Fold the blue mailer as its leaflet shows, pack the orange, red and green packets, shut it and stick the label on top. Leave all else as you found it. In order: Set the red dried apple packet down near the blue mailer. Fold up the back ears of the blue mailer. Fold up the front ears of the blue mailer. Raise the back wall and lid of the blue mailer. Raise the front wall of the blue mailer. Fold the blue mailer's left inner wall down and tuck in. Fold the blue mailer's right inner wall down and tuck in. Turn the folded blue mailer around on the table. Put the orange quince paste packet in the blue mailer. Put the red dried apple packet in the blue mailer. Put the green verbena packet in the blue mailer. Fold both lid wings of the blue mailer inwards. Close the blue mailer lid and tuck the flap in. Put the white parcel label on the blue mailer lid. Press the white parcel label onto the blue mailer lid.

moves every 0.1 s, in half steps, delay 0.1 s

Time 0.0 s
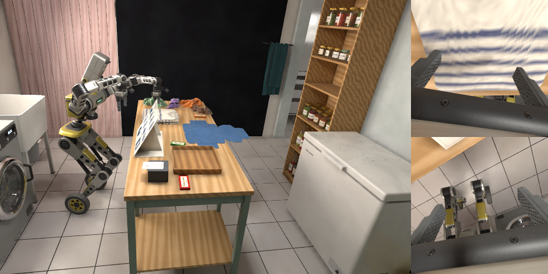C525 R364668701500600500493500400110e318626647 L411691799500600500493500400110e354647842

hold
R500496500 L500496500
R500488500e500488500 L500486500e500488500
R500474500e500472500 L500474500e500472500
R500462500e500460500 L500462500e500462500
R500454500e500458500 L500454500e500456500
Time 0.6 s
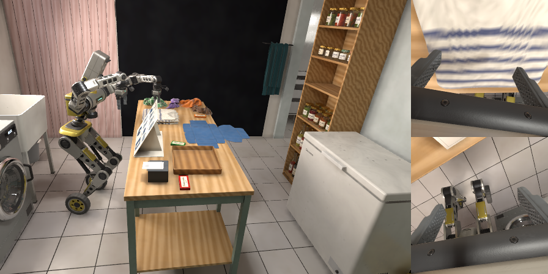C525 R364664701500600500493500400110e318623647 L411687799500600500493500400110e354645842

R500448500e500456503 L500448500e500454497
R500452500e500458503 L500452500e500456497
R500458500e500460500 L500458500e500460500
R500460500e500460500 L500460500e500460500
R500462500e500460500 L500462500e500460500
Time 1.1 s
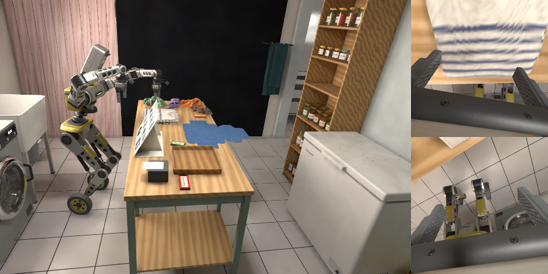C525 R364651701500600500493500400110e318612648 L411674799500600500493500400110e354633842

R500462500e500460500 L500462500e500460500
R500460500e500460500 L500460500e500460500
R500462500e500460500 L500462500e501462501
R500460500e500460500 L500460500e500460500
R500462500e500460500 L500462500e500460500
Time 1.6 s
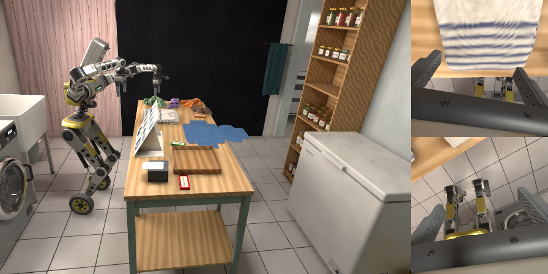C525 R364640701500600500493500400110e318601648 L411663799500600500493500400110e354622842

R500460500e500460500 L500460500e500460500
R500460500e500460500 L500460500e500460500
R500462500e501460499 L500462500e500460500
R500468500e500462497 L500468500e500462503
R500480500e500470497 L500480500e500472503
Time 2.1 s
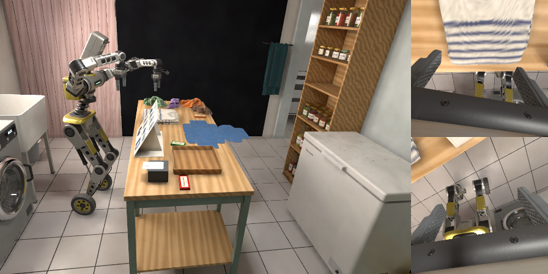C525 R364630701500600500493500400110e318590648 L411653799500600500493500400110e354611842

R500492500
hold
hold
hold
hold
hold
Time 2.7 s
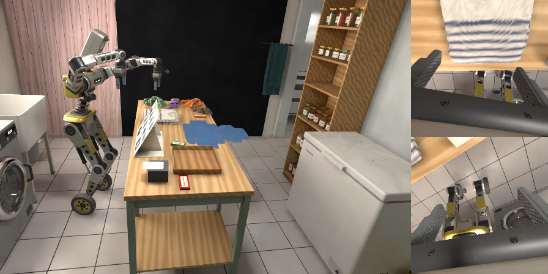C525 R364628701500600500493500400110e318586647 L411651799500600500493500400110e354608842

R500500500 L499500499
L497500494496496502500
L497502489490492502500
L494502483487490502500
L489504476483486503500
L488504469479482505500e495502511
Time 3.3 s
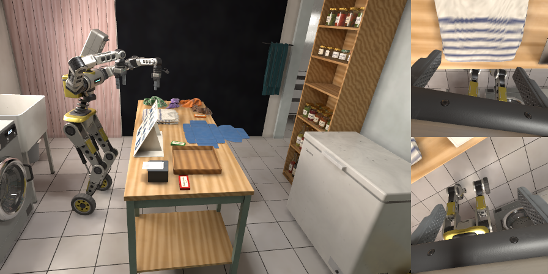C525 R364628701500600500493500400110e318586647 L410652797499600494498494400110e354609843

L486502465476478508500e492500512
L483496459471474511500e492504514
L480494457468470514500e491508519
L479488453464464518500e491512521
L476482447461460524500e487510523
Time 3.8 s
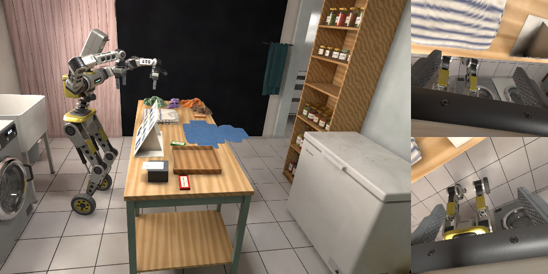C525 R364628701500600500493500400110e318586647 L406651787495595470521472407110e352610847

L476474447458458530500e487510523
L474466446457456534500e485512524
L474456448455452542500e484514526
L477446451453450549500e482516527
L480438457451450558500e482518527
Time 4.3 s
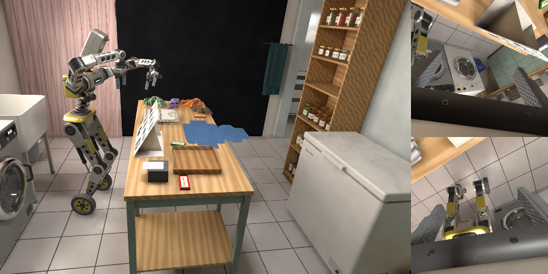C525 R364628701500600500493500400110e318586647 L399644772490574433566455440110e348613853

L485430464451450567500e478516529
L492422473448450575500e475514529
L498418484449452584500
L507418498447454591500
L516418509445458599500
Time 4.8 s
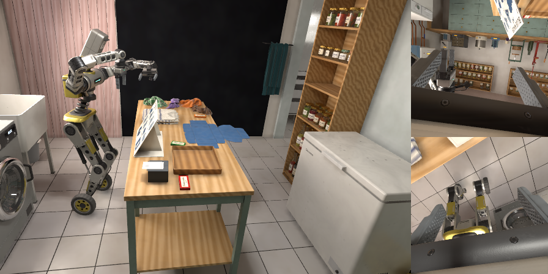C525 R364628701500600500493500400110e318586647 L396624764496530405600497495110e342617861

L523424522442462605500
L529434533441468609500
L535446541440472614500
L544460547440476616500
L548476548437478616500
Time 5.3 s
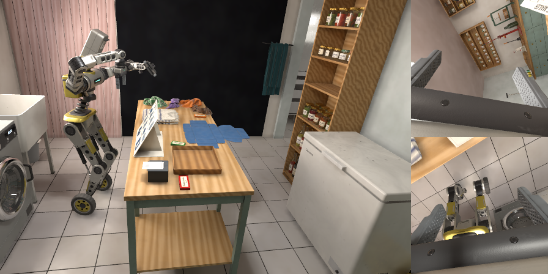C525 R364628701500600500493500400110e318586647 L403605770524486404554584501110e334622868

L548496545437480616500
L546514541437482616500
L543528533440482614500
L539544520444480612500
L530556506449478609500
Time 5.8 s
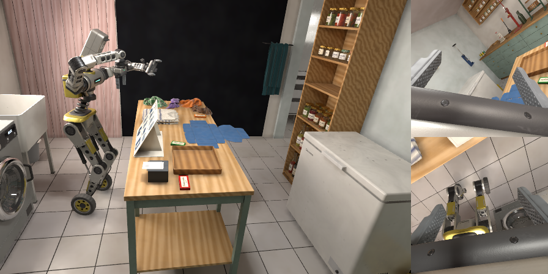C525 R364628701500600500493500400110e318586647 L415605782562483423458576450110e329624872

L517562497458476600500e515488490
L505566491465472593500e519480485
L495566487471470586500
L486566489478468578500
L476564491484468573500
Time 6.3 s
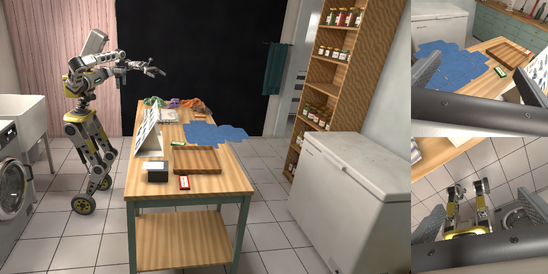C525 R364628701500600500493500400110e318586647 L419622781577524441440496420110e333621869

L464562494488464568500
L456556500492462564500
L451550506497462558500
L447546510502462554500
L444540513504460548500
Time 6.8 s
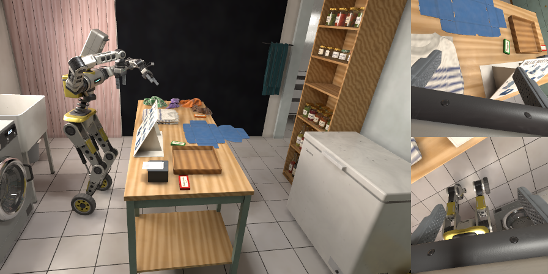C525 R364628701500600500493500400110e318586647 L409638780566564461484462409110e339616864

L442534517507460542500
L441528522511462538500
L444520524514464532500
L448514526514468526500e514488480
L451508525515470522500e514492483
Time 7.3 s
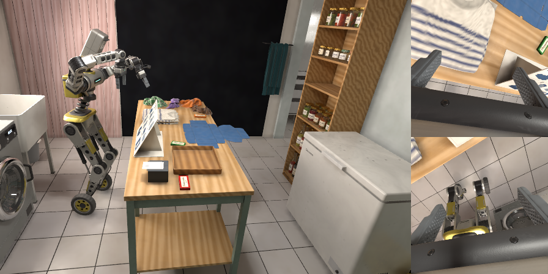C525 R364628701500600500493500400110e318586647 L393646785547588488531471409110e343610858

L454504525516472518500e512492484
L460500522516474515500
L464498521515478514500
L471496519513480510500
L475496518513484507500
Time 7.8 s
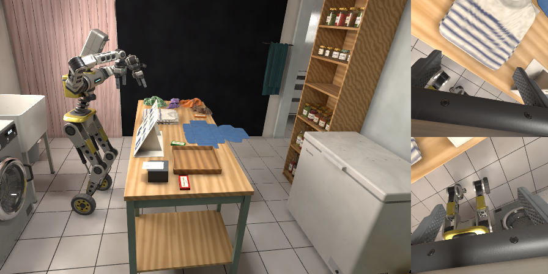C525 R364628701500600500493500400110e318586647 L382647792532594511556490418110e345607854

L479496513510488504500e505498491
L485496510507490504500
L490498507504494504500
hold
L499500501
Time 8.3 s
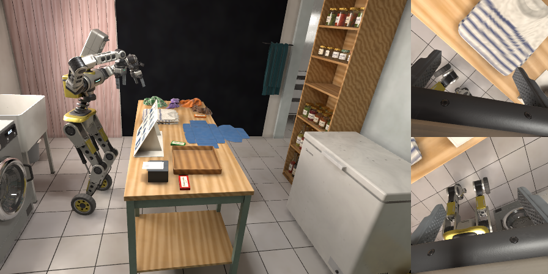C525 R364628701500600500493500400110e318587647 L377646795526594522565500424110e346606852

hold
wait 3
R500502503503502500500
R502504510506506503500
R500508517509510503500
R501510523511514502500
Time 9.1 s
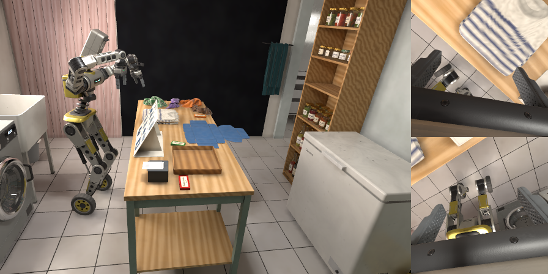C525 R365629703499600503490503401110e319587647 L376646795526594522565500424110e346606852

R502510527516518504500
R502512532520522508500
R503512538523526511500e517518494
R501512545526530513500e518522492
R501510551527534515500e517522494
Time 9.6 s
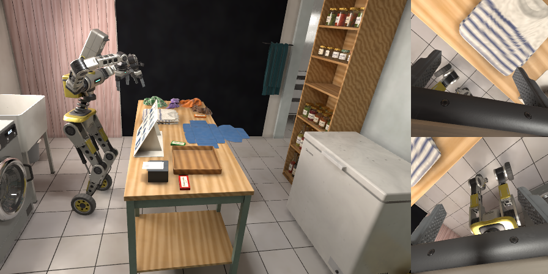C525 R365632711495598520470518406110e321589646 L376646795526594522565500424110e346606852

R502510554529538519500e517522494
R503506558532542525500e517524494
R505502559533546532500e517526494
R507496559535550536500e517530491
R510490559535554541500e517532491
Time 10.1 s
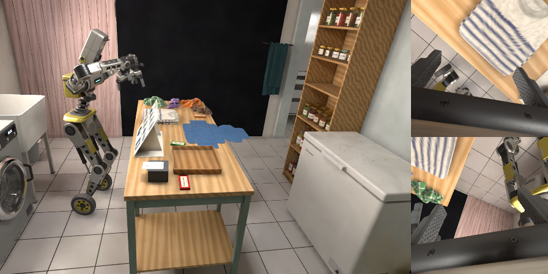C525 R366633727487586550432529433110e326596645 L376646795526594522565500424110e346606853

R513488559537556548500e515536490
R519482556538558555500e515538490
R526478552537558563500e515540490
R531474546539558570500e514540491
R539474537539560578500e511544488
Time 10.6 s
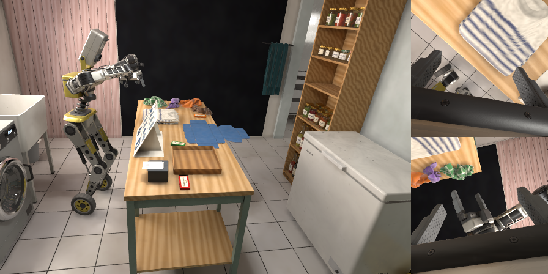C525 R371629742487556582401498486110e330605643 L376646795526594522565500424110e346606853

R549474527539560584500e510544490
R557476518541558591500e508544491
R567480508542556595500e507548490
R575488496545554601500e505548491
R582496486548552603500e504548493
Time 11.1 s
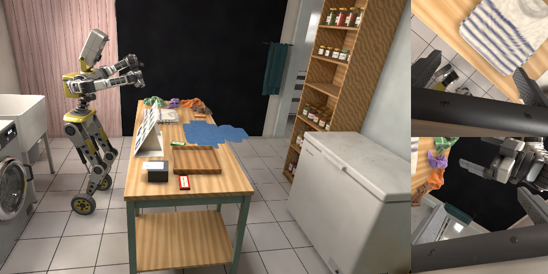C525 R386623747508517598439423518110e333617640 L377646795526594522565500424110e346606853

R588502476554552609500e501552490
R594500470561552610500
R593492472564550601500
R580482482559546583500
R561474494549542568500
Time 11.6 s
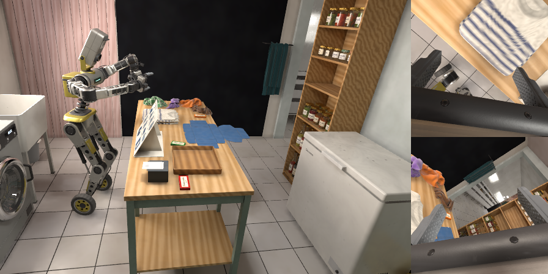C525 R410621741550493586531409474110e334628639 L376646795526594522565500424110e346605853

R541478503537534560500e526518525
R523488511529528557500e526516525
R505508515519522559500e526510525
R490522513513518562500e522508523
R479536508509516563500e518504519
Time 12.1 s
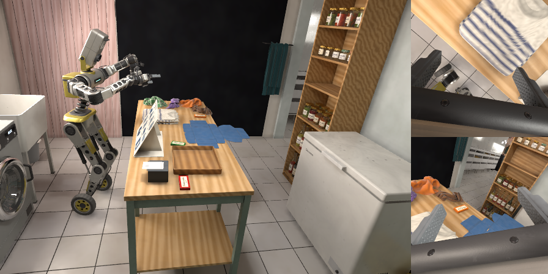C525 R418619742574507567561449439110e341633645 L377646795526594522565500424110e346606853

R473542494505518562500e510498510
R470542480505522559500e507494507
R468542467503528558500e502488504
R466540457502534554500e500486500
R463538452499536548500
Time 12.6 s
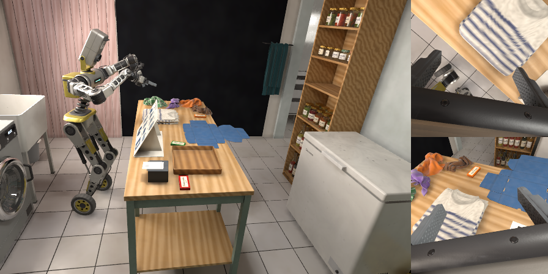C525 R410630738571546553564490423110e343632648 L377646795526594522565500424110e346606853

R460534449497536544500
R459528447495536540500
R457524446494536536500e496486496
R457520449495536531500e497492497
R459516450494534527500e499494499
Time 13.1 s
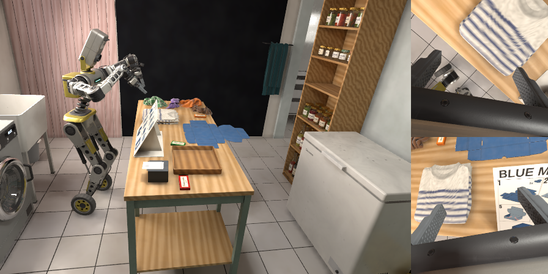C525 R399638724563572529535507406110e342628646 L376646795526594522565500424110e346606853

R462512453492530523500e499488501
R463508457492528520500e497490497
R465506461492526517500e499492499
R469504466492522514500e499494499
R474502470492520512500e500494500
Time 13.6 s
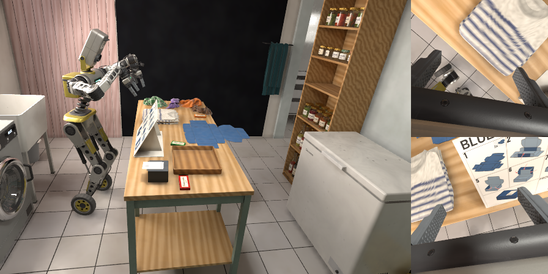C525 R388641712553585508507505400110e341626646 L377646795526594522565500424110e346606853

R478500474495516509500
R482500481496512507500
R487502485495510506500
R493500490496508504500
R496500496
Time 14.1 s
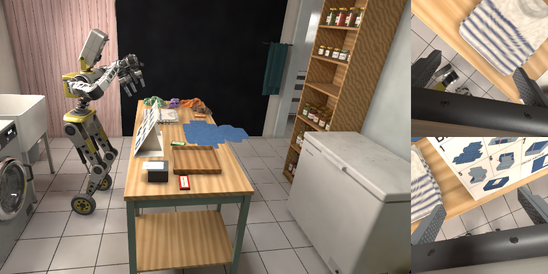C525 R383641707547588497494500400110e340624645 L376646795526594522565500424110e346606853

R499500499
hold
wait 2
B500500496
B500500489
B501500481
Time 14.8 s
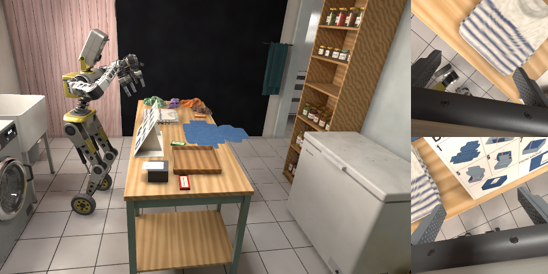C525 R383641706547588496493500400110e340624645 L377646795526594522565500424110e346606852

B501500473
L501500499 B502500465
R499500499 B502500457
B502500450
L500500497501500499500 B502500444
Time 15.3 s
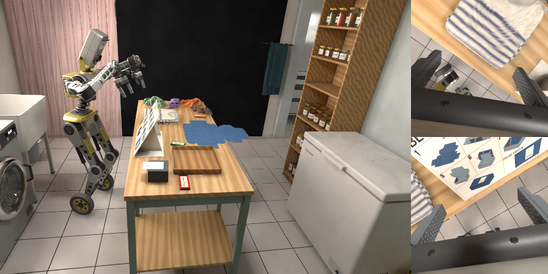C525 R378641694546588491482500402110e328624639 L382646783528594519556500417110e358606844

R499500499 B503500438
B503500433
B503500428
B503499424
B503499421
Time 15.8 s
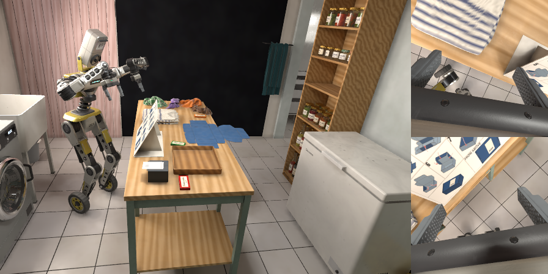C525 R362641672543588481459500409110e301624630 L387646757532594512535500406110e379605821

B503500419
B504500418
B504500417
B504500417
R499500499 B503500418
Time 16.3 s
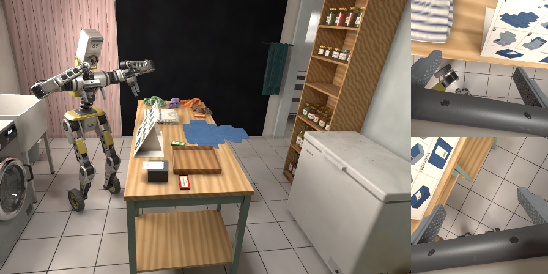C525 R336641649535588469433500426110e265624628 L386646723534594502505500400110e397605787

B503500420
B503499423
B503499427
B503500431
B503500435
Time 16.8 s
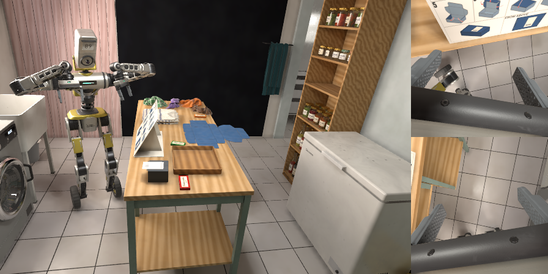C525 R305641636524588460414500448110e230624636 L374646692533594492476500403110e403605750

B503500441
B502500448
B502500455
L501500501 B501500462
R503500500 B501500469
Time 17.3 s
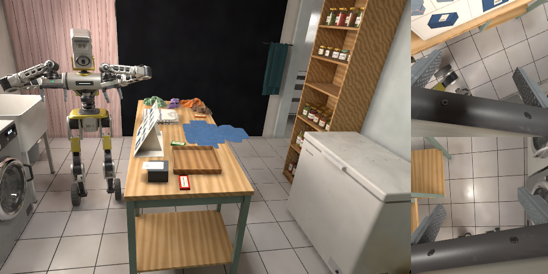C525 R281641633515588456405500468110e208624649 L361646673531594485456500410110e401605723

L501500501 B501500477
B501500486
R503500500 L501500501 B500500494
L501500501
hold
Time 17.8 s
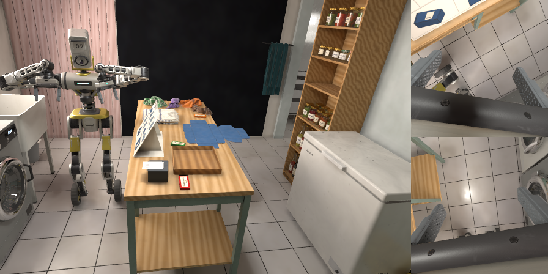C525 R273641633512588455403500475110e202624654 L355646667530594482449500414110e400606714

hold
hold
B501500500
B504500500
B509500499
B514500499
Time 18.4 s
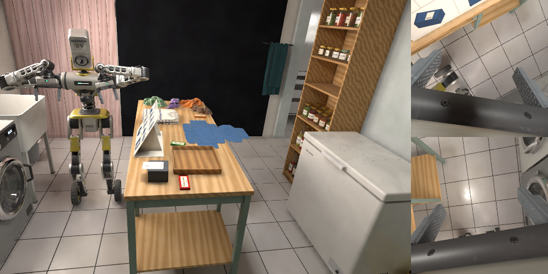C525 R273641633512588455403500475110e202624653 L355646667530594482449500414110e400606714

B519500498
B524500498
B529500498
B533500498
B538500497
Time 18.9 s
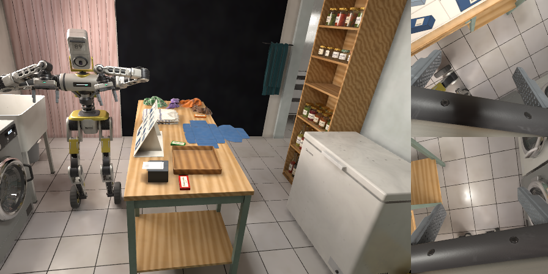C525 R275641622511588455403500475110e204624643 L358646656530594482449500414110e402606702

B542500497
B546500496
B550500496
B554500496
B557499496
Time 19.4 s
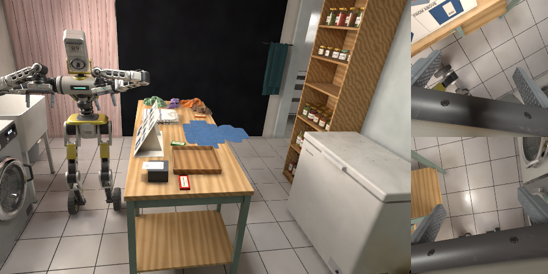C525 R279641599511588454403500477110e209624622 L362646632529594482447500415110e408606678

B560499495
B563500495
B565500495
B568500495
B570500495
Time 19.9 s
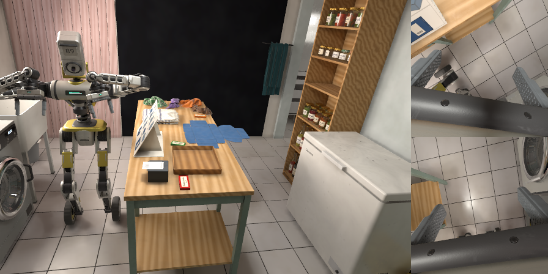C525 R285641567510588454402500478110e215624591 L368646599529594481446500416110e414606644

B572500494
B573499494
B574499494
B575499495
B575500494
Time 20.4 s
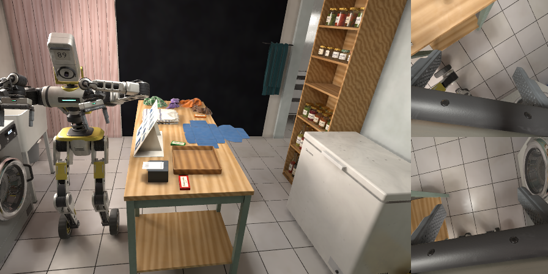C525 R290641529509588454402500481110e221624554 L374646559529594481444500417110e422606603

B575500494
B575500494
B574500495
B573499495
B572499494
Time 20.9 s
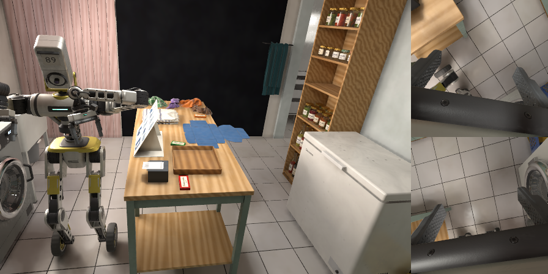C525 R296641490508588454402500483110e226624516 L380646518528594480442500418110e428606561

B571500494
B569500495
B566500495
B563500495
B561500495
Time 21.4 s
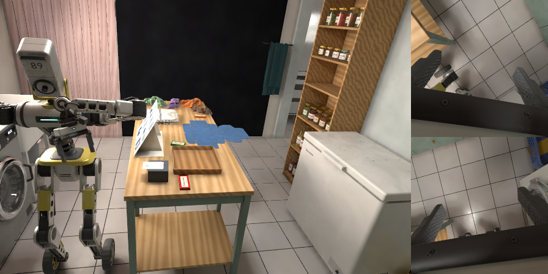C525 R300641453507588454401500485110e231624481 L385646479528594480441500419110e434606521

B558499496
B554499496
B550500496
B547500496
B543500497
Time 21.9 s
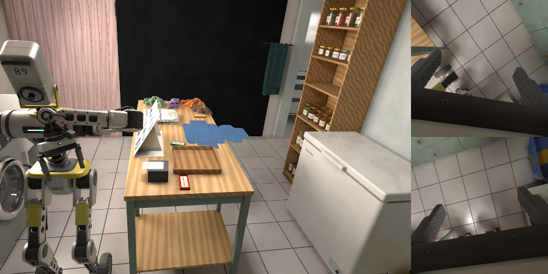C525 R302641423506588454401500486110e234624452 L388646448527594479439500420110e437606489

B539500497
B534500497
B529500498
B525500499
B520500499
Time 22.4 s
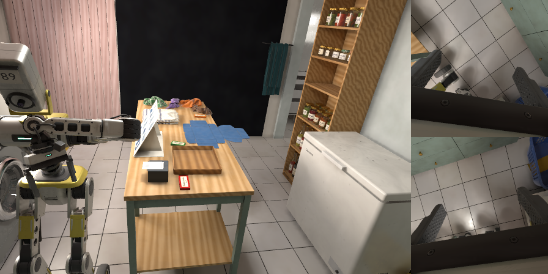C525 R304641403506588454401500487110e236624433 L390646427527594479439500421110e440606468

B515500498
B510500499
B505500500
B502500502
B504500506
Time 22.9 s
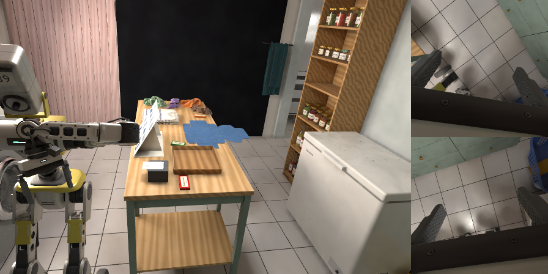C525 R304641396506588454401500488110e236624426 L390646419527594479438500421110e440606460

B508500513
B512500520
B516500527
L501500501 B521501533
R501500499 B524501540
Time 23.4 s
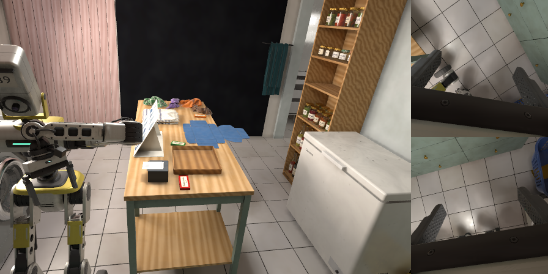C525 R311641390508588454402500482110e242624416 L396646419528594480443500418110e444606462

B527501546
R503500500 B530501551
B534502556
B537502561
L503502500 B539502566
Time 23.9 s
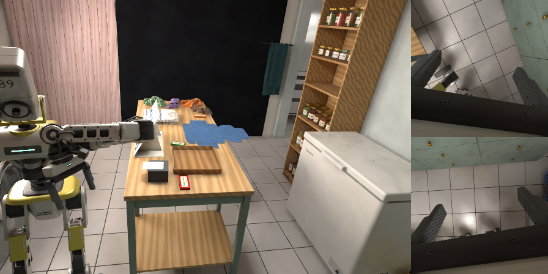C525 R336641374516588456406500465110e263624387 L414646417531594485458500409110e453606468

B541503570
B544503573
B546503576
B547503580
R501500501 B548504582
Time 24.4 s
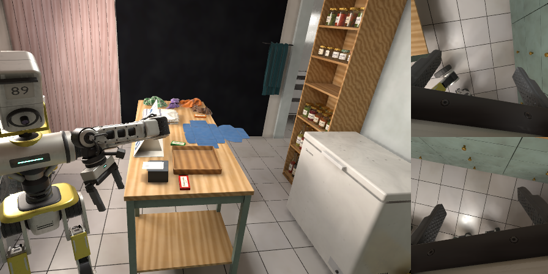C525 R377641358527588462419500441110e303624352 L441646421534594494484500401110e465606481

B550504583
L501500501 B550504584
B550504585
B551504586
B551504585
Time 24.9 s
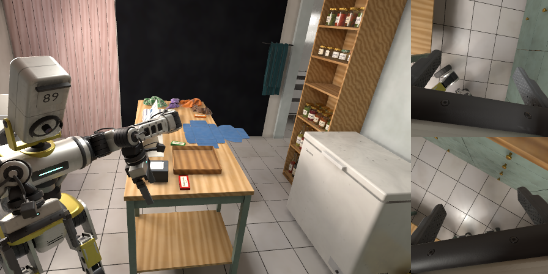C525 R429641355538588473441500419110e361624326 L470646434534594505515500401110e475606499

B550504584
B548504582
B547504580
B546503577
B544503574
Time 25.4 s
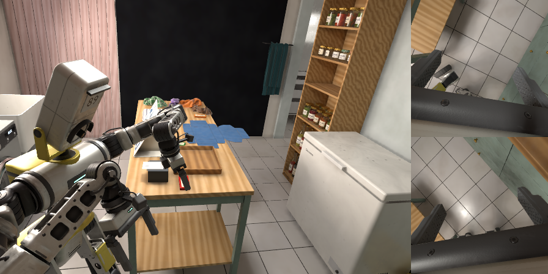C525 R479641368544588486469500405110e423624320 L494646456531594515545500411110e478606519

B542503571
B540502567
B537502562
R500500497 B534502557
B531501552
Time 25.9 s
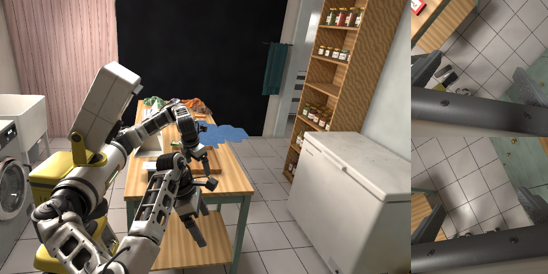C525 R516641390546589497495500400110e475624329 L508646479526594523567500426110e476606536

L500500500 B527501547
R499500499 B524501541
B521501534
B517500528
B513500522
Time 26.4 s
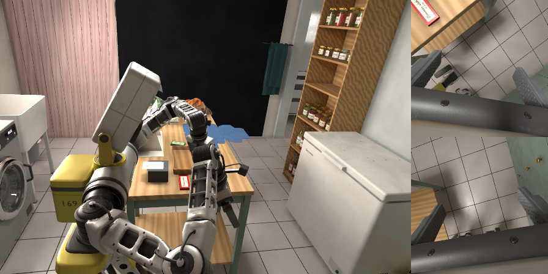C525 R536641409546588505512500401110e506624342 L513646495522594527578500438110e472606546

L499498499 B509500515
R499498499 L500498497 B505500508
hold
hold
R499500499
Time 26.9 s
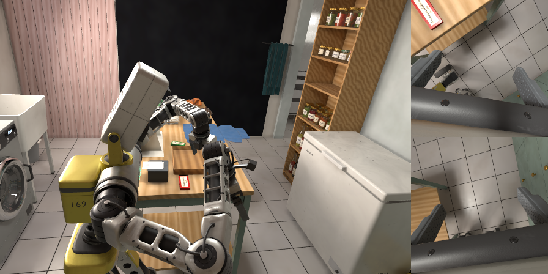C525 R542641415546588508517500401110e515624346 L514646500520594528581500442110e471606548

hold
hold
L485530530499494501495e470506524
L471562560496484502491e443524546
L464574573492472500500
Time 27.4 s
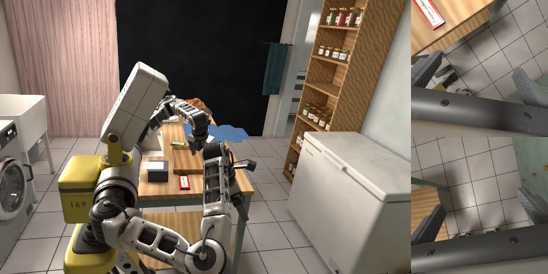C525 R541641415546588508517500401110e514624346 L512650504519594528583500445101e469606550

L464574570490464502495
L465574569489460503500
L464572570489460503495
L464572570489460503500
L465572572489458503496
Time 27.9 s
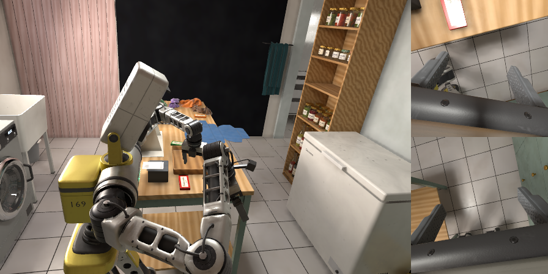C525 R541641415546588508517500401110e514624346 L503670523508597523597498476091e451620562

L465572572490458502500
L464574570490460502495
L464572570492464503500
L468566566493472502500
L480542542496484502500
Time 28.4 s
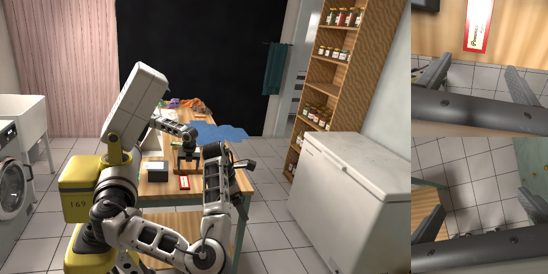C525 R541641415546588508517500401110e514624346 L493690543498599515599500512082e431631566

hold
L500500500
hold
L500506503500500500496
L498536514
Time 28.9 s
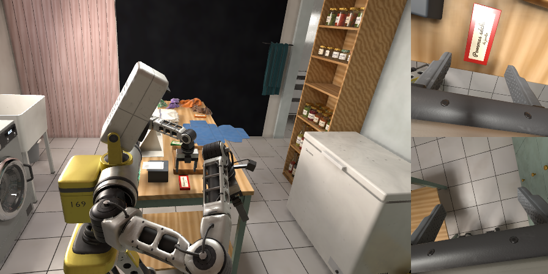C525 R541641415546588508517500401110e514624346 L491694546497599514599500517081e426633566

L494570527500500500496
L493586534
L494584533
L495562520
L497540506
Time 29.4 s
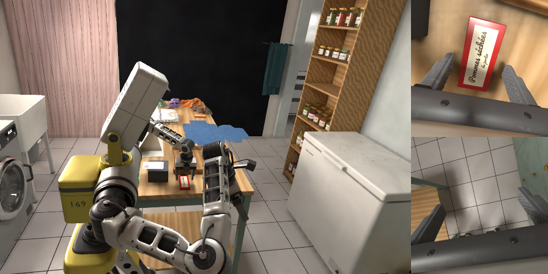C525 R541641415546588508517500401110e514624346 L490713553497599513599501517074e426634566

L500528500
L500524500
L500514500
L500504500500500500493
hold
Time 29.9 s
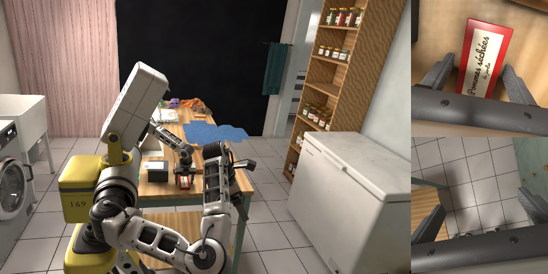C525 R541641415546588508517500401110e514624346 L490719554497599514599500517074e428635566

L500502500500500500493
hold
L500502500500500500493
hold
L500502500500500500493
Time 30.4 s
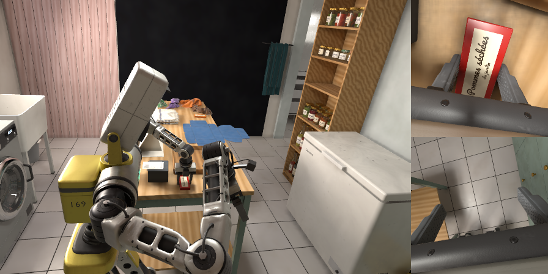C525 R541641415546588508517500401110e514624346 L490719554498599514599500517055e428635566

hold
L500502500500500500493
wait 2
R492508529499496501500e506484517 L500478500
R486518558500492503500e511468532 L500456500
R482520571500492503500e513460542 L501446501
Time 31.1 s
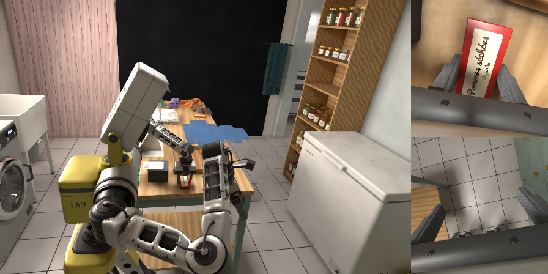C525 R540642419545589508519500402110e515623347 L490716553498599514599500517054e428635566

R481522570499492504500e513460545 L500446500500504500500
R482522568499492504500e514472552 L500446500500530500500
R482522568500490503500 L500446500500556500500
R482522568500490503500 L500448500500568500500
R482522568500490503500 L501448499500568500500
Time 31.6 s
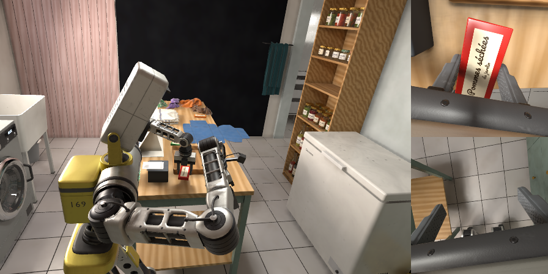C525 R536648438542590511526499404110e519615360 L490701554502599514599499489054e421634566

R482522568500492503500 L506448497501570501500
R482522568500492503500 L511450494501570501500
R482522568499492504500 L519458488500570500500
R482520568499490504500 L529466481499570501500
R481520570500490503500 L539478476500570500500
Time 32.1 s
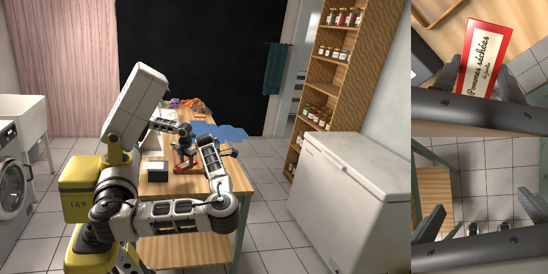C525 R531654457538592513534499406110e522617378 L493688552510599510572500431054e417634565

R482522568500492503500 L544490473500570500500
R482522568500492503500e495502561 L544498470500570500500
R483520564500492503500 L542500473500564500500
R490512540 L526500484500540500500e524490501
hold
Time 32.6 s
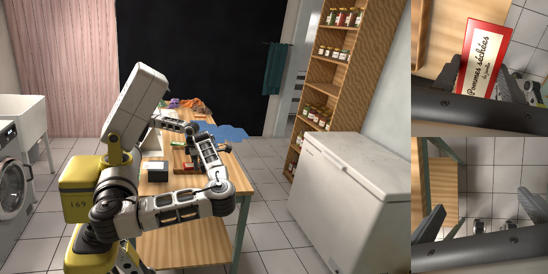C525 R526660474534593515541500409110e522618395 L504686545513599502519500402054e428632566

R500500500501498499500
hold
hold
L500500500
B503500500
B509500499
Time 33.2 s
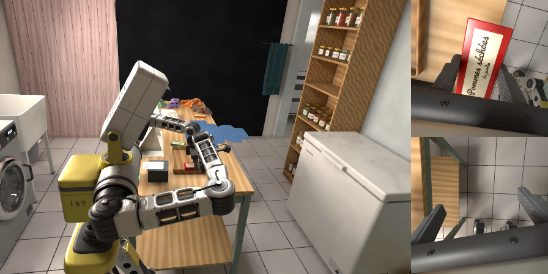C525 R526660475534593516542500409110e522618396 L504686544513599502517500401054e429631566

B516500499
B522500498
B529500498
B535500497
B540500497
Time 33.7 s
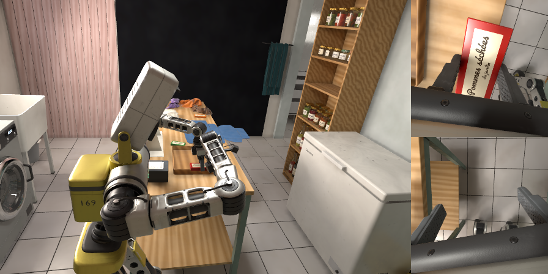C525 R535660476535593515541500409110e531618397 L514686545514599502516500401054e439631568

B545500497
B551500497
B556500496
B559499495
B563499495
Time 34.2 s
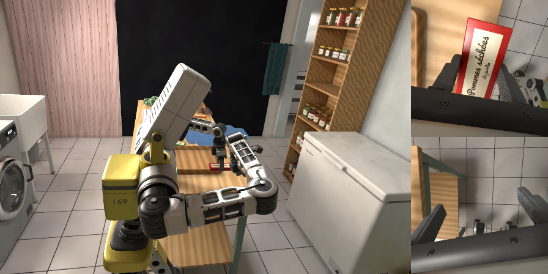C525 R561660479535593515540500408110e555618400 L541686548513599502515500401054e466631572

B566500495
B569500495
B571500495
B572500495
B573500495
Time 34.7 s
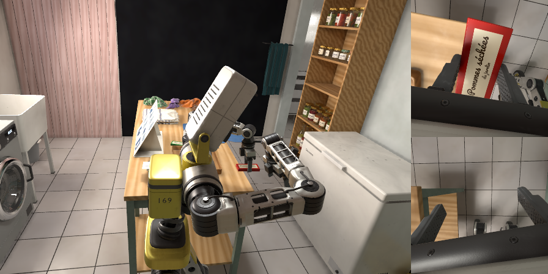C525 R598660482535593514538500408110e590618403 L579686552513599502513500401054e504631577

B573499495
B573499495
B572500494
B571500494
B569500495
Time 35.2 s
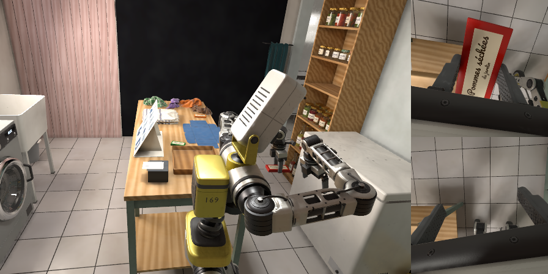C525 R638660485535593514536500407110e629618406 L620686555513599501511500401054e546631581

B566499496
B563499496
B559500495
B555500496
B551500496
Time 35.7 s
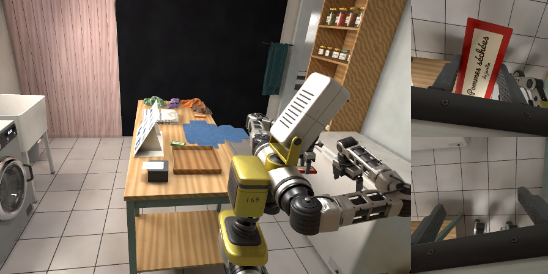C525 R674660486535593513535500406110e663618408 L657686557513599501510500400054e583631585

B546500497
B540500497
B534500498
B528500498
B522500498
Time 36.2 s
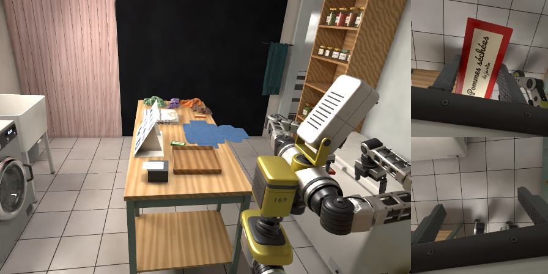C525 R698660487535593513534500406110e686618409 L682686558513599501508500400054e608631587

B516500498
B510500499
B504500501
B503500505
B505500510
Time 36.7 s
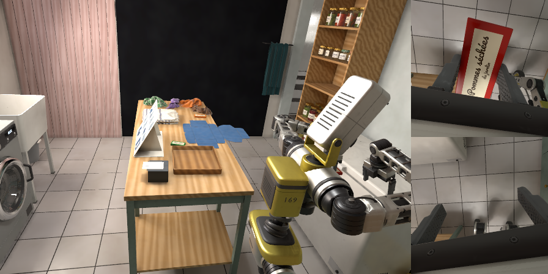C525 R705660488535593512533500406110e694618410 L690686559513599501508500400054e617631587

B510500517
B515500523
B519500530
R501500501 L499500501 B523501536
L499500501 B526501542
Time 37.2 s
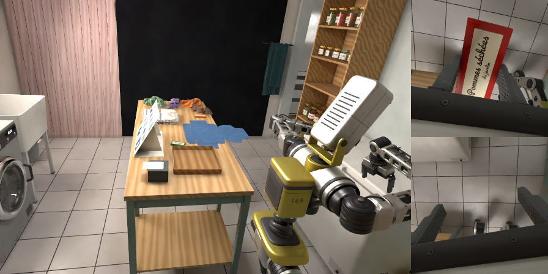C525 R709660495535593515540500408110e703618417 L688686565513599502515500401054e613631588

B529501547
B532502552
B536502557
L499502501 B539502562
R499500501 B541502567
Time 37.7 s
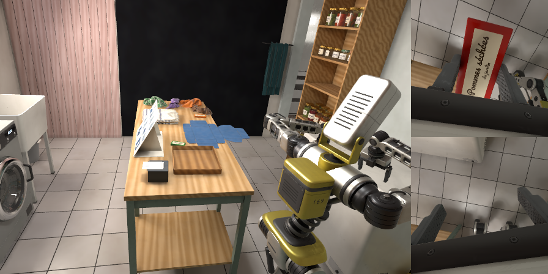C525 R716660517531593521556500417110e724618438 L683686582513599504533500406054e605631591

R499500501 B543503571
B545503574
B548504577
B549504580
B550504582
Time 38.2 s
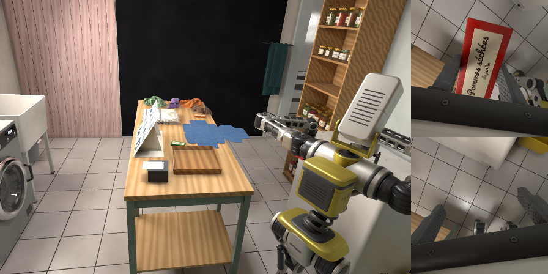C525 R719660550525593529576500435110e748618477 L670686603511599508557500418054e592631591

L499500501 B551504583
B552504584
B553504585
B553504586
B552504585
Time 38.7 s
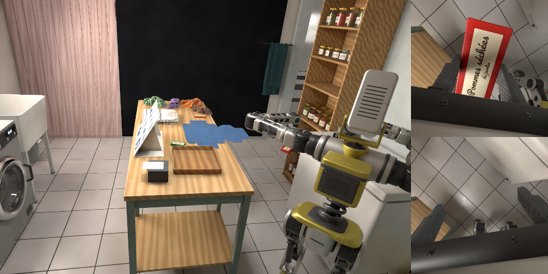C525 R711660588514593535592500462110e762618527 L648686623508599511580500440054e578631587

B551504584
B551504583
B550504581
B548503578
B546503575
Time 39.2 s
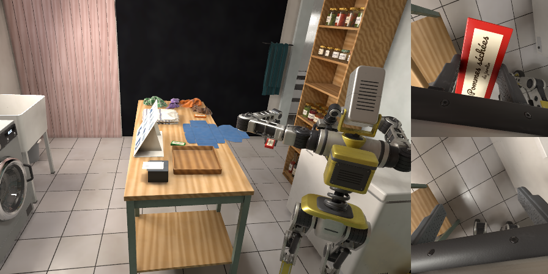C525 R692660621503593537600500493110e759618579 L621686635505599513595500467054e565631579

B544503573
B542503569
B540502565
B537502560
B534502555
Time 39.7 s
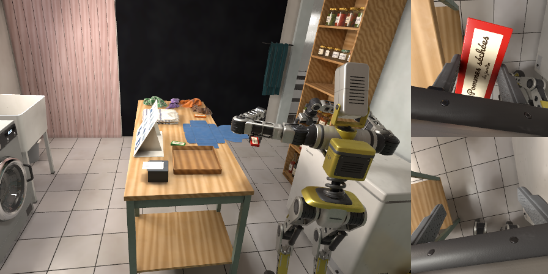C525 R668660644493593537598500519110e744618621 L596686638501599514600500494054e557631569

L500500500 B531501550
B527501544
R503500500 B524501539
B520501533
L500500500 B516500527
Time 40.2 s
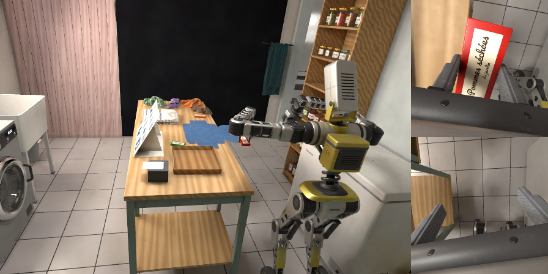C525 R650660655486593535593500537110e728618646 L579686637499599513599500512054e553631562

B512500520
L503498500 B509500514
B505500507
L501500501 B504500502
B510500500
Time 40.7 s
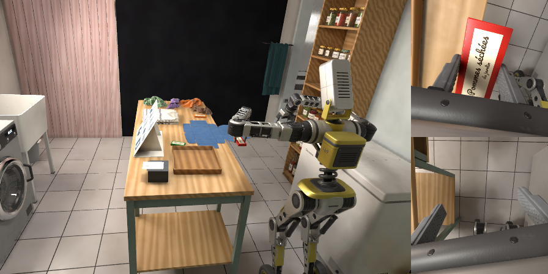C525 R642660658484593534590500543110e721618655 L573686635498599513598500519054e552631559

R501500501 B521500500
B533500500
B543500500
B552500500
B559500500
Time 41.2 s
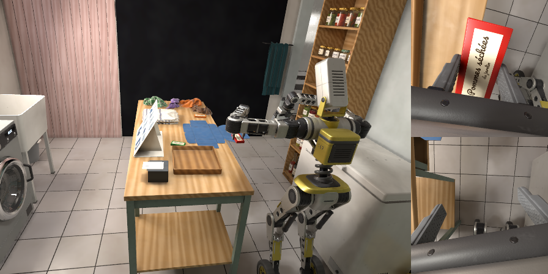C525 R640660671484593534590500543110e718618668 L571686648498599513598500519054e550631572

B563500500
B566500500
B567500500
B566500500
B562500499
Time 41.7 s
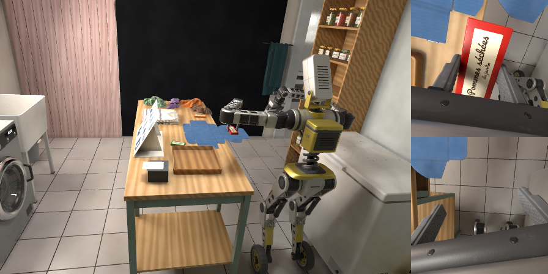C525 R633660705484593534590500543110e712618702 L564686682498599513598500519054e544631606

B557500499
B550500500
B542500500
B533500500
B522500500
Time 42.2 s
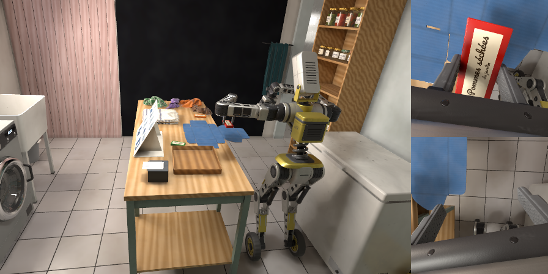C525 R628660734484593534590500543110e707618731 L559686711498599513598500519054e538631635

B510500500
R501498496500500500500
hold
hold
hold
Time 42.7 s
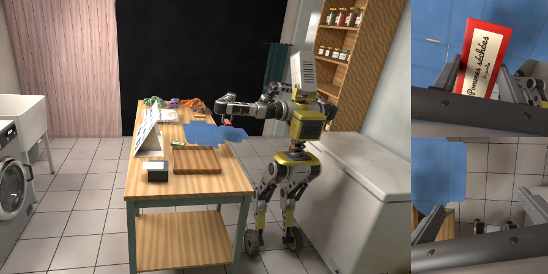C525 R627660739484593534590500543110e706618736 L558686717498599513598500519054e537631641

hold
hold
B501500499
B508500495
B520500489
B533499482
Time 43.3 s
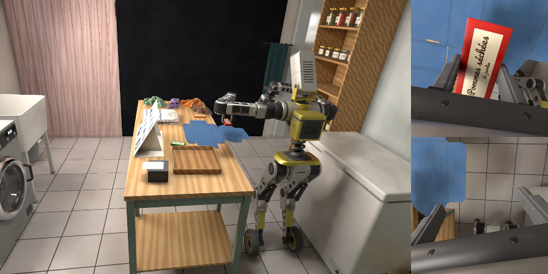C525 R627660740484593534590500543110e706618737 L558686718498599514598500518054e537631642

B544499475
B552499470
B559498466
L500500503 B563498464
B564498463
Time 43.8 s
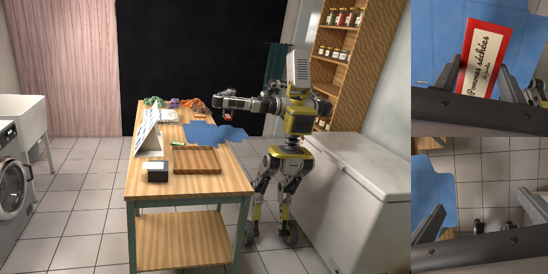C525 R634660768487593535594500534110e712618757 L563686752499599514600500508054e534631679

R501500501 L501500501 B563498464
B559498466
B553498469
B545499474
B535499480
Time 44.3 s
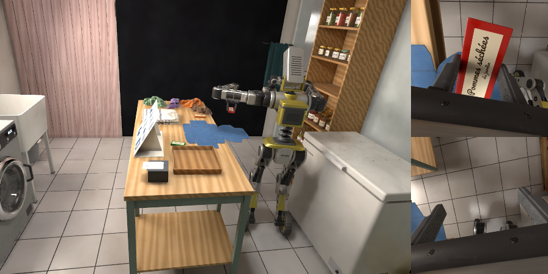C525 R647660805492593536598500521110e723618783 L574686799501599513600500495054e537631729

B522500487
R498498496 L498498496 B510500494
B503500505
B504500519
B508500534
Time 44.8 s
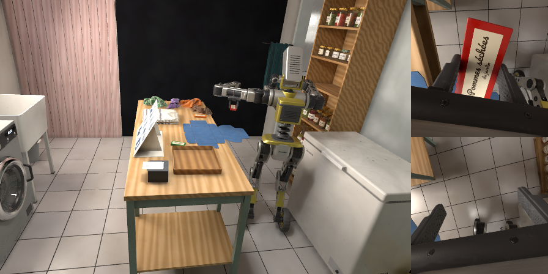C525 R652660816493593537598500517110e727618792 L579686812501599513600500492054e538631745

R497502503 L497502500 B513501547
B516501558
B518501567
B519501571
B519501572
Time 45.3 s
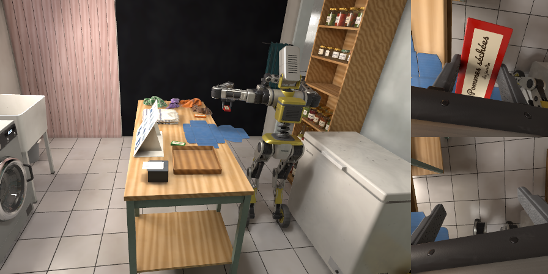C525 R632660818487593535594500535110e710618808 L561686801499599514599500510054e534631727

R499500499 L499500499 B519501570
B517501564
B514501554
L501498501 B511501542
R503500500 B507500529
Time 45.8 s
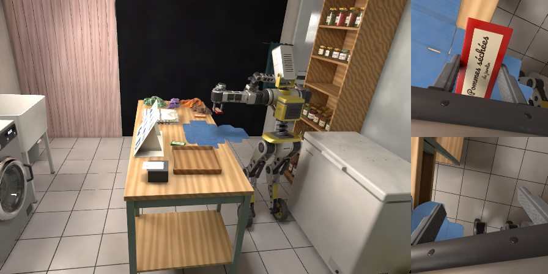C525 R606660816479593531582500557110e684618826 L542686782496599513594500534054e534631704

L501500501 B503500514
R504500501 L503500503
B500500500
B501500503
B502500506
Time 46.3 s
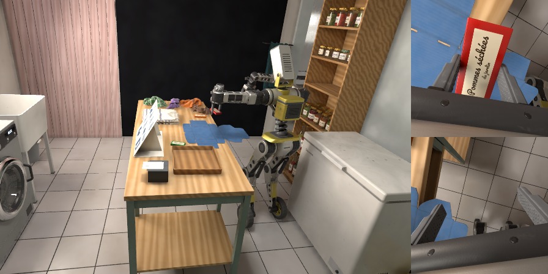C525 R601660815477593530579500561110e679618829 L539686778495599512592500539054e535631699

B502500508
B502500509
B503500510
B503500511
R499500501 B504500513
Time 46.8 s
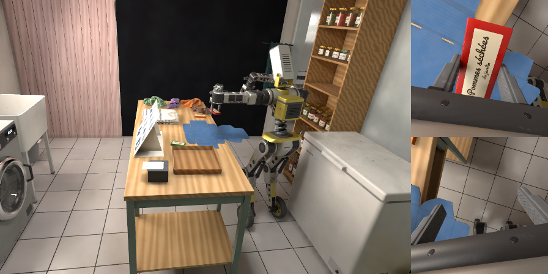C525 R598660814476593529577500564110e675618830 L537686775494599512591500542054e535631696

B504500514
B504500515
B504500516
B504500517
B504500517
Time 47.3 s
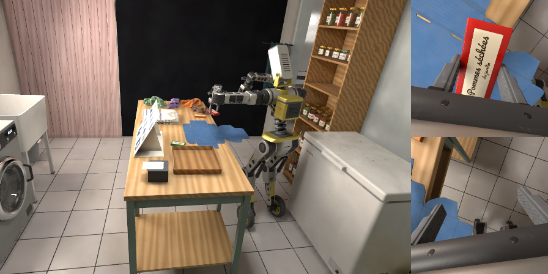C525 R593660812475593527573500568110e669618833 L534686770494599512588500547054e536631691

B504500517
B505500517
B505500518
B505500518
B504500517
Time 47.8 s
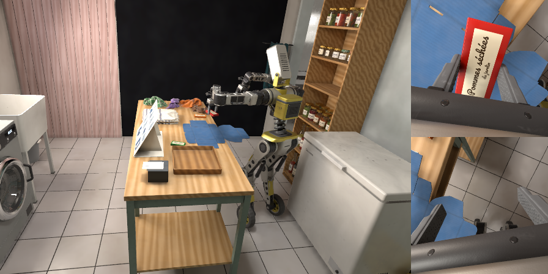C525 R586660810473593526569500573110e661618835 L530686764493599512585500552054e538631685

B504500516
B504500516
B504500516
B504500515
B504500513
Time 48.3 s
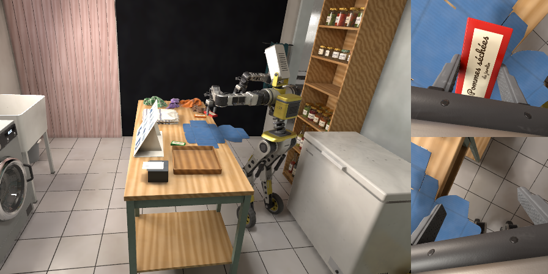C525 R581660807471593524564500577110e654618837 L527686758492599511582500558054e540631680

B503500512
B503500511
B502500509
B502500507
B502500506
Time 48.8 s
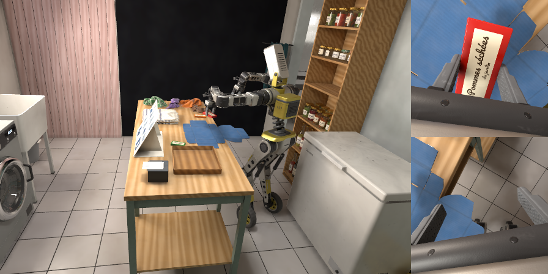C525 R577660805470593523561500579110e648618838 L525686753492599511579500561054e541631676

B501500505
hold
hold
B501500501
hold
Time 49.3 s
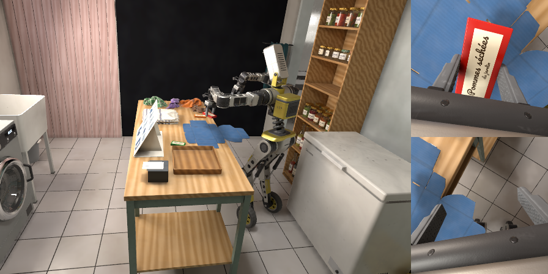C525 R575660804470593522560500580110e647618838 L525686752492599511578500562054e542631675

B501500502
hold
B500500503
B501500503
B501500504
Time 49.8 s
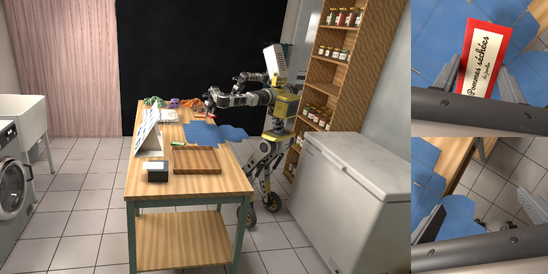C525 R575660804470593522559500581110e646618838 L525686751492599511578500563054e542631674

B501500504
B501500505
B502500506
B502500506
B502500506
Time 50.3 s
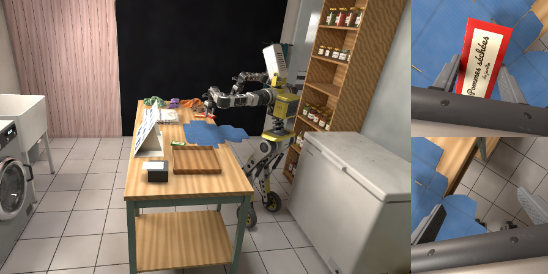C525 R573660803469593522558500582110e643618839 L524686749491599510577500564054e543631673

B501500507
B501500507
B502500507
B502500508
B502500508
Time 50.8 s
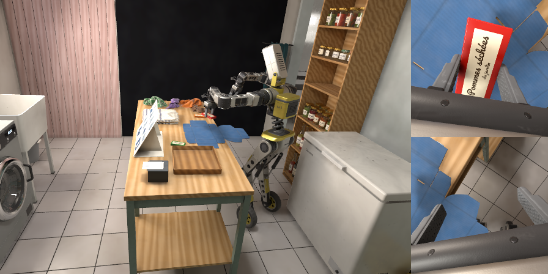C525 R571660801469593521556500583110e640618839 L523686746491599510575500566054e544631671

B502500508
B503500509
B503500509
B502500509
B502500509
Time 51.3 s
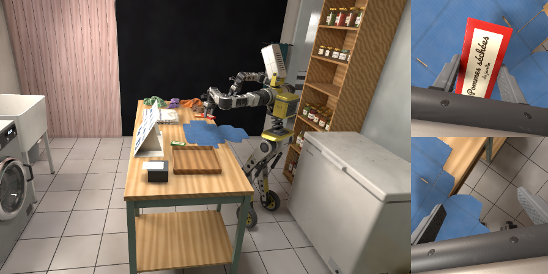C525 R568660800468593520553500585110e636618839 L522686743491599510573500569054e545631668

B502500509
B502500509
B502500509
B503500509
B503500509
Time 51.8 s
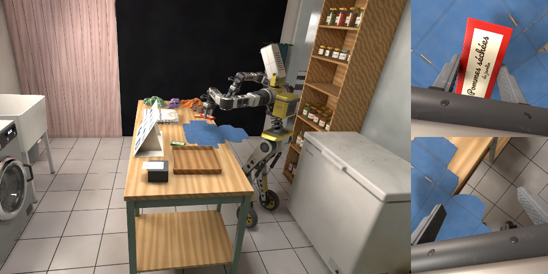C525 R565660797468593519550500587110e632618839 L521686739491599510570500571054e547631665

B502500508
B502500508
B502500508
B502500508
B502500508
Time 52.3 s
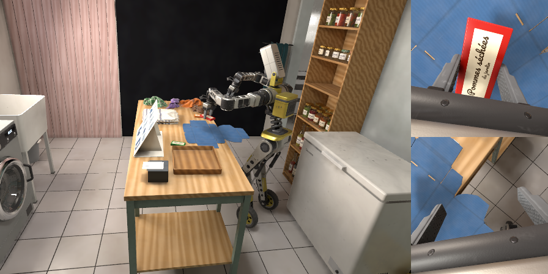C525 R563660795467593518547500588110e628618840 L521686736490599509568500573054e549631663

B502500507
B502500507
B502500506
B502500506
B501500506
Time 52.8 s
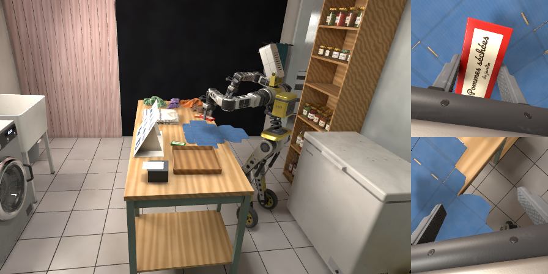C525 R560660794467593517545500589110e625618840 L520686733490599509566500575054e550631660

B501500505
B501500504
B501500504
B501500504
hold
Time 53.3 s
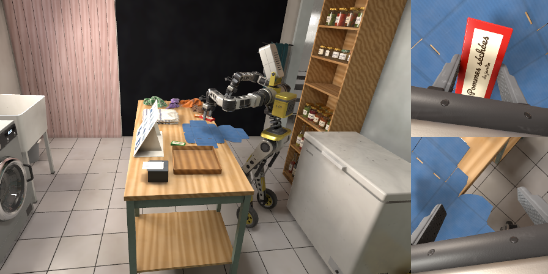C525 R559660792466593516543500590110e622618839 L520686731490599509565500576054e551631659

B501500502
hold
hold
B500501501
hold
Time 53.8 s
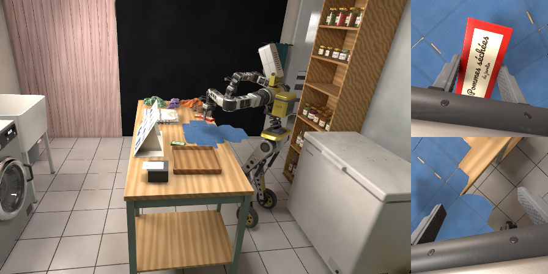C525 R558660792466593516543500590110e621618839 L519686731490599509564500577054e551631659

B500500502
B501499503
B501500504
B501500505
B501500506
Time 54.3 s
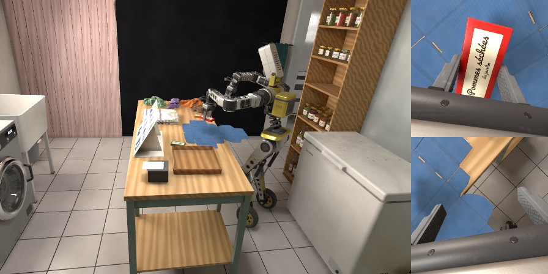C525 R558660791466593516542500591110e620618839 L519686730490599509564500577054e552631658

B502500507
B502500508
B503500509
B503500510
B503500511
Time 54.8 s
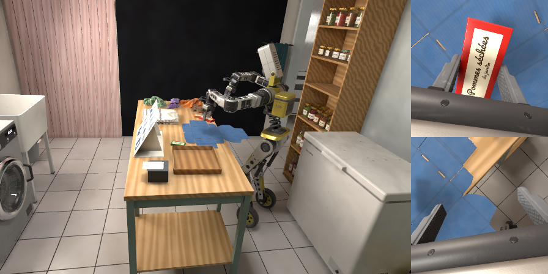C525 R556660789466593515539500592110e617618839 L519686726489599508561500579054e554631656

B503500512
B503500513
B503500514
B504500514
B504500515
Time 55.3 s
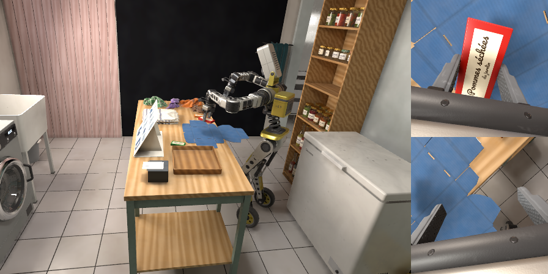C525 R552660786465593513535500594110e611618838 L519686721489599508558500582054e557631652

B504500515
B504500516
B505500517
B505500517
B505500517
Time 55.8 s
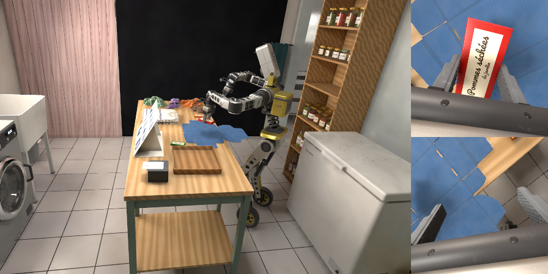C525 R548660781464593511529500596110e604618837 L518686715489599507553500585054e560631648

B504500518
B504500518
B505500518
B505501518
B505501518
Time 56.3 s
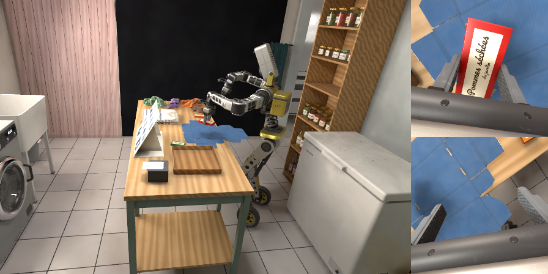C525 R544660776464593509523500597110e596618835 L519686708488599507547500588054e565631644

B504500518
B504500518
B505500518
B505500517
B505500517
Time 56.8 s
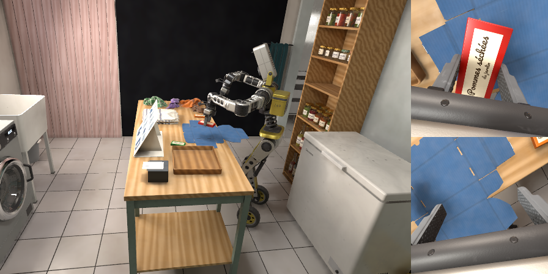C525 R540660770463593506516500599110e587618833 L519686700488599506541500591054e570631639

B504500516
B504500516
B504500515
B504500515
B504500514
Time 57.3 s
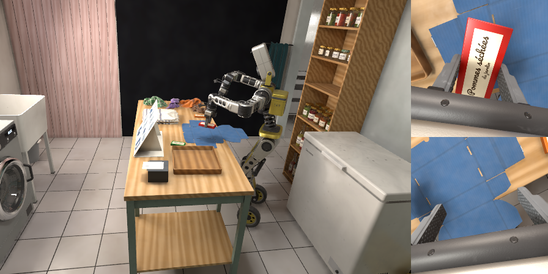C525 R537660764463593504510500599110e580618830 L520686693487599505535500594054e574631636

B503500513
B503500513
B503500512
B503500511
B503500510
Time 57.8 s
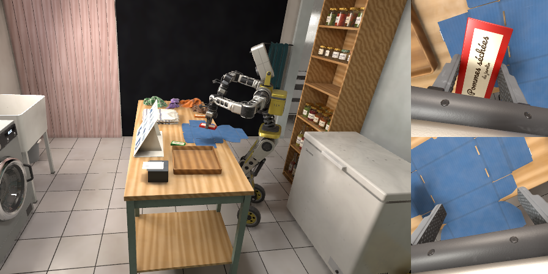C525 R534660760463593502505500600110e574618827 L521686688487599504530500595054e578631633

B502500509
B502500507
B502500506
B501500506
B501500505
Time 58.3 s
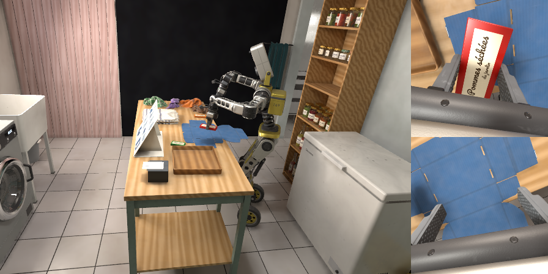C525 R533660757463593501502500600110e571618826 L522686685487599504527500596054e581631632

B501500504
hold
hold
hold
B500500501
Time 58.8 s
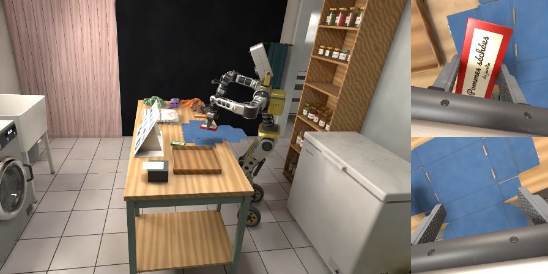C525 R532660756463593500501500600110e570618825 L523686684487599504526500596054e582631631

B501500510
B502500525
L500500497 B504500541
R500500497 B505500553
R500500497 L501500499 B506500563
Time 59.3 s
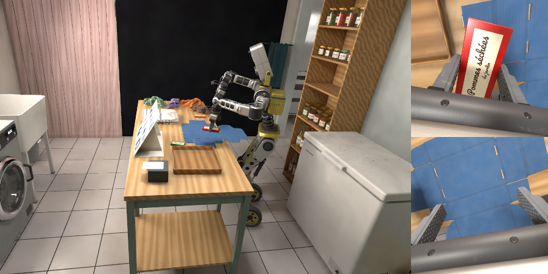C525 R531660747463593497492500600110e564618821 L528686674487599502518500598054e589631628

B506501569
L501500499 B506501570
B506500566
B505500558
B504500547
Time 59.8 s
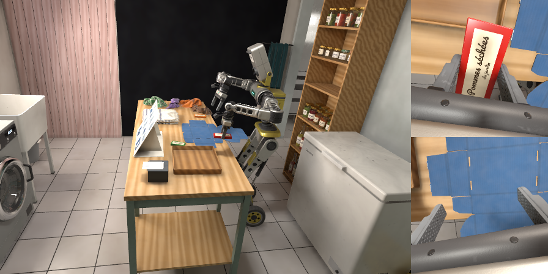C525 R532660720465593488467500595110e546618800 L547686649486599499493500600054e618631620

B503500534
L499500501 B502500518
hold
R499500504 L497500503
hold
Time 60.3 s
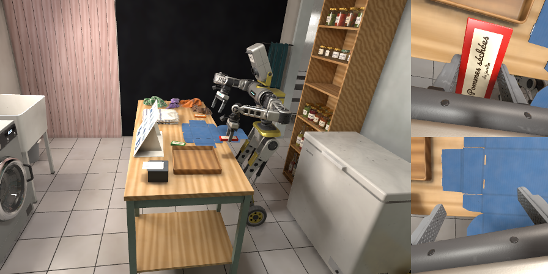C525 R534660712466593485460500591110e539618790 L555686642487599498484500599054e631631619

R500500500
hold
hold
hold
R498518540506480497494 L500536500
R495536578510462495487 L500570500
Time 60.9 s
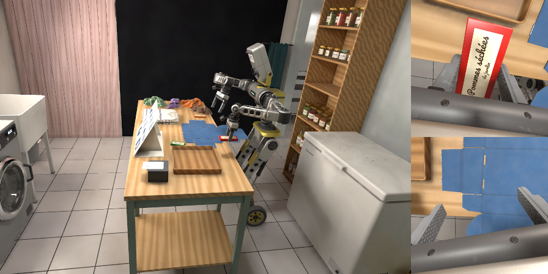C525 R534660712466593485460500591110e540618791 L555686642487599498484500599054e630631619

R491544596511454494500 L500584503
R493542595513454493494 L501582501
R494542594514454491500 L501584501
R494542594513454493494 L503580503
R493542595513454493500e523518593 L503556503
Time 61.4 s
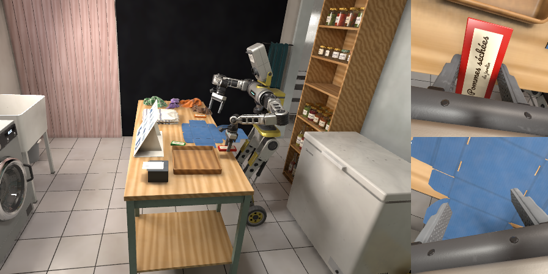C525 R533670735478596483427495568091e538627816 L555708643487599498484500599054e627634619

R494542594514454494494 L501532501e489504500
R494542594514454494500 L500522500
R494544594513452493493 L500520500
R494544594513452493500 L501514501
R494542594514454494494 L500504500500500500518
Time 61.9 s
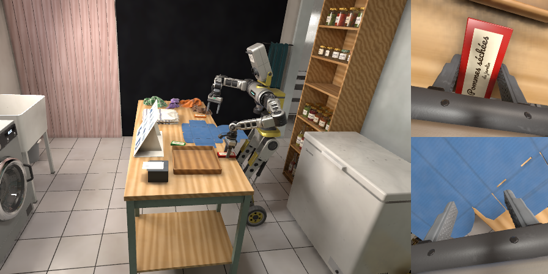C525 R531682761490599487405494530072e546632839 L555718643487599498484500599054e624635619

R494540594514454494500
R493540595513454493494
R493542595513454493500
R494540588513456495500
R496524554508472497500
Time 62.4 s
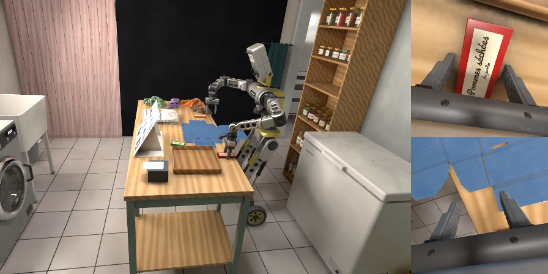C525 R529693787500600497401500487060e557636855 L555719643487599498484500599072e624636619

hold
R500500500
hold
R500500500 L500494500
L500472500
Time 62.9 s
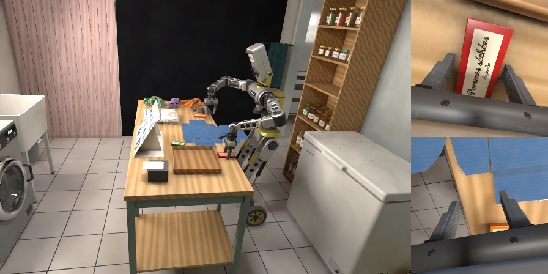C525 R529697793502600501403502475060e560637857 L555719643487599498484500599072e624636619

L500446500
L500434500
L499438504500504500497
L494460524500526497500
L490480546497550494500
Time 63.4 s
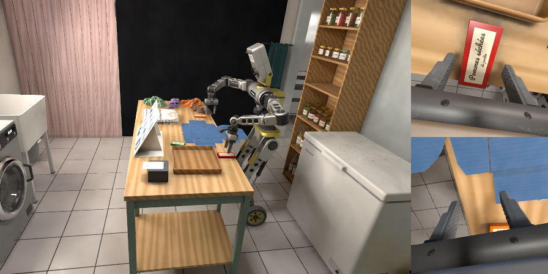C525 R529697793502600501403502475060e560637857 L555706643486599498485500599070e628634619

L486490556497562494500
L486490558497564494500
L488490557497564494500e452494504
L486490558496564496496e451492506
L485490557497564494500e447494510
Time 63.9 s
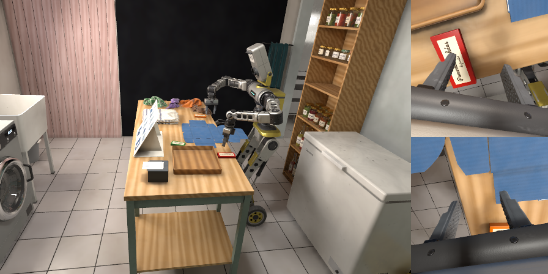C525 R529696793502600501403502475060e560636857 L552702657491600502539502592069e618633620

L486490556497564494496e445496511
L486490556498564496500e445494514
L488492557498564496500
L486490558497562494500
L486490558497562494496
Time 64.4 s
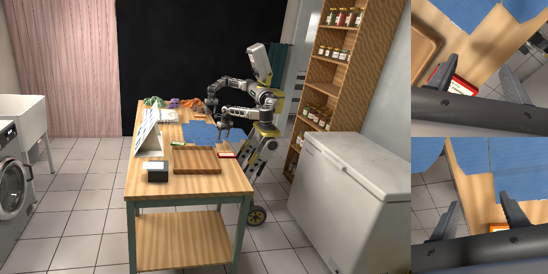C525 R529696793502600501403502475060e560636857 L548699672497600503584501554064e603632624

L485490557498564496500
L489492553498560496500
L494494533497536497500
L498498511499512499500
hold
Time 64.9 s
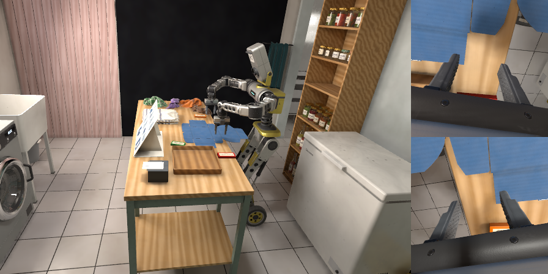C525 R529697793502600501403502475060e560637857 L545697686502600500600498505060e589631631

hold
R499526499500500500460 L499524501500498500493
R499550499500498500460 L499550504e493516504
R500560497500498500473 L499560504500500500493e490520507
R498558496 L499558504e489522509
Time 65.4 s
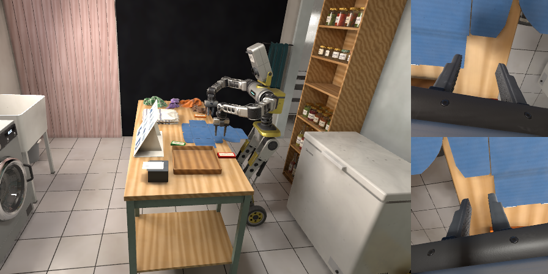C525 R529702793502600501403502474020e560639857 L545702687503600500600497505053e588633631

R500558497 L502558504500500500493e490520507
R499556499 L500556506
R499542499 L500542503500500503493
R500526497e497504497 L500528503
R501518499 L501518501500500500493
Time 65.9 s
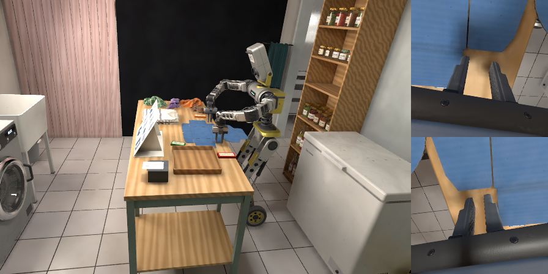C525 R528716793502600501403502474015e559644855 L545716688502600500600498505032e585639633

R500516500 L499516501
R500512500 L499510501500500500493
L500508500
hold
hold
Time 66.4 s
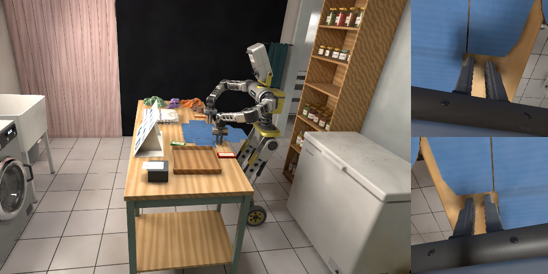C525 R528719792501600501403501474015e558645854 L545719688501600500600499505018e585640634

R502504489 L500504511
R502502480 L501500520
R502500480 L499500518
R502500489499500501500 L499498510501500501500
R502496489492498514500 L499494510502500516500
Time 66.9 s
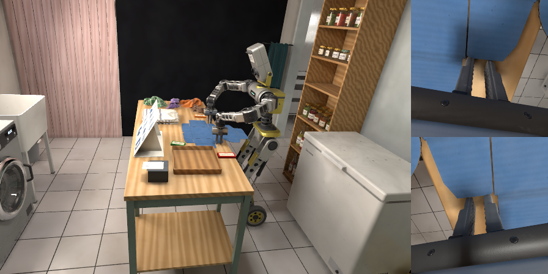C525 R529719791501600502403501475015e557645853 L544719689502600499600498506018e584640635

R502490489489498526500 L499490510501500528500
R504484487491508527500 L500484514501492528500
R505484486491516521500 L500482514502484521500
R505486486492520512500 L500484514503480514500
R507484487494520503500 L502484513504480507500
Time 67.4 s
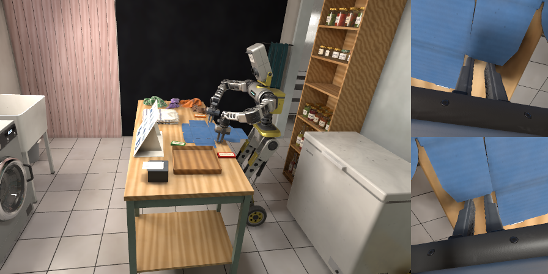C525 R529716790481598499403481484015e561645857 L545716690483598495597518515018e587640632

R505478483491510497500 L499478516510490501500
R505474480486500495500 L496474519516500498500
R504482481 L498482517
R502494486491498497500
hold
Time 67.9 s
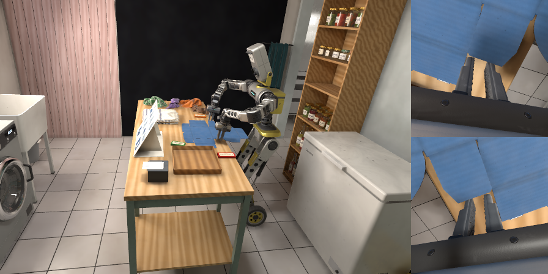C525 R529711789483598495402482491015e562643858 L545711692482598500596517521018e589639631

hold
R504490476491494495500 L495488523510508498500
R507480460487488490500 L494478538517512494500
R510480440484490488500 L490478557521510492500e479492513
R509492432485494483500 L488490565518504490500e464496524
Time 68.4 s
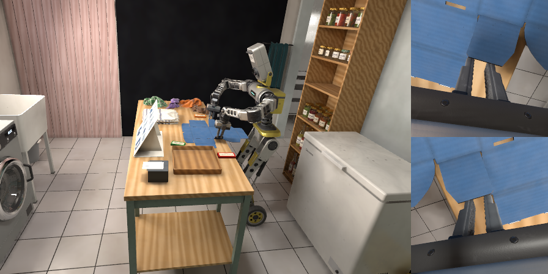C525 R530708784487599489402486487015e562642858 L544708696485599507598513517018e589638631

R509498429487498485500e465506461 L488496571517502491497
R512502429487498488500e468506461 L489502572515502492500
R511516430488498489500 L489518567514502494500
R510530437491498489500 L489530561513502493500
R507542455496500493500 L491542547508502494500
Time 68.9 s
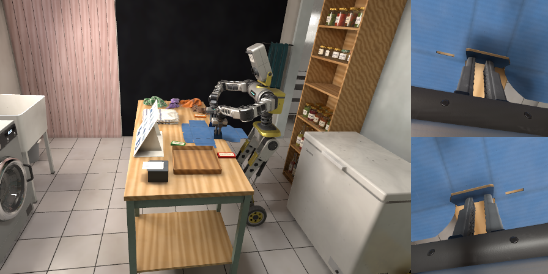C525 R533709766500597477401497485015e553645848 L541709714494597521599503516015e578639639

R505548469498500496500 L494548533
R504534484 L499534516501500499500
L500512506
L499504501500500500500
hold
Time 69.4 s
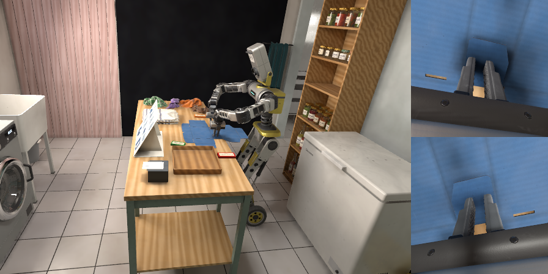C525 R534717760503597477401500485015e550650842 L540717720496597524599500516015e574645645

R500496500 L501496499
R500460514502500504500 L505460486496498504500
R498420534506502511500 L509418467492498509500
R496404551508504515500 L510404452489498512500
R483412558506504514500e524446545 L502414439489496512500
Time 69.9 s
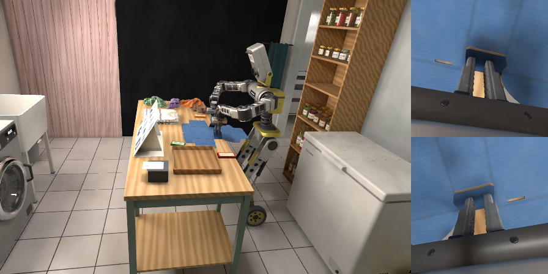C525 R534705765498598479401495486015e551646845 L541705716492598520598505517015e576640642

R452440559507504513500 L475440427488496510500
R425466556509504514500 L447466422488496510500
R405488548509504514500 L424488426488496510500
R396502540508504515500 L413500432488496510500e496492502
R393508531508502515500 L409508436488496510500e486496509
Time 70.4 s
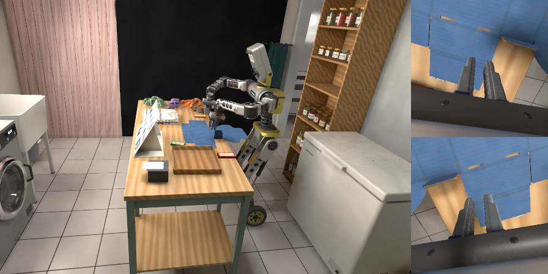C525 R516694779484598486402483489015e556637852 L529694697481598509597517519015e583632635

R395512527508502515500 L408512440488496513500e481500515
R394520519508504515500 L404520448488498513500e474506522
R393526512508504515500 L401526456488498513500
R393532506508504515500e467512447 L401530462488496513500
R401532500506504514500e470506447 L409530469489496512500
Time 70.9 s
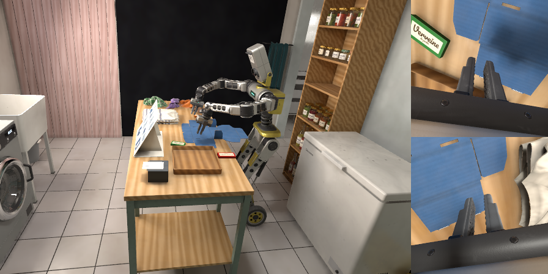C525 R488699785471596493405471490015e550640845 L504699682471596497594529519015e577633640

R439522498505502510500e479508461 L443522482493498507500
Re493504487 L480512495
R499498499
hold
hold
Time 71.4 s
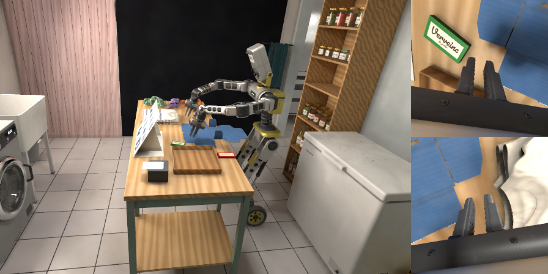C525 R477702785466594496407466490015e546641838 L494703679467594493592534519015e572636646

R500502500
hold
R500502500 L500502500
hold
R500502500
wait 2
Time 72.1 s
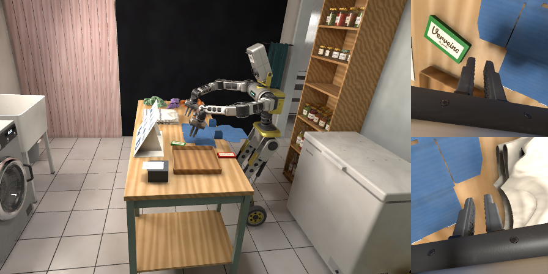C525 R477703785466594496407466490015e546641838 L494703679467594493592534519015e572636646

R497546494 L500546503
R495586490500498500500 L499586504500498500500
R497580492 L500582503
R498544496 L500544503
R502516489 L500516511
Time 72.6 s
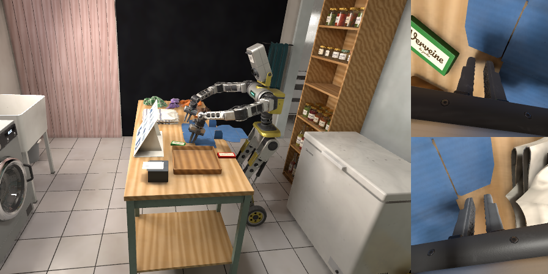C525 R476716783466594496407466489015e545647834 L493717680467594493592533520015e571642648

R504504481 L496504519
R502502483 L496502516
R501502490498500496500 L498500511503500497500
R500504500499500480500 L496504519507500481500
R499508510502500463500 L495506528509500464500
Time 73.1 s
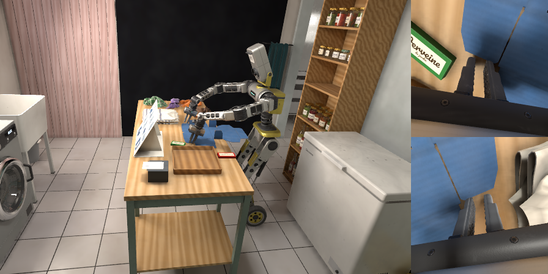C525 R477717782468595498406468490015e545648833 L493718681470595492593531521015e569644650

R498510514503500456500 L495508534512502459500
R498510514503498459500 L497510535513502460500
R499508507501492470500 L499508530510508471500
R501504499500484486500 L499506524505516486500
R500504494498480496500 L498504517504520496500
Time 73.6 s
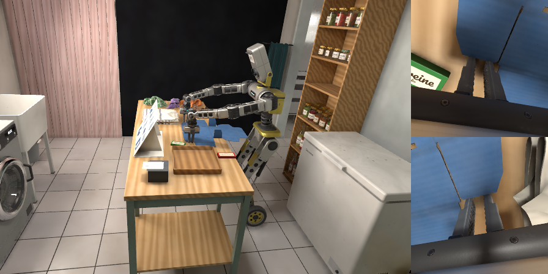C525 R476719787500600501401500486015e540649816 L492719686500600499598500519015e560647668

R498504493498480496500 L499504513504522498500
R500502492498484496500 L499504513504516498500
R500502492499492499500 L499502513
R500500492495496511500 L498498511502504510500e505488477
R500494492491498524500 L498494511501504525500
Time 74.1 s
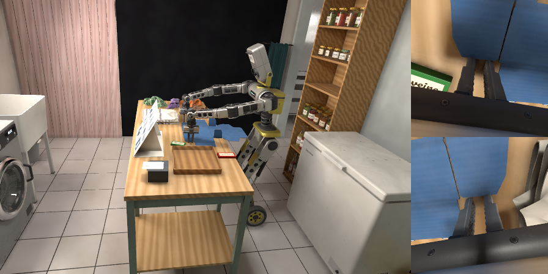C525 R475719787501600502403501474015e540649813 L492719686501600498600499507015e559647671

R504488487490506529500 L500488514502496530500
R507484484491516524500 L502484516502486524500
R507484484493520513500 L502482516502480516500
R504484487496520504500e502484510 L502484516502478507500
R504480484493514499500 L500482517507486501500
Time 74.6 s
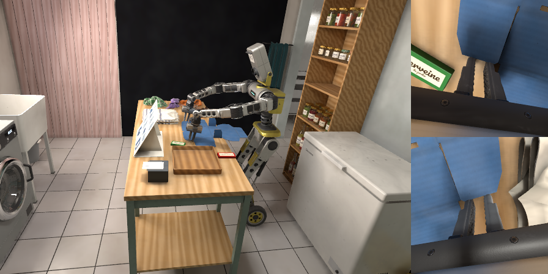C525 R476716787481598499403481486015e543647829 L492716687482598495597519518015e564643658

R505474480487502496500 L498474520514498500500
R505480480487496496500 L498478520514502500500
R504490484 L499490516508502500500
hold
R502502489497500497500
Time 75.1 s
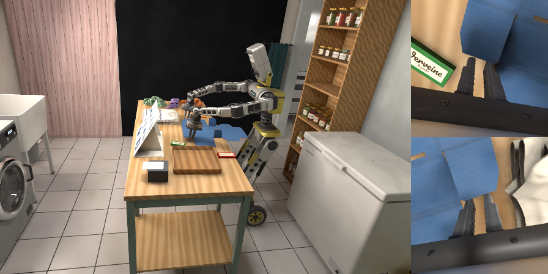C525 R476711786483598494402482490015e543645830 L492712688482598500596517522015e565641657

hold
hold
R505490474491492495500 L498490526511508497500
R506478459487488490500 L494478541517512494500
R510478437484490488500 L490480560518510492500
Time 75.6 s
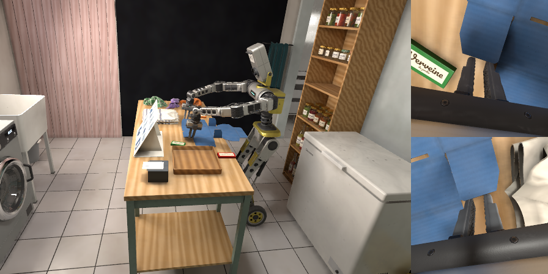C525 R476709784485599492402484488015e543644830 L492709689484599504597515520015e565641657

R512492426484494485500 L488492574518506490500
R512504426485496483500 L487502575518504490500
R513506427487498485500 L488506574518502492500
R514516430488498489500 L491520568515502492500
R510530437490498490500 L490530563513502493500
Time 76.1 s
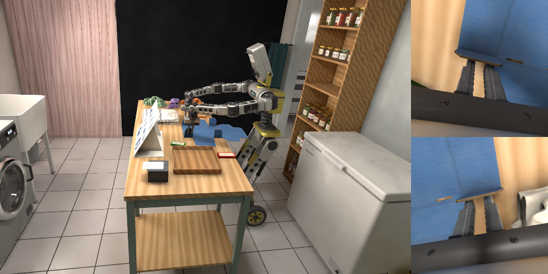C525 R479708766499598479401495485015e540646819 L489708708492598520598505517015e560643668

R507542452494498492500 L493542548
R505548466500498494500 L495548534503500497500
R502534483 L496534516500500497500
hold
hold
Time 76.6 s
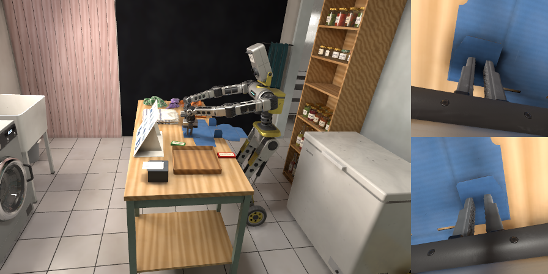C525 R481716757504597476401500484015e540651806 L488717717496597523599500517015e557649683

R501506499
hold
hold
R498472511 L501472490e501478473
R496440524 L502440477
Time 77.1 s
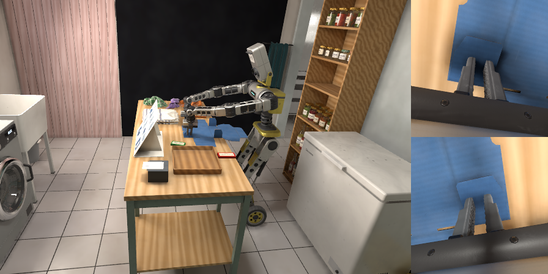C525 R481716757504597476401500483015e540651806 L488716717496597523599500516015e557649683

R494420536e494456544 L503420465
R495424537 L507422463
R491430547 L509430453
R490442551 L508442447
R494466536 L506464464
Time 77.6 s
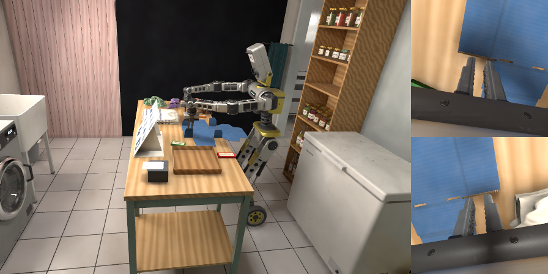C525 R479697767504597476401500484015e539642816 L489697706496597523599500517015e558639670

hold
hold
R500500500
hold
hold
R537498475496500499522 L500502503494500500523
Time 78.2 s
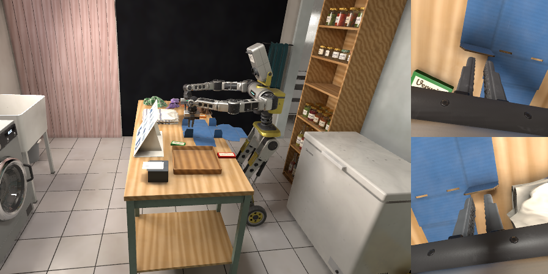C525 R479694770504597476401500483015e539640819 L490694704496597524599500516015e560637666

R575498450493500499540 L503502506487500502540
R590502439490500499529 L505500510483500500537
R584508434490502499526e511508529 L502502507483500500529
R571526427491502497500 L502504507483500500500
R557544422491500497510 L503504508483500500522
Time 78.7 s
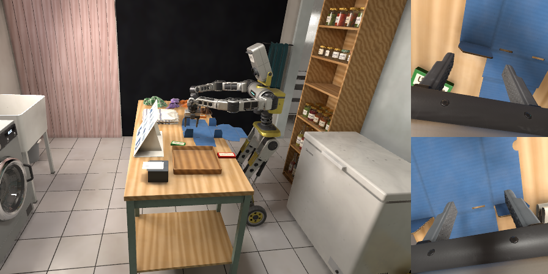C525 R495695758504595470401499484082e542642827 L490695705496599513599502516082e558636669

R547558418490500496500 L503502508483500500500
R541562418489500498500 L503506508484500502500
R539562418490500499500 L502530504490500502500e496504513
R535560425490500499500 L501554501
R520546453 L500566500
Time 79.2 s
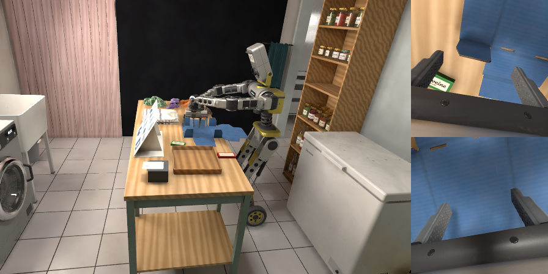C525 R508709736506592462401500484092e541652819 L491698707495600499599505516104e557635674

R507532484 L500564500
R501522499 L500540500
R500524503
R500522500
R501530501
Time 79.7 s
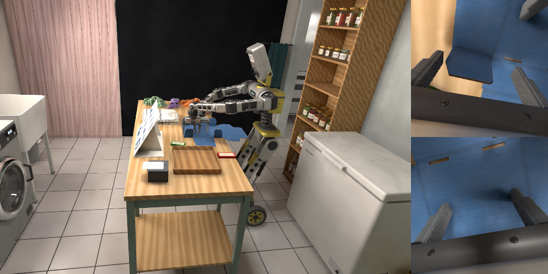C525 R511717730506591459401500484091e542657815 L491710707495600499599505516104e557641676

R501532501
hold
hold
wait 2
L494502497
hold
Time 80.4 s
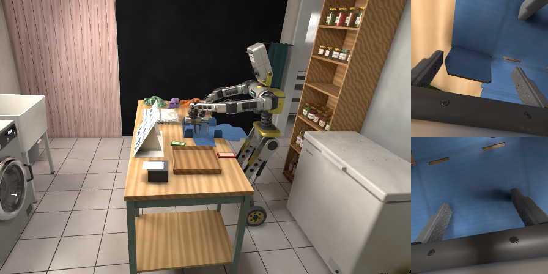C525 R511717730506591459401500484091e542657815 L491710707495600499599506516104e557641676

hold
hold
L510504501
L520502502501500499497
L518496501500500497500
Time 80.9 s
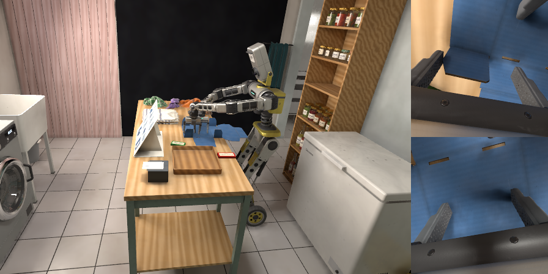C525 R511717730506591459401500484091e542657815 L492710707494600499599506516104e557642675

L517492502500500492495
L516486504501500490500
L523482505501500490493
L531478505503500491500
L540480507503502491493e508480474
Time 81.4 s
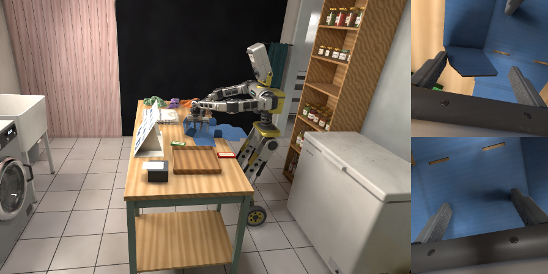C525 R511717730506591459401500484091e542657815 L496704708496600499599504516094e558639671

L545484507502502489500
L547492509502500486493
L548502507501500484500
L548512507501500484493
L544522506502500486500
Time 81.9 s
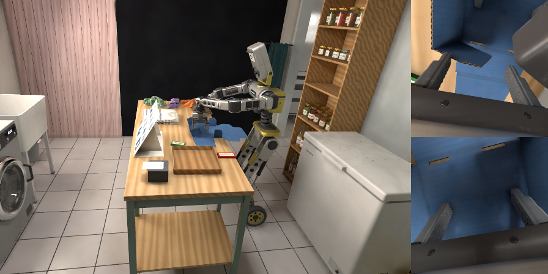C525 R511717730506591459401500484091e543657814 L507700709503600500599497516076e560635664

L537528505502500486493
L526530502
L513520501501502490505
L504486501501502493500
L504454501501500496506e500470494
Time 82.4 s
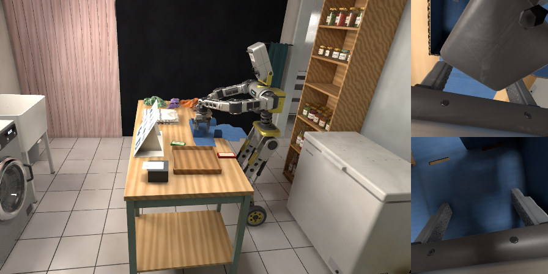C525 R511717730506591459401500484091e543657814 L514701711508600501598492516074e562636662

Re500510497 L531452505500500500500
L565474509499500501506
L582496512
L588510512500500500505
L588516512500500503500
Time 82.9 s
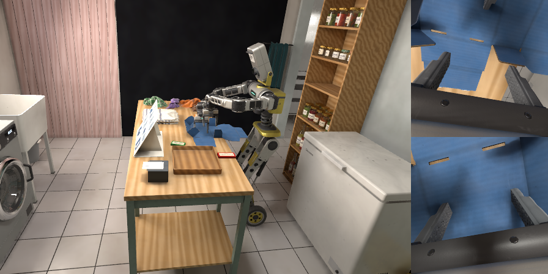C525 R511717730506591459401500484091e542656815 L529693713507600501599493516090e565631655

L584514510
L551510507
hold
hold
hold
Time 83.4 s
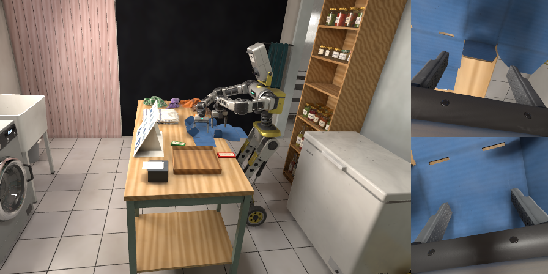C525 R511717730506591459401500484091e542656815 L543695715505600501599495516090e569632649

L497528500
L497554500
L496566502
L493560502e496522507
L484538499
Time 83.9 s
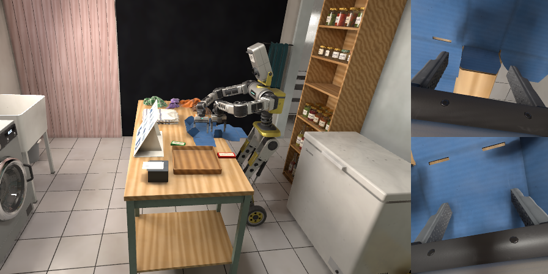C525 R511717730506591459401500484091e542656815 L543706715506600501599494516090e569637650

L473512497
L474498495
L479492496
L479486496
L472482495
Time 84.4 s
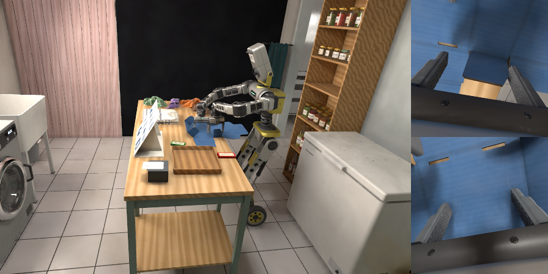C525 R511717730506591459401500484091e542657815 L539708715507600501599493516091e568638652

R501532501 L463480493499500504500
L456478491499500507500
L449480490498498514500
L442482489498498520493
L443490485496490519500
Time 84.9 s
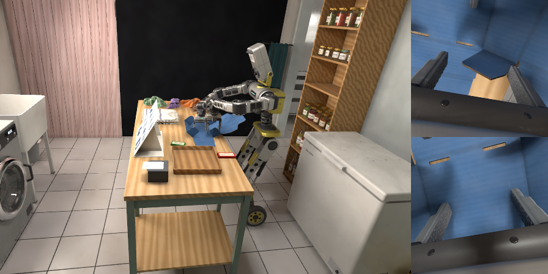C525 R511717730506591459401500485091e542657814 L531701714502600500599498516091e567635653

R501526501 L449502482496478516493
R497498503501498501500 L457516481496462513500
R490462505500500503500 L464526480498452511493e499502501
R479428502497502506500 L474534481497460509500e499508504
R470420499 L484538488497474506496
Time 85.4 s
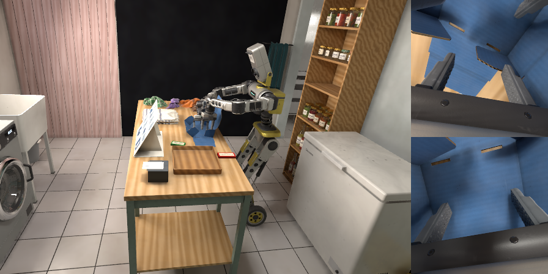C525 R509712730505591459401498485092e542655816 L520700709492600497590508543072e566633654

R450444492497500503500 L489540495497484503500
R430474486497502503500 L494540497
R417492483496502504500
R419502481496502504500 L497538500
R449504487
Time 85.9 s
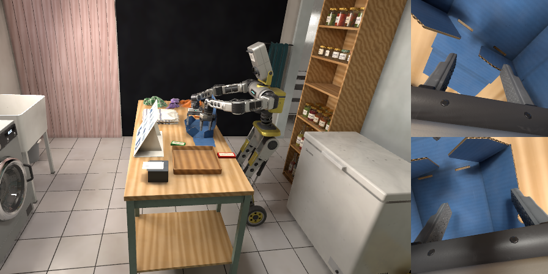C525 R494701728501590456401494487092e540648808 L518701708494600496586508550068e565634655

R480502495 L499538501497496506500
hold
hold
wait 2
R494504500
R493506502
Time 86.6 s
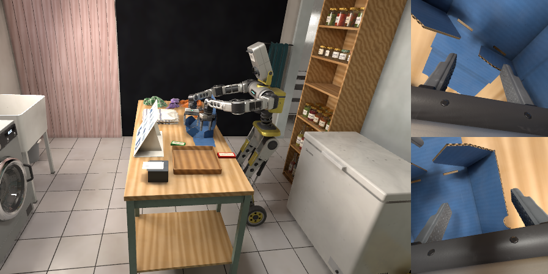C525 R490701726500590456401493487092e539648803 L518701708494600496586507551068e565634655

hold
hold
hold
R494520500
R492538500
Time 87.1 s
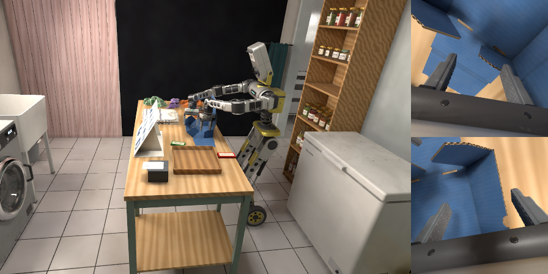C525 R489702727500590455401493487092e539648802 L518701708494600496586507551068e565634655

R492546500
R494542500500502500500
R507528504500502497500
R520510505501500496492
R521494504501498496500
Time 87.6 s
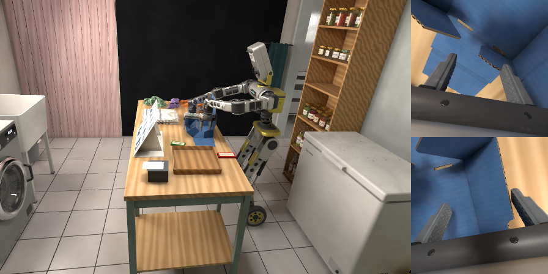C525 R490711727500590456401494488092e541653801 L518701708494600496586507551068e565634655

R521486501501496493484
R523482499501496493500
R524484498503496491488
R523486497
R523490497498498496489
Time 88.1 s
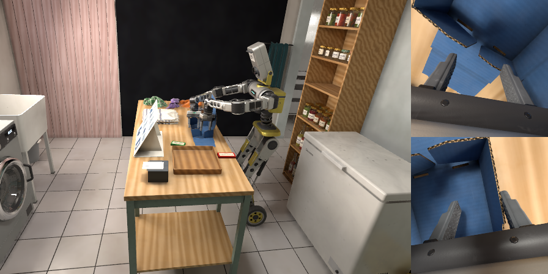C525 R496706728505590457401499485061e540651805 L518701708494600496586507551068e565634655

R521494498
R518498498
R513500498
L497536500497500509500
L493534507495518514500
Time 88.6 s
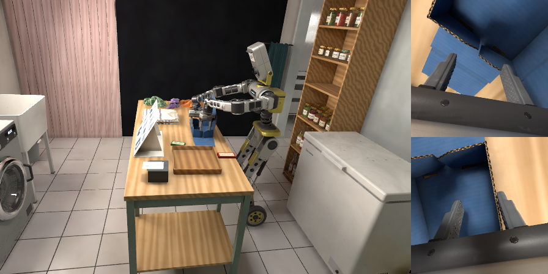C525 R499704728505590457401499486052e540651809 L518701708495600496586507550068e565634655

L488534513492540520500
L488536516495550514500
R508500491 L488538513499546504500
L492542506504528490500
L492542500504510481500
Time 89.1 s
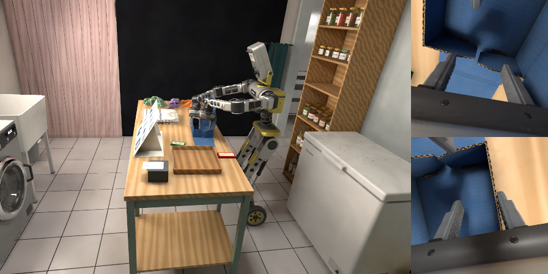C525 R500704728505590457401499486052e540651809 L517701712493600498598508517069e564634656

L493540496502502489500
hold
hold
L494534497
R507500493
R497488497
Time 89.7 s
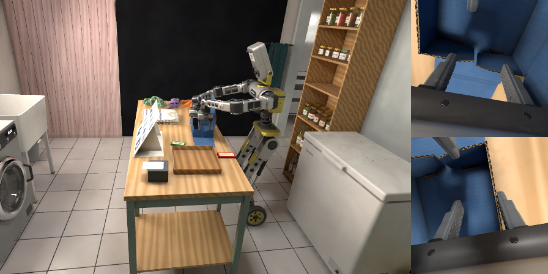C525 R500704728505590457401499486052e540651809 L516702712502600500599498515068e563636659

R486472509e494478503
R483452542
R483448580501504499495
R487460601507520496500
R489478608513536493486
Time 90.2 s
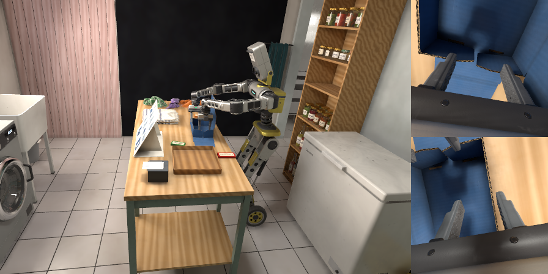C525 R498695737506590457401500486046e540647816 L516702712501600500599499515068e563636659

R489492611515548490500
R488500612517556488488e522480570
R488502612518558487500e525478564
R491502612518556487489e524480556
R492502613518556487500e526482552
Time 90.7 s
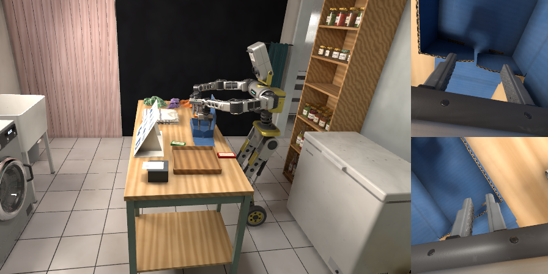C525 R496691767497595469405507531020e546641837 L516702712501600500599499515068e563636659

R491504612519558488492e525482546
R491506612519558488500 Le503506497
R496510612518556487500
R503524610518558487500
R509544599518556487500
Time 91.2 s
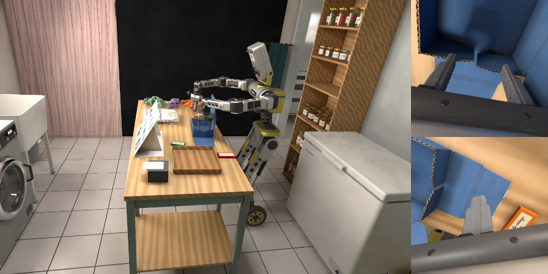C525 R495691798495599487435507576000e553637849 L516702712501600501599499515068e563635659

R506572569517548488500
R503590538513536493500
R499564513507520496500
R497524503
R496504499
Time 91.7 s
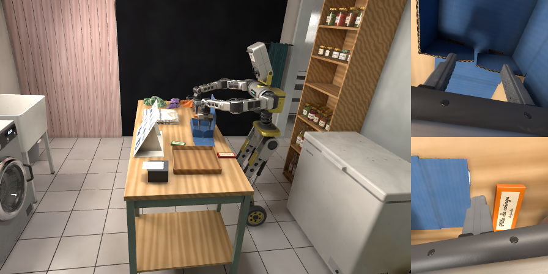C525 R497707814502600500470501595000e556642852 L516702712501600500599499515068e563635659

hold
hold
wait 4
R506534497501502499500
R514564497501506499500
R511562497
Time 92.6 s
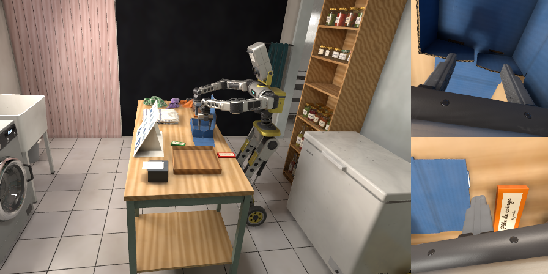C525 R499712814502600501471500596000e556643852 L516702712501600500599499515068e563635659

R501540496
R498520487
R498508482500500500500
R497504486
R497502492497500503500
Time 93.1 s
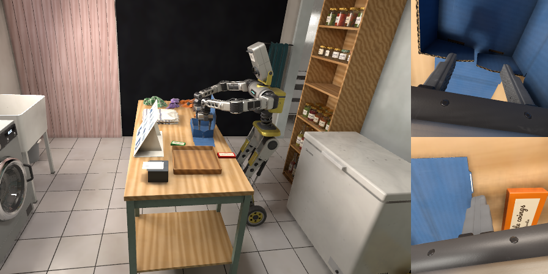C525 R500719812501600501473499596000e556647851 L516702712501600500599499515068e563635659

R497496492492500520500e522488529
R497490492488502539500
R497486492487512546500
R500488492487524543500
R501490493485530524500
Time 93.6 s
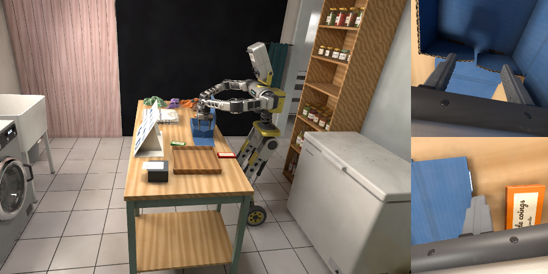C525 R500717812474596496480499598000e564645859 L516702712501600500599499515068e563635659

R503492494479528505500
R501486493466514490500
R501478490456498483500
R498480493467494488500
hold
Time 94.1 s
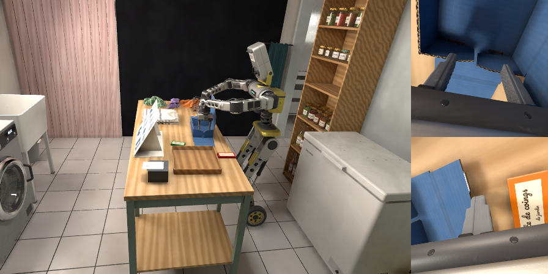C525 R501712811473593474494525597000e571643865 L516702712501600500599499514068e563635659

hold
hold
R498502487488494492500
R499498477477488484500
R499498469471486481500
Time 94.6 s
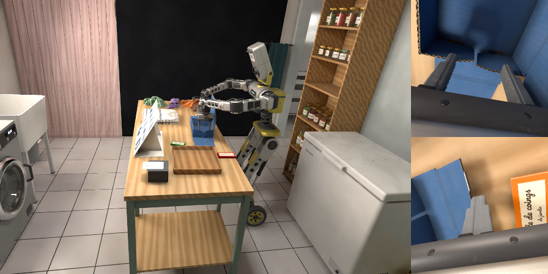C525 R501711810478591466492533594000e572643865 L516702712501600500599499514068e563635659

R500498465468486478500
R501498452461484474500
R503498442458482472500
R503518445472486477500
R501536452490490485500
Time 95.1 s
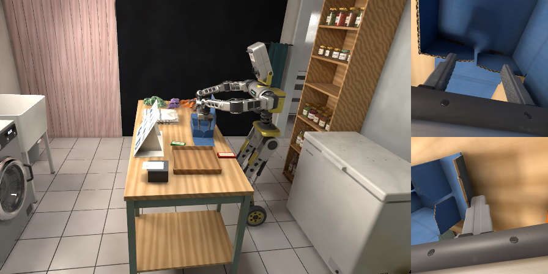C525 R502709800503578437490562577000e566649860 L516702712501600500599499515068e563635659

R503514456e480508478
R503480465501496496526e486488492
R501464470501496496500
R501470473501494493540
R502480469500494492526
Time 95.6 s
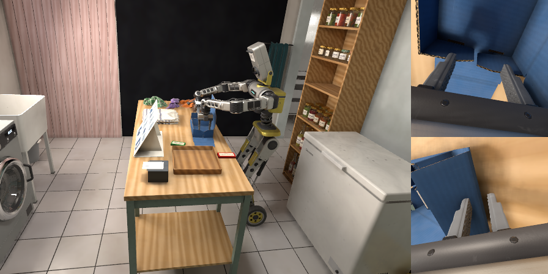C525 R503707791511577437490564576039e561650855 L516702712501600500599499515069e563635659

R502488463501494490500
R503492453503492491500
R504492446503494491500
R504490443503496494500
R504490443501496496500
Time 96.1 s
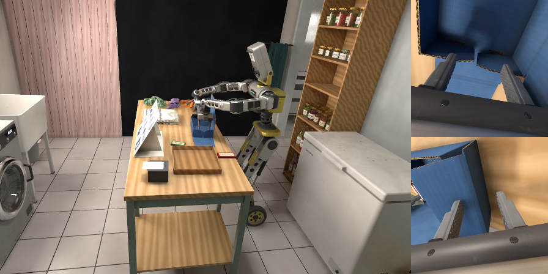C525 R504702780520576438491565576052e556649849 L516702712501600500599499515068e563635659

R505494442
R504498443e482494478
R502500460e487492485
R500504483e497500494
R498506496
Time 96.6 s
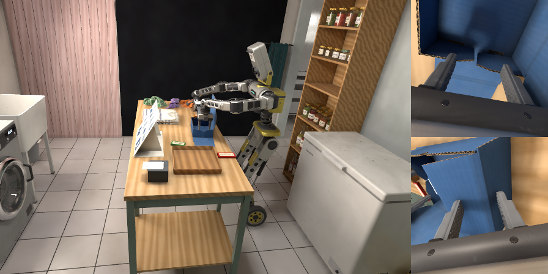C525 R506700768521576438490565576051e551648844 L516702712501600501599499515068e563635660

hold
R497506497504500498500
R498514490524498498500 L493530493
R498520484542496499500 L488526492499502501500
R498524487557496501500 L486520489500504503500
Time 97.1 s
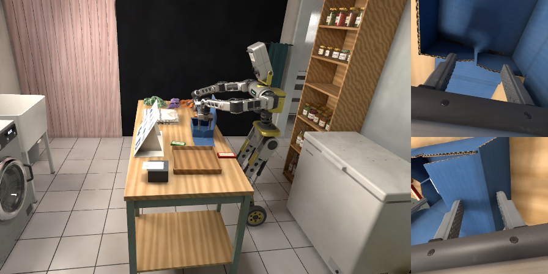C525 R506701767522582447490556582052e550648842 L516702712501600500599498514068e563635660

R498528493564498505500 L486516492500504503500
R500532497557500507500
R499536501548500507489
R497544506540500505500e483492448
R496544507533500503480 L496516496
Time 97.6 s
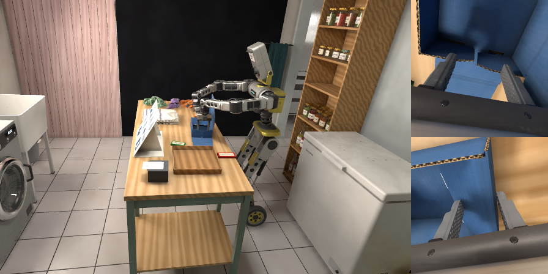C525 R506707766518598492488511599043e542641826 L514702711501600500599499512069e562635660

R499546504
R499546504506500500473
R498536511
R500530514
R502524516
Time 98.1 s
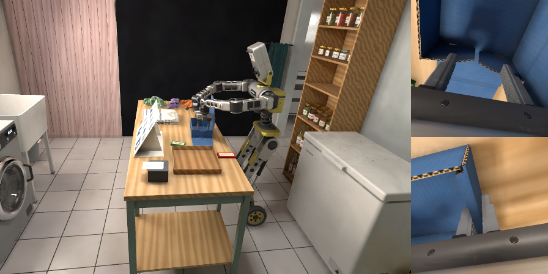C525 R505713768516599502489500599009e540642821 L514702711500600500599500512068e562635660

R502518518
R501512520
R501508520
R499506518 L501516499
R499506513501498499500
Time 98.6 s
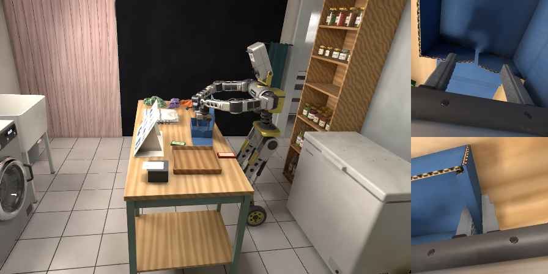C525 R505713769516599502489500599009e540642822 L513702711500600500599500512068e563635660

L501516496
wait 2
R499514507
R499522504
R497532503
R497538500
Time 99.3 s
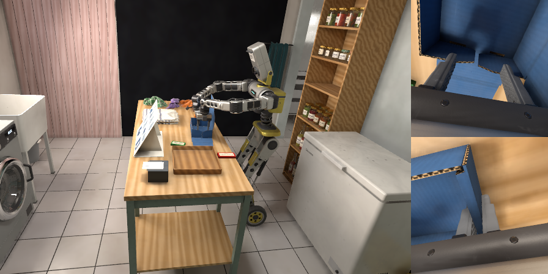C525 R505713770516599502489500599009e540642822 L513702711499600500599500512068e563635660

R497540500
hold
hold
hold
L498480496499498499500
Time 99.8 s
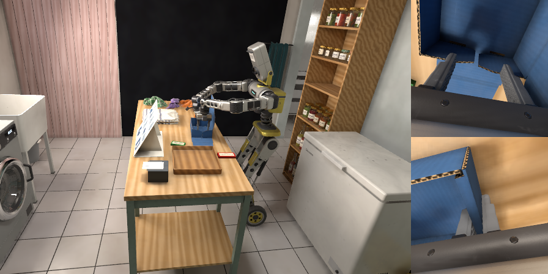C525 R505714769516599502489500599009e540643822 L513702711500600500599500512068e562635660

R499528501 L497450489499490499482
R497516500 L496448461500462500500
R497506500 L502474431501436499471
R499504507 L505496414501426499500e534490447
R500502517 L507504411499424499480
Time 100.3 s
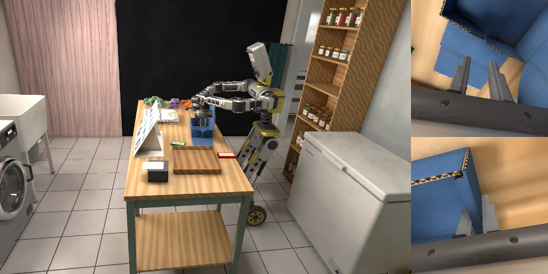C525 R504714769516599502488500599009e540643822 L514693700500600500590500544028e566631654

R502502524 L509508412499424499500
R502506521 L509514412499422499495
R500516514 L506522415499422499500
R502526507 L502536425499426499500e523508475
R500528506e500510497 L493560446499434499500
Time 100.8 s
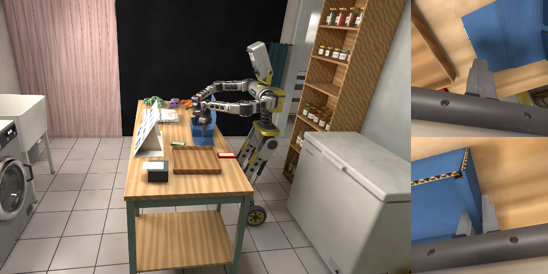C525 R504714773516599502488500599009e541642825 L516697677502600500538500592000e576632641

L486572468499446499500
L490552488499468499500
L494520497
hold
hold
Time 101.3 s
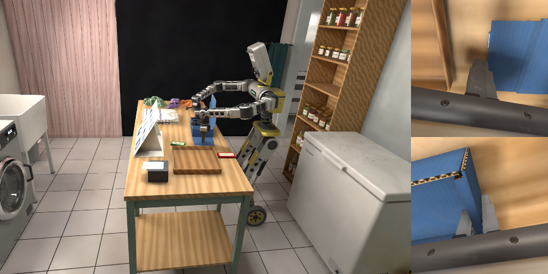C525 R504714773516599502488500599009e541642824 L515708671502600500506500600000e576636641

hold
L496502502500500500500
hold
L497502503
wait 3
L506534497500498500500
L513562495500496500500
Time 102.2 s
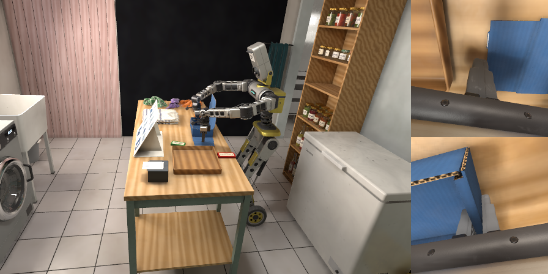C525 R504714773516599502488500599009e541642824 L515708671501600500506500600000e576636641

L510560498
L500538503
L496520510
L496508516
L495502514
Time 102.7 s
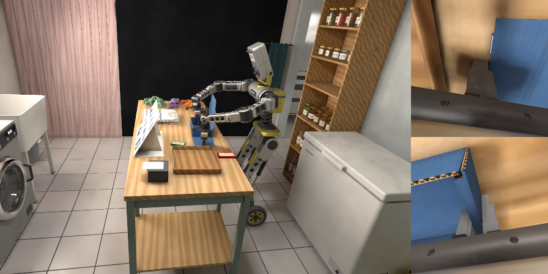C525 R504714773516599502488500599009e541642824 L517719672501600500504500600000e577642641

L496502507500500503500
L496496504502500521500
L496490504501498540500
L497484506500486547500
L499486507503474544500
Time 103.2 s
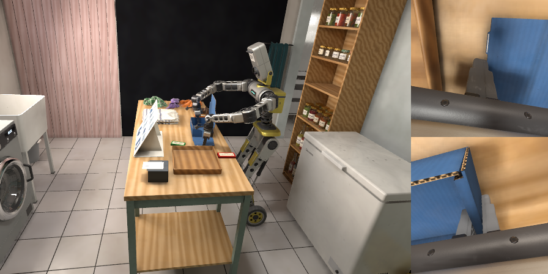C525 R504714773516599502488500599009e541642824 L516717673482598499502501600000e582641637

L500490506509470528500e532498478
L502492504519472509500
L499486504535486498500
L497478506547500494500
L496482504534506496500
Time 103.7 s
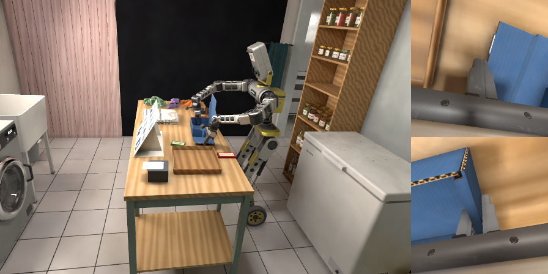C525 R504714773516599502488500599009e541642824 L517713674467594511482482597000e591640630

L496494502
hold
hold
L496500510513504495500
L494498521525510491500
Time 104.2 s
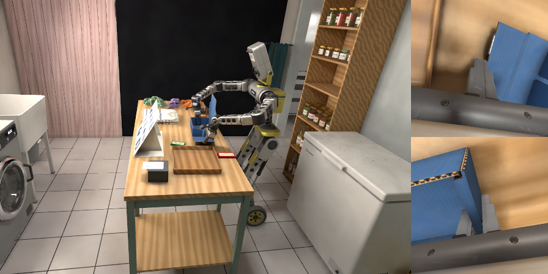C525 R504714773516599502488500599009e541642824 L517711674469592522484472595000e594640628

L492498529532514489500
L491496536535514489500
L492496550543516486500
R502528504 L490498560548518482500
L490518554532514484500
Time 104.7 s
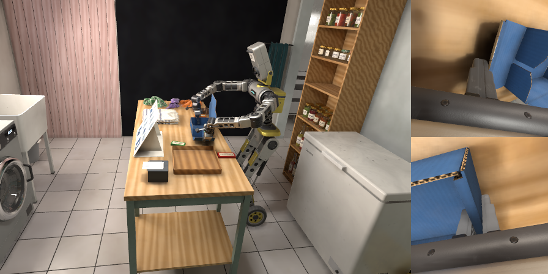C525 R504714773516599502488500599009e541642824 L516710682484582555491443582000e592645631

L493534545514510488500
L494510544504506493500
L497488547500506494526e478490512
L491466527498504496500
L494468527501504496534
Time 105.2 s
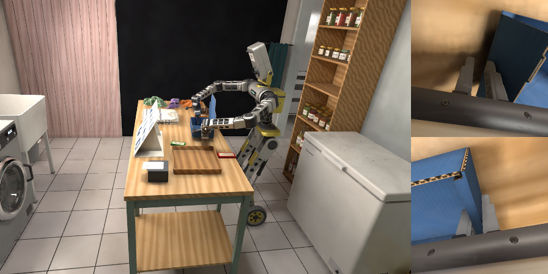C525 R504714774516599502488499599009e541642825 L515709692495577564491436576026e584649637

L492480531501506493500
L494488536500506492500
L491492544500506492500
L492494553500506492500
L492494555498504493500
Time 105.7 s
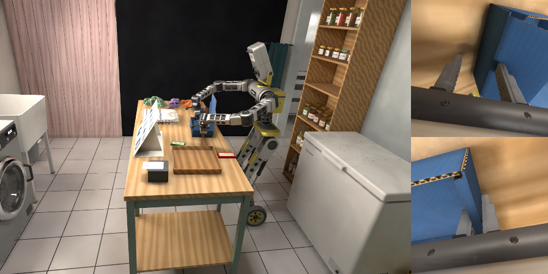C525 R504714774516599502488499599009e541642824 L513702701503575566492435575052e579647641

L490494554497502494500
L492494555e472490526
L490494554
L493496543
hold
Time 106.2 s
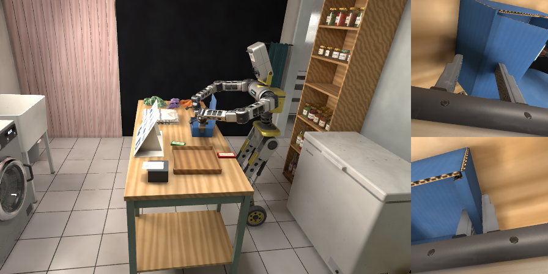C525 R504714774516599502488500599009e541642825 L512700715506576565491436576051e572646648

hold
hold
L496512513480504492500
L494520521457504487500
L493524519443502488500
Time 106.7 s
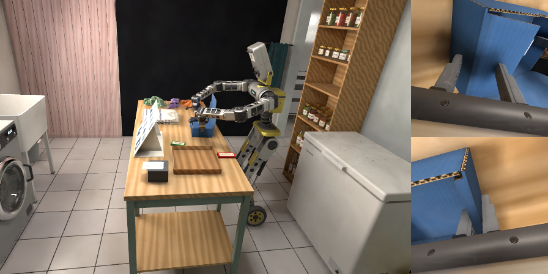C525 R504714774516599502488499599009e541642825 L511701718509581557490443582052e570645651

L496526507437500490500
L497532503443500493500e460466575
L497538497453500494488
L497544494462500494500
L497546497472500495486
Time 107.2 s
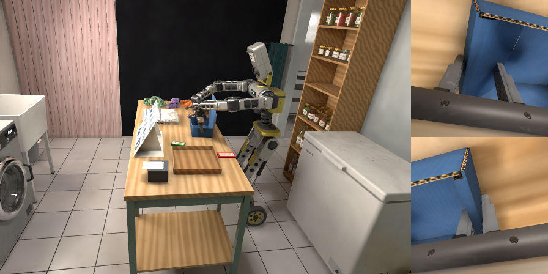C525 R504715774516599502488499599009e541642824 L511707718516598512488490599042e559636669

L499550499486500498500
L500552500499500499490
L501540493501502499490
L504530490501502499490
L502520486500498500490
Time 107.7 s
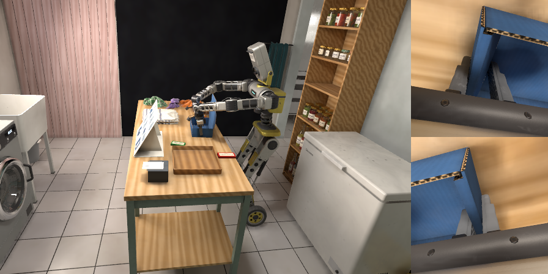C525 R504715774516599502488500599009e541642824 L511713717517599502489500599027e557638676

L504514484499498499490
L504508484497498497490
L502504486494498497490
L502504486494498497490
L500504489494500497490
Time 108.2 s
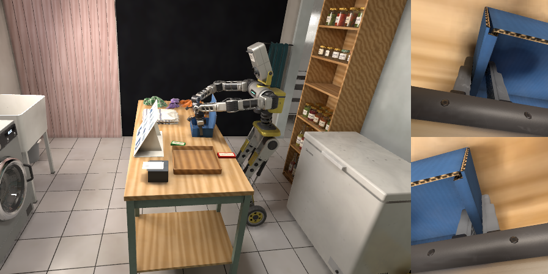C525 R504715774516599502488500599009e541642824 L511713716516599504488498599020e558638673

L501504490494500497490
L500506492494500497491
L498506493496500499492
L498504493
L497502494
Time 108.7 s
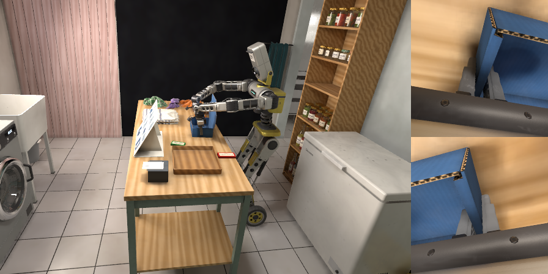C525 R504715774516599502488499599009e541642824 L512713715516599503488499599012e558638672

hold
L497500497
hold
L496502499499500499500
hold
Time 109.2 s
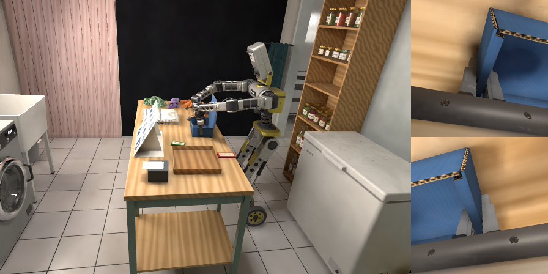C525 R504715774516599502488500599009e541642825 L512713714517599502488500599010e558638672

hold
hold
hold
L497508500
L497514500
L497520500
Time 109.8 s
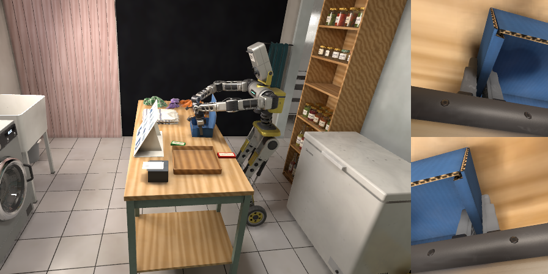C525 R504715774516599502488500599009e541642824 L511713714517599502488500599009e558638673

L497526500
L497532500
L497536500e499510510
Le499510507
hold
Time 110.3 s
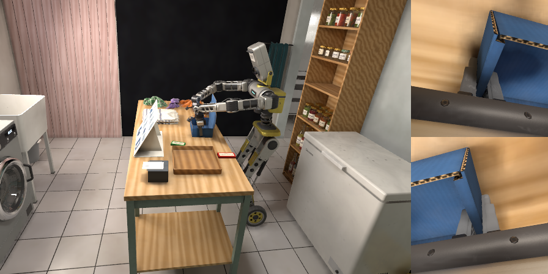C525 R504715774516599502488500599009e541642824 L511715714516599502488500599010e557638674

hold
hold
R500522500500500497517 L499520501500500497517
R496514502 L496514502
R496476502 L496470502
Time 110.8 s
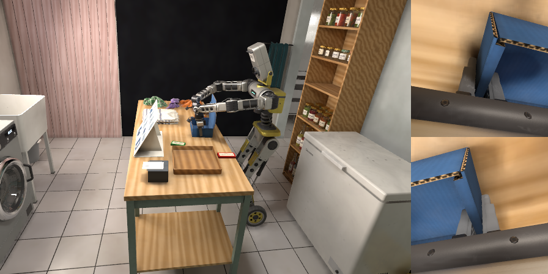C525 R504715774516599502488499599017e541643824 L511716714517599502488500599026e557639674

R499420499 L500418500
R501396499e499448513 L501394499e501438479
R497400500499492499500e500448511 L500398492e505442480
R494436500491456497500e497470503 L503434448e516462454
R494476500486418498500e499492499 L507476397e529484428
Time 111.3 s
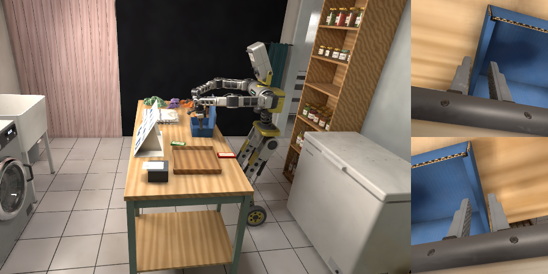C525 R503697774517599502486500599026e541634827 L510697714517599502488500599027e558629671

R493496499483400498500e498502496 L508496370e536494421
R491498497483396498500 L510498370500500500503e540494425
R492500500483396498500 L519498375e547496426
R492498500480396498500 L533498377499500504513e559494420
R492498500480396498500 L558500389499498510500e581488409
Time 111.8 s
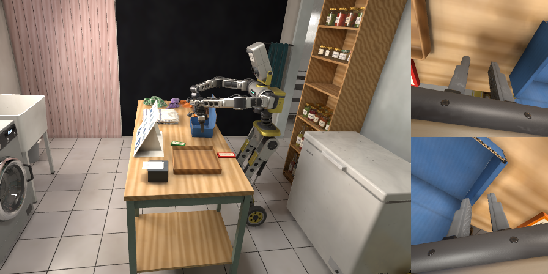C525 R501694774517598502416513552026e540633825 L513694682517599502488500599030e568626651

R492498500482398499503 L579500404498498517513
R494500500483398498500 L598502422496498519500
R500502500483396498500 L610504436496498519513
R501504499482396499500e499502499 L616504441498498520500
R500504500482396499503 L617502443499498518513
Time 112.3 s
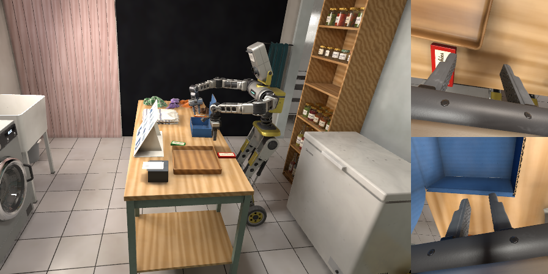C525 R500693774518598502411517458029e540635824 L535694658502600500487500599069e597625626

R500502500482396499500 L617502443498498517500
R499504499483396498500e498500496 L607504447496498516500
R500502497481396496500 L567502467499498510500
R500502497483404498500 L522502488500500503500
R499504501489440500500
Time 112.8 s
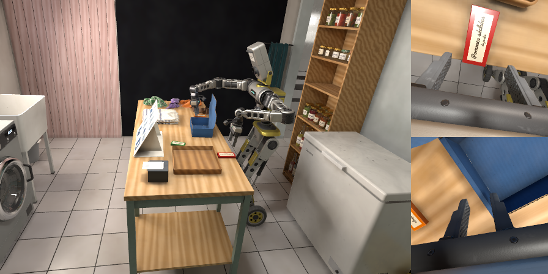C525 R500694773517598502485505401032e540635824 L563694644486599498485500599082e637631620

R499502501496478499503
L501500499
R501500499500500500500
hold
hold
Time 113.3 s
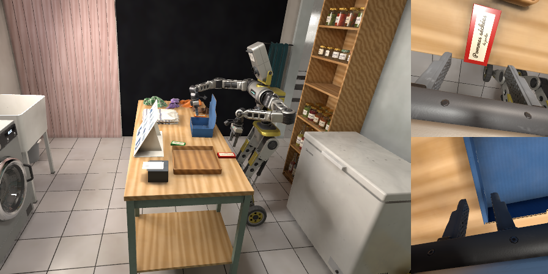C525 R500694773517598502512500401035e540636824 L563694644486599498485500599082e637631620

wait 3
R501500501 L503500500
R504498501
L501498499
hold
hold
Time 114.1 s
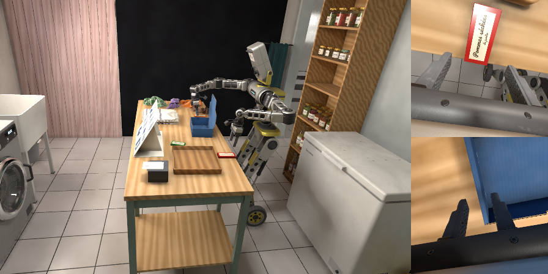C525 R500694774517598502512500401035e540636825 L563694644486599498485500599082e637631620

R504532501 Le503516500
R510562501
R514576502
R511566502500500500465 L500500500
R510544501500500500500
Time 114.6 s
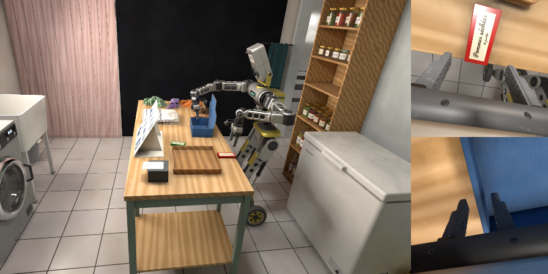C525 R502704774517598502512500401035e541642825 L563694644486599498485500599082e638633620

R503516500
hold
hold
hold
R511510502500508500500
R521510504500518500500
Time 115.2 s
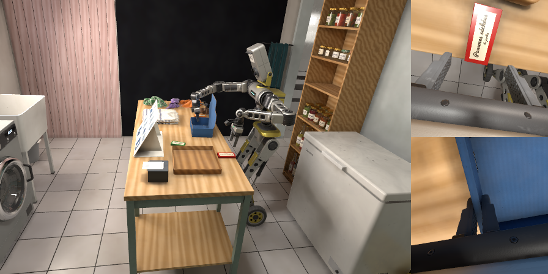C525 R503709774517598502512500401009e541644825 L563694644486599498485500599082e638633620

R531508505500528500500
R540508505500538500500
R551510499500548500500e517500541
R559510493500556500500
R563510485500560500500
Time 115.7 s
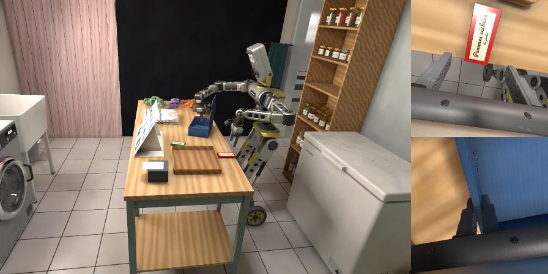C525 R513709774517599496478500402009e545644834 L563694644486599498485500599082e638633620

R563510480501560499500
R560510474501560499500
R557510469501560499500
R553510462500560500500
R548510458500560500500
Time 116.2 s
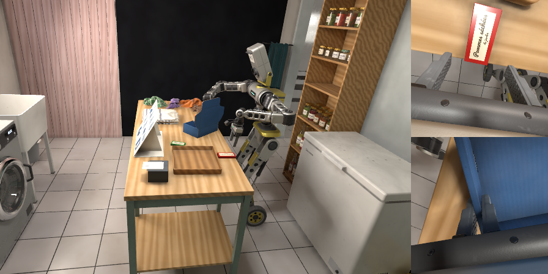C525 R528709767512599488430500429009e548646840 L563694644486599498485500599082e638633620

R544510451499560499500e494512483
R538510445500560497500e488512472
R532510442500560497500e485514464
R525510441499560499500
R519510439499560499500
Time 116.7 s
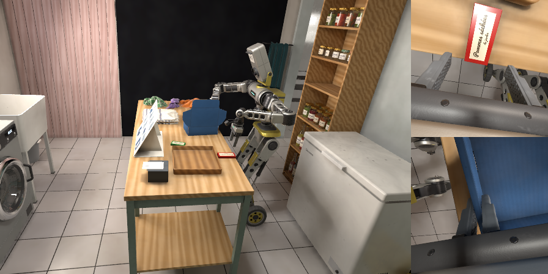C525 R537709754504599483403500476009e546648835 L563694644486599498485500599082e638633620

R511510436499560499500
R504510435499560499500
R495510435499560499500
R488510437500560500500
R481510438500560500500
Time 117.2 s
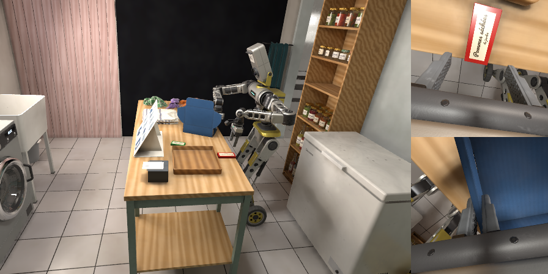C525 R539709737495599484405500531009e542652820 L563694644486599498485500599082e638633620

R474510443500560500500
R469510446500562500500e498508435
R462510450500562500500e500504439
R455510455500560500500
R449510460500560500500
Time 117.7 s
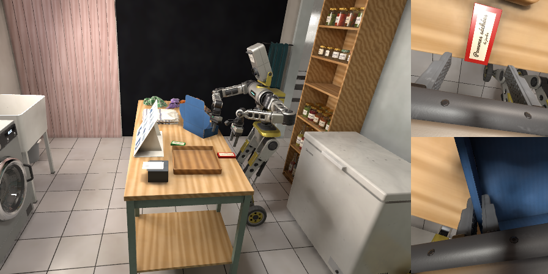C525 R531709723487599489435500576009e541654803 L563694644486599498485500599082e638633620

R448510468500560500500
R451510476500554500500
R457510481500544500500
R466510490501534501500
R474510495501524501500
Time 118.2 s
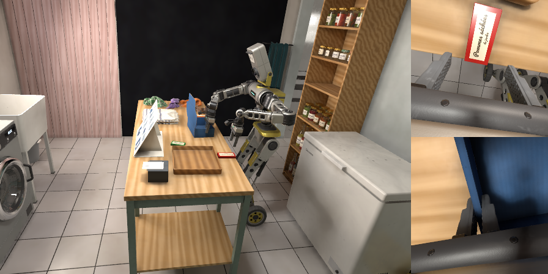C525 R519709715484599496476500597009e542655789 L563694644486599498485500599082e638633620

R484510499500514500500
hold
R496510502
hold
R496510502500502500517
R499508501
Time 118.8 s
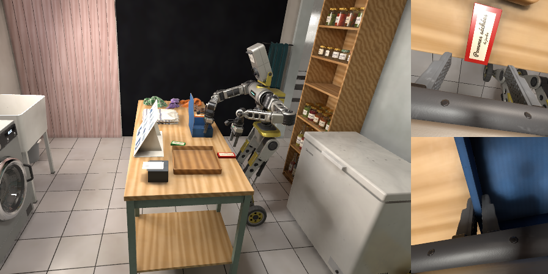C525 R517709715483599497484500599009e543655787 L563694644486599498485500599082e638633620

R500500500
R503474500
R501452499
R500434500e489462500 L500500500
R499422504501500501506
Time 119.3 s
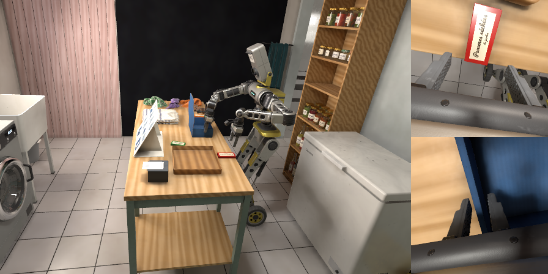C525 R517705715483599497484500599026e542653787 L563694644486599498485500599082e638633620

R499416524
R500422550500500500509
R498454586499502499500
R498488613500504497506
R498508625e503512619
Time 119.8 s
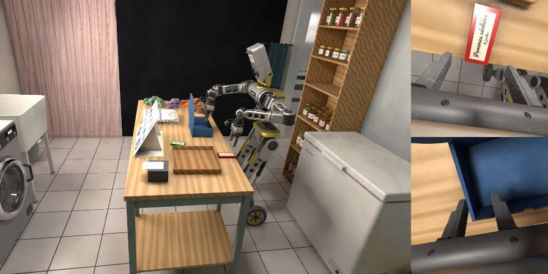C525 R517685725482598497485500599037e538645797 L563694644486599498485500599082e638633620

R498512625501504499506e512504616
R498512625501504499500
R498514625500504497505
R498514625500504497500
R498514625503504497506
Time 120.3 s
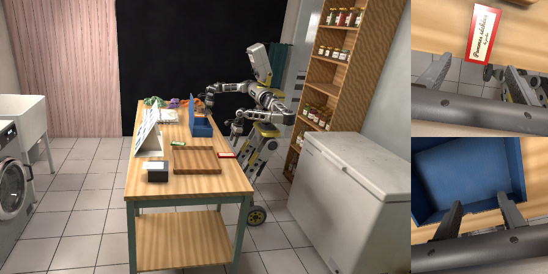C525 R516688759483599497488501599054e543647829 L563694644486599498485500599082e638633620

R498512625
R498512625501504499505
R497512623
R498512622500504497506
R499512623500504497500
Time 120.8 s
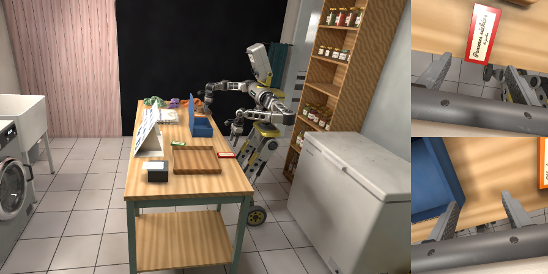C525 R516691792484599498492500600065e560646855 L563694644486599498485500599082e638633620

R498512625501504499505
R497510623
R498510613501502499500
R499506571
R499502527
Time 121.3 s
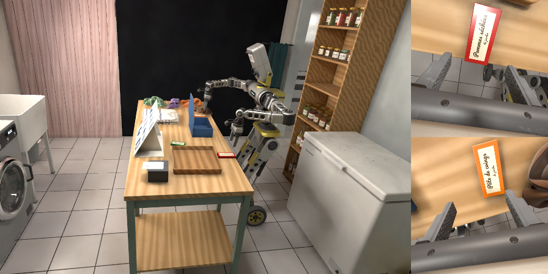C525 R515694825486599499494500600076e579640870 L563694644486599498485500599082e638633620

R499500501
hold
hold
hold
R484534499500500500496e487504493
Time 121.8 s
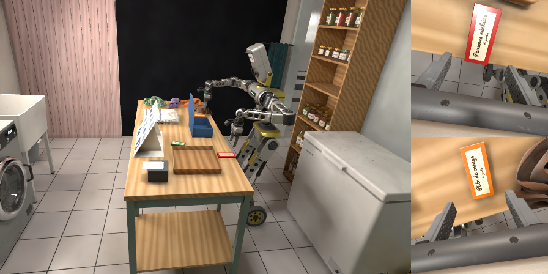C525 R515694828486599499494500600076e581640871 L563694644486599498485500599082e638633620

R467570497500498500492
R459584497
R465580497
R479560499
R494540500
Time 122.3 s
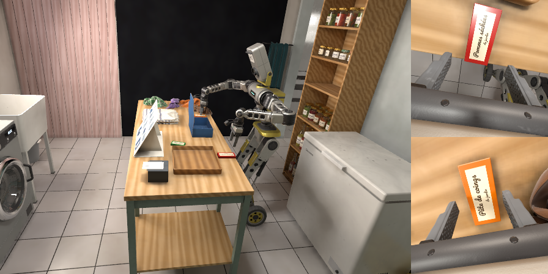C525 R507712827487599499493500600068e575645867 L563694644486599498485500599082e638633620

R500528500
R500524500
R500516500
R500506500499500501493
R500500500
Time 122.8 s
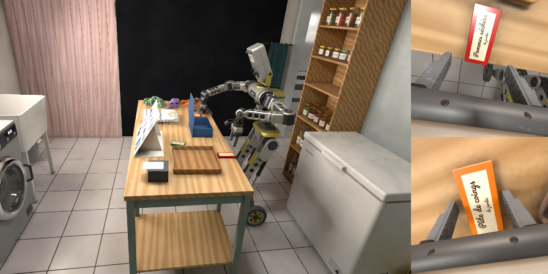C525 R507718827486599499493500600068e574648866 L563694644486599498485500599082e638633620

R500498500500500500493
hold
R500500500500500500493
hold
R500500500500500500493
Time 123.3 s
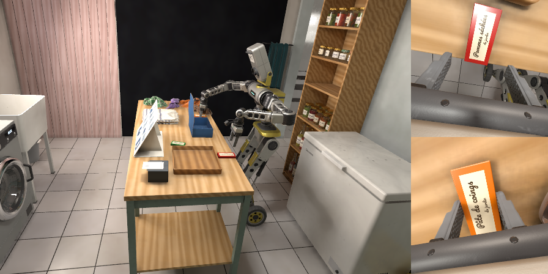C525 R507718828486599499493500600049e574648866 L563694644486599498485500599082e638633620

hold
hold
R500500500500500500504
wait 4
R500452500
R499402499
R498378496500498500500
R501386487500494500500
R499404458500494500500
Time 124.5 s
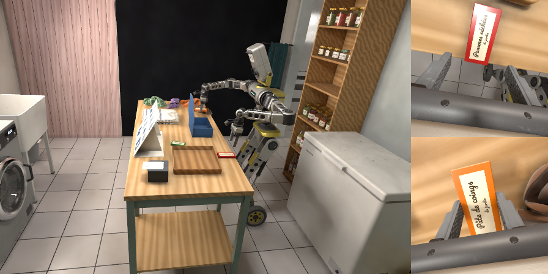C525 R507698827486599499492500600049e575643867 L563694644486599498485500599082e638633620

R498426426500496500500e458490474
R497458401500496500500e442498459
R497484390500494500500e435508447
R497498384500494500500e435510441
R497500384500496500500
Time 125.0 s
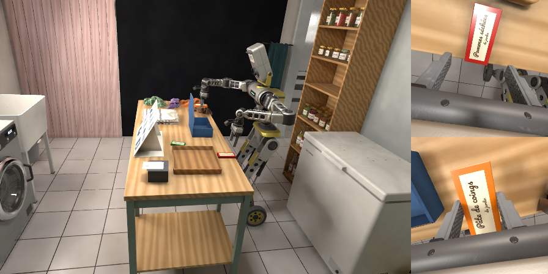C525 R506685804486599498487500599049e563642859 L563694644486599498485500599082e638633620

R498500383500496500500
R498500383500494500500
R498502383499494501500
R498510388499496501500
R499538411
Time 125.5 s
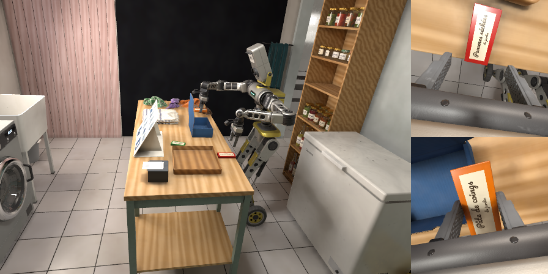C525 R505686772486599498483500599049e547644839 L563694644486599498485500599082e638633620

R500562439499498499500
R499548472
R500518492
hold
hold
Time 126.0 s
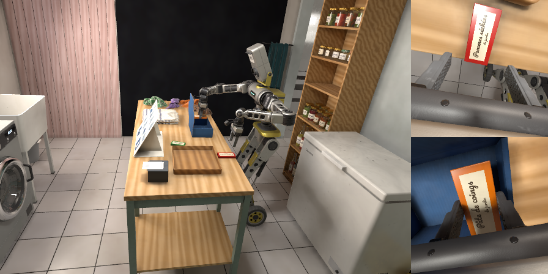C525 R505695761487599497482500598049e543649827 L563694644486599498485500599082e638633620

R496504493 L490534499500500500497
R494514489 L479570496500498500493
R495540490e501510493 L474584495
R497562497 L476578496
R499570501 L486558500
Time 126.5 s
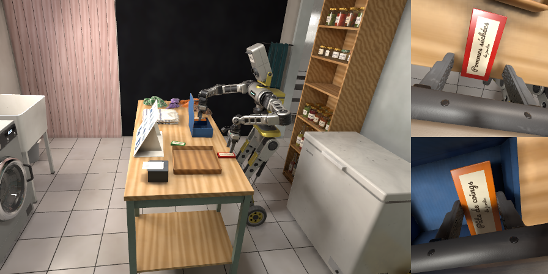C525 R504701759487599497482500598049e543651826 L559708643487599498484500599075e632633619

R500570500 L496538499
R501550499 L501528499
R501530499 L500526500
R500520500
R500518500 L500504500500500500493
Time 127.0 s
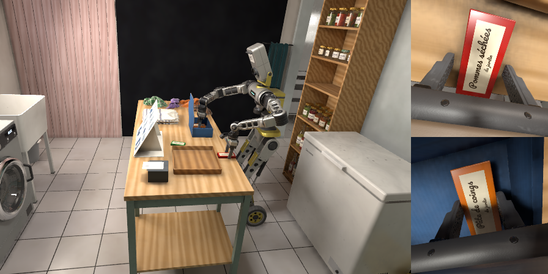C525 R504715759487599497482500598049e545657825 L558718643487599498484500599075e626634619

R500512500
hold
L500500500500500500493
hold
L500500500500500500493
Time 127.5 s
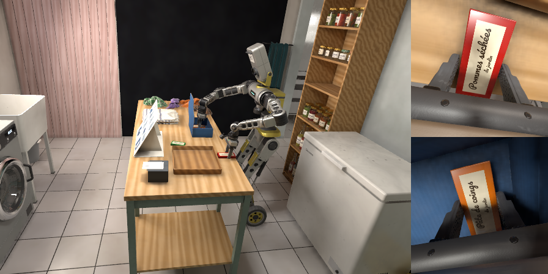C525 R504717759486599497482500598049e545659825 L558718643487599498484500599061e626634619

hold
L500500500500500500493
hold
L500500500500500500493
R500500500501500501510
hold
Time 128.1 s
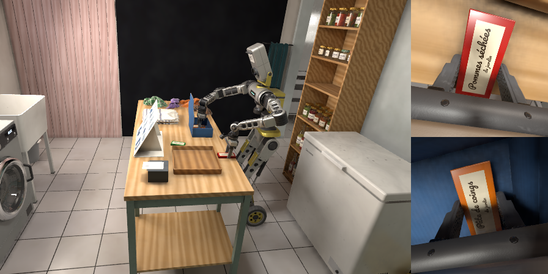C525 R504717759486599497482500598049e545658825 L558718643487599498484500599054e626634619

R500500500500500500500
hold
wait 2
R501468501 L500448500
R500434500 L499398501
R500406500e487456507 L497376506
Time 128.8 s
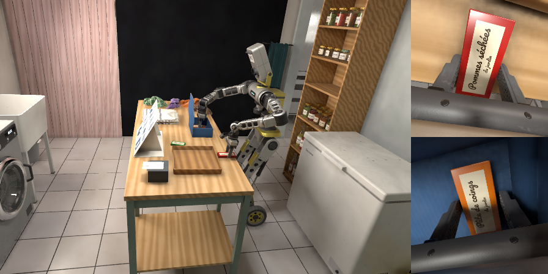C525 R504715759486599498482500598059e545658825 L557714643487599498484500599054e628634619

R500396500500500500497e486450503 L493382516
R499402501499494501500e489456503 L477404545
R499418504496486502500e496464513 L463432575
R495432520489468506500 L452464598
R491438536482448510495 L448486608500498500500e387468520
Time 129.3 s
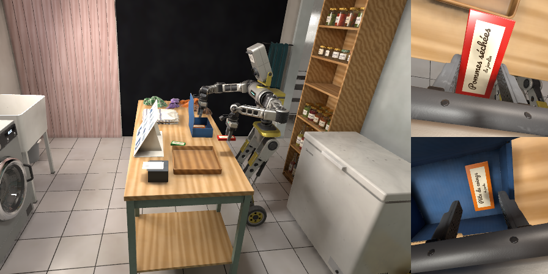C525 R504690760485599495477501597056e542646827 L553687652487599498484500599054e624630619

R489444547479438513500 L447498612e382468532
R487450554478436515500 L445500611e388472540
R486456558478436515500 L447500609
R485458560479436513496 L447500609
R483458561479436513500 L447500609
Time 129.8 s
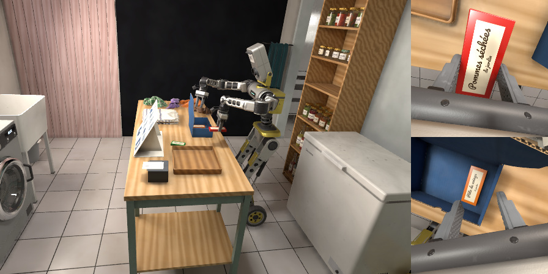C525 R501675772483593468429511570051e551643846 L539686681487599497483501599054e593622629

R482460560478436515497 L447500609
R476460557478436515500 L447500609e416490586
R467464549479436513500 L447500609501498501500
R453474527479440513500 L449500603
R442488506482444513496 L452500598
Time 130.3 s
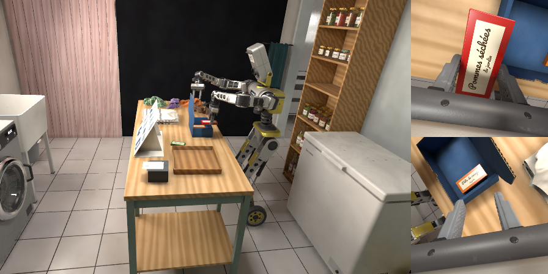C525 R495664788499583444402509516044e556643851 L524685711487599497482500598054e568620651

R436498489488456510500 L449500598
R433504475493474507500 L448504602e459504607
R453508477499488504500 L454528589
L467558567
R496500499501500501500 L481556537
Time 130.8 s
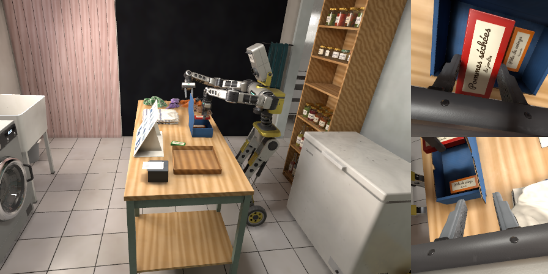C525 R480663786513576437402502482040e542637830 L512688738487599497482500598054e556623678

R499500499 L490526513
hold
hold
L501534499
L503568500500502500500
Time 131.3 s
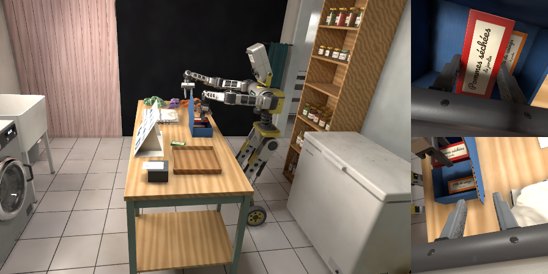C525 R479663785513577437402502482040e542637830 L509695743486599498482500598054e555628684

L503582500
L501576501500502500500
L501556501e500526511
L501532501
L500520500
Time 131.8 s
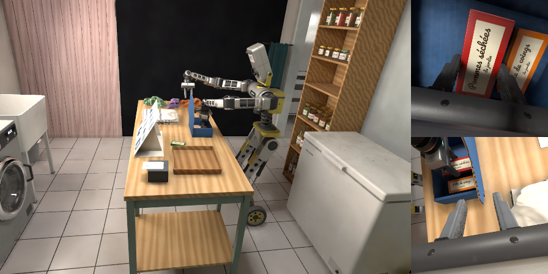C525 R479663785513577437402502482040e542637830 L510713743487599498483500599054e555638687

L500520500
L500512500
L501504499499500501511
hold
L500500500
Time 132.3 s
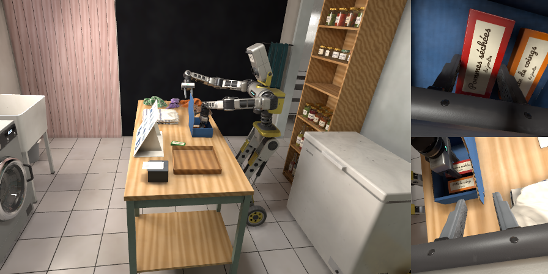C525 R479663785513577437402502482040e542637830 L510717743486599498483500599063e555640687

hold
hold
hold
L500470500
L500434500
L500406500
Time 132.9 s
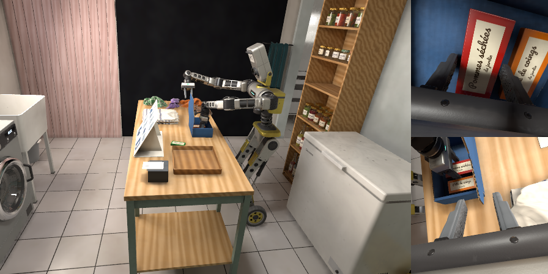C525 R479663785513577437402502482040e542637830 L510715743486599497483500599065e555639687

L500394497e501440487
L501394484500502500500e505434477
L503404467501504501503
L507436435500506506500
L510470405499510510500
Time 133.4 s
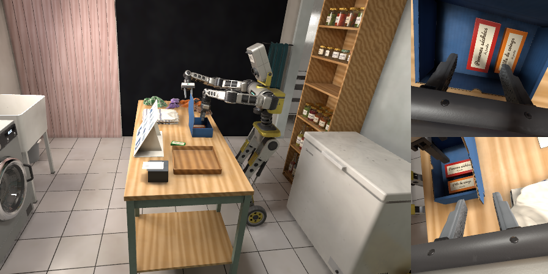C525 R479663786513577437402502482040e542637830 L510689740485599498485500599068e556624680

L512492388499512513500
L514498386500512514503e551490394
L512502388499512513500
L509502388499512513500
L501506388499512513500
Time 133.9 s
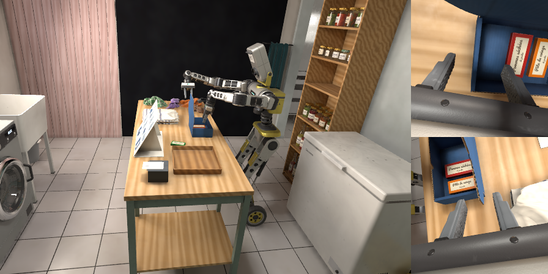C525 R479663785513577437402502482040e542637830 L513684712473596500495499600071e568620652

L487510391500512514503
L463516399499512513500e547516453
L442520410499512513500e526518475
L423524424499512513500e508520491
L413528435500510514504e487526507
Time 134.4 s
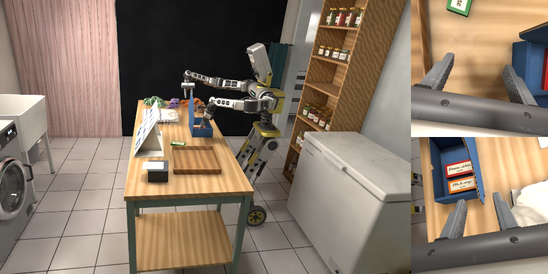C525 R480663785513577437402502482040e542637830 L506688684462592504507499600074e582625636

L408528440500510511500e478526518
L412526447499508510500e470524526
L444516469e478518520
Le493508507
L499498501
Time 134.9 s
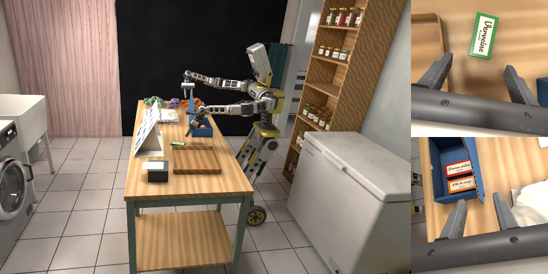C525 R479663785513577437402502482040e542637830 L485695669454589507515500599078e577631640

hold
L496504502501500501497
L480524506
L463542510500500500500
L455552513
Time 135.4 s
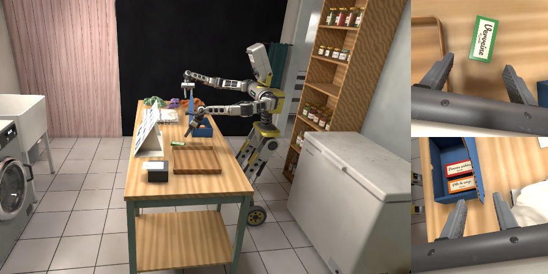C525 R480663785513577437402502482040e542637830 L483696669453588507515500599075e576633642

L452552513500498500495
L455552513
L456550511
L473542505
L492534503
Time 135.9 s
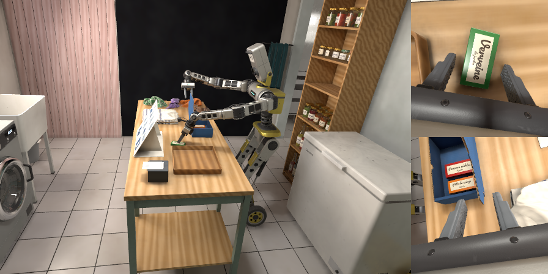C525 R479663785513577437402502482040e542637830 L471710672454589507514499599070e565643656

L500528500
L500526500
L499514499
L500504500500500500493
hold
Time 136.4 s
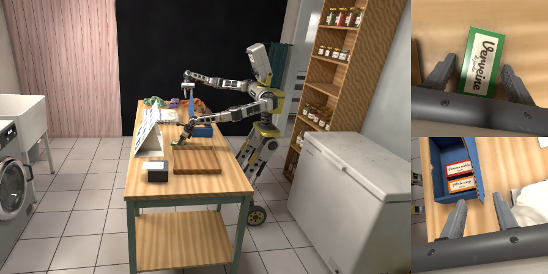C525 R479663785513577437402502482040e542637830 L470717673454588507514500599070e564648660

L500500500500500500493
hold
L500500500500500500493
hold
L500500500500500500493
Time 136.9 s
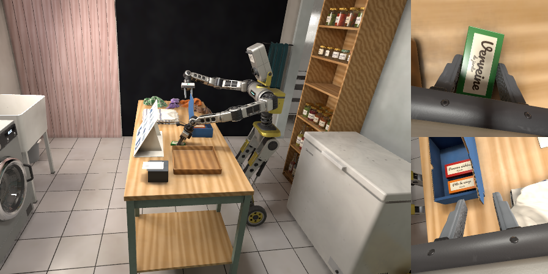C525 R479663785513577437402502482040e542637830 L470717673454588507514500599051e564648660

hold
L500500500500500500493
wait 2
L500450500e504464481
L500398500e505436469
L506374500500496500500
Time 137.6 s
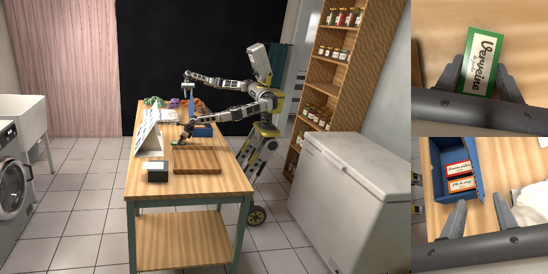C525 R479663785513577437402502482040e542637830 L470714673454588507514500599050e564645659

L518384501500492500500
L550410503500490500500
L581438505500490500500
L603466507501490499500e567458429
L616486508500490497500e569470436
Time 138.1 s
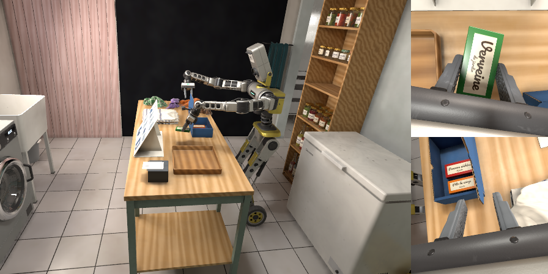C525 R479663785513577437402502482040e542637830 L480687673452588503507500600050e573629645

L621498509500490497500e572482441
L621502512501490499500e571492448
L613502529501490499500e550496467
L595500554501490499500e522492488
L551502583499490499500e469492521
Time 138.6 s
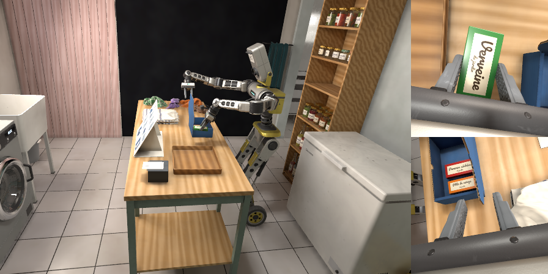C525 R480663785513577437402502482040e542637830 L511685677453588499498500600050e590624630

L506504607499488499500e422490556
L479504618501488499500
L471502618500490500500
L468504618500492500500
L468510616500492500500e425504605
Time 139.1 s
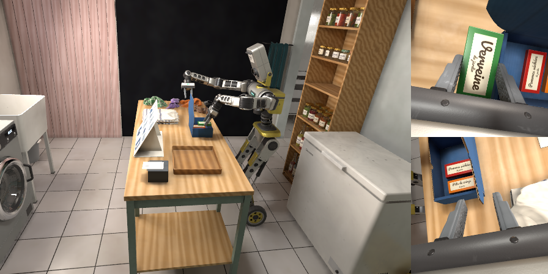C525 R479663785513577437402502482040e542637830 L514685704454588494487500599050e573622645

L472536594e446516586
L479564566501498501500e464534565
L487554532
L493520510
hold
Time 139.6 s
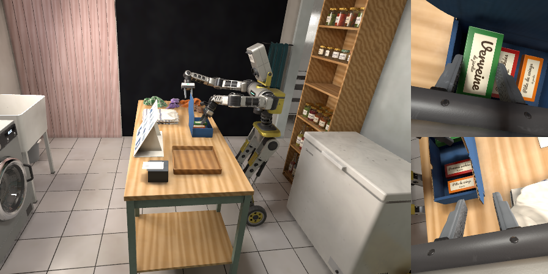C525 R479663785513577437402502482040e542637830 L508695726454588492483500599050e560627666

hold
L501532499
L503564500
L503578500
L501572501
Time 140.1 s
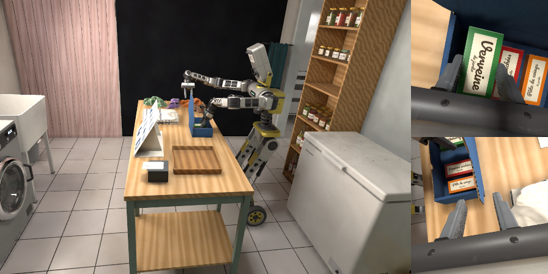C525 R479663785513577437402502482040e542637830 L508702726454588492483500599050e559632667

L501552501
L500532500e497510509
L501522499e499504504
L500518500
L500512500
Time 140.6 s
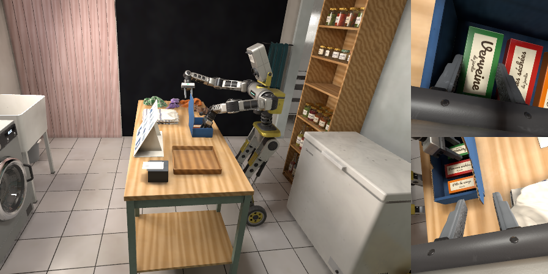C525 R479663785513577437402502482040e542637830 L508715726454588492483500599050e559638669

L500504500500500500511
hold
hold
hold
L500476500
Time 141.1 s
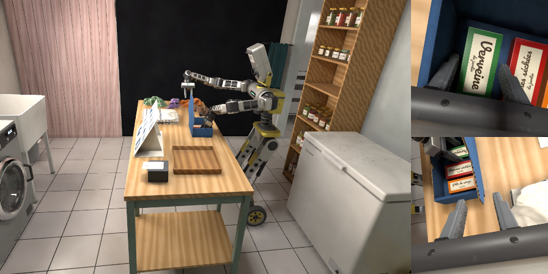C525 R479663785513577437402502482040e542637830 L508716726454588492483500599061e559639669

L500446500
L499412499
L499394501500504500496e505440486
L496388516497524503500e508434486
R501504499 L495390531495548506481e510438490
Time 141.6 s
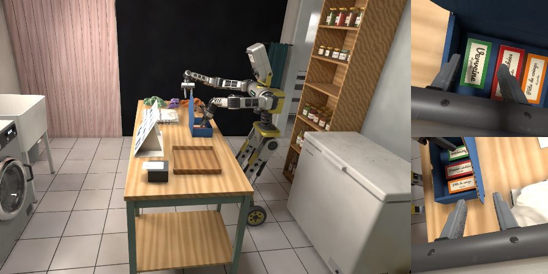C525 R479663785513577437402502482040e542637830 L508696727453588494487500599057e560630666

R504524484500502500500 L494392536492558506500e514440488
R506542470 L491388536493560507481
R509552464 L493390534493560507500
R509548464500502500500 L494390533493560507481
R505530477 L494388530492560506500
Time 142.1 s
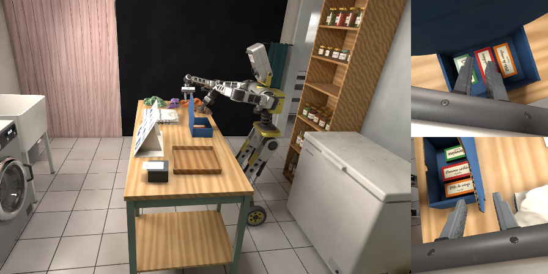C525 R481672779512577437402502483040e543643830 L506666736450585515539507592005e563615662

R503510494500500500460 L491388530492560506500
L478396535493560507500e499474521
R500500500 L459412541493560507500e488482541
L438442546493558507500
L424472546493554507500
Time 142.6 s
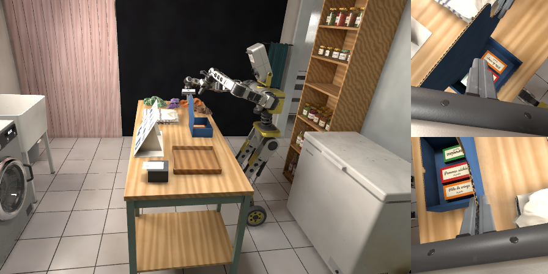C525 R482675777512577437401502483002e543645831 L500639746459584535581516557000e564608667

L425494542495542506500
L436504536496526504500
L443508531499514504500
L447516527499510504500
L460550520499508501500
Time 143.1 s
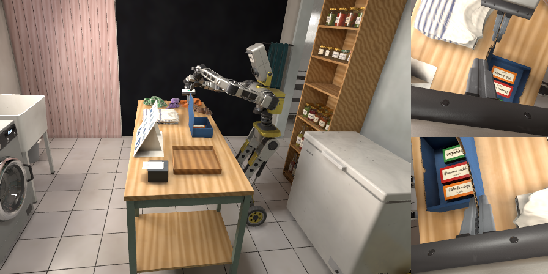C525 R482675777512577437401502483002e543645830 L482638756468584544593520531000e557612690

L475586512499502501500
L486570503
L494528500
hold
hold
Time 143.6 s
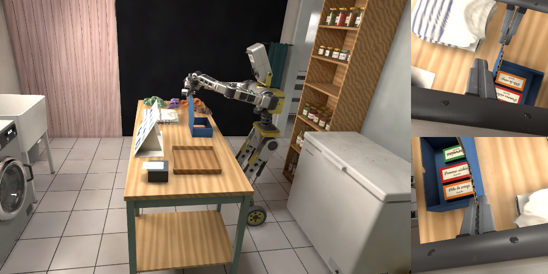C525 R481675777512577437401502483002e543645830 L477651758468584544594521528000e555619697

L516498521491502495500
L531496540481504491500
L534496537480504492500
L529500519484500496500
L531504508492498503500e498484465
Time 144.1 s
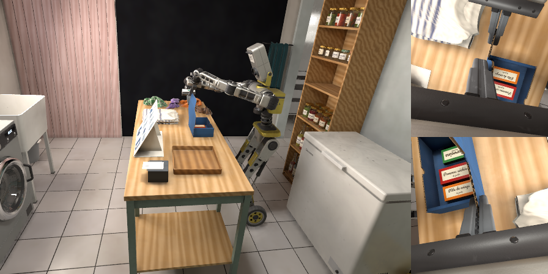C525 R482675778512577437402501482002e543645831 L483650764473590535595519525000e557617707

L538510506496496510500e494484431
L543522504498494514500
L544534500495492517500
L538548495494490521500
L528556491494488527500
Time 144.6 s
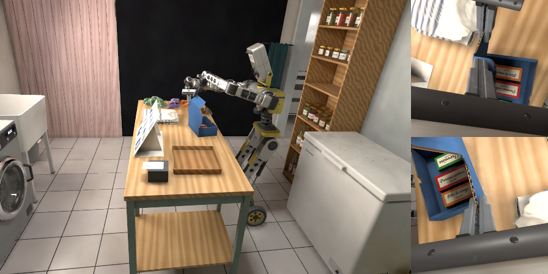C525 R482675777513576437402500481003e544645831 L492654766458586529590534529000e557613693

L514560488492486529500
L502558489491486530500
L497550492494488524500
L498540493496492519500
L541516495497496509500
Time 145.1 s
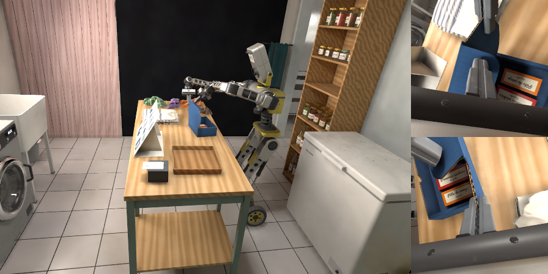C525 R482675777512577437402501482002e543645830 L493666764434572519573558536000e557613688

L590494492e512466476
L604478463505504491500e522460436
L588480430511510483500
L559486396515512478500
L535492382516514474500
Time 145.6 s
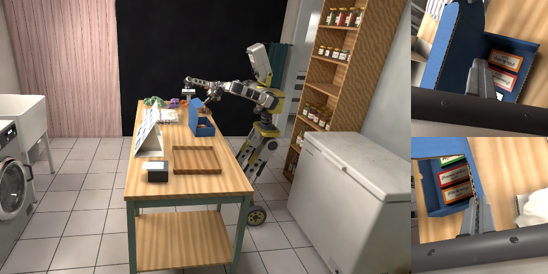C525 R481675777512577437401502483002e543645831 L514663754438574525577552536000e561607674

L523496373518516473500
L520494373519518474510e588532372
L520494371519518474507
L519492372519516474510
L512494374518516475500
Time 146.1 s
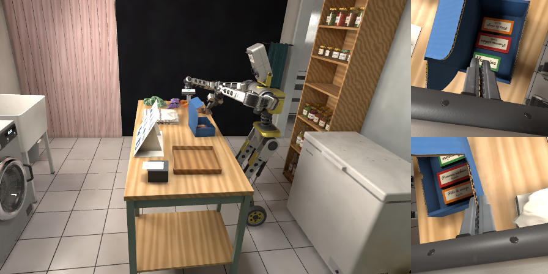C525 R481675777512577437401502483002e543645830 L520662720462581545592527530004e581615639

L501496377518516475521
L465502406518516475500e504528493
L429506441516514480500e451514528
L409510469512512484504e424512552
L405510482507506490500e417510565
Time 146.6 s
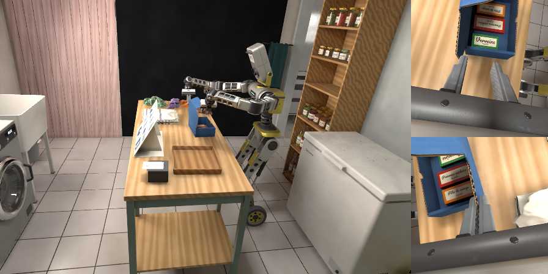C525 R482675777512577437402502483002e543645830 L511662696486578561598503519041e587624632

L405510487503502494500e419510575
L433508495e444506557
L473504499500500500500
hold
hold
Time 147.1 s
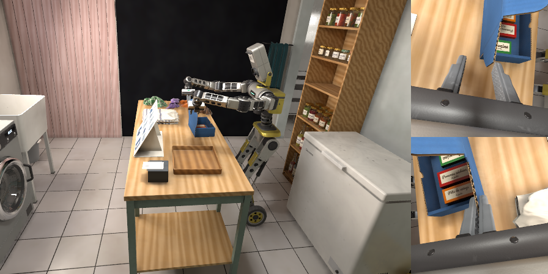C525 R481675777512577437402502483002e543645830 L495663693491576564599498516041e571626646

L517506508500490500500
L536514517500484500500
L528528526
L504540534
L491548538
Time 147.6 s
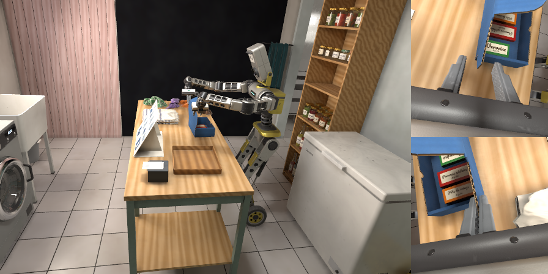C525 R482675777512577437401502483002e543645830 L500668698486576563597498524041e577627641

L493544537e486514515
L495526523e490506510
L497508509500500500460e496502504
Le499500501
hold
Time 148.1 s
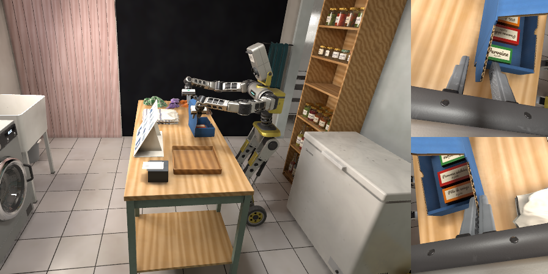C525 R482675777512577437402502483002e543645830 L499675704486577563597498523017e574631644

hold
hold
hold
R506502500500512500500e512502528 L507500501500480500500
R510502501500526500500 L513500504499458501500
R518502501500544503500 L519500507497446503500
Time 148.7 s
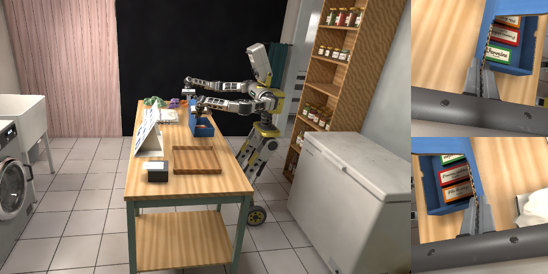C525 R482675777510577437401502486002e544645833 L499675704483577562596498529002e575630642

R523502499500558503500 L519500509497440503500e537456472
R524502498500558503500 L519500512499442501500e525440488
R520502497500550500500 L516500512499448501500e510438504
R518502495500548500500 L513502512500452500500e500442514
R517504494500548500500 L512502514500452500500e491448524
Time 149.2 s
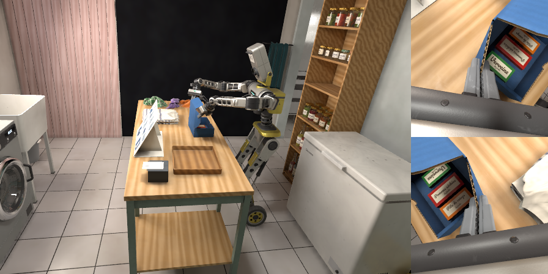C525 R487675777478576438405498532002e557649851 L504675707452576544569501572002e584618636

R517504494500546500500 L510502515500452500500e484466526
R515504492500548500500 L510502515500452500500e475488526
R518506490497556503500 L510504518500442503500e461500535
R522508488496564504500 L511504524500434506500e445502555
R522508485495566506500 L509506525502432507500e438502568
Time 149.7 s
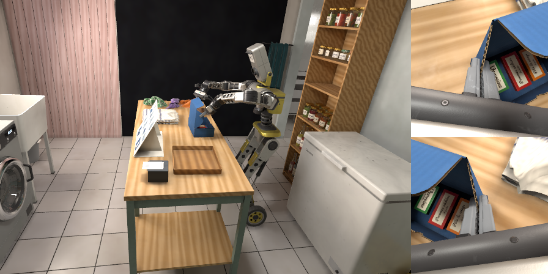C525 R492675775449573454431497572002e562648857 L507675711435573518529502596002e579611643

R518508484493564504500 L506506522503436508500e440502578
R515510484492558506500 L505506521505442510500
R515510487490548510500 L508508518503450514500
R518514492489536517500 L513512515501464520500
R521518501489522523500 L519516512498478526500
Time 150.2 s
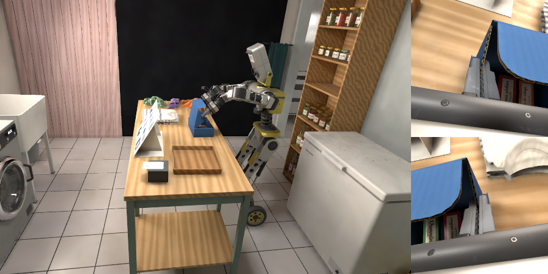C525 R497676771426565484479500598002e556655847 L510677717427565480473499596002e564613662

R526524505490510531500 L526522511494488533500
R530532509488504539500 L531528508491496538500e476534554
R530536512489500544500 L533534506487502543500e476546560
R527540512490498546500 L530538506486502544500e478560567
R524540509493498543500 L526538505487502543500e482560568
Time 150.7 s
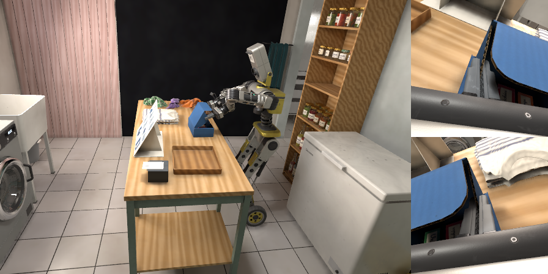C525 R504682771407535486487507599002e565666851 L516683719411535470466494594002e557622677

R520536508494498536500 L521534504488502536500e488536582
R511522505498498520500 L511520502493500519500e495510561
Le499502524
hold
hold
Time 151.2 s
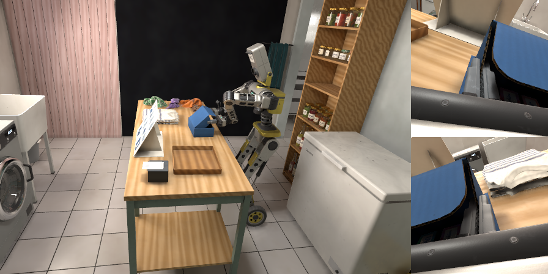C525 R508689773402508482483507598002e573672853 L521689720405509470469492595002e554631692

L499502499500500500520
hold
hold
L500500500
L506500503500500497500e500492508
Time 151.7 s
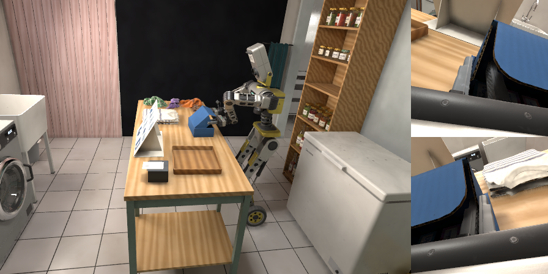C525 R508689773402508482483507598002e573672853 L521689720405508470469492595022e554631692

L530498509500502494500e501466542
L551494515500504492500e506452569
L561494517500502489500e511456570
L557494510497506486500e511462549
L538496492486522474500e505452486
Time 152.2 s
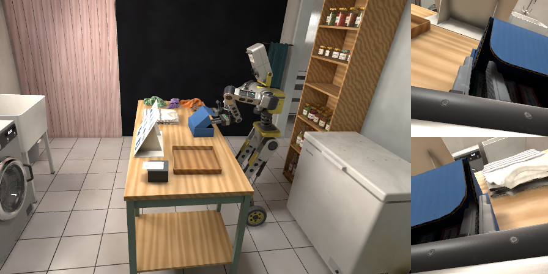C525 R508689773402508482483507598002e573672853 L530688723405514472471494595022e555623704

L519498474478538460500e505438416
L508496469476544455500e515428376
L502496472475546454500e535420357
L489494476475548454500e561416348
L485490475476548453500e585420352
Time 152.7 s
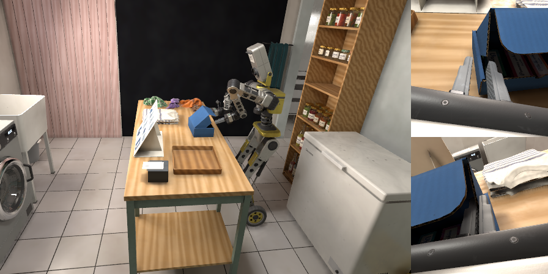C525 R508689773402508482483507598002e573672853 L536687717410544496505517598022e560606683

L501482470476546453500e602424374
L516476471476546455503e605428412
L515476487481540462500e582436462
L504480498484534468500e552452494
L499482501484530471517e534464507
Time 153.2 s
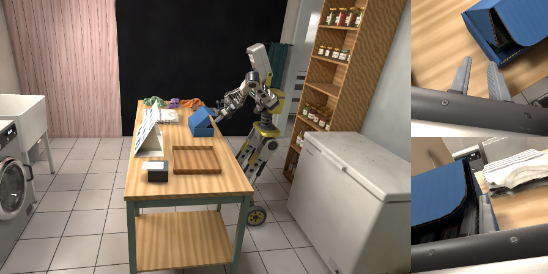C525 R508689773402508483483507598002e573672853 L536682710438577515552526582025e584587656

L496482502486528474500e520470516
L490484505488524475500e508478521
L487486505487524476500e496498507
L489486506487526476517e484526485
L486484506482532469500e465554470
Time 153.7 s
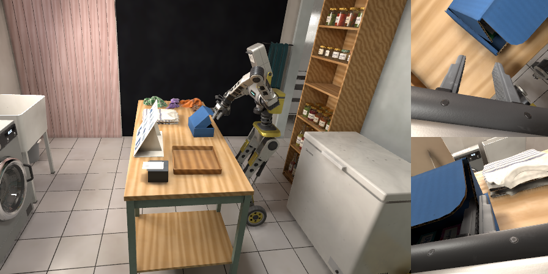C525 R508689773402508482483507598002e573672853 L534677711462591517575520563042e588580659

L482478508478540460517e444572480
L480474509476546453500e434560517
L481474512476546453500
L481484535484532468500
L481498561494514489497
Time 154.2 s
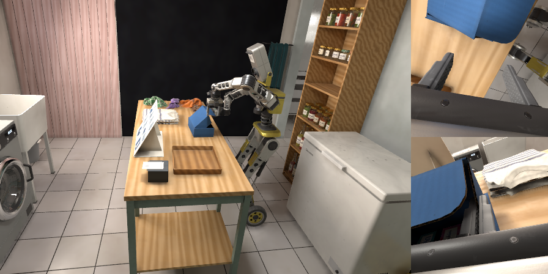C525 R508689773402508483483507598002e573672853 L529671714502600505595497530076e574594660

L480504574
L478506578e471506569
L478506578e472506573
L477508577500500500497e477514571
L481520567
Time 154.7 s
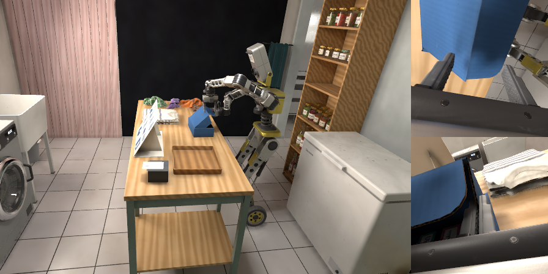C525 R508689773402508483483507598002e573672853 L524671733507600502597493524073e565597678

R500504500500500497520 L486538550
L492532529
L496514510
hold
R500496500
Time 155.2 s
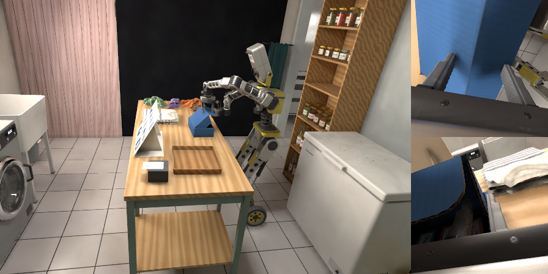C525 R508689773402509483483507598022e573672853 L521677744507600502597492524070e560603689

R520496505
R547496511501498501500
R561496514504498501500
R560494515504496501492
R536500526510482490500
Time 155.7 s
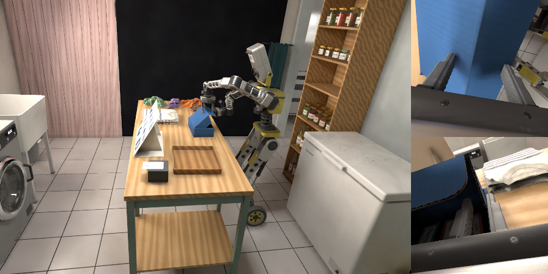C525 R517688775402509482482506598022e576672856 L521677744507600502597493524071e561603689

R510508539516466477491
R485518533519460468500
R472528515520458464493
R466528498520460467500 L500502500500500500500
R469524490518462470500
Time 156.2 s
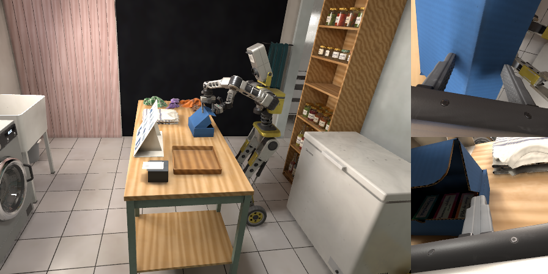C525 R518692781415533458456499590000e584651870 L521677744507600502597493524070e561603689

R476522485512470476500
R487518490505484489500
R497520497
R501522501
R501518501
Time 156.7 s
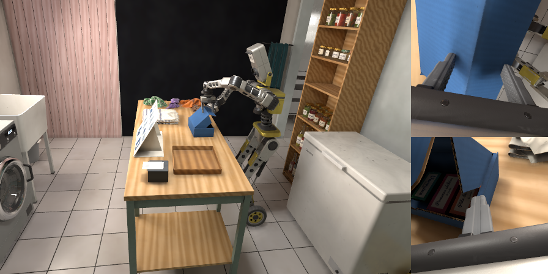C525 R513698779432550446437500578000e581647870 L521677744507600502597493524070e561603689

hold
hold
L500514500494500521494
L501526501488500541490
L501524501490500543500e523452519
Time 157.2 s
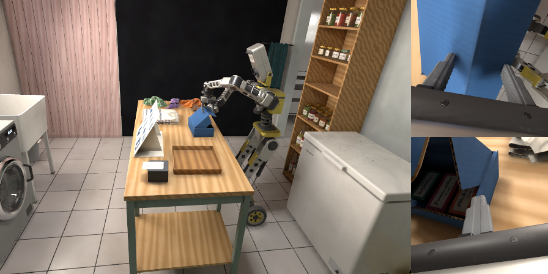C525 R513698779432548445437500578000e581648870 L521678744501600500597499524067e561601689

L499518501493500534496e521458528
L497516500492500529500
L499518499492500529496e514480529
L499518499492500531500e509488525
L499518499492500531495e505496527
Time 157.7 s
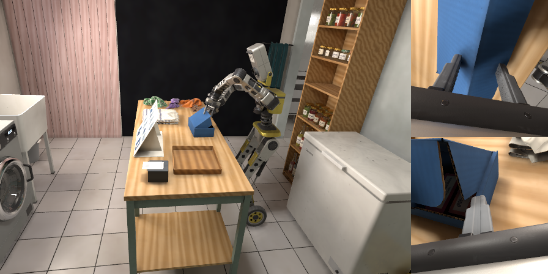C525 R513698779432548445437500578000e581648870 L521683744468594492592533523053e566591696

L499518499492500531500e501502531
L500520500492500531496e497510533
L503524500491500530500e491520533
L506526503491500530497e487532532
L506526503495500523500e485534524
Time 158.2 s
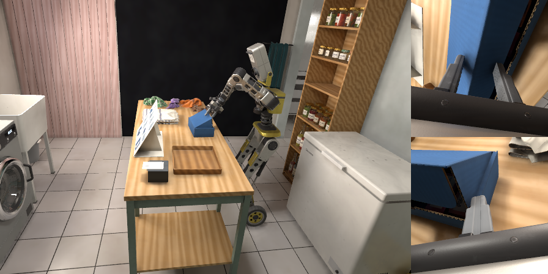C525 R513698779432548445437500578000e581648870 L522688744442580486578560519046e566592704

L509524503498500514497e486530515
L507520504500500503500e487524502
L509520503501500493506e485522486
L510516504504500481500e482524464
L514516505506500473510e480530448
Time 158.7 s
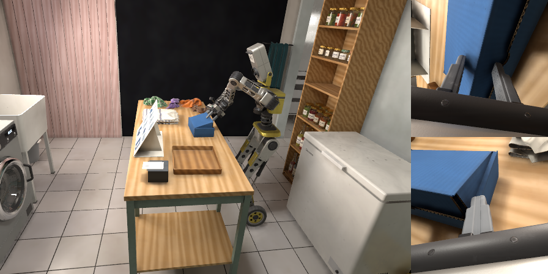C525 R513698779432548445437500578000e581648870 L524694745434574484571568518046e563599706

L516524504505500480500e480538460
L514532502e481546479
L511538502e481552488
L506534503e484550488
L504530501
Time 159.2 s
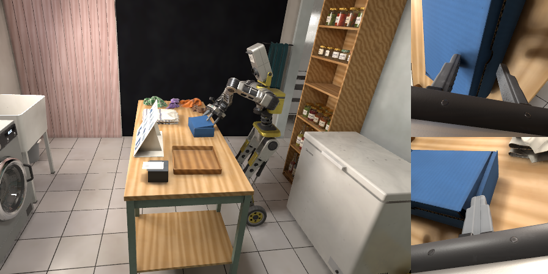C525 R513698779432548445437500578000e581648870 L528701746444582486579558519056e558610698

L501524501501500499503
L500516500
hold
hold
hold
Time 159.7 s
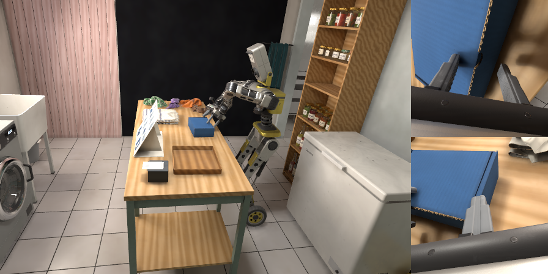C525 R513698779432548445437500578000e581648870 L528705746444582487579558520060e556615697

hold
R499486507 L499474499
R498458511 L497446494499500499492
R497434506504502493500 L491432475
R501430499507504490510 L486438454500500500494
R501432493510506487506 L481442444
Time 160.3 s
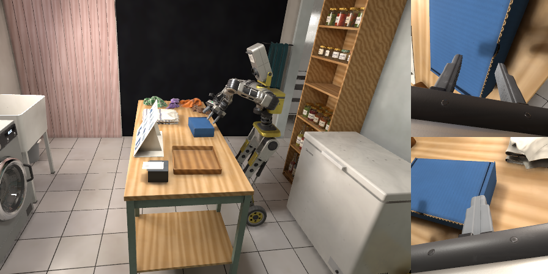C525 R513688781433552447438500579000e582643871 L527694742444582486579558519045e558609693

R503434491508506486497e479472494 L483446437500502503496e526456434
R506436479507506487500 L488462414499510524500
R512444467507506487504 L495484391498518545497
R513458457507504487500 L501494388499522551500
R514468453508504488500 L503494398499522548496
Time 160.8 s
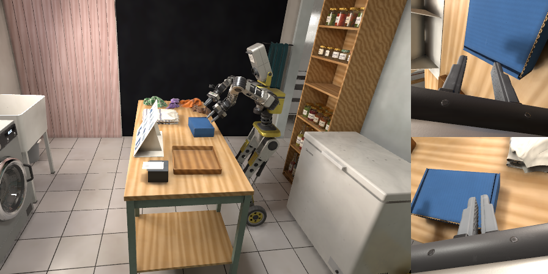C525 R515672775437564455443502582006e575637869 L524685719427568492567574512038e565600672

R516478454507504490500 L502494408500520544500e542556386
R514484456505504491500 L502496416500518541500e557578375
R511490456505504491503 L501496421501516540497e581588373
R513492454505504491500 L499494419500516541500e614594374
R514492453505504491500 L499492414498518542500e638590391
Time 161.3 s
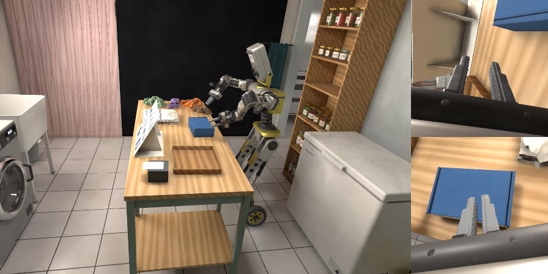C525 R518667763442572461446502584009e560635857 L524683696407535507535594504031e579615640

R517492450505504491500 L502494408497518541497e645576419
R518492446507506490500 L503494398498512528500
R519490439505506489503 L507494388
R521490434507506487500 L531488386501504501500
R522490436508506488500e464474413 L561486392501506499500e695538500
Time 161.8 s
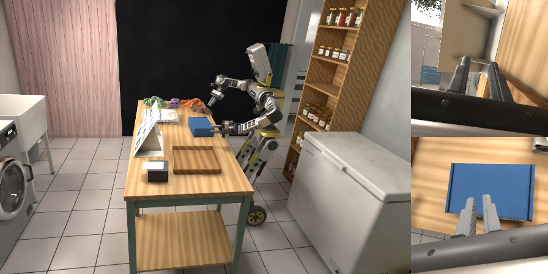C525 R523664748448579468450502587012e546632839 L526682668402512516512599501028e617631620

R521490440508504488500 L575490400499506499500
R518492446507504490500 L574492407497504497500e631502530
R517494447505504489503e489496459 L568492410498504496500e564436519
R517492442505504489500e489482424 L574490404498506496500e540410516
R519490436508506488500 L586486391500508497500
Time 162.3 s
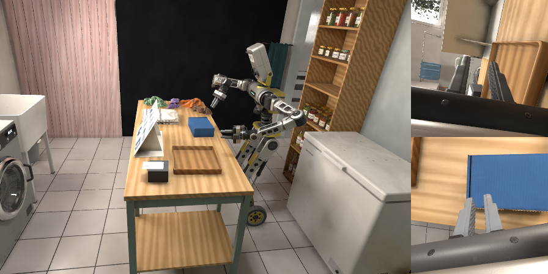C525 R528662732456586475454502589015e539627818 L543679644403514519514599500028e655634624

R524490434508506488500 L597486383501510496500
R522488436507506490503 L589488394501510496500
R519492436508506488500 L579488401501508499500e507470510
R517492444505504489500 L567490415501508499500e502486504
R510494469 L538496454
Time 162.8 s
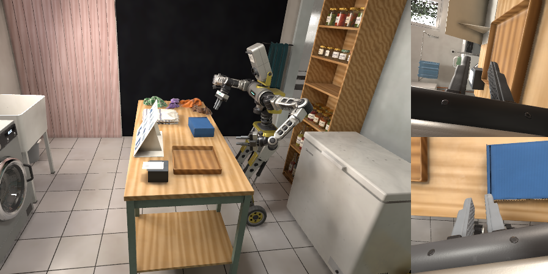C525 R534660715464592484459500591018e538622795 L566676615405517526517598498028e662616629

hold
R499500501500500500500 L497500503
hold
R500502500
hold
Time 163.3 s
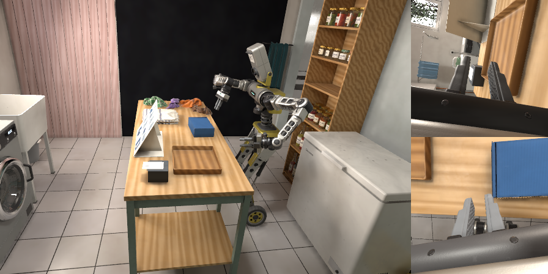C525 R535659712466593485460500591018e539621790 L569676611405517528517598498028e661616629

hold
R499500501 L499500501
hold
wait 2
B500500497
B499500492
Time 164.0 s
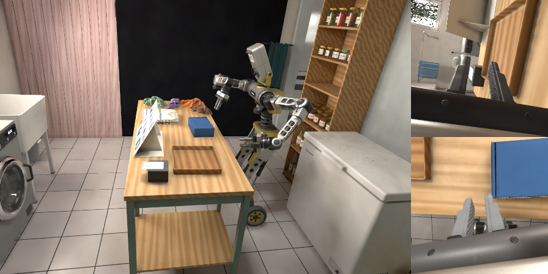C525 R535659713466593485460500591018e539622790 L569676611405517528517598498028e661616629

B499500485
B498500478
R499500501 L497500500 B498500471
B497500464
L499500501 B496500458
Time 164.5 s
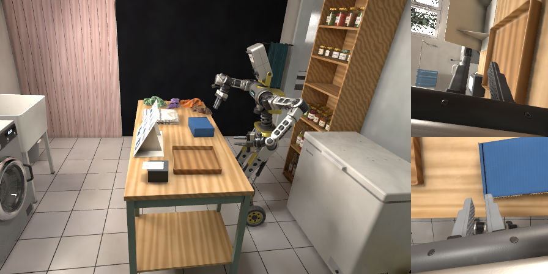C525 R533659721465593488467500594018e542622797 L559675617408517535517598497028e654616627

B496500452
R501500501 B496500447
L499500501 B495501442
B494501437
R500500500 B494500432
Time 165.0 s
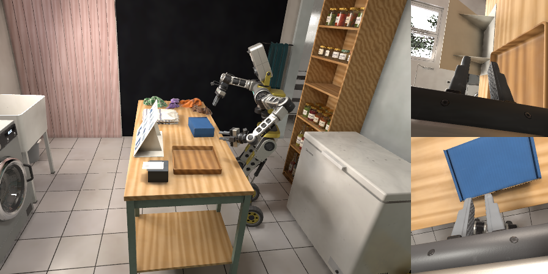C525 R531659741463593495486500599018e555622813 L536676634417517552516598494028e633616625

B494500428
L499500501 B494500424
B494501421
B494501419
B493501418
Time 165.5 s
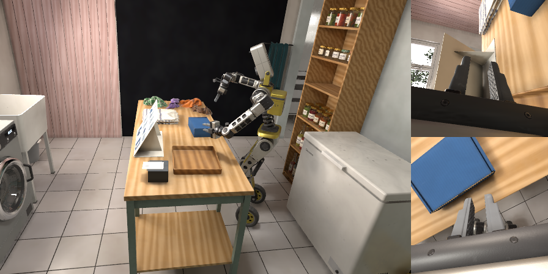C525 R536659770463593505514500599018e578622832 L511676666435517574514598489028e602616630

B493500416
R501500501 B493500415
B493500415
B493501415
B493501416
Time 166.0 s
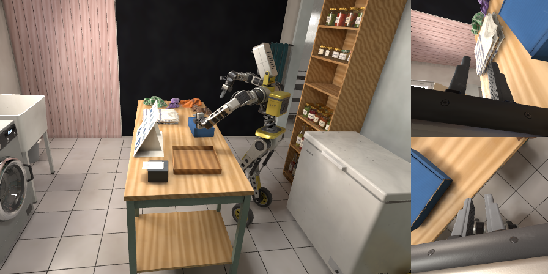C525 R551659800466593517544500590018e610622845 L494676708461517590510598486028e569616646

B493501418
B493500420
B494500423
B494500426
B494501430
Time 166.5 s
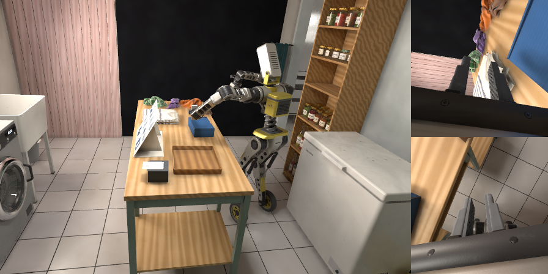C525 R573659822473593526569500572018e643622847 L492675752490517598505598483028e544616670

B494501434
B495500438
R499500499 B496500443
B496500449
L499500499 B496500455
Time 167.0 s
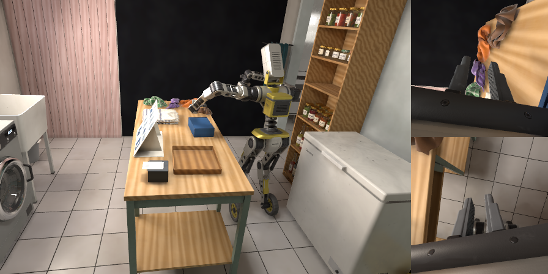C525 R594659834480593531584500554018e669622842 L499675785513517598501598482028e530616694

B497500461
L500500497 B497500467
B498500473
B498500480
B499500487
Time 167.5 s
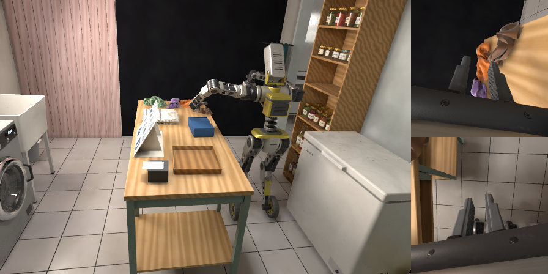C525 R606659838484593534590500543018e683622836 L506676801525517595499598483028e525616709

R497500500 L499500499
B498500499
B493500500
B486500500
B480500500
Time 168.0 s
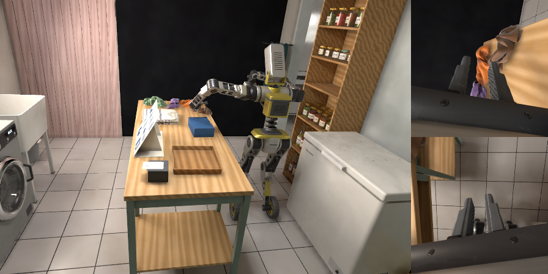C525 R608660837485593534591500541018e686622834 L507676802527517595499598482028e525616710

B474500500
B468500500
B462500500
B457500500
B453500500
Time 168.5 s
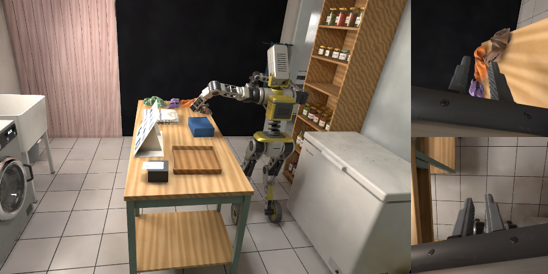C525 R610659820485593534591500541018e688622819 L509676785527517595499598483028e527616695

B448500500
B444500500
B440500500
B437500500
B433500500
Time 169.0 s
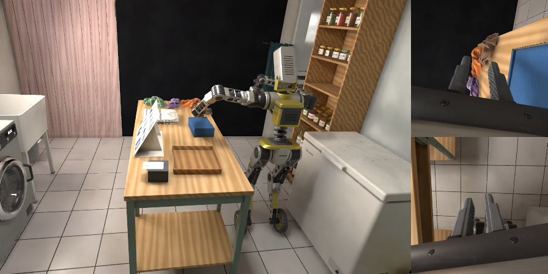C525 R615659791485593534591500541018e693622790 L514676755527517595499598483028e532616667

B431500500
B429500501
B428500501
B426500500
B426500500
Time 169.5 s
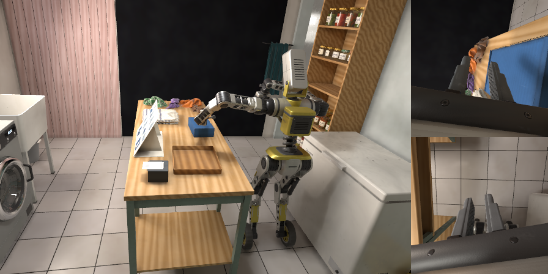C525 R621659753485593534591500541018e699622753 L520676718527517595499598483028e538616629

B426500500
B427500500
R500500500 L500500500 B428500500
B430500500
B432500500
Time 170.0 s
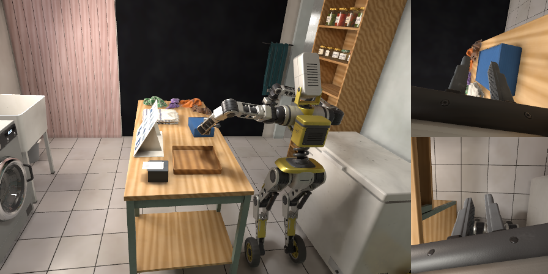C525 R628659714484593534591500541018e705622714 L527675678527517595499598483028e544616590

B435500500
B438500500
B441500500
B445500500
B450500500
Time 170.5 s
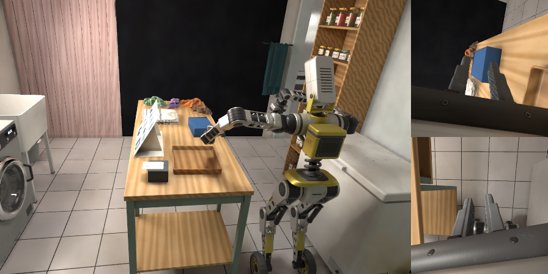C525 R634659680484593534591500541018e711622680 L532675645527517595499598483028e550616556

B455500500
B460500501
B465500501
B470500500
B476500499
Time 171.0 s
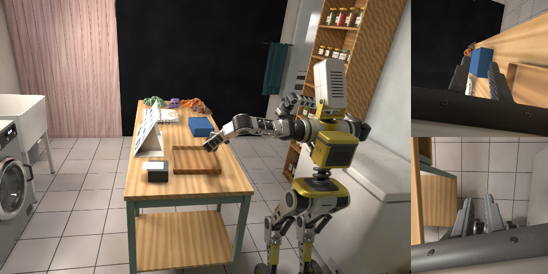C525 R637659658484593534591500542018e715622656 L536675622526517595499598483028e554616532

B483500500
B489500500
hold
B497500498
B496500493
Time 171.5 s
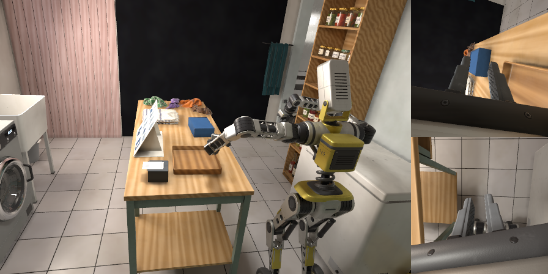C525 R638659651484593534591500541018e716622648 L537675616527517595499598483028e556616524

B491500485
B487500478
B483500472
L501500501 B480501465
R503500500 B476501459
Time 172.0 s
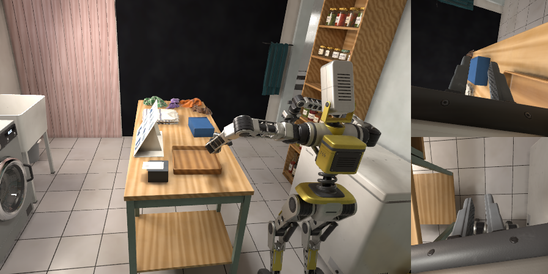C525 R647659648487593535594500534018e723622640 L543676620534517593497598483028e555616526

B473501453
B469501448
B466502443
L500500500 B464502438
B462503433
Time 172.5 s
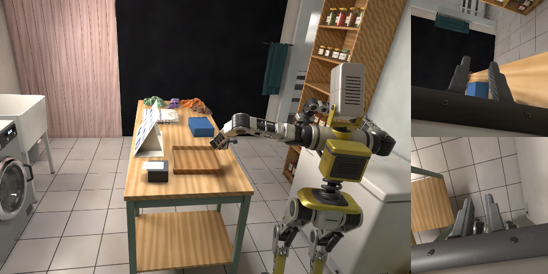C525 R667659636494593537599500516018e739622615 L560676629551517584494598484028e553616534

B459503429
B457503426
B455503423
L500500500 B454503420
R500500500 B453504418
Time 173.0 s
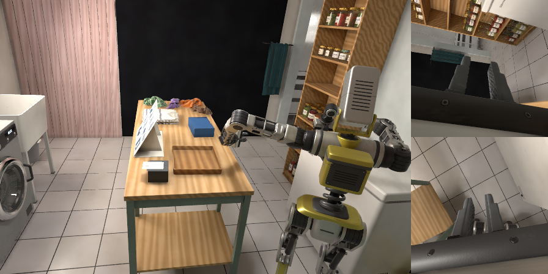C525 R690659613504593537599500488018e754622574 L586676635572517567490598486028e553616546

L500500500 B452504417
L500500500 B451504416
B450504415
B450504414
B451503415
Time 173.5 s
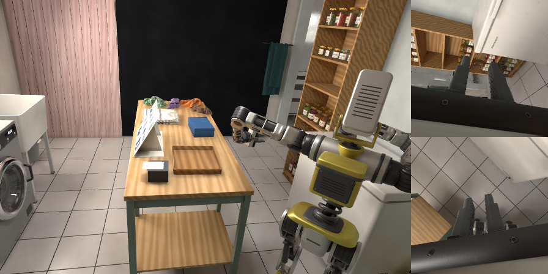C525 R708659579516593534591500458018e757622523 L616675633589517541486598490028e556616559

B452503417
B453504419
B454504421
B456503423
B458503427
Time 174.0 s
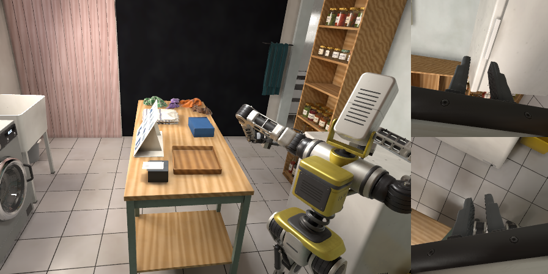C525 R714659543525593528573500432018e743622474 L643676623598517512483598495028e564616570

B460503430
B462502435
L499500501 B465502439
B468502444
B471501449
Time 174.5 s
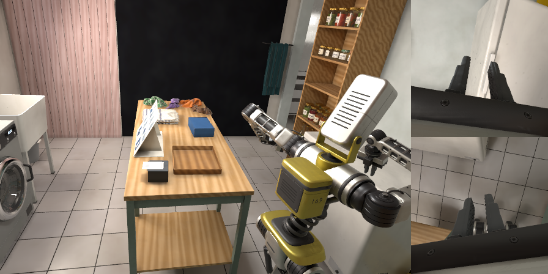C525 R712659513532593521554500416018e722622438 L662675608598517488483598499028e573616577

L499502501 B474501455
B477501461
R500500503 B481500468
L499500501 B485500474
B489500480
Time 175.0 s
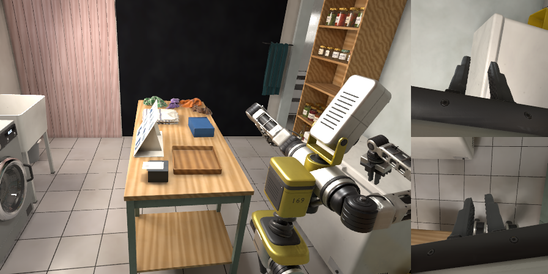C525 R706659496534593515541500409018e703622419 L671676598595517473483598501028e579616580

B492500487
L499502501 B496500494
B497500498
B493500500
B486500500
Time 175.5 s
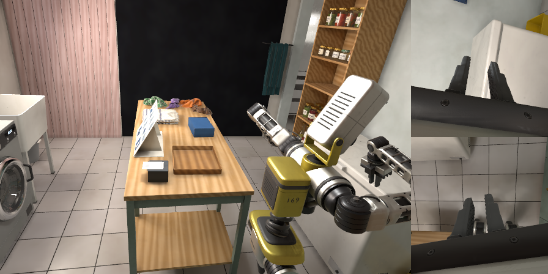C525 R704659493535593514538500407018e698622415 L673676595594517470483598502028e580616580

B479500500
B472500500
R499500501 B466500500
B460500500
B454500500
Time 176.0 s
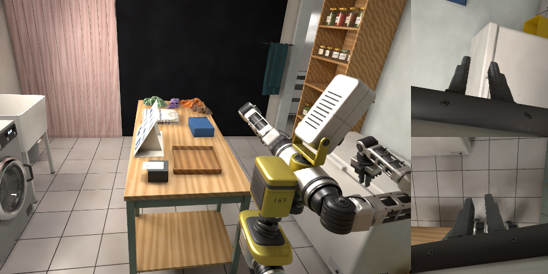C525 R690659491535593514538500408018e686622414 L659676593594517470483598502028e568616579

B449500500
B445500499
B441500499
B437500500
B433500500
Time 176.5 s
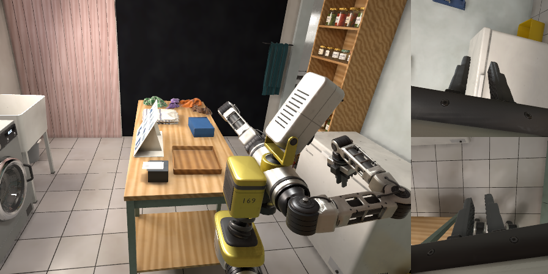C525 R661659487535593514538500407018e658622410 L630676589594517470483598502028e540616575

B430500500
B429500500
B428500500
B427500499
B427500499
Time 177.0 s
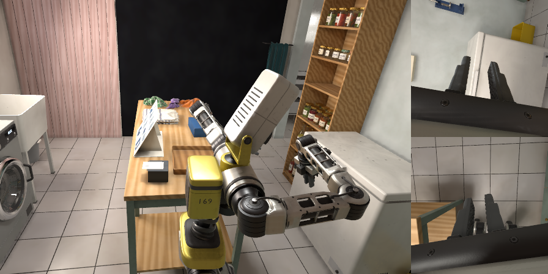C525 R623659482535593514538500407018e620622405 L592676585594517470483598502028e503616570

B428500500
B429500500
B430500500
B433500500
B436500500
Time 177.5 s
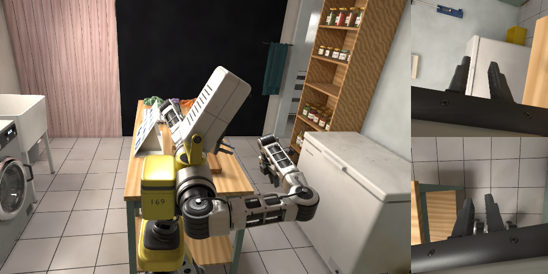C525 R585659477535593514538500407018e582622400 L553676580594517470483598502028e464616566

B440500499
B444500499
B448500500
B453500500
B459500500
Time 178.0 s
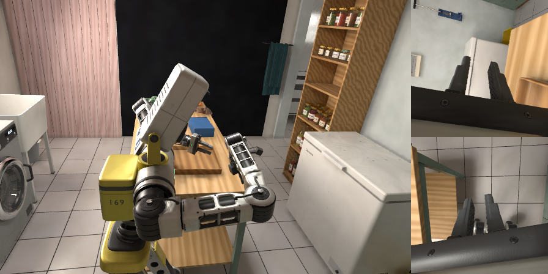C525 R554659473535593514538500407018e550622396 L523676576594517470483598502028e433616562

B465500500
B471500500
B478500500
B485500500
B491500500
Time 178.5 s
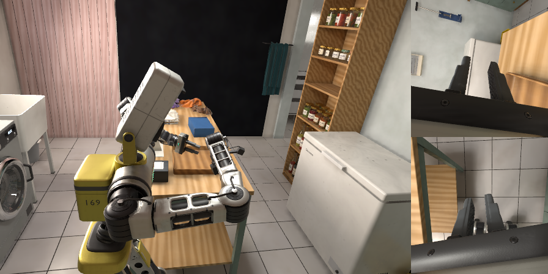C525 R538659471535593514538500407018e532622394 L507675574594517469483598502028e415616559

B495500502
B489500511
B476500525
L493498502 B461499539
B449498550
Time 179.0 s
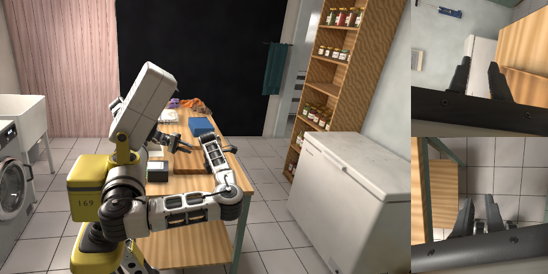C525 R529660475534593516542500409018e527622396 L493676576595517474482598501028e404616558

R496498502 L494498500 B442497557
L497498500500498500500 B440497560
B442497559
L501500499 B447497554
B457497544
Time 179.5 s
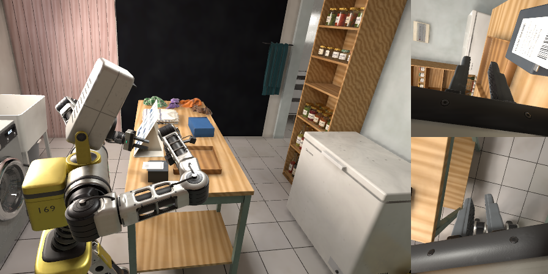C525 R487659487530593523560500420018e504622409 L430675578598517496483598497028e350615541

B469498532
R506502500 L507500501 B484500517
R506502500
L507502501500502500500
hold
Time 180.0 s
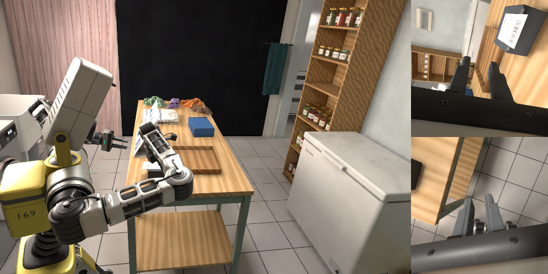C525 R472659489528593525567500425018e492622413 L408675574598517504483598496028e326615529

hold
hold
hold
hold
L523524481501504496500
L546550463501510490500
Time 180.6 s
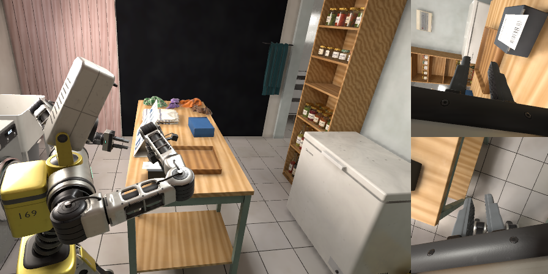C525 R473659489528593525567500425018e493622413 L409675574599517503483598496028e327616530

L557560454502512489500
L550554459503510491500
L532532472501508493500
L510512490
L500502500500500500500
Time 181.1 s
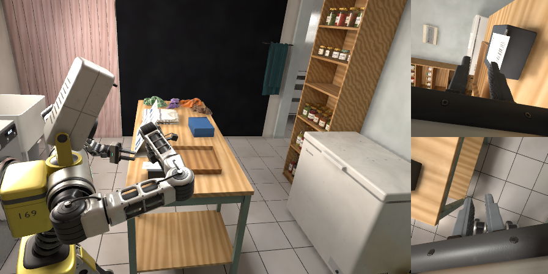C525 R473659489528593525567500425018e492622413 L420688565599509494491600499028e334626538

hold
L500504500
L508526500
L520550499
L534554499500502497500
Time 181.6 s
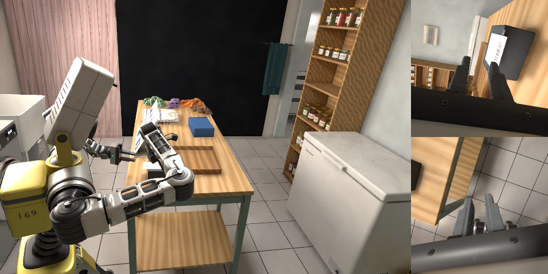C525 R473659488528593525567500425018e492622413 L421690565599509494491600499028e336627539

L542546499
L540526499500500497500
L532510498
L530502498501500499500
L527500498
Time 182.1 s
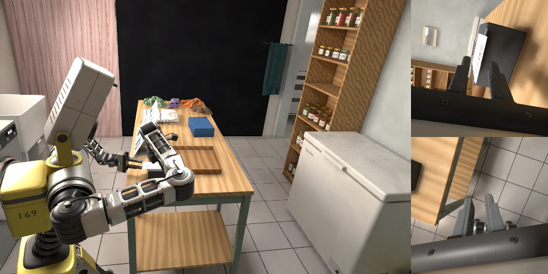C525 R473659489528593525567500425018e492622413 L431700564600506494494600499028e345635545

L517500500
L506500500500500500493
hold
L500500500500500500493
hold
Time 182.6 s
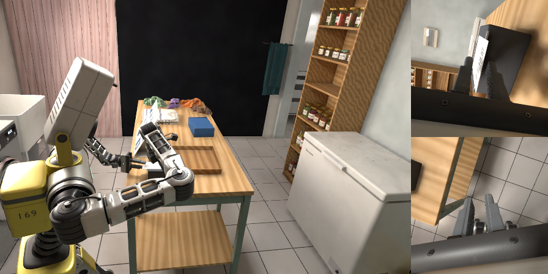C525 R473659489528593525567500425018e492622413 L434700564600506493494600500021e347637545

L500500500500500500493
hold
L500500500500500500497
hold
L500500500500500500497
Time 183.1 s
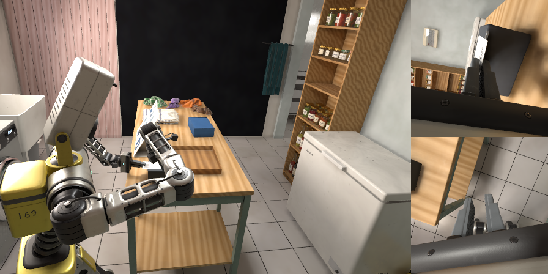C525 R473659489528593525567500425018e492622413 L434700564600506493494600500004e347637545

hold
hold
L494488500
L489476500
L483472500
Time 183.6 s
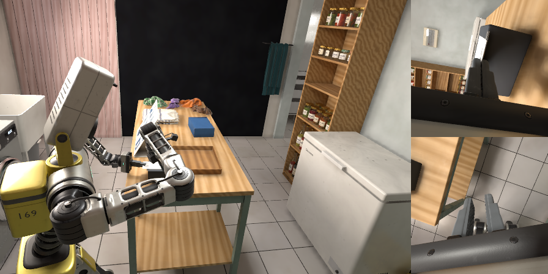C525 R473659489528593525567500425018e492622413 L434699564600506493494600499000e346636545

L484468502
L487454502
L491438497
L509432484500498500500e455474472
L533438471499494501500e464480474
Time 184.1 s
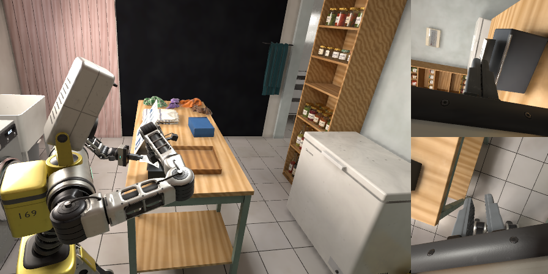C525 R473659489528593525567500425018e492622413 L431688564600506494494600500000e338629541

L560460457497484503500e480496486
L572486447497474506500e496514499
L566496447499476507500e503524506
L555502453497480509500e516522512
L550500459499482507500
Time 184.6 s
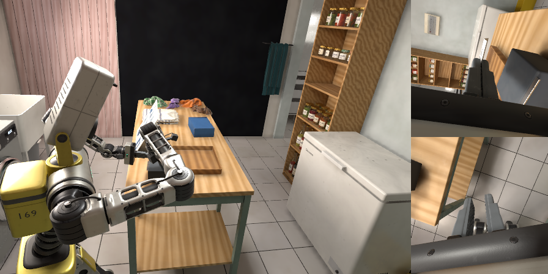C525 R473659489528593525567500425018e492622413 L445679553599510509491600497000e334630538

L550502459499482507500
L551502460497480506500
L551502460499480507500
L535504472499486507500
L514504488
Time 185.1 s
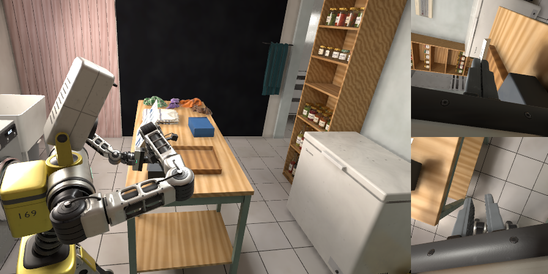C525 R473659489528593525567500425018e492622413 L459679541595516526486599493000e346635545

hold
hold
hold
hold
hold
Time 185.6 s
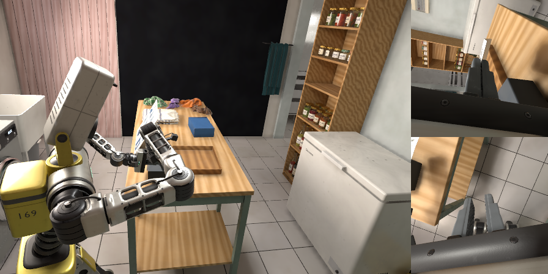C525 R473659489528593525567500425018e492622413 L461679540594517528484598492000e349636546

L500500503
hold
hold
hold
B503500494
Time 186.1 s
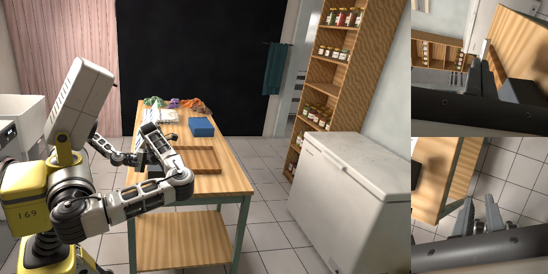C525 R473659489528593525567500425018e492622413 L461679540594517528484598492000e349636546

B507500480
B512500462
L504500498 B517499447
R503500497 L503500497 B520499438
B521499435
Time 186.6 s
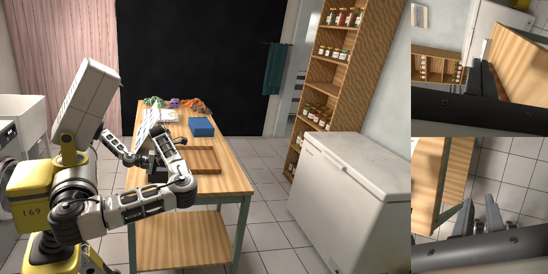C525 R486659480531593521557500418018e495622405 L480679533597517516484598494000e366636552

B520499438
L500500500 B517499447
B513499460
R499500501 B508499477
L496500502
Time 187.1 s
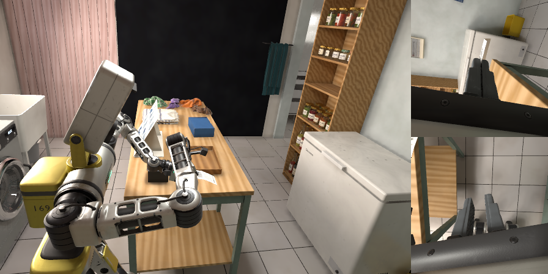C525 R504659464534593515540500408018e499622387 L509679516598517497482598497000e403636558

R497500503 L494500503 B504500500
B509501501
B516500500
B522500500
B528500500
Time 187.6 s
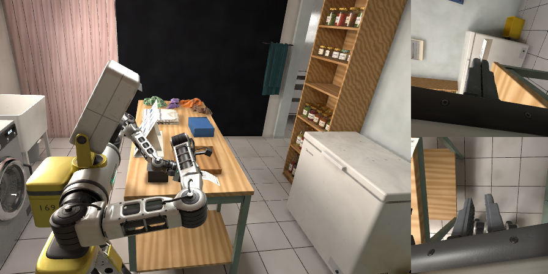C525 R509659464535593515539500408018e502622386 L514679517598517496483598497000e409636558

B533500499
B538500499
L503500500 B543500499
B547500500
B551500500
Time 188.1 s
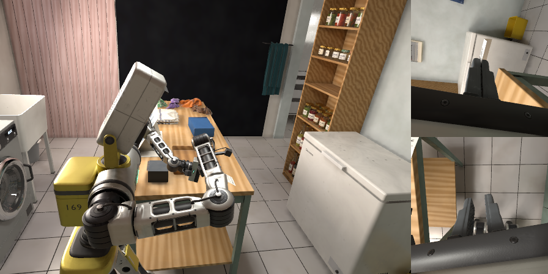C525 R529659467535593515539500408018e521622389 L534679519598517496483598497000e428636561

B555500499
B559500499
B563500499
B566500500
B568500500
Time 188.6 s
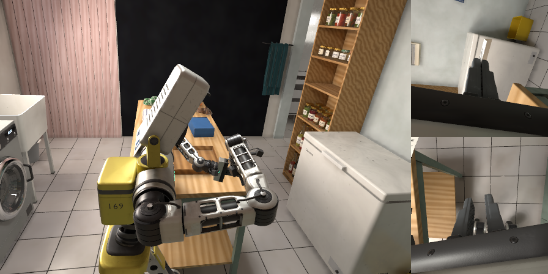C525 R560659471535593515539500408018e551622393 L565679524598517496483598497000e458636565

B570500499
B572500499
B573500499
B574500499
B574500499
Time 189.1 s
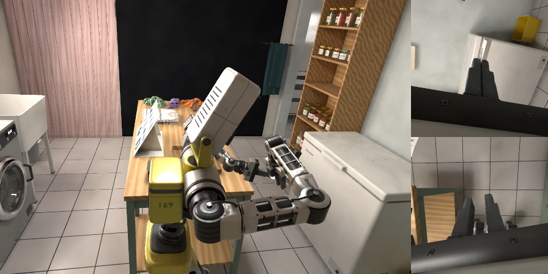C525 R599659476535593514539500408018e589622398 L604679529598517495482598497000e496636571

B574500500
B574500500
B573500499
B572500499
B570500499
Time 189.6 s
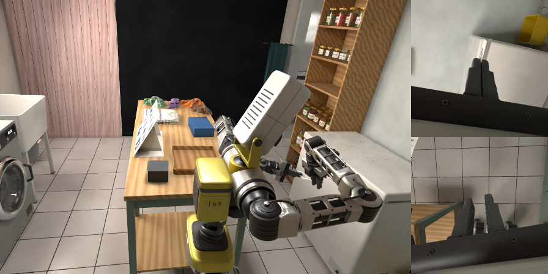C525 R639659481535593514538500408018e628622403 L644679534598517495482598497000e537636576

B568500499
B565500499
B562500500
B558500500
B554500499
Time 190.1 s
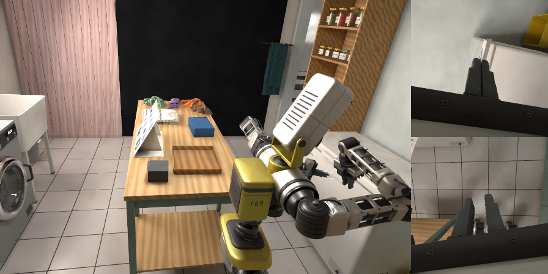C525 R674659486535593514538500408018e664622408 L680679538598517495482598497000e573636581

B550500499
B546500500
B542500500
B537500499
B532500499
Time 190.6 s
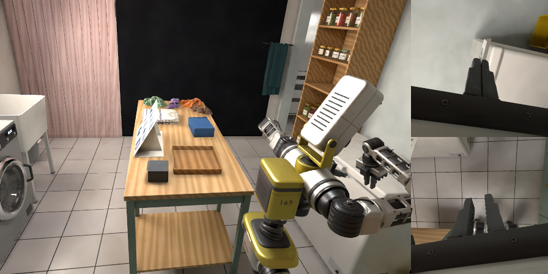C525 R699659489535593514538500408018e690622411 L705679541598517495482598497000e599636584

B526500500
B520500500
B515500500
B509500500
B504500500
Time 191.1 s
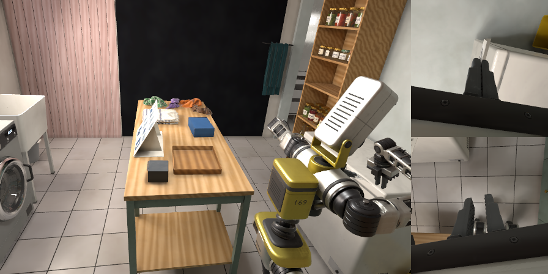C525 R711659490535593514538500408018e704622412 L717679543598517495482598498000e613636586

B503500503
B505500509
B509500516
B514500523
L499500501 B518500529
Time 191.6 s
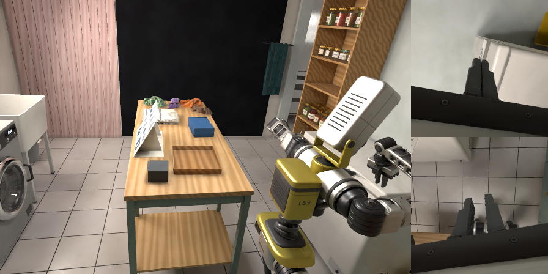C525 R712659494534593515541500409018e707622415 L717679547598517498483598497000e612636586

R501500501 L499500501500498500500 B521501536
B525501542
B528501547
L501502501 B531501552
R499500501 B534502558
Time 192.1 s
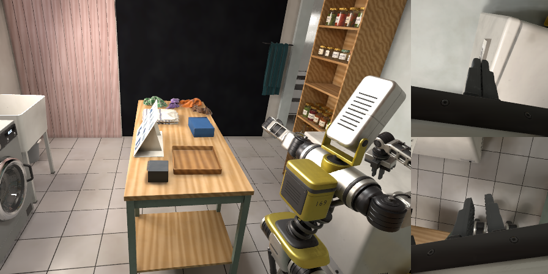C525 R718659511532593520554500416018e724622431 L714679564598517514483598494000e606636587

B537502563
B539502567
B542503571
B544503574
L500500503 B546503577
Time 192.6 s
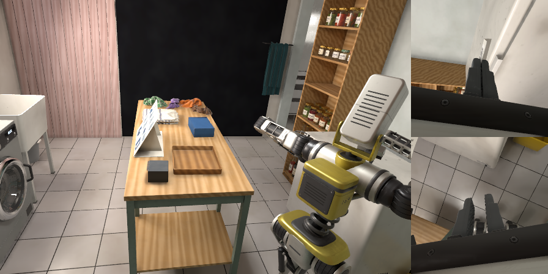C525 R721659541526593528573500432018e746622464 L704679591591517538485598490000e594636587

L499500501 B547504580
B548504582
B549504584
B550504585
B550504585
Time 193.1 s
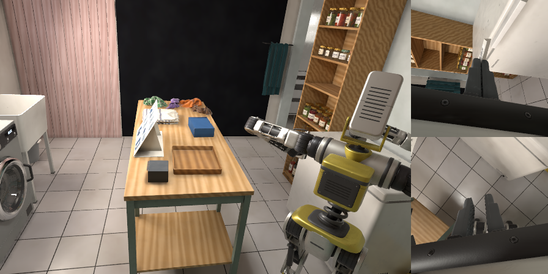C525 R715659578516593534591500458018e762622511 L683679620575517563489598486000e580635582

B550504585
B549504585
B549504584
B548503582
B547503580
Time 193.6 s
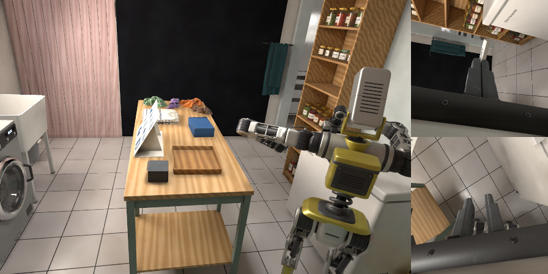C525 R697659611504593537599500488018e762622563 L653679642552517584494598484000e567635573

B545503577
B544503574
B542503571
B539503567
B536502562
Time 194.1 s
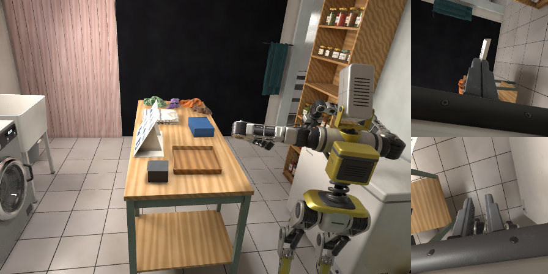C525 R673659635494593537599500517018e749622608 L623679652526517595499598482000e558635562

B534501557
B531501552
L501500501 B527501547
R500500500 B524501541
B520501535
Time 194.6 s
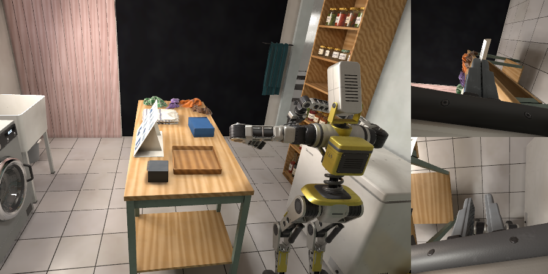C525 R652659647487593535593500536018e731622637 L600679654507517598502598482000e555636553

L501500501 B517501528
B513500522
B509500516
R503500500 L503498500 B505500509
B503500503
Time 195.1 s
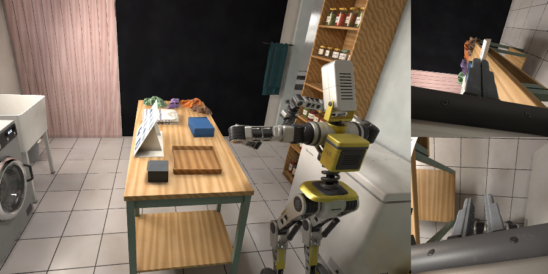C525 R642659651484593534590500544018e720622649 L590679654498517598504598483000e553636548

B507500500
B515500499
B524500499
B533500500
B541500500
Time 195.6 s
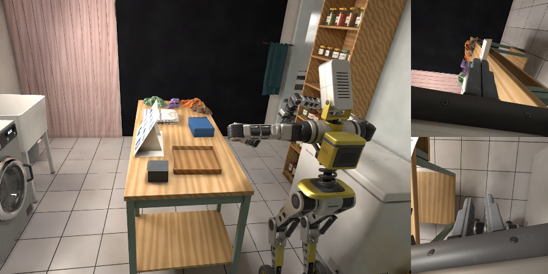C525 R641659659484593534590500544018e719622656 L588679661498517598504598483000e552636554

B548500500
B554500500
B560500500
B564500499
B567500499
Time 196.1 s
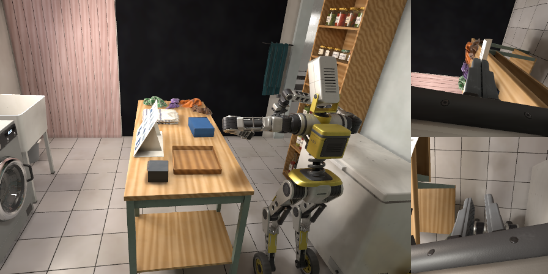C525 R636659687484593534590500544018e714622682 L583679689498517598504598483000e547636580

B569500499
B570500499
B570500499
B569500500
L500500500 B567500500
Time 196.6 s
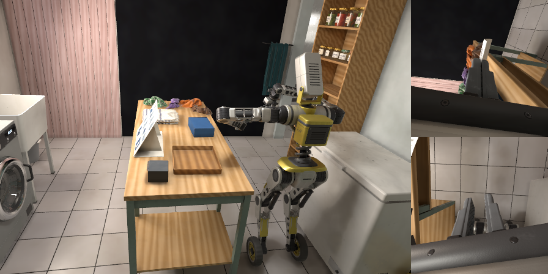C525 R629659724484593534590500544018e707622718 L576679727498517598504598483000e540636617

B563500499
B558500499
B552500500
B546500500
B539500500
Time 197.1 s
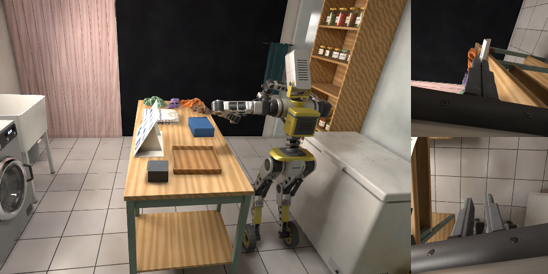C525 R623659755484593534590500544018e701622751 L570679758498517598504598483000e534636650

B531500499
B522500500
B514500500
hold
hold
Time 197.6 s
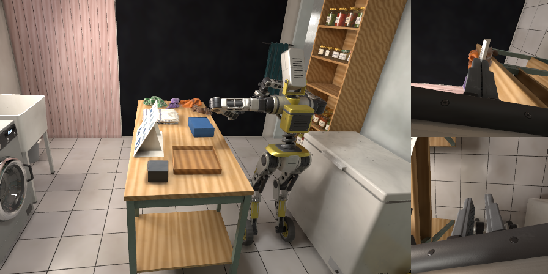C525 R620659768484593534590500543018e698622766 L568679771499517598504598483000e531636665

hold
hold
hold
hold
B506500500
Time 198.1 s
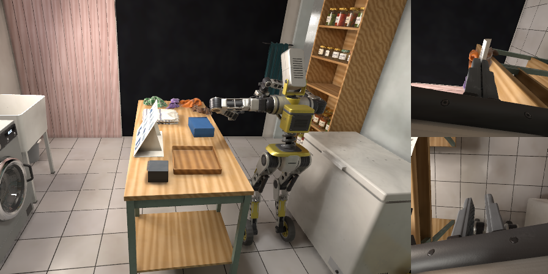C525 R621659768484593534590500543018e698622766 L568679771499517598504598483000e531636665

B516500500
B528500500
B539500500
B548500500
B555500499
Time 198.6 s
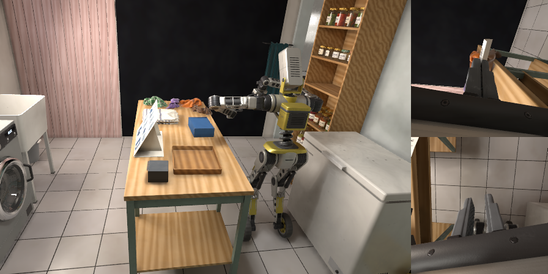C525 R618659781484593534590500543018e696622777 L565679784499517599504598483000e529636676

B560500499
B564500500
B567500500
B567500500
B565500499
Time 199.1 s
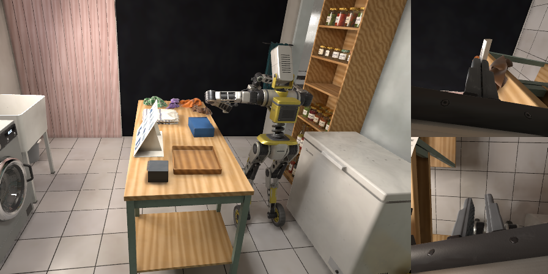C525 R612659815484593534590500543018e690622809 L559679817499517598504598483000e523636708

B562500499
B557500500
B550500500
B542500500
B533500500
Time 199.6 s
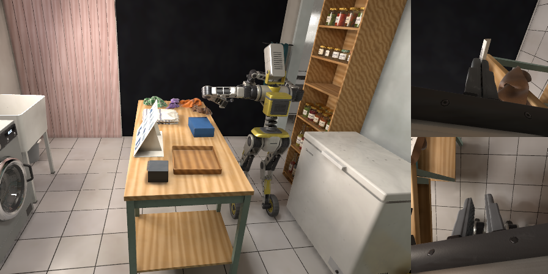C525 R606660845484593534590500543018e685622841 L554679848499517598504598483000e517636740

B522500500
B511500500
B503500502
B500500507
B501500514
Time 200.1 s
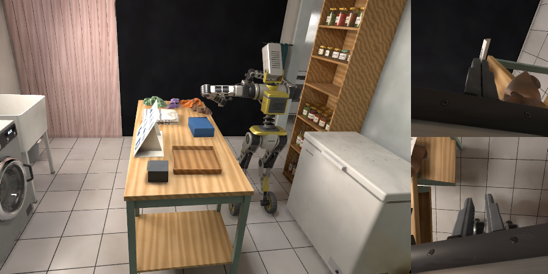C525 R604659853484593534590500544018e683622851 L552679856498517598504598483000e515636751

B502500522
B503500529
R499500499 L499500499 B503500536
B504500542
L499500499 B505500548
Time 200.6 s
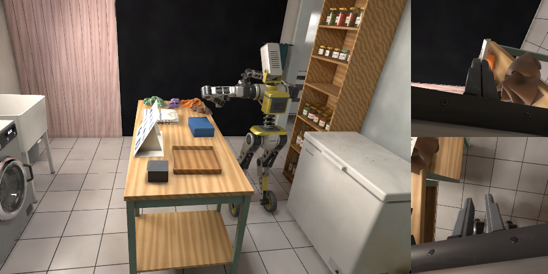C525 R594659849480593532585500553018e674622855 L542679846488517598505598483000e516636740

B505500554
B505500560
B505500565
R499500499 L499500499 B506501570
B506501574
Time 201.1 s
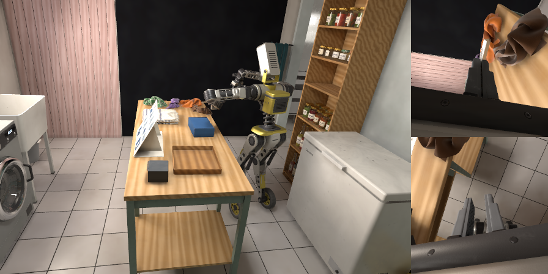C525 R574659838474593527571500570018e652622861 L524679824467517593509598485000e521636715

B506501577
B506500579
B507500581
B507500583
B507501585
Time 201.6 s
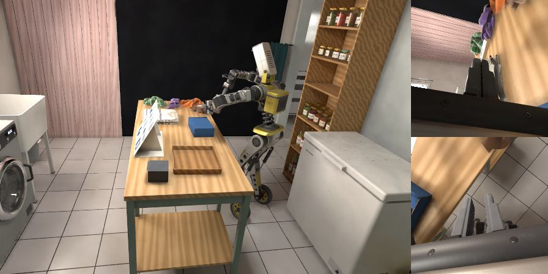C525 R552659817467593518548500588018e620622861 L508679788441517579513598488000e538635684

B507501585
B507501584
B507500583
B507500582
B507500579
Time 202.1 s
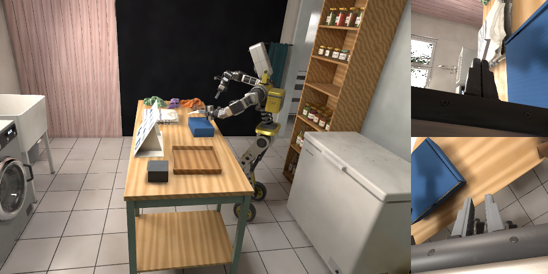C525 R536659788463593507518500598018e587622851 L504679747420517557516598493000e564635657

B506501576
B506501573
B506500569
B505500565
B505500559
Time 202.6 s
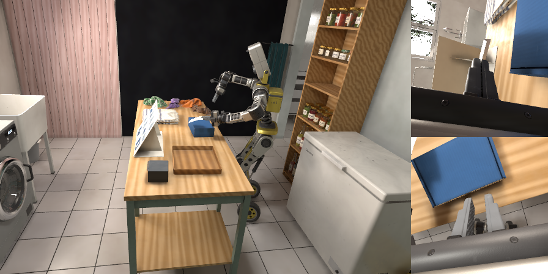C525 R531659760463593497490500600018e561622834 L510679711407517533517598498000e594635642

B504500554
B504500548
L500500503 B504501542
B503500535
R499500501 B502500528
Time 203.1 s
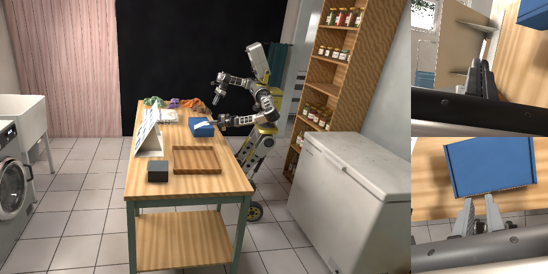C525 R532659741464593490472500596018e547622818 L520679689403517515518598501000e617636636

B502500521
L499500501 B501500514
R499500501 B500500507
hold
hold
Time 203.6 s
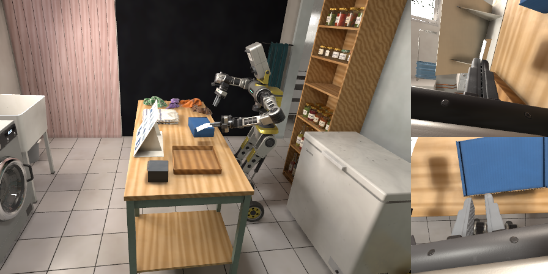C525 R533659735465593488466500594018e543622812 L524679683402517509517598502000e625636635

hold
hold
R476514535500468500500
R451528569500434500500 L499500507
R439536588499422499500 L492500550500496500500
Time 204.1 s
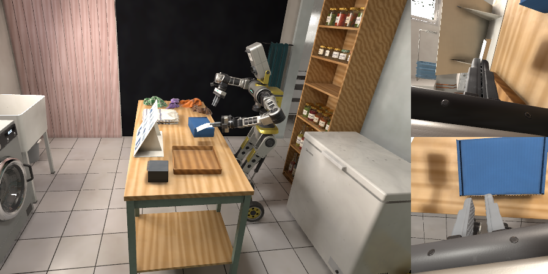C525 R529661740467593482452500588018e542623817 L524679683402517509517598502000e625636635

R442536585500420500500 L487502590500494500500
R444536582500420500500 L486506608500494497500
R443534584500420500500 L486506611500492497500
R440534584500420500500 L486504611500492497500e366548558
R442536582500420500500 L485504609500492497500e369544575
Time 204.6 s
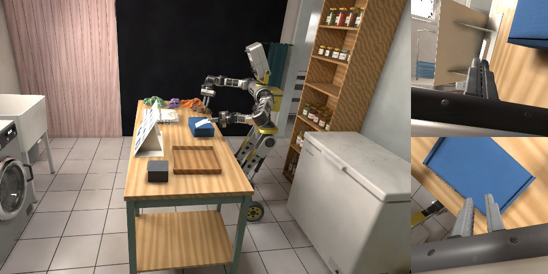C525 R513671763488593464405501533018e546636846 L521680708402519504519598503000e601644640

R443536584501420501500 L485504609500492500500e380546590
R449532578500426503500 L486504611500494500500e395548602
R469520548499454501500 L486504611500494500500e411546609
R489506514500482500500 L486506608500492497500e427542615
R499498501501496501500 L487520598501492499500e448542608
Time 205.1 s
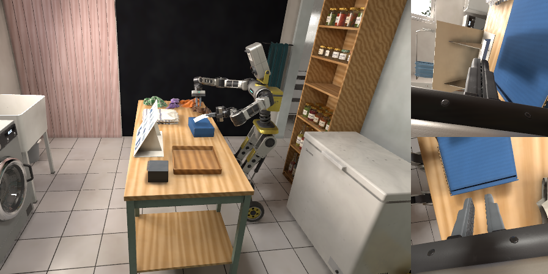C525 R501678781510592463403501476018e548640850 L517681738402519497519598504000e571657665

L490536581501494499500e469538591
L494528547
hold
hold
hold
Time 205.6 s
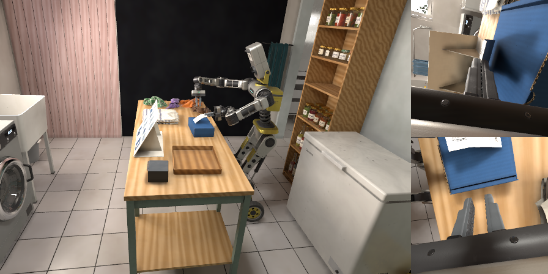C525 R501678781509593464403500476018e548640849 L515686751402521493520598505000e563664684

L500500500
hold
R500500497
hold
hold
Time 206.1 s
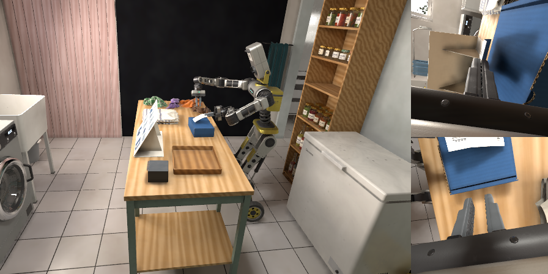C525 R501678780509593464403500476018e548640849 L515686751402521494520598505000e563664684

hold
R500506459 L503520500501500493500
R500514418 L506538500502500486500
R500520398 L507542498
R499520402e482500426 L507534501
R499524405e486498424 L507528504
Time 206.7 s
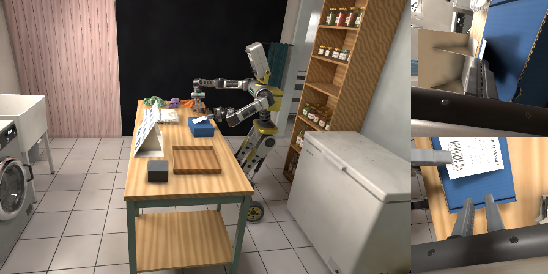C525 R501680766510593464403500475018e545641839 L516692751404527494526596506000e564667683

R499532411 L506520503501500499500
R501556429 L504510501
R503572453
R504562479
R501540493 L500500500
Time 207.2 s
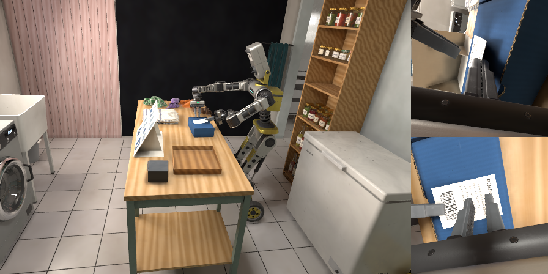C525 R501693746510593464403501475018e543645821 L517697752404527494527596507000e566669684

R499528501
R501524501
R500516500
L500498500500500500512
L501494501
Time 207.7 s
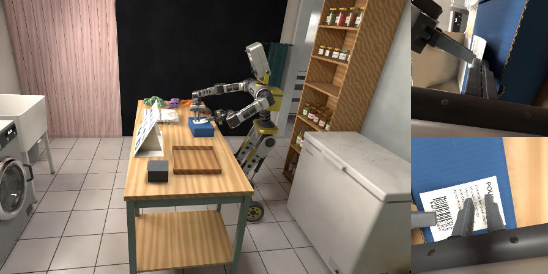C525 R502699745509592463403500476018e544648820 L517697752404528494527596507000e566669684

L504490501
L523490502
L537490502
L544494503
R501508501 L547494503500500503500e499508513
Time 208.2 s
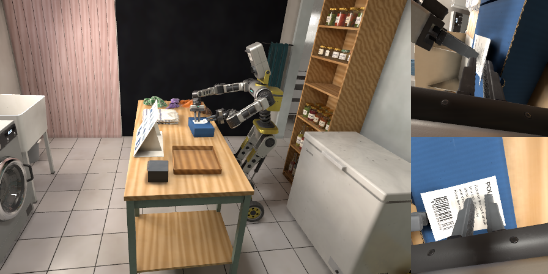C525 R502699745509593463403500476017e544648820 L522695752404527494527596507012e566670684

R504492501 L554492504496500513500e505518518
R510478504 L555492503495498520500e518536519
R529474508 L538494503498498514500e519530512
R547484511 Le507512504
R554494515 L500500500499500501500
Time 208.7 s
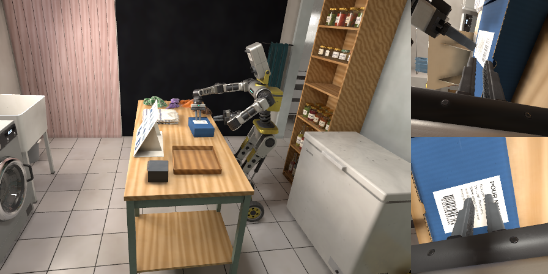C525 R505696746509593463403500476018e543647823 L535693753402518493517598505012e569676688

R551500515
R536510509e504502525
R517522502
R507528501
R506528503
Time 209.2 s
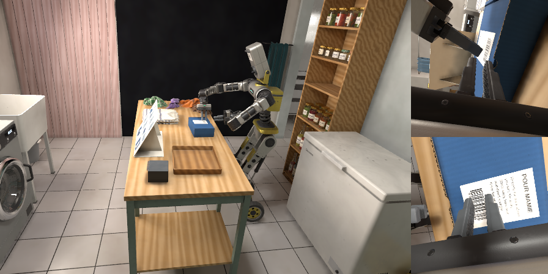C525 R515697748509593464403500476018e545649832 L535693753402517493517599504012e569676688

R503516503
R501512501
hold
hold
R500470503 L495490462507500490515e528506447
R500428508501500499504 L489480421515498478529e556502396
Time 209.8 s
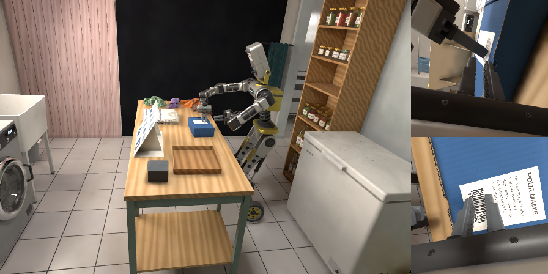C525 R516700748509592463403499476018e545650832 L535693753402517493517599504012e569676688

R498410526 L487474400518498475500e559478382
R497426555501500499520 L487472403518498478515e549452390
R491452582501500499500 L475474410518498478500e547434398
R490470592500500500519 L464474413518498475514
R490482598 L463474408518498475500
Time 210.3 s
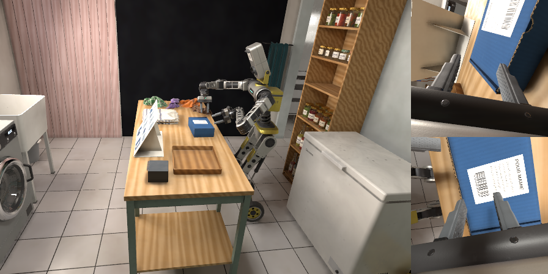C525 R515682760509593464403500476042e546642841 L531687729408538496537591519056e582667660

R492484599500500500520 L470474400518498475515
R492484599 L487476397518498475500
R490482598501498499519 L506476398518496475515
R490484601e534484557 L516476402518496475500
R491484594 L516476413518498478500
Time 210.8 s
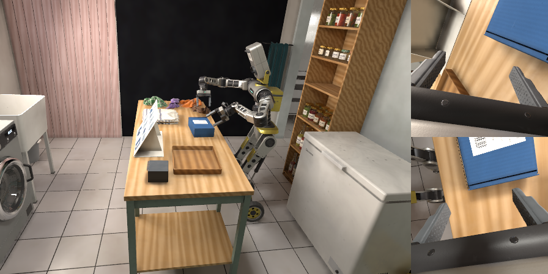C525 R512677786509593464403500476100e554641860 L526680703419558502555576534100e605645639

R495490558 L510484449512500487500
R499496518500500500500 L504494481
hold
hold
hold
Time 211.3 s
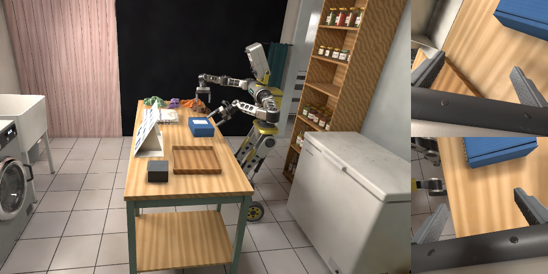C525 R511675799509593464403500475100e558639867 L528676691425566507563567541100e619637635

hold
hold
L501502501
hold
hold
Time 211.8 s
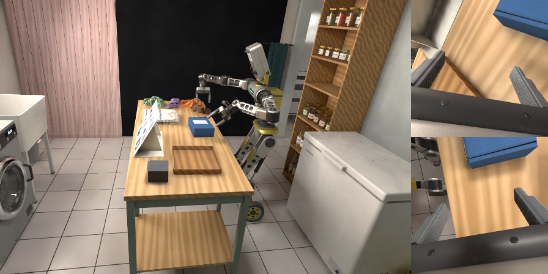C525 R511675799509593464403500475100e558639867 L528676691425566506563567541100e619637635

hold
hold
hold
hold
hold
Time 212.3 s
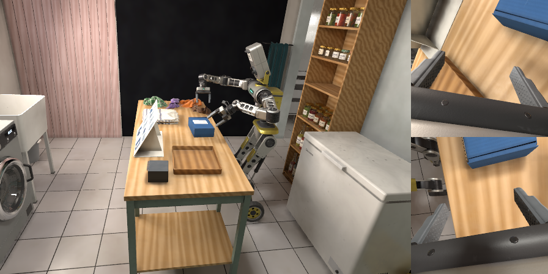C525 R511675799509593464403500475100e558639867 L528677691425566506563567541100e619637635

done
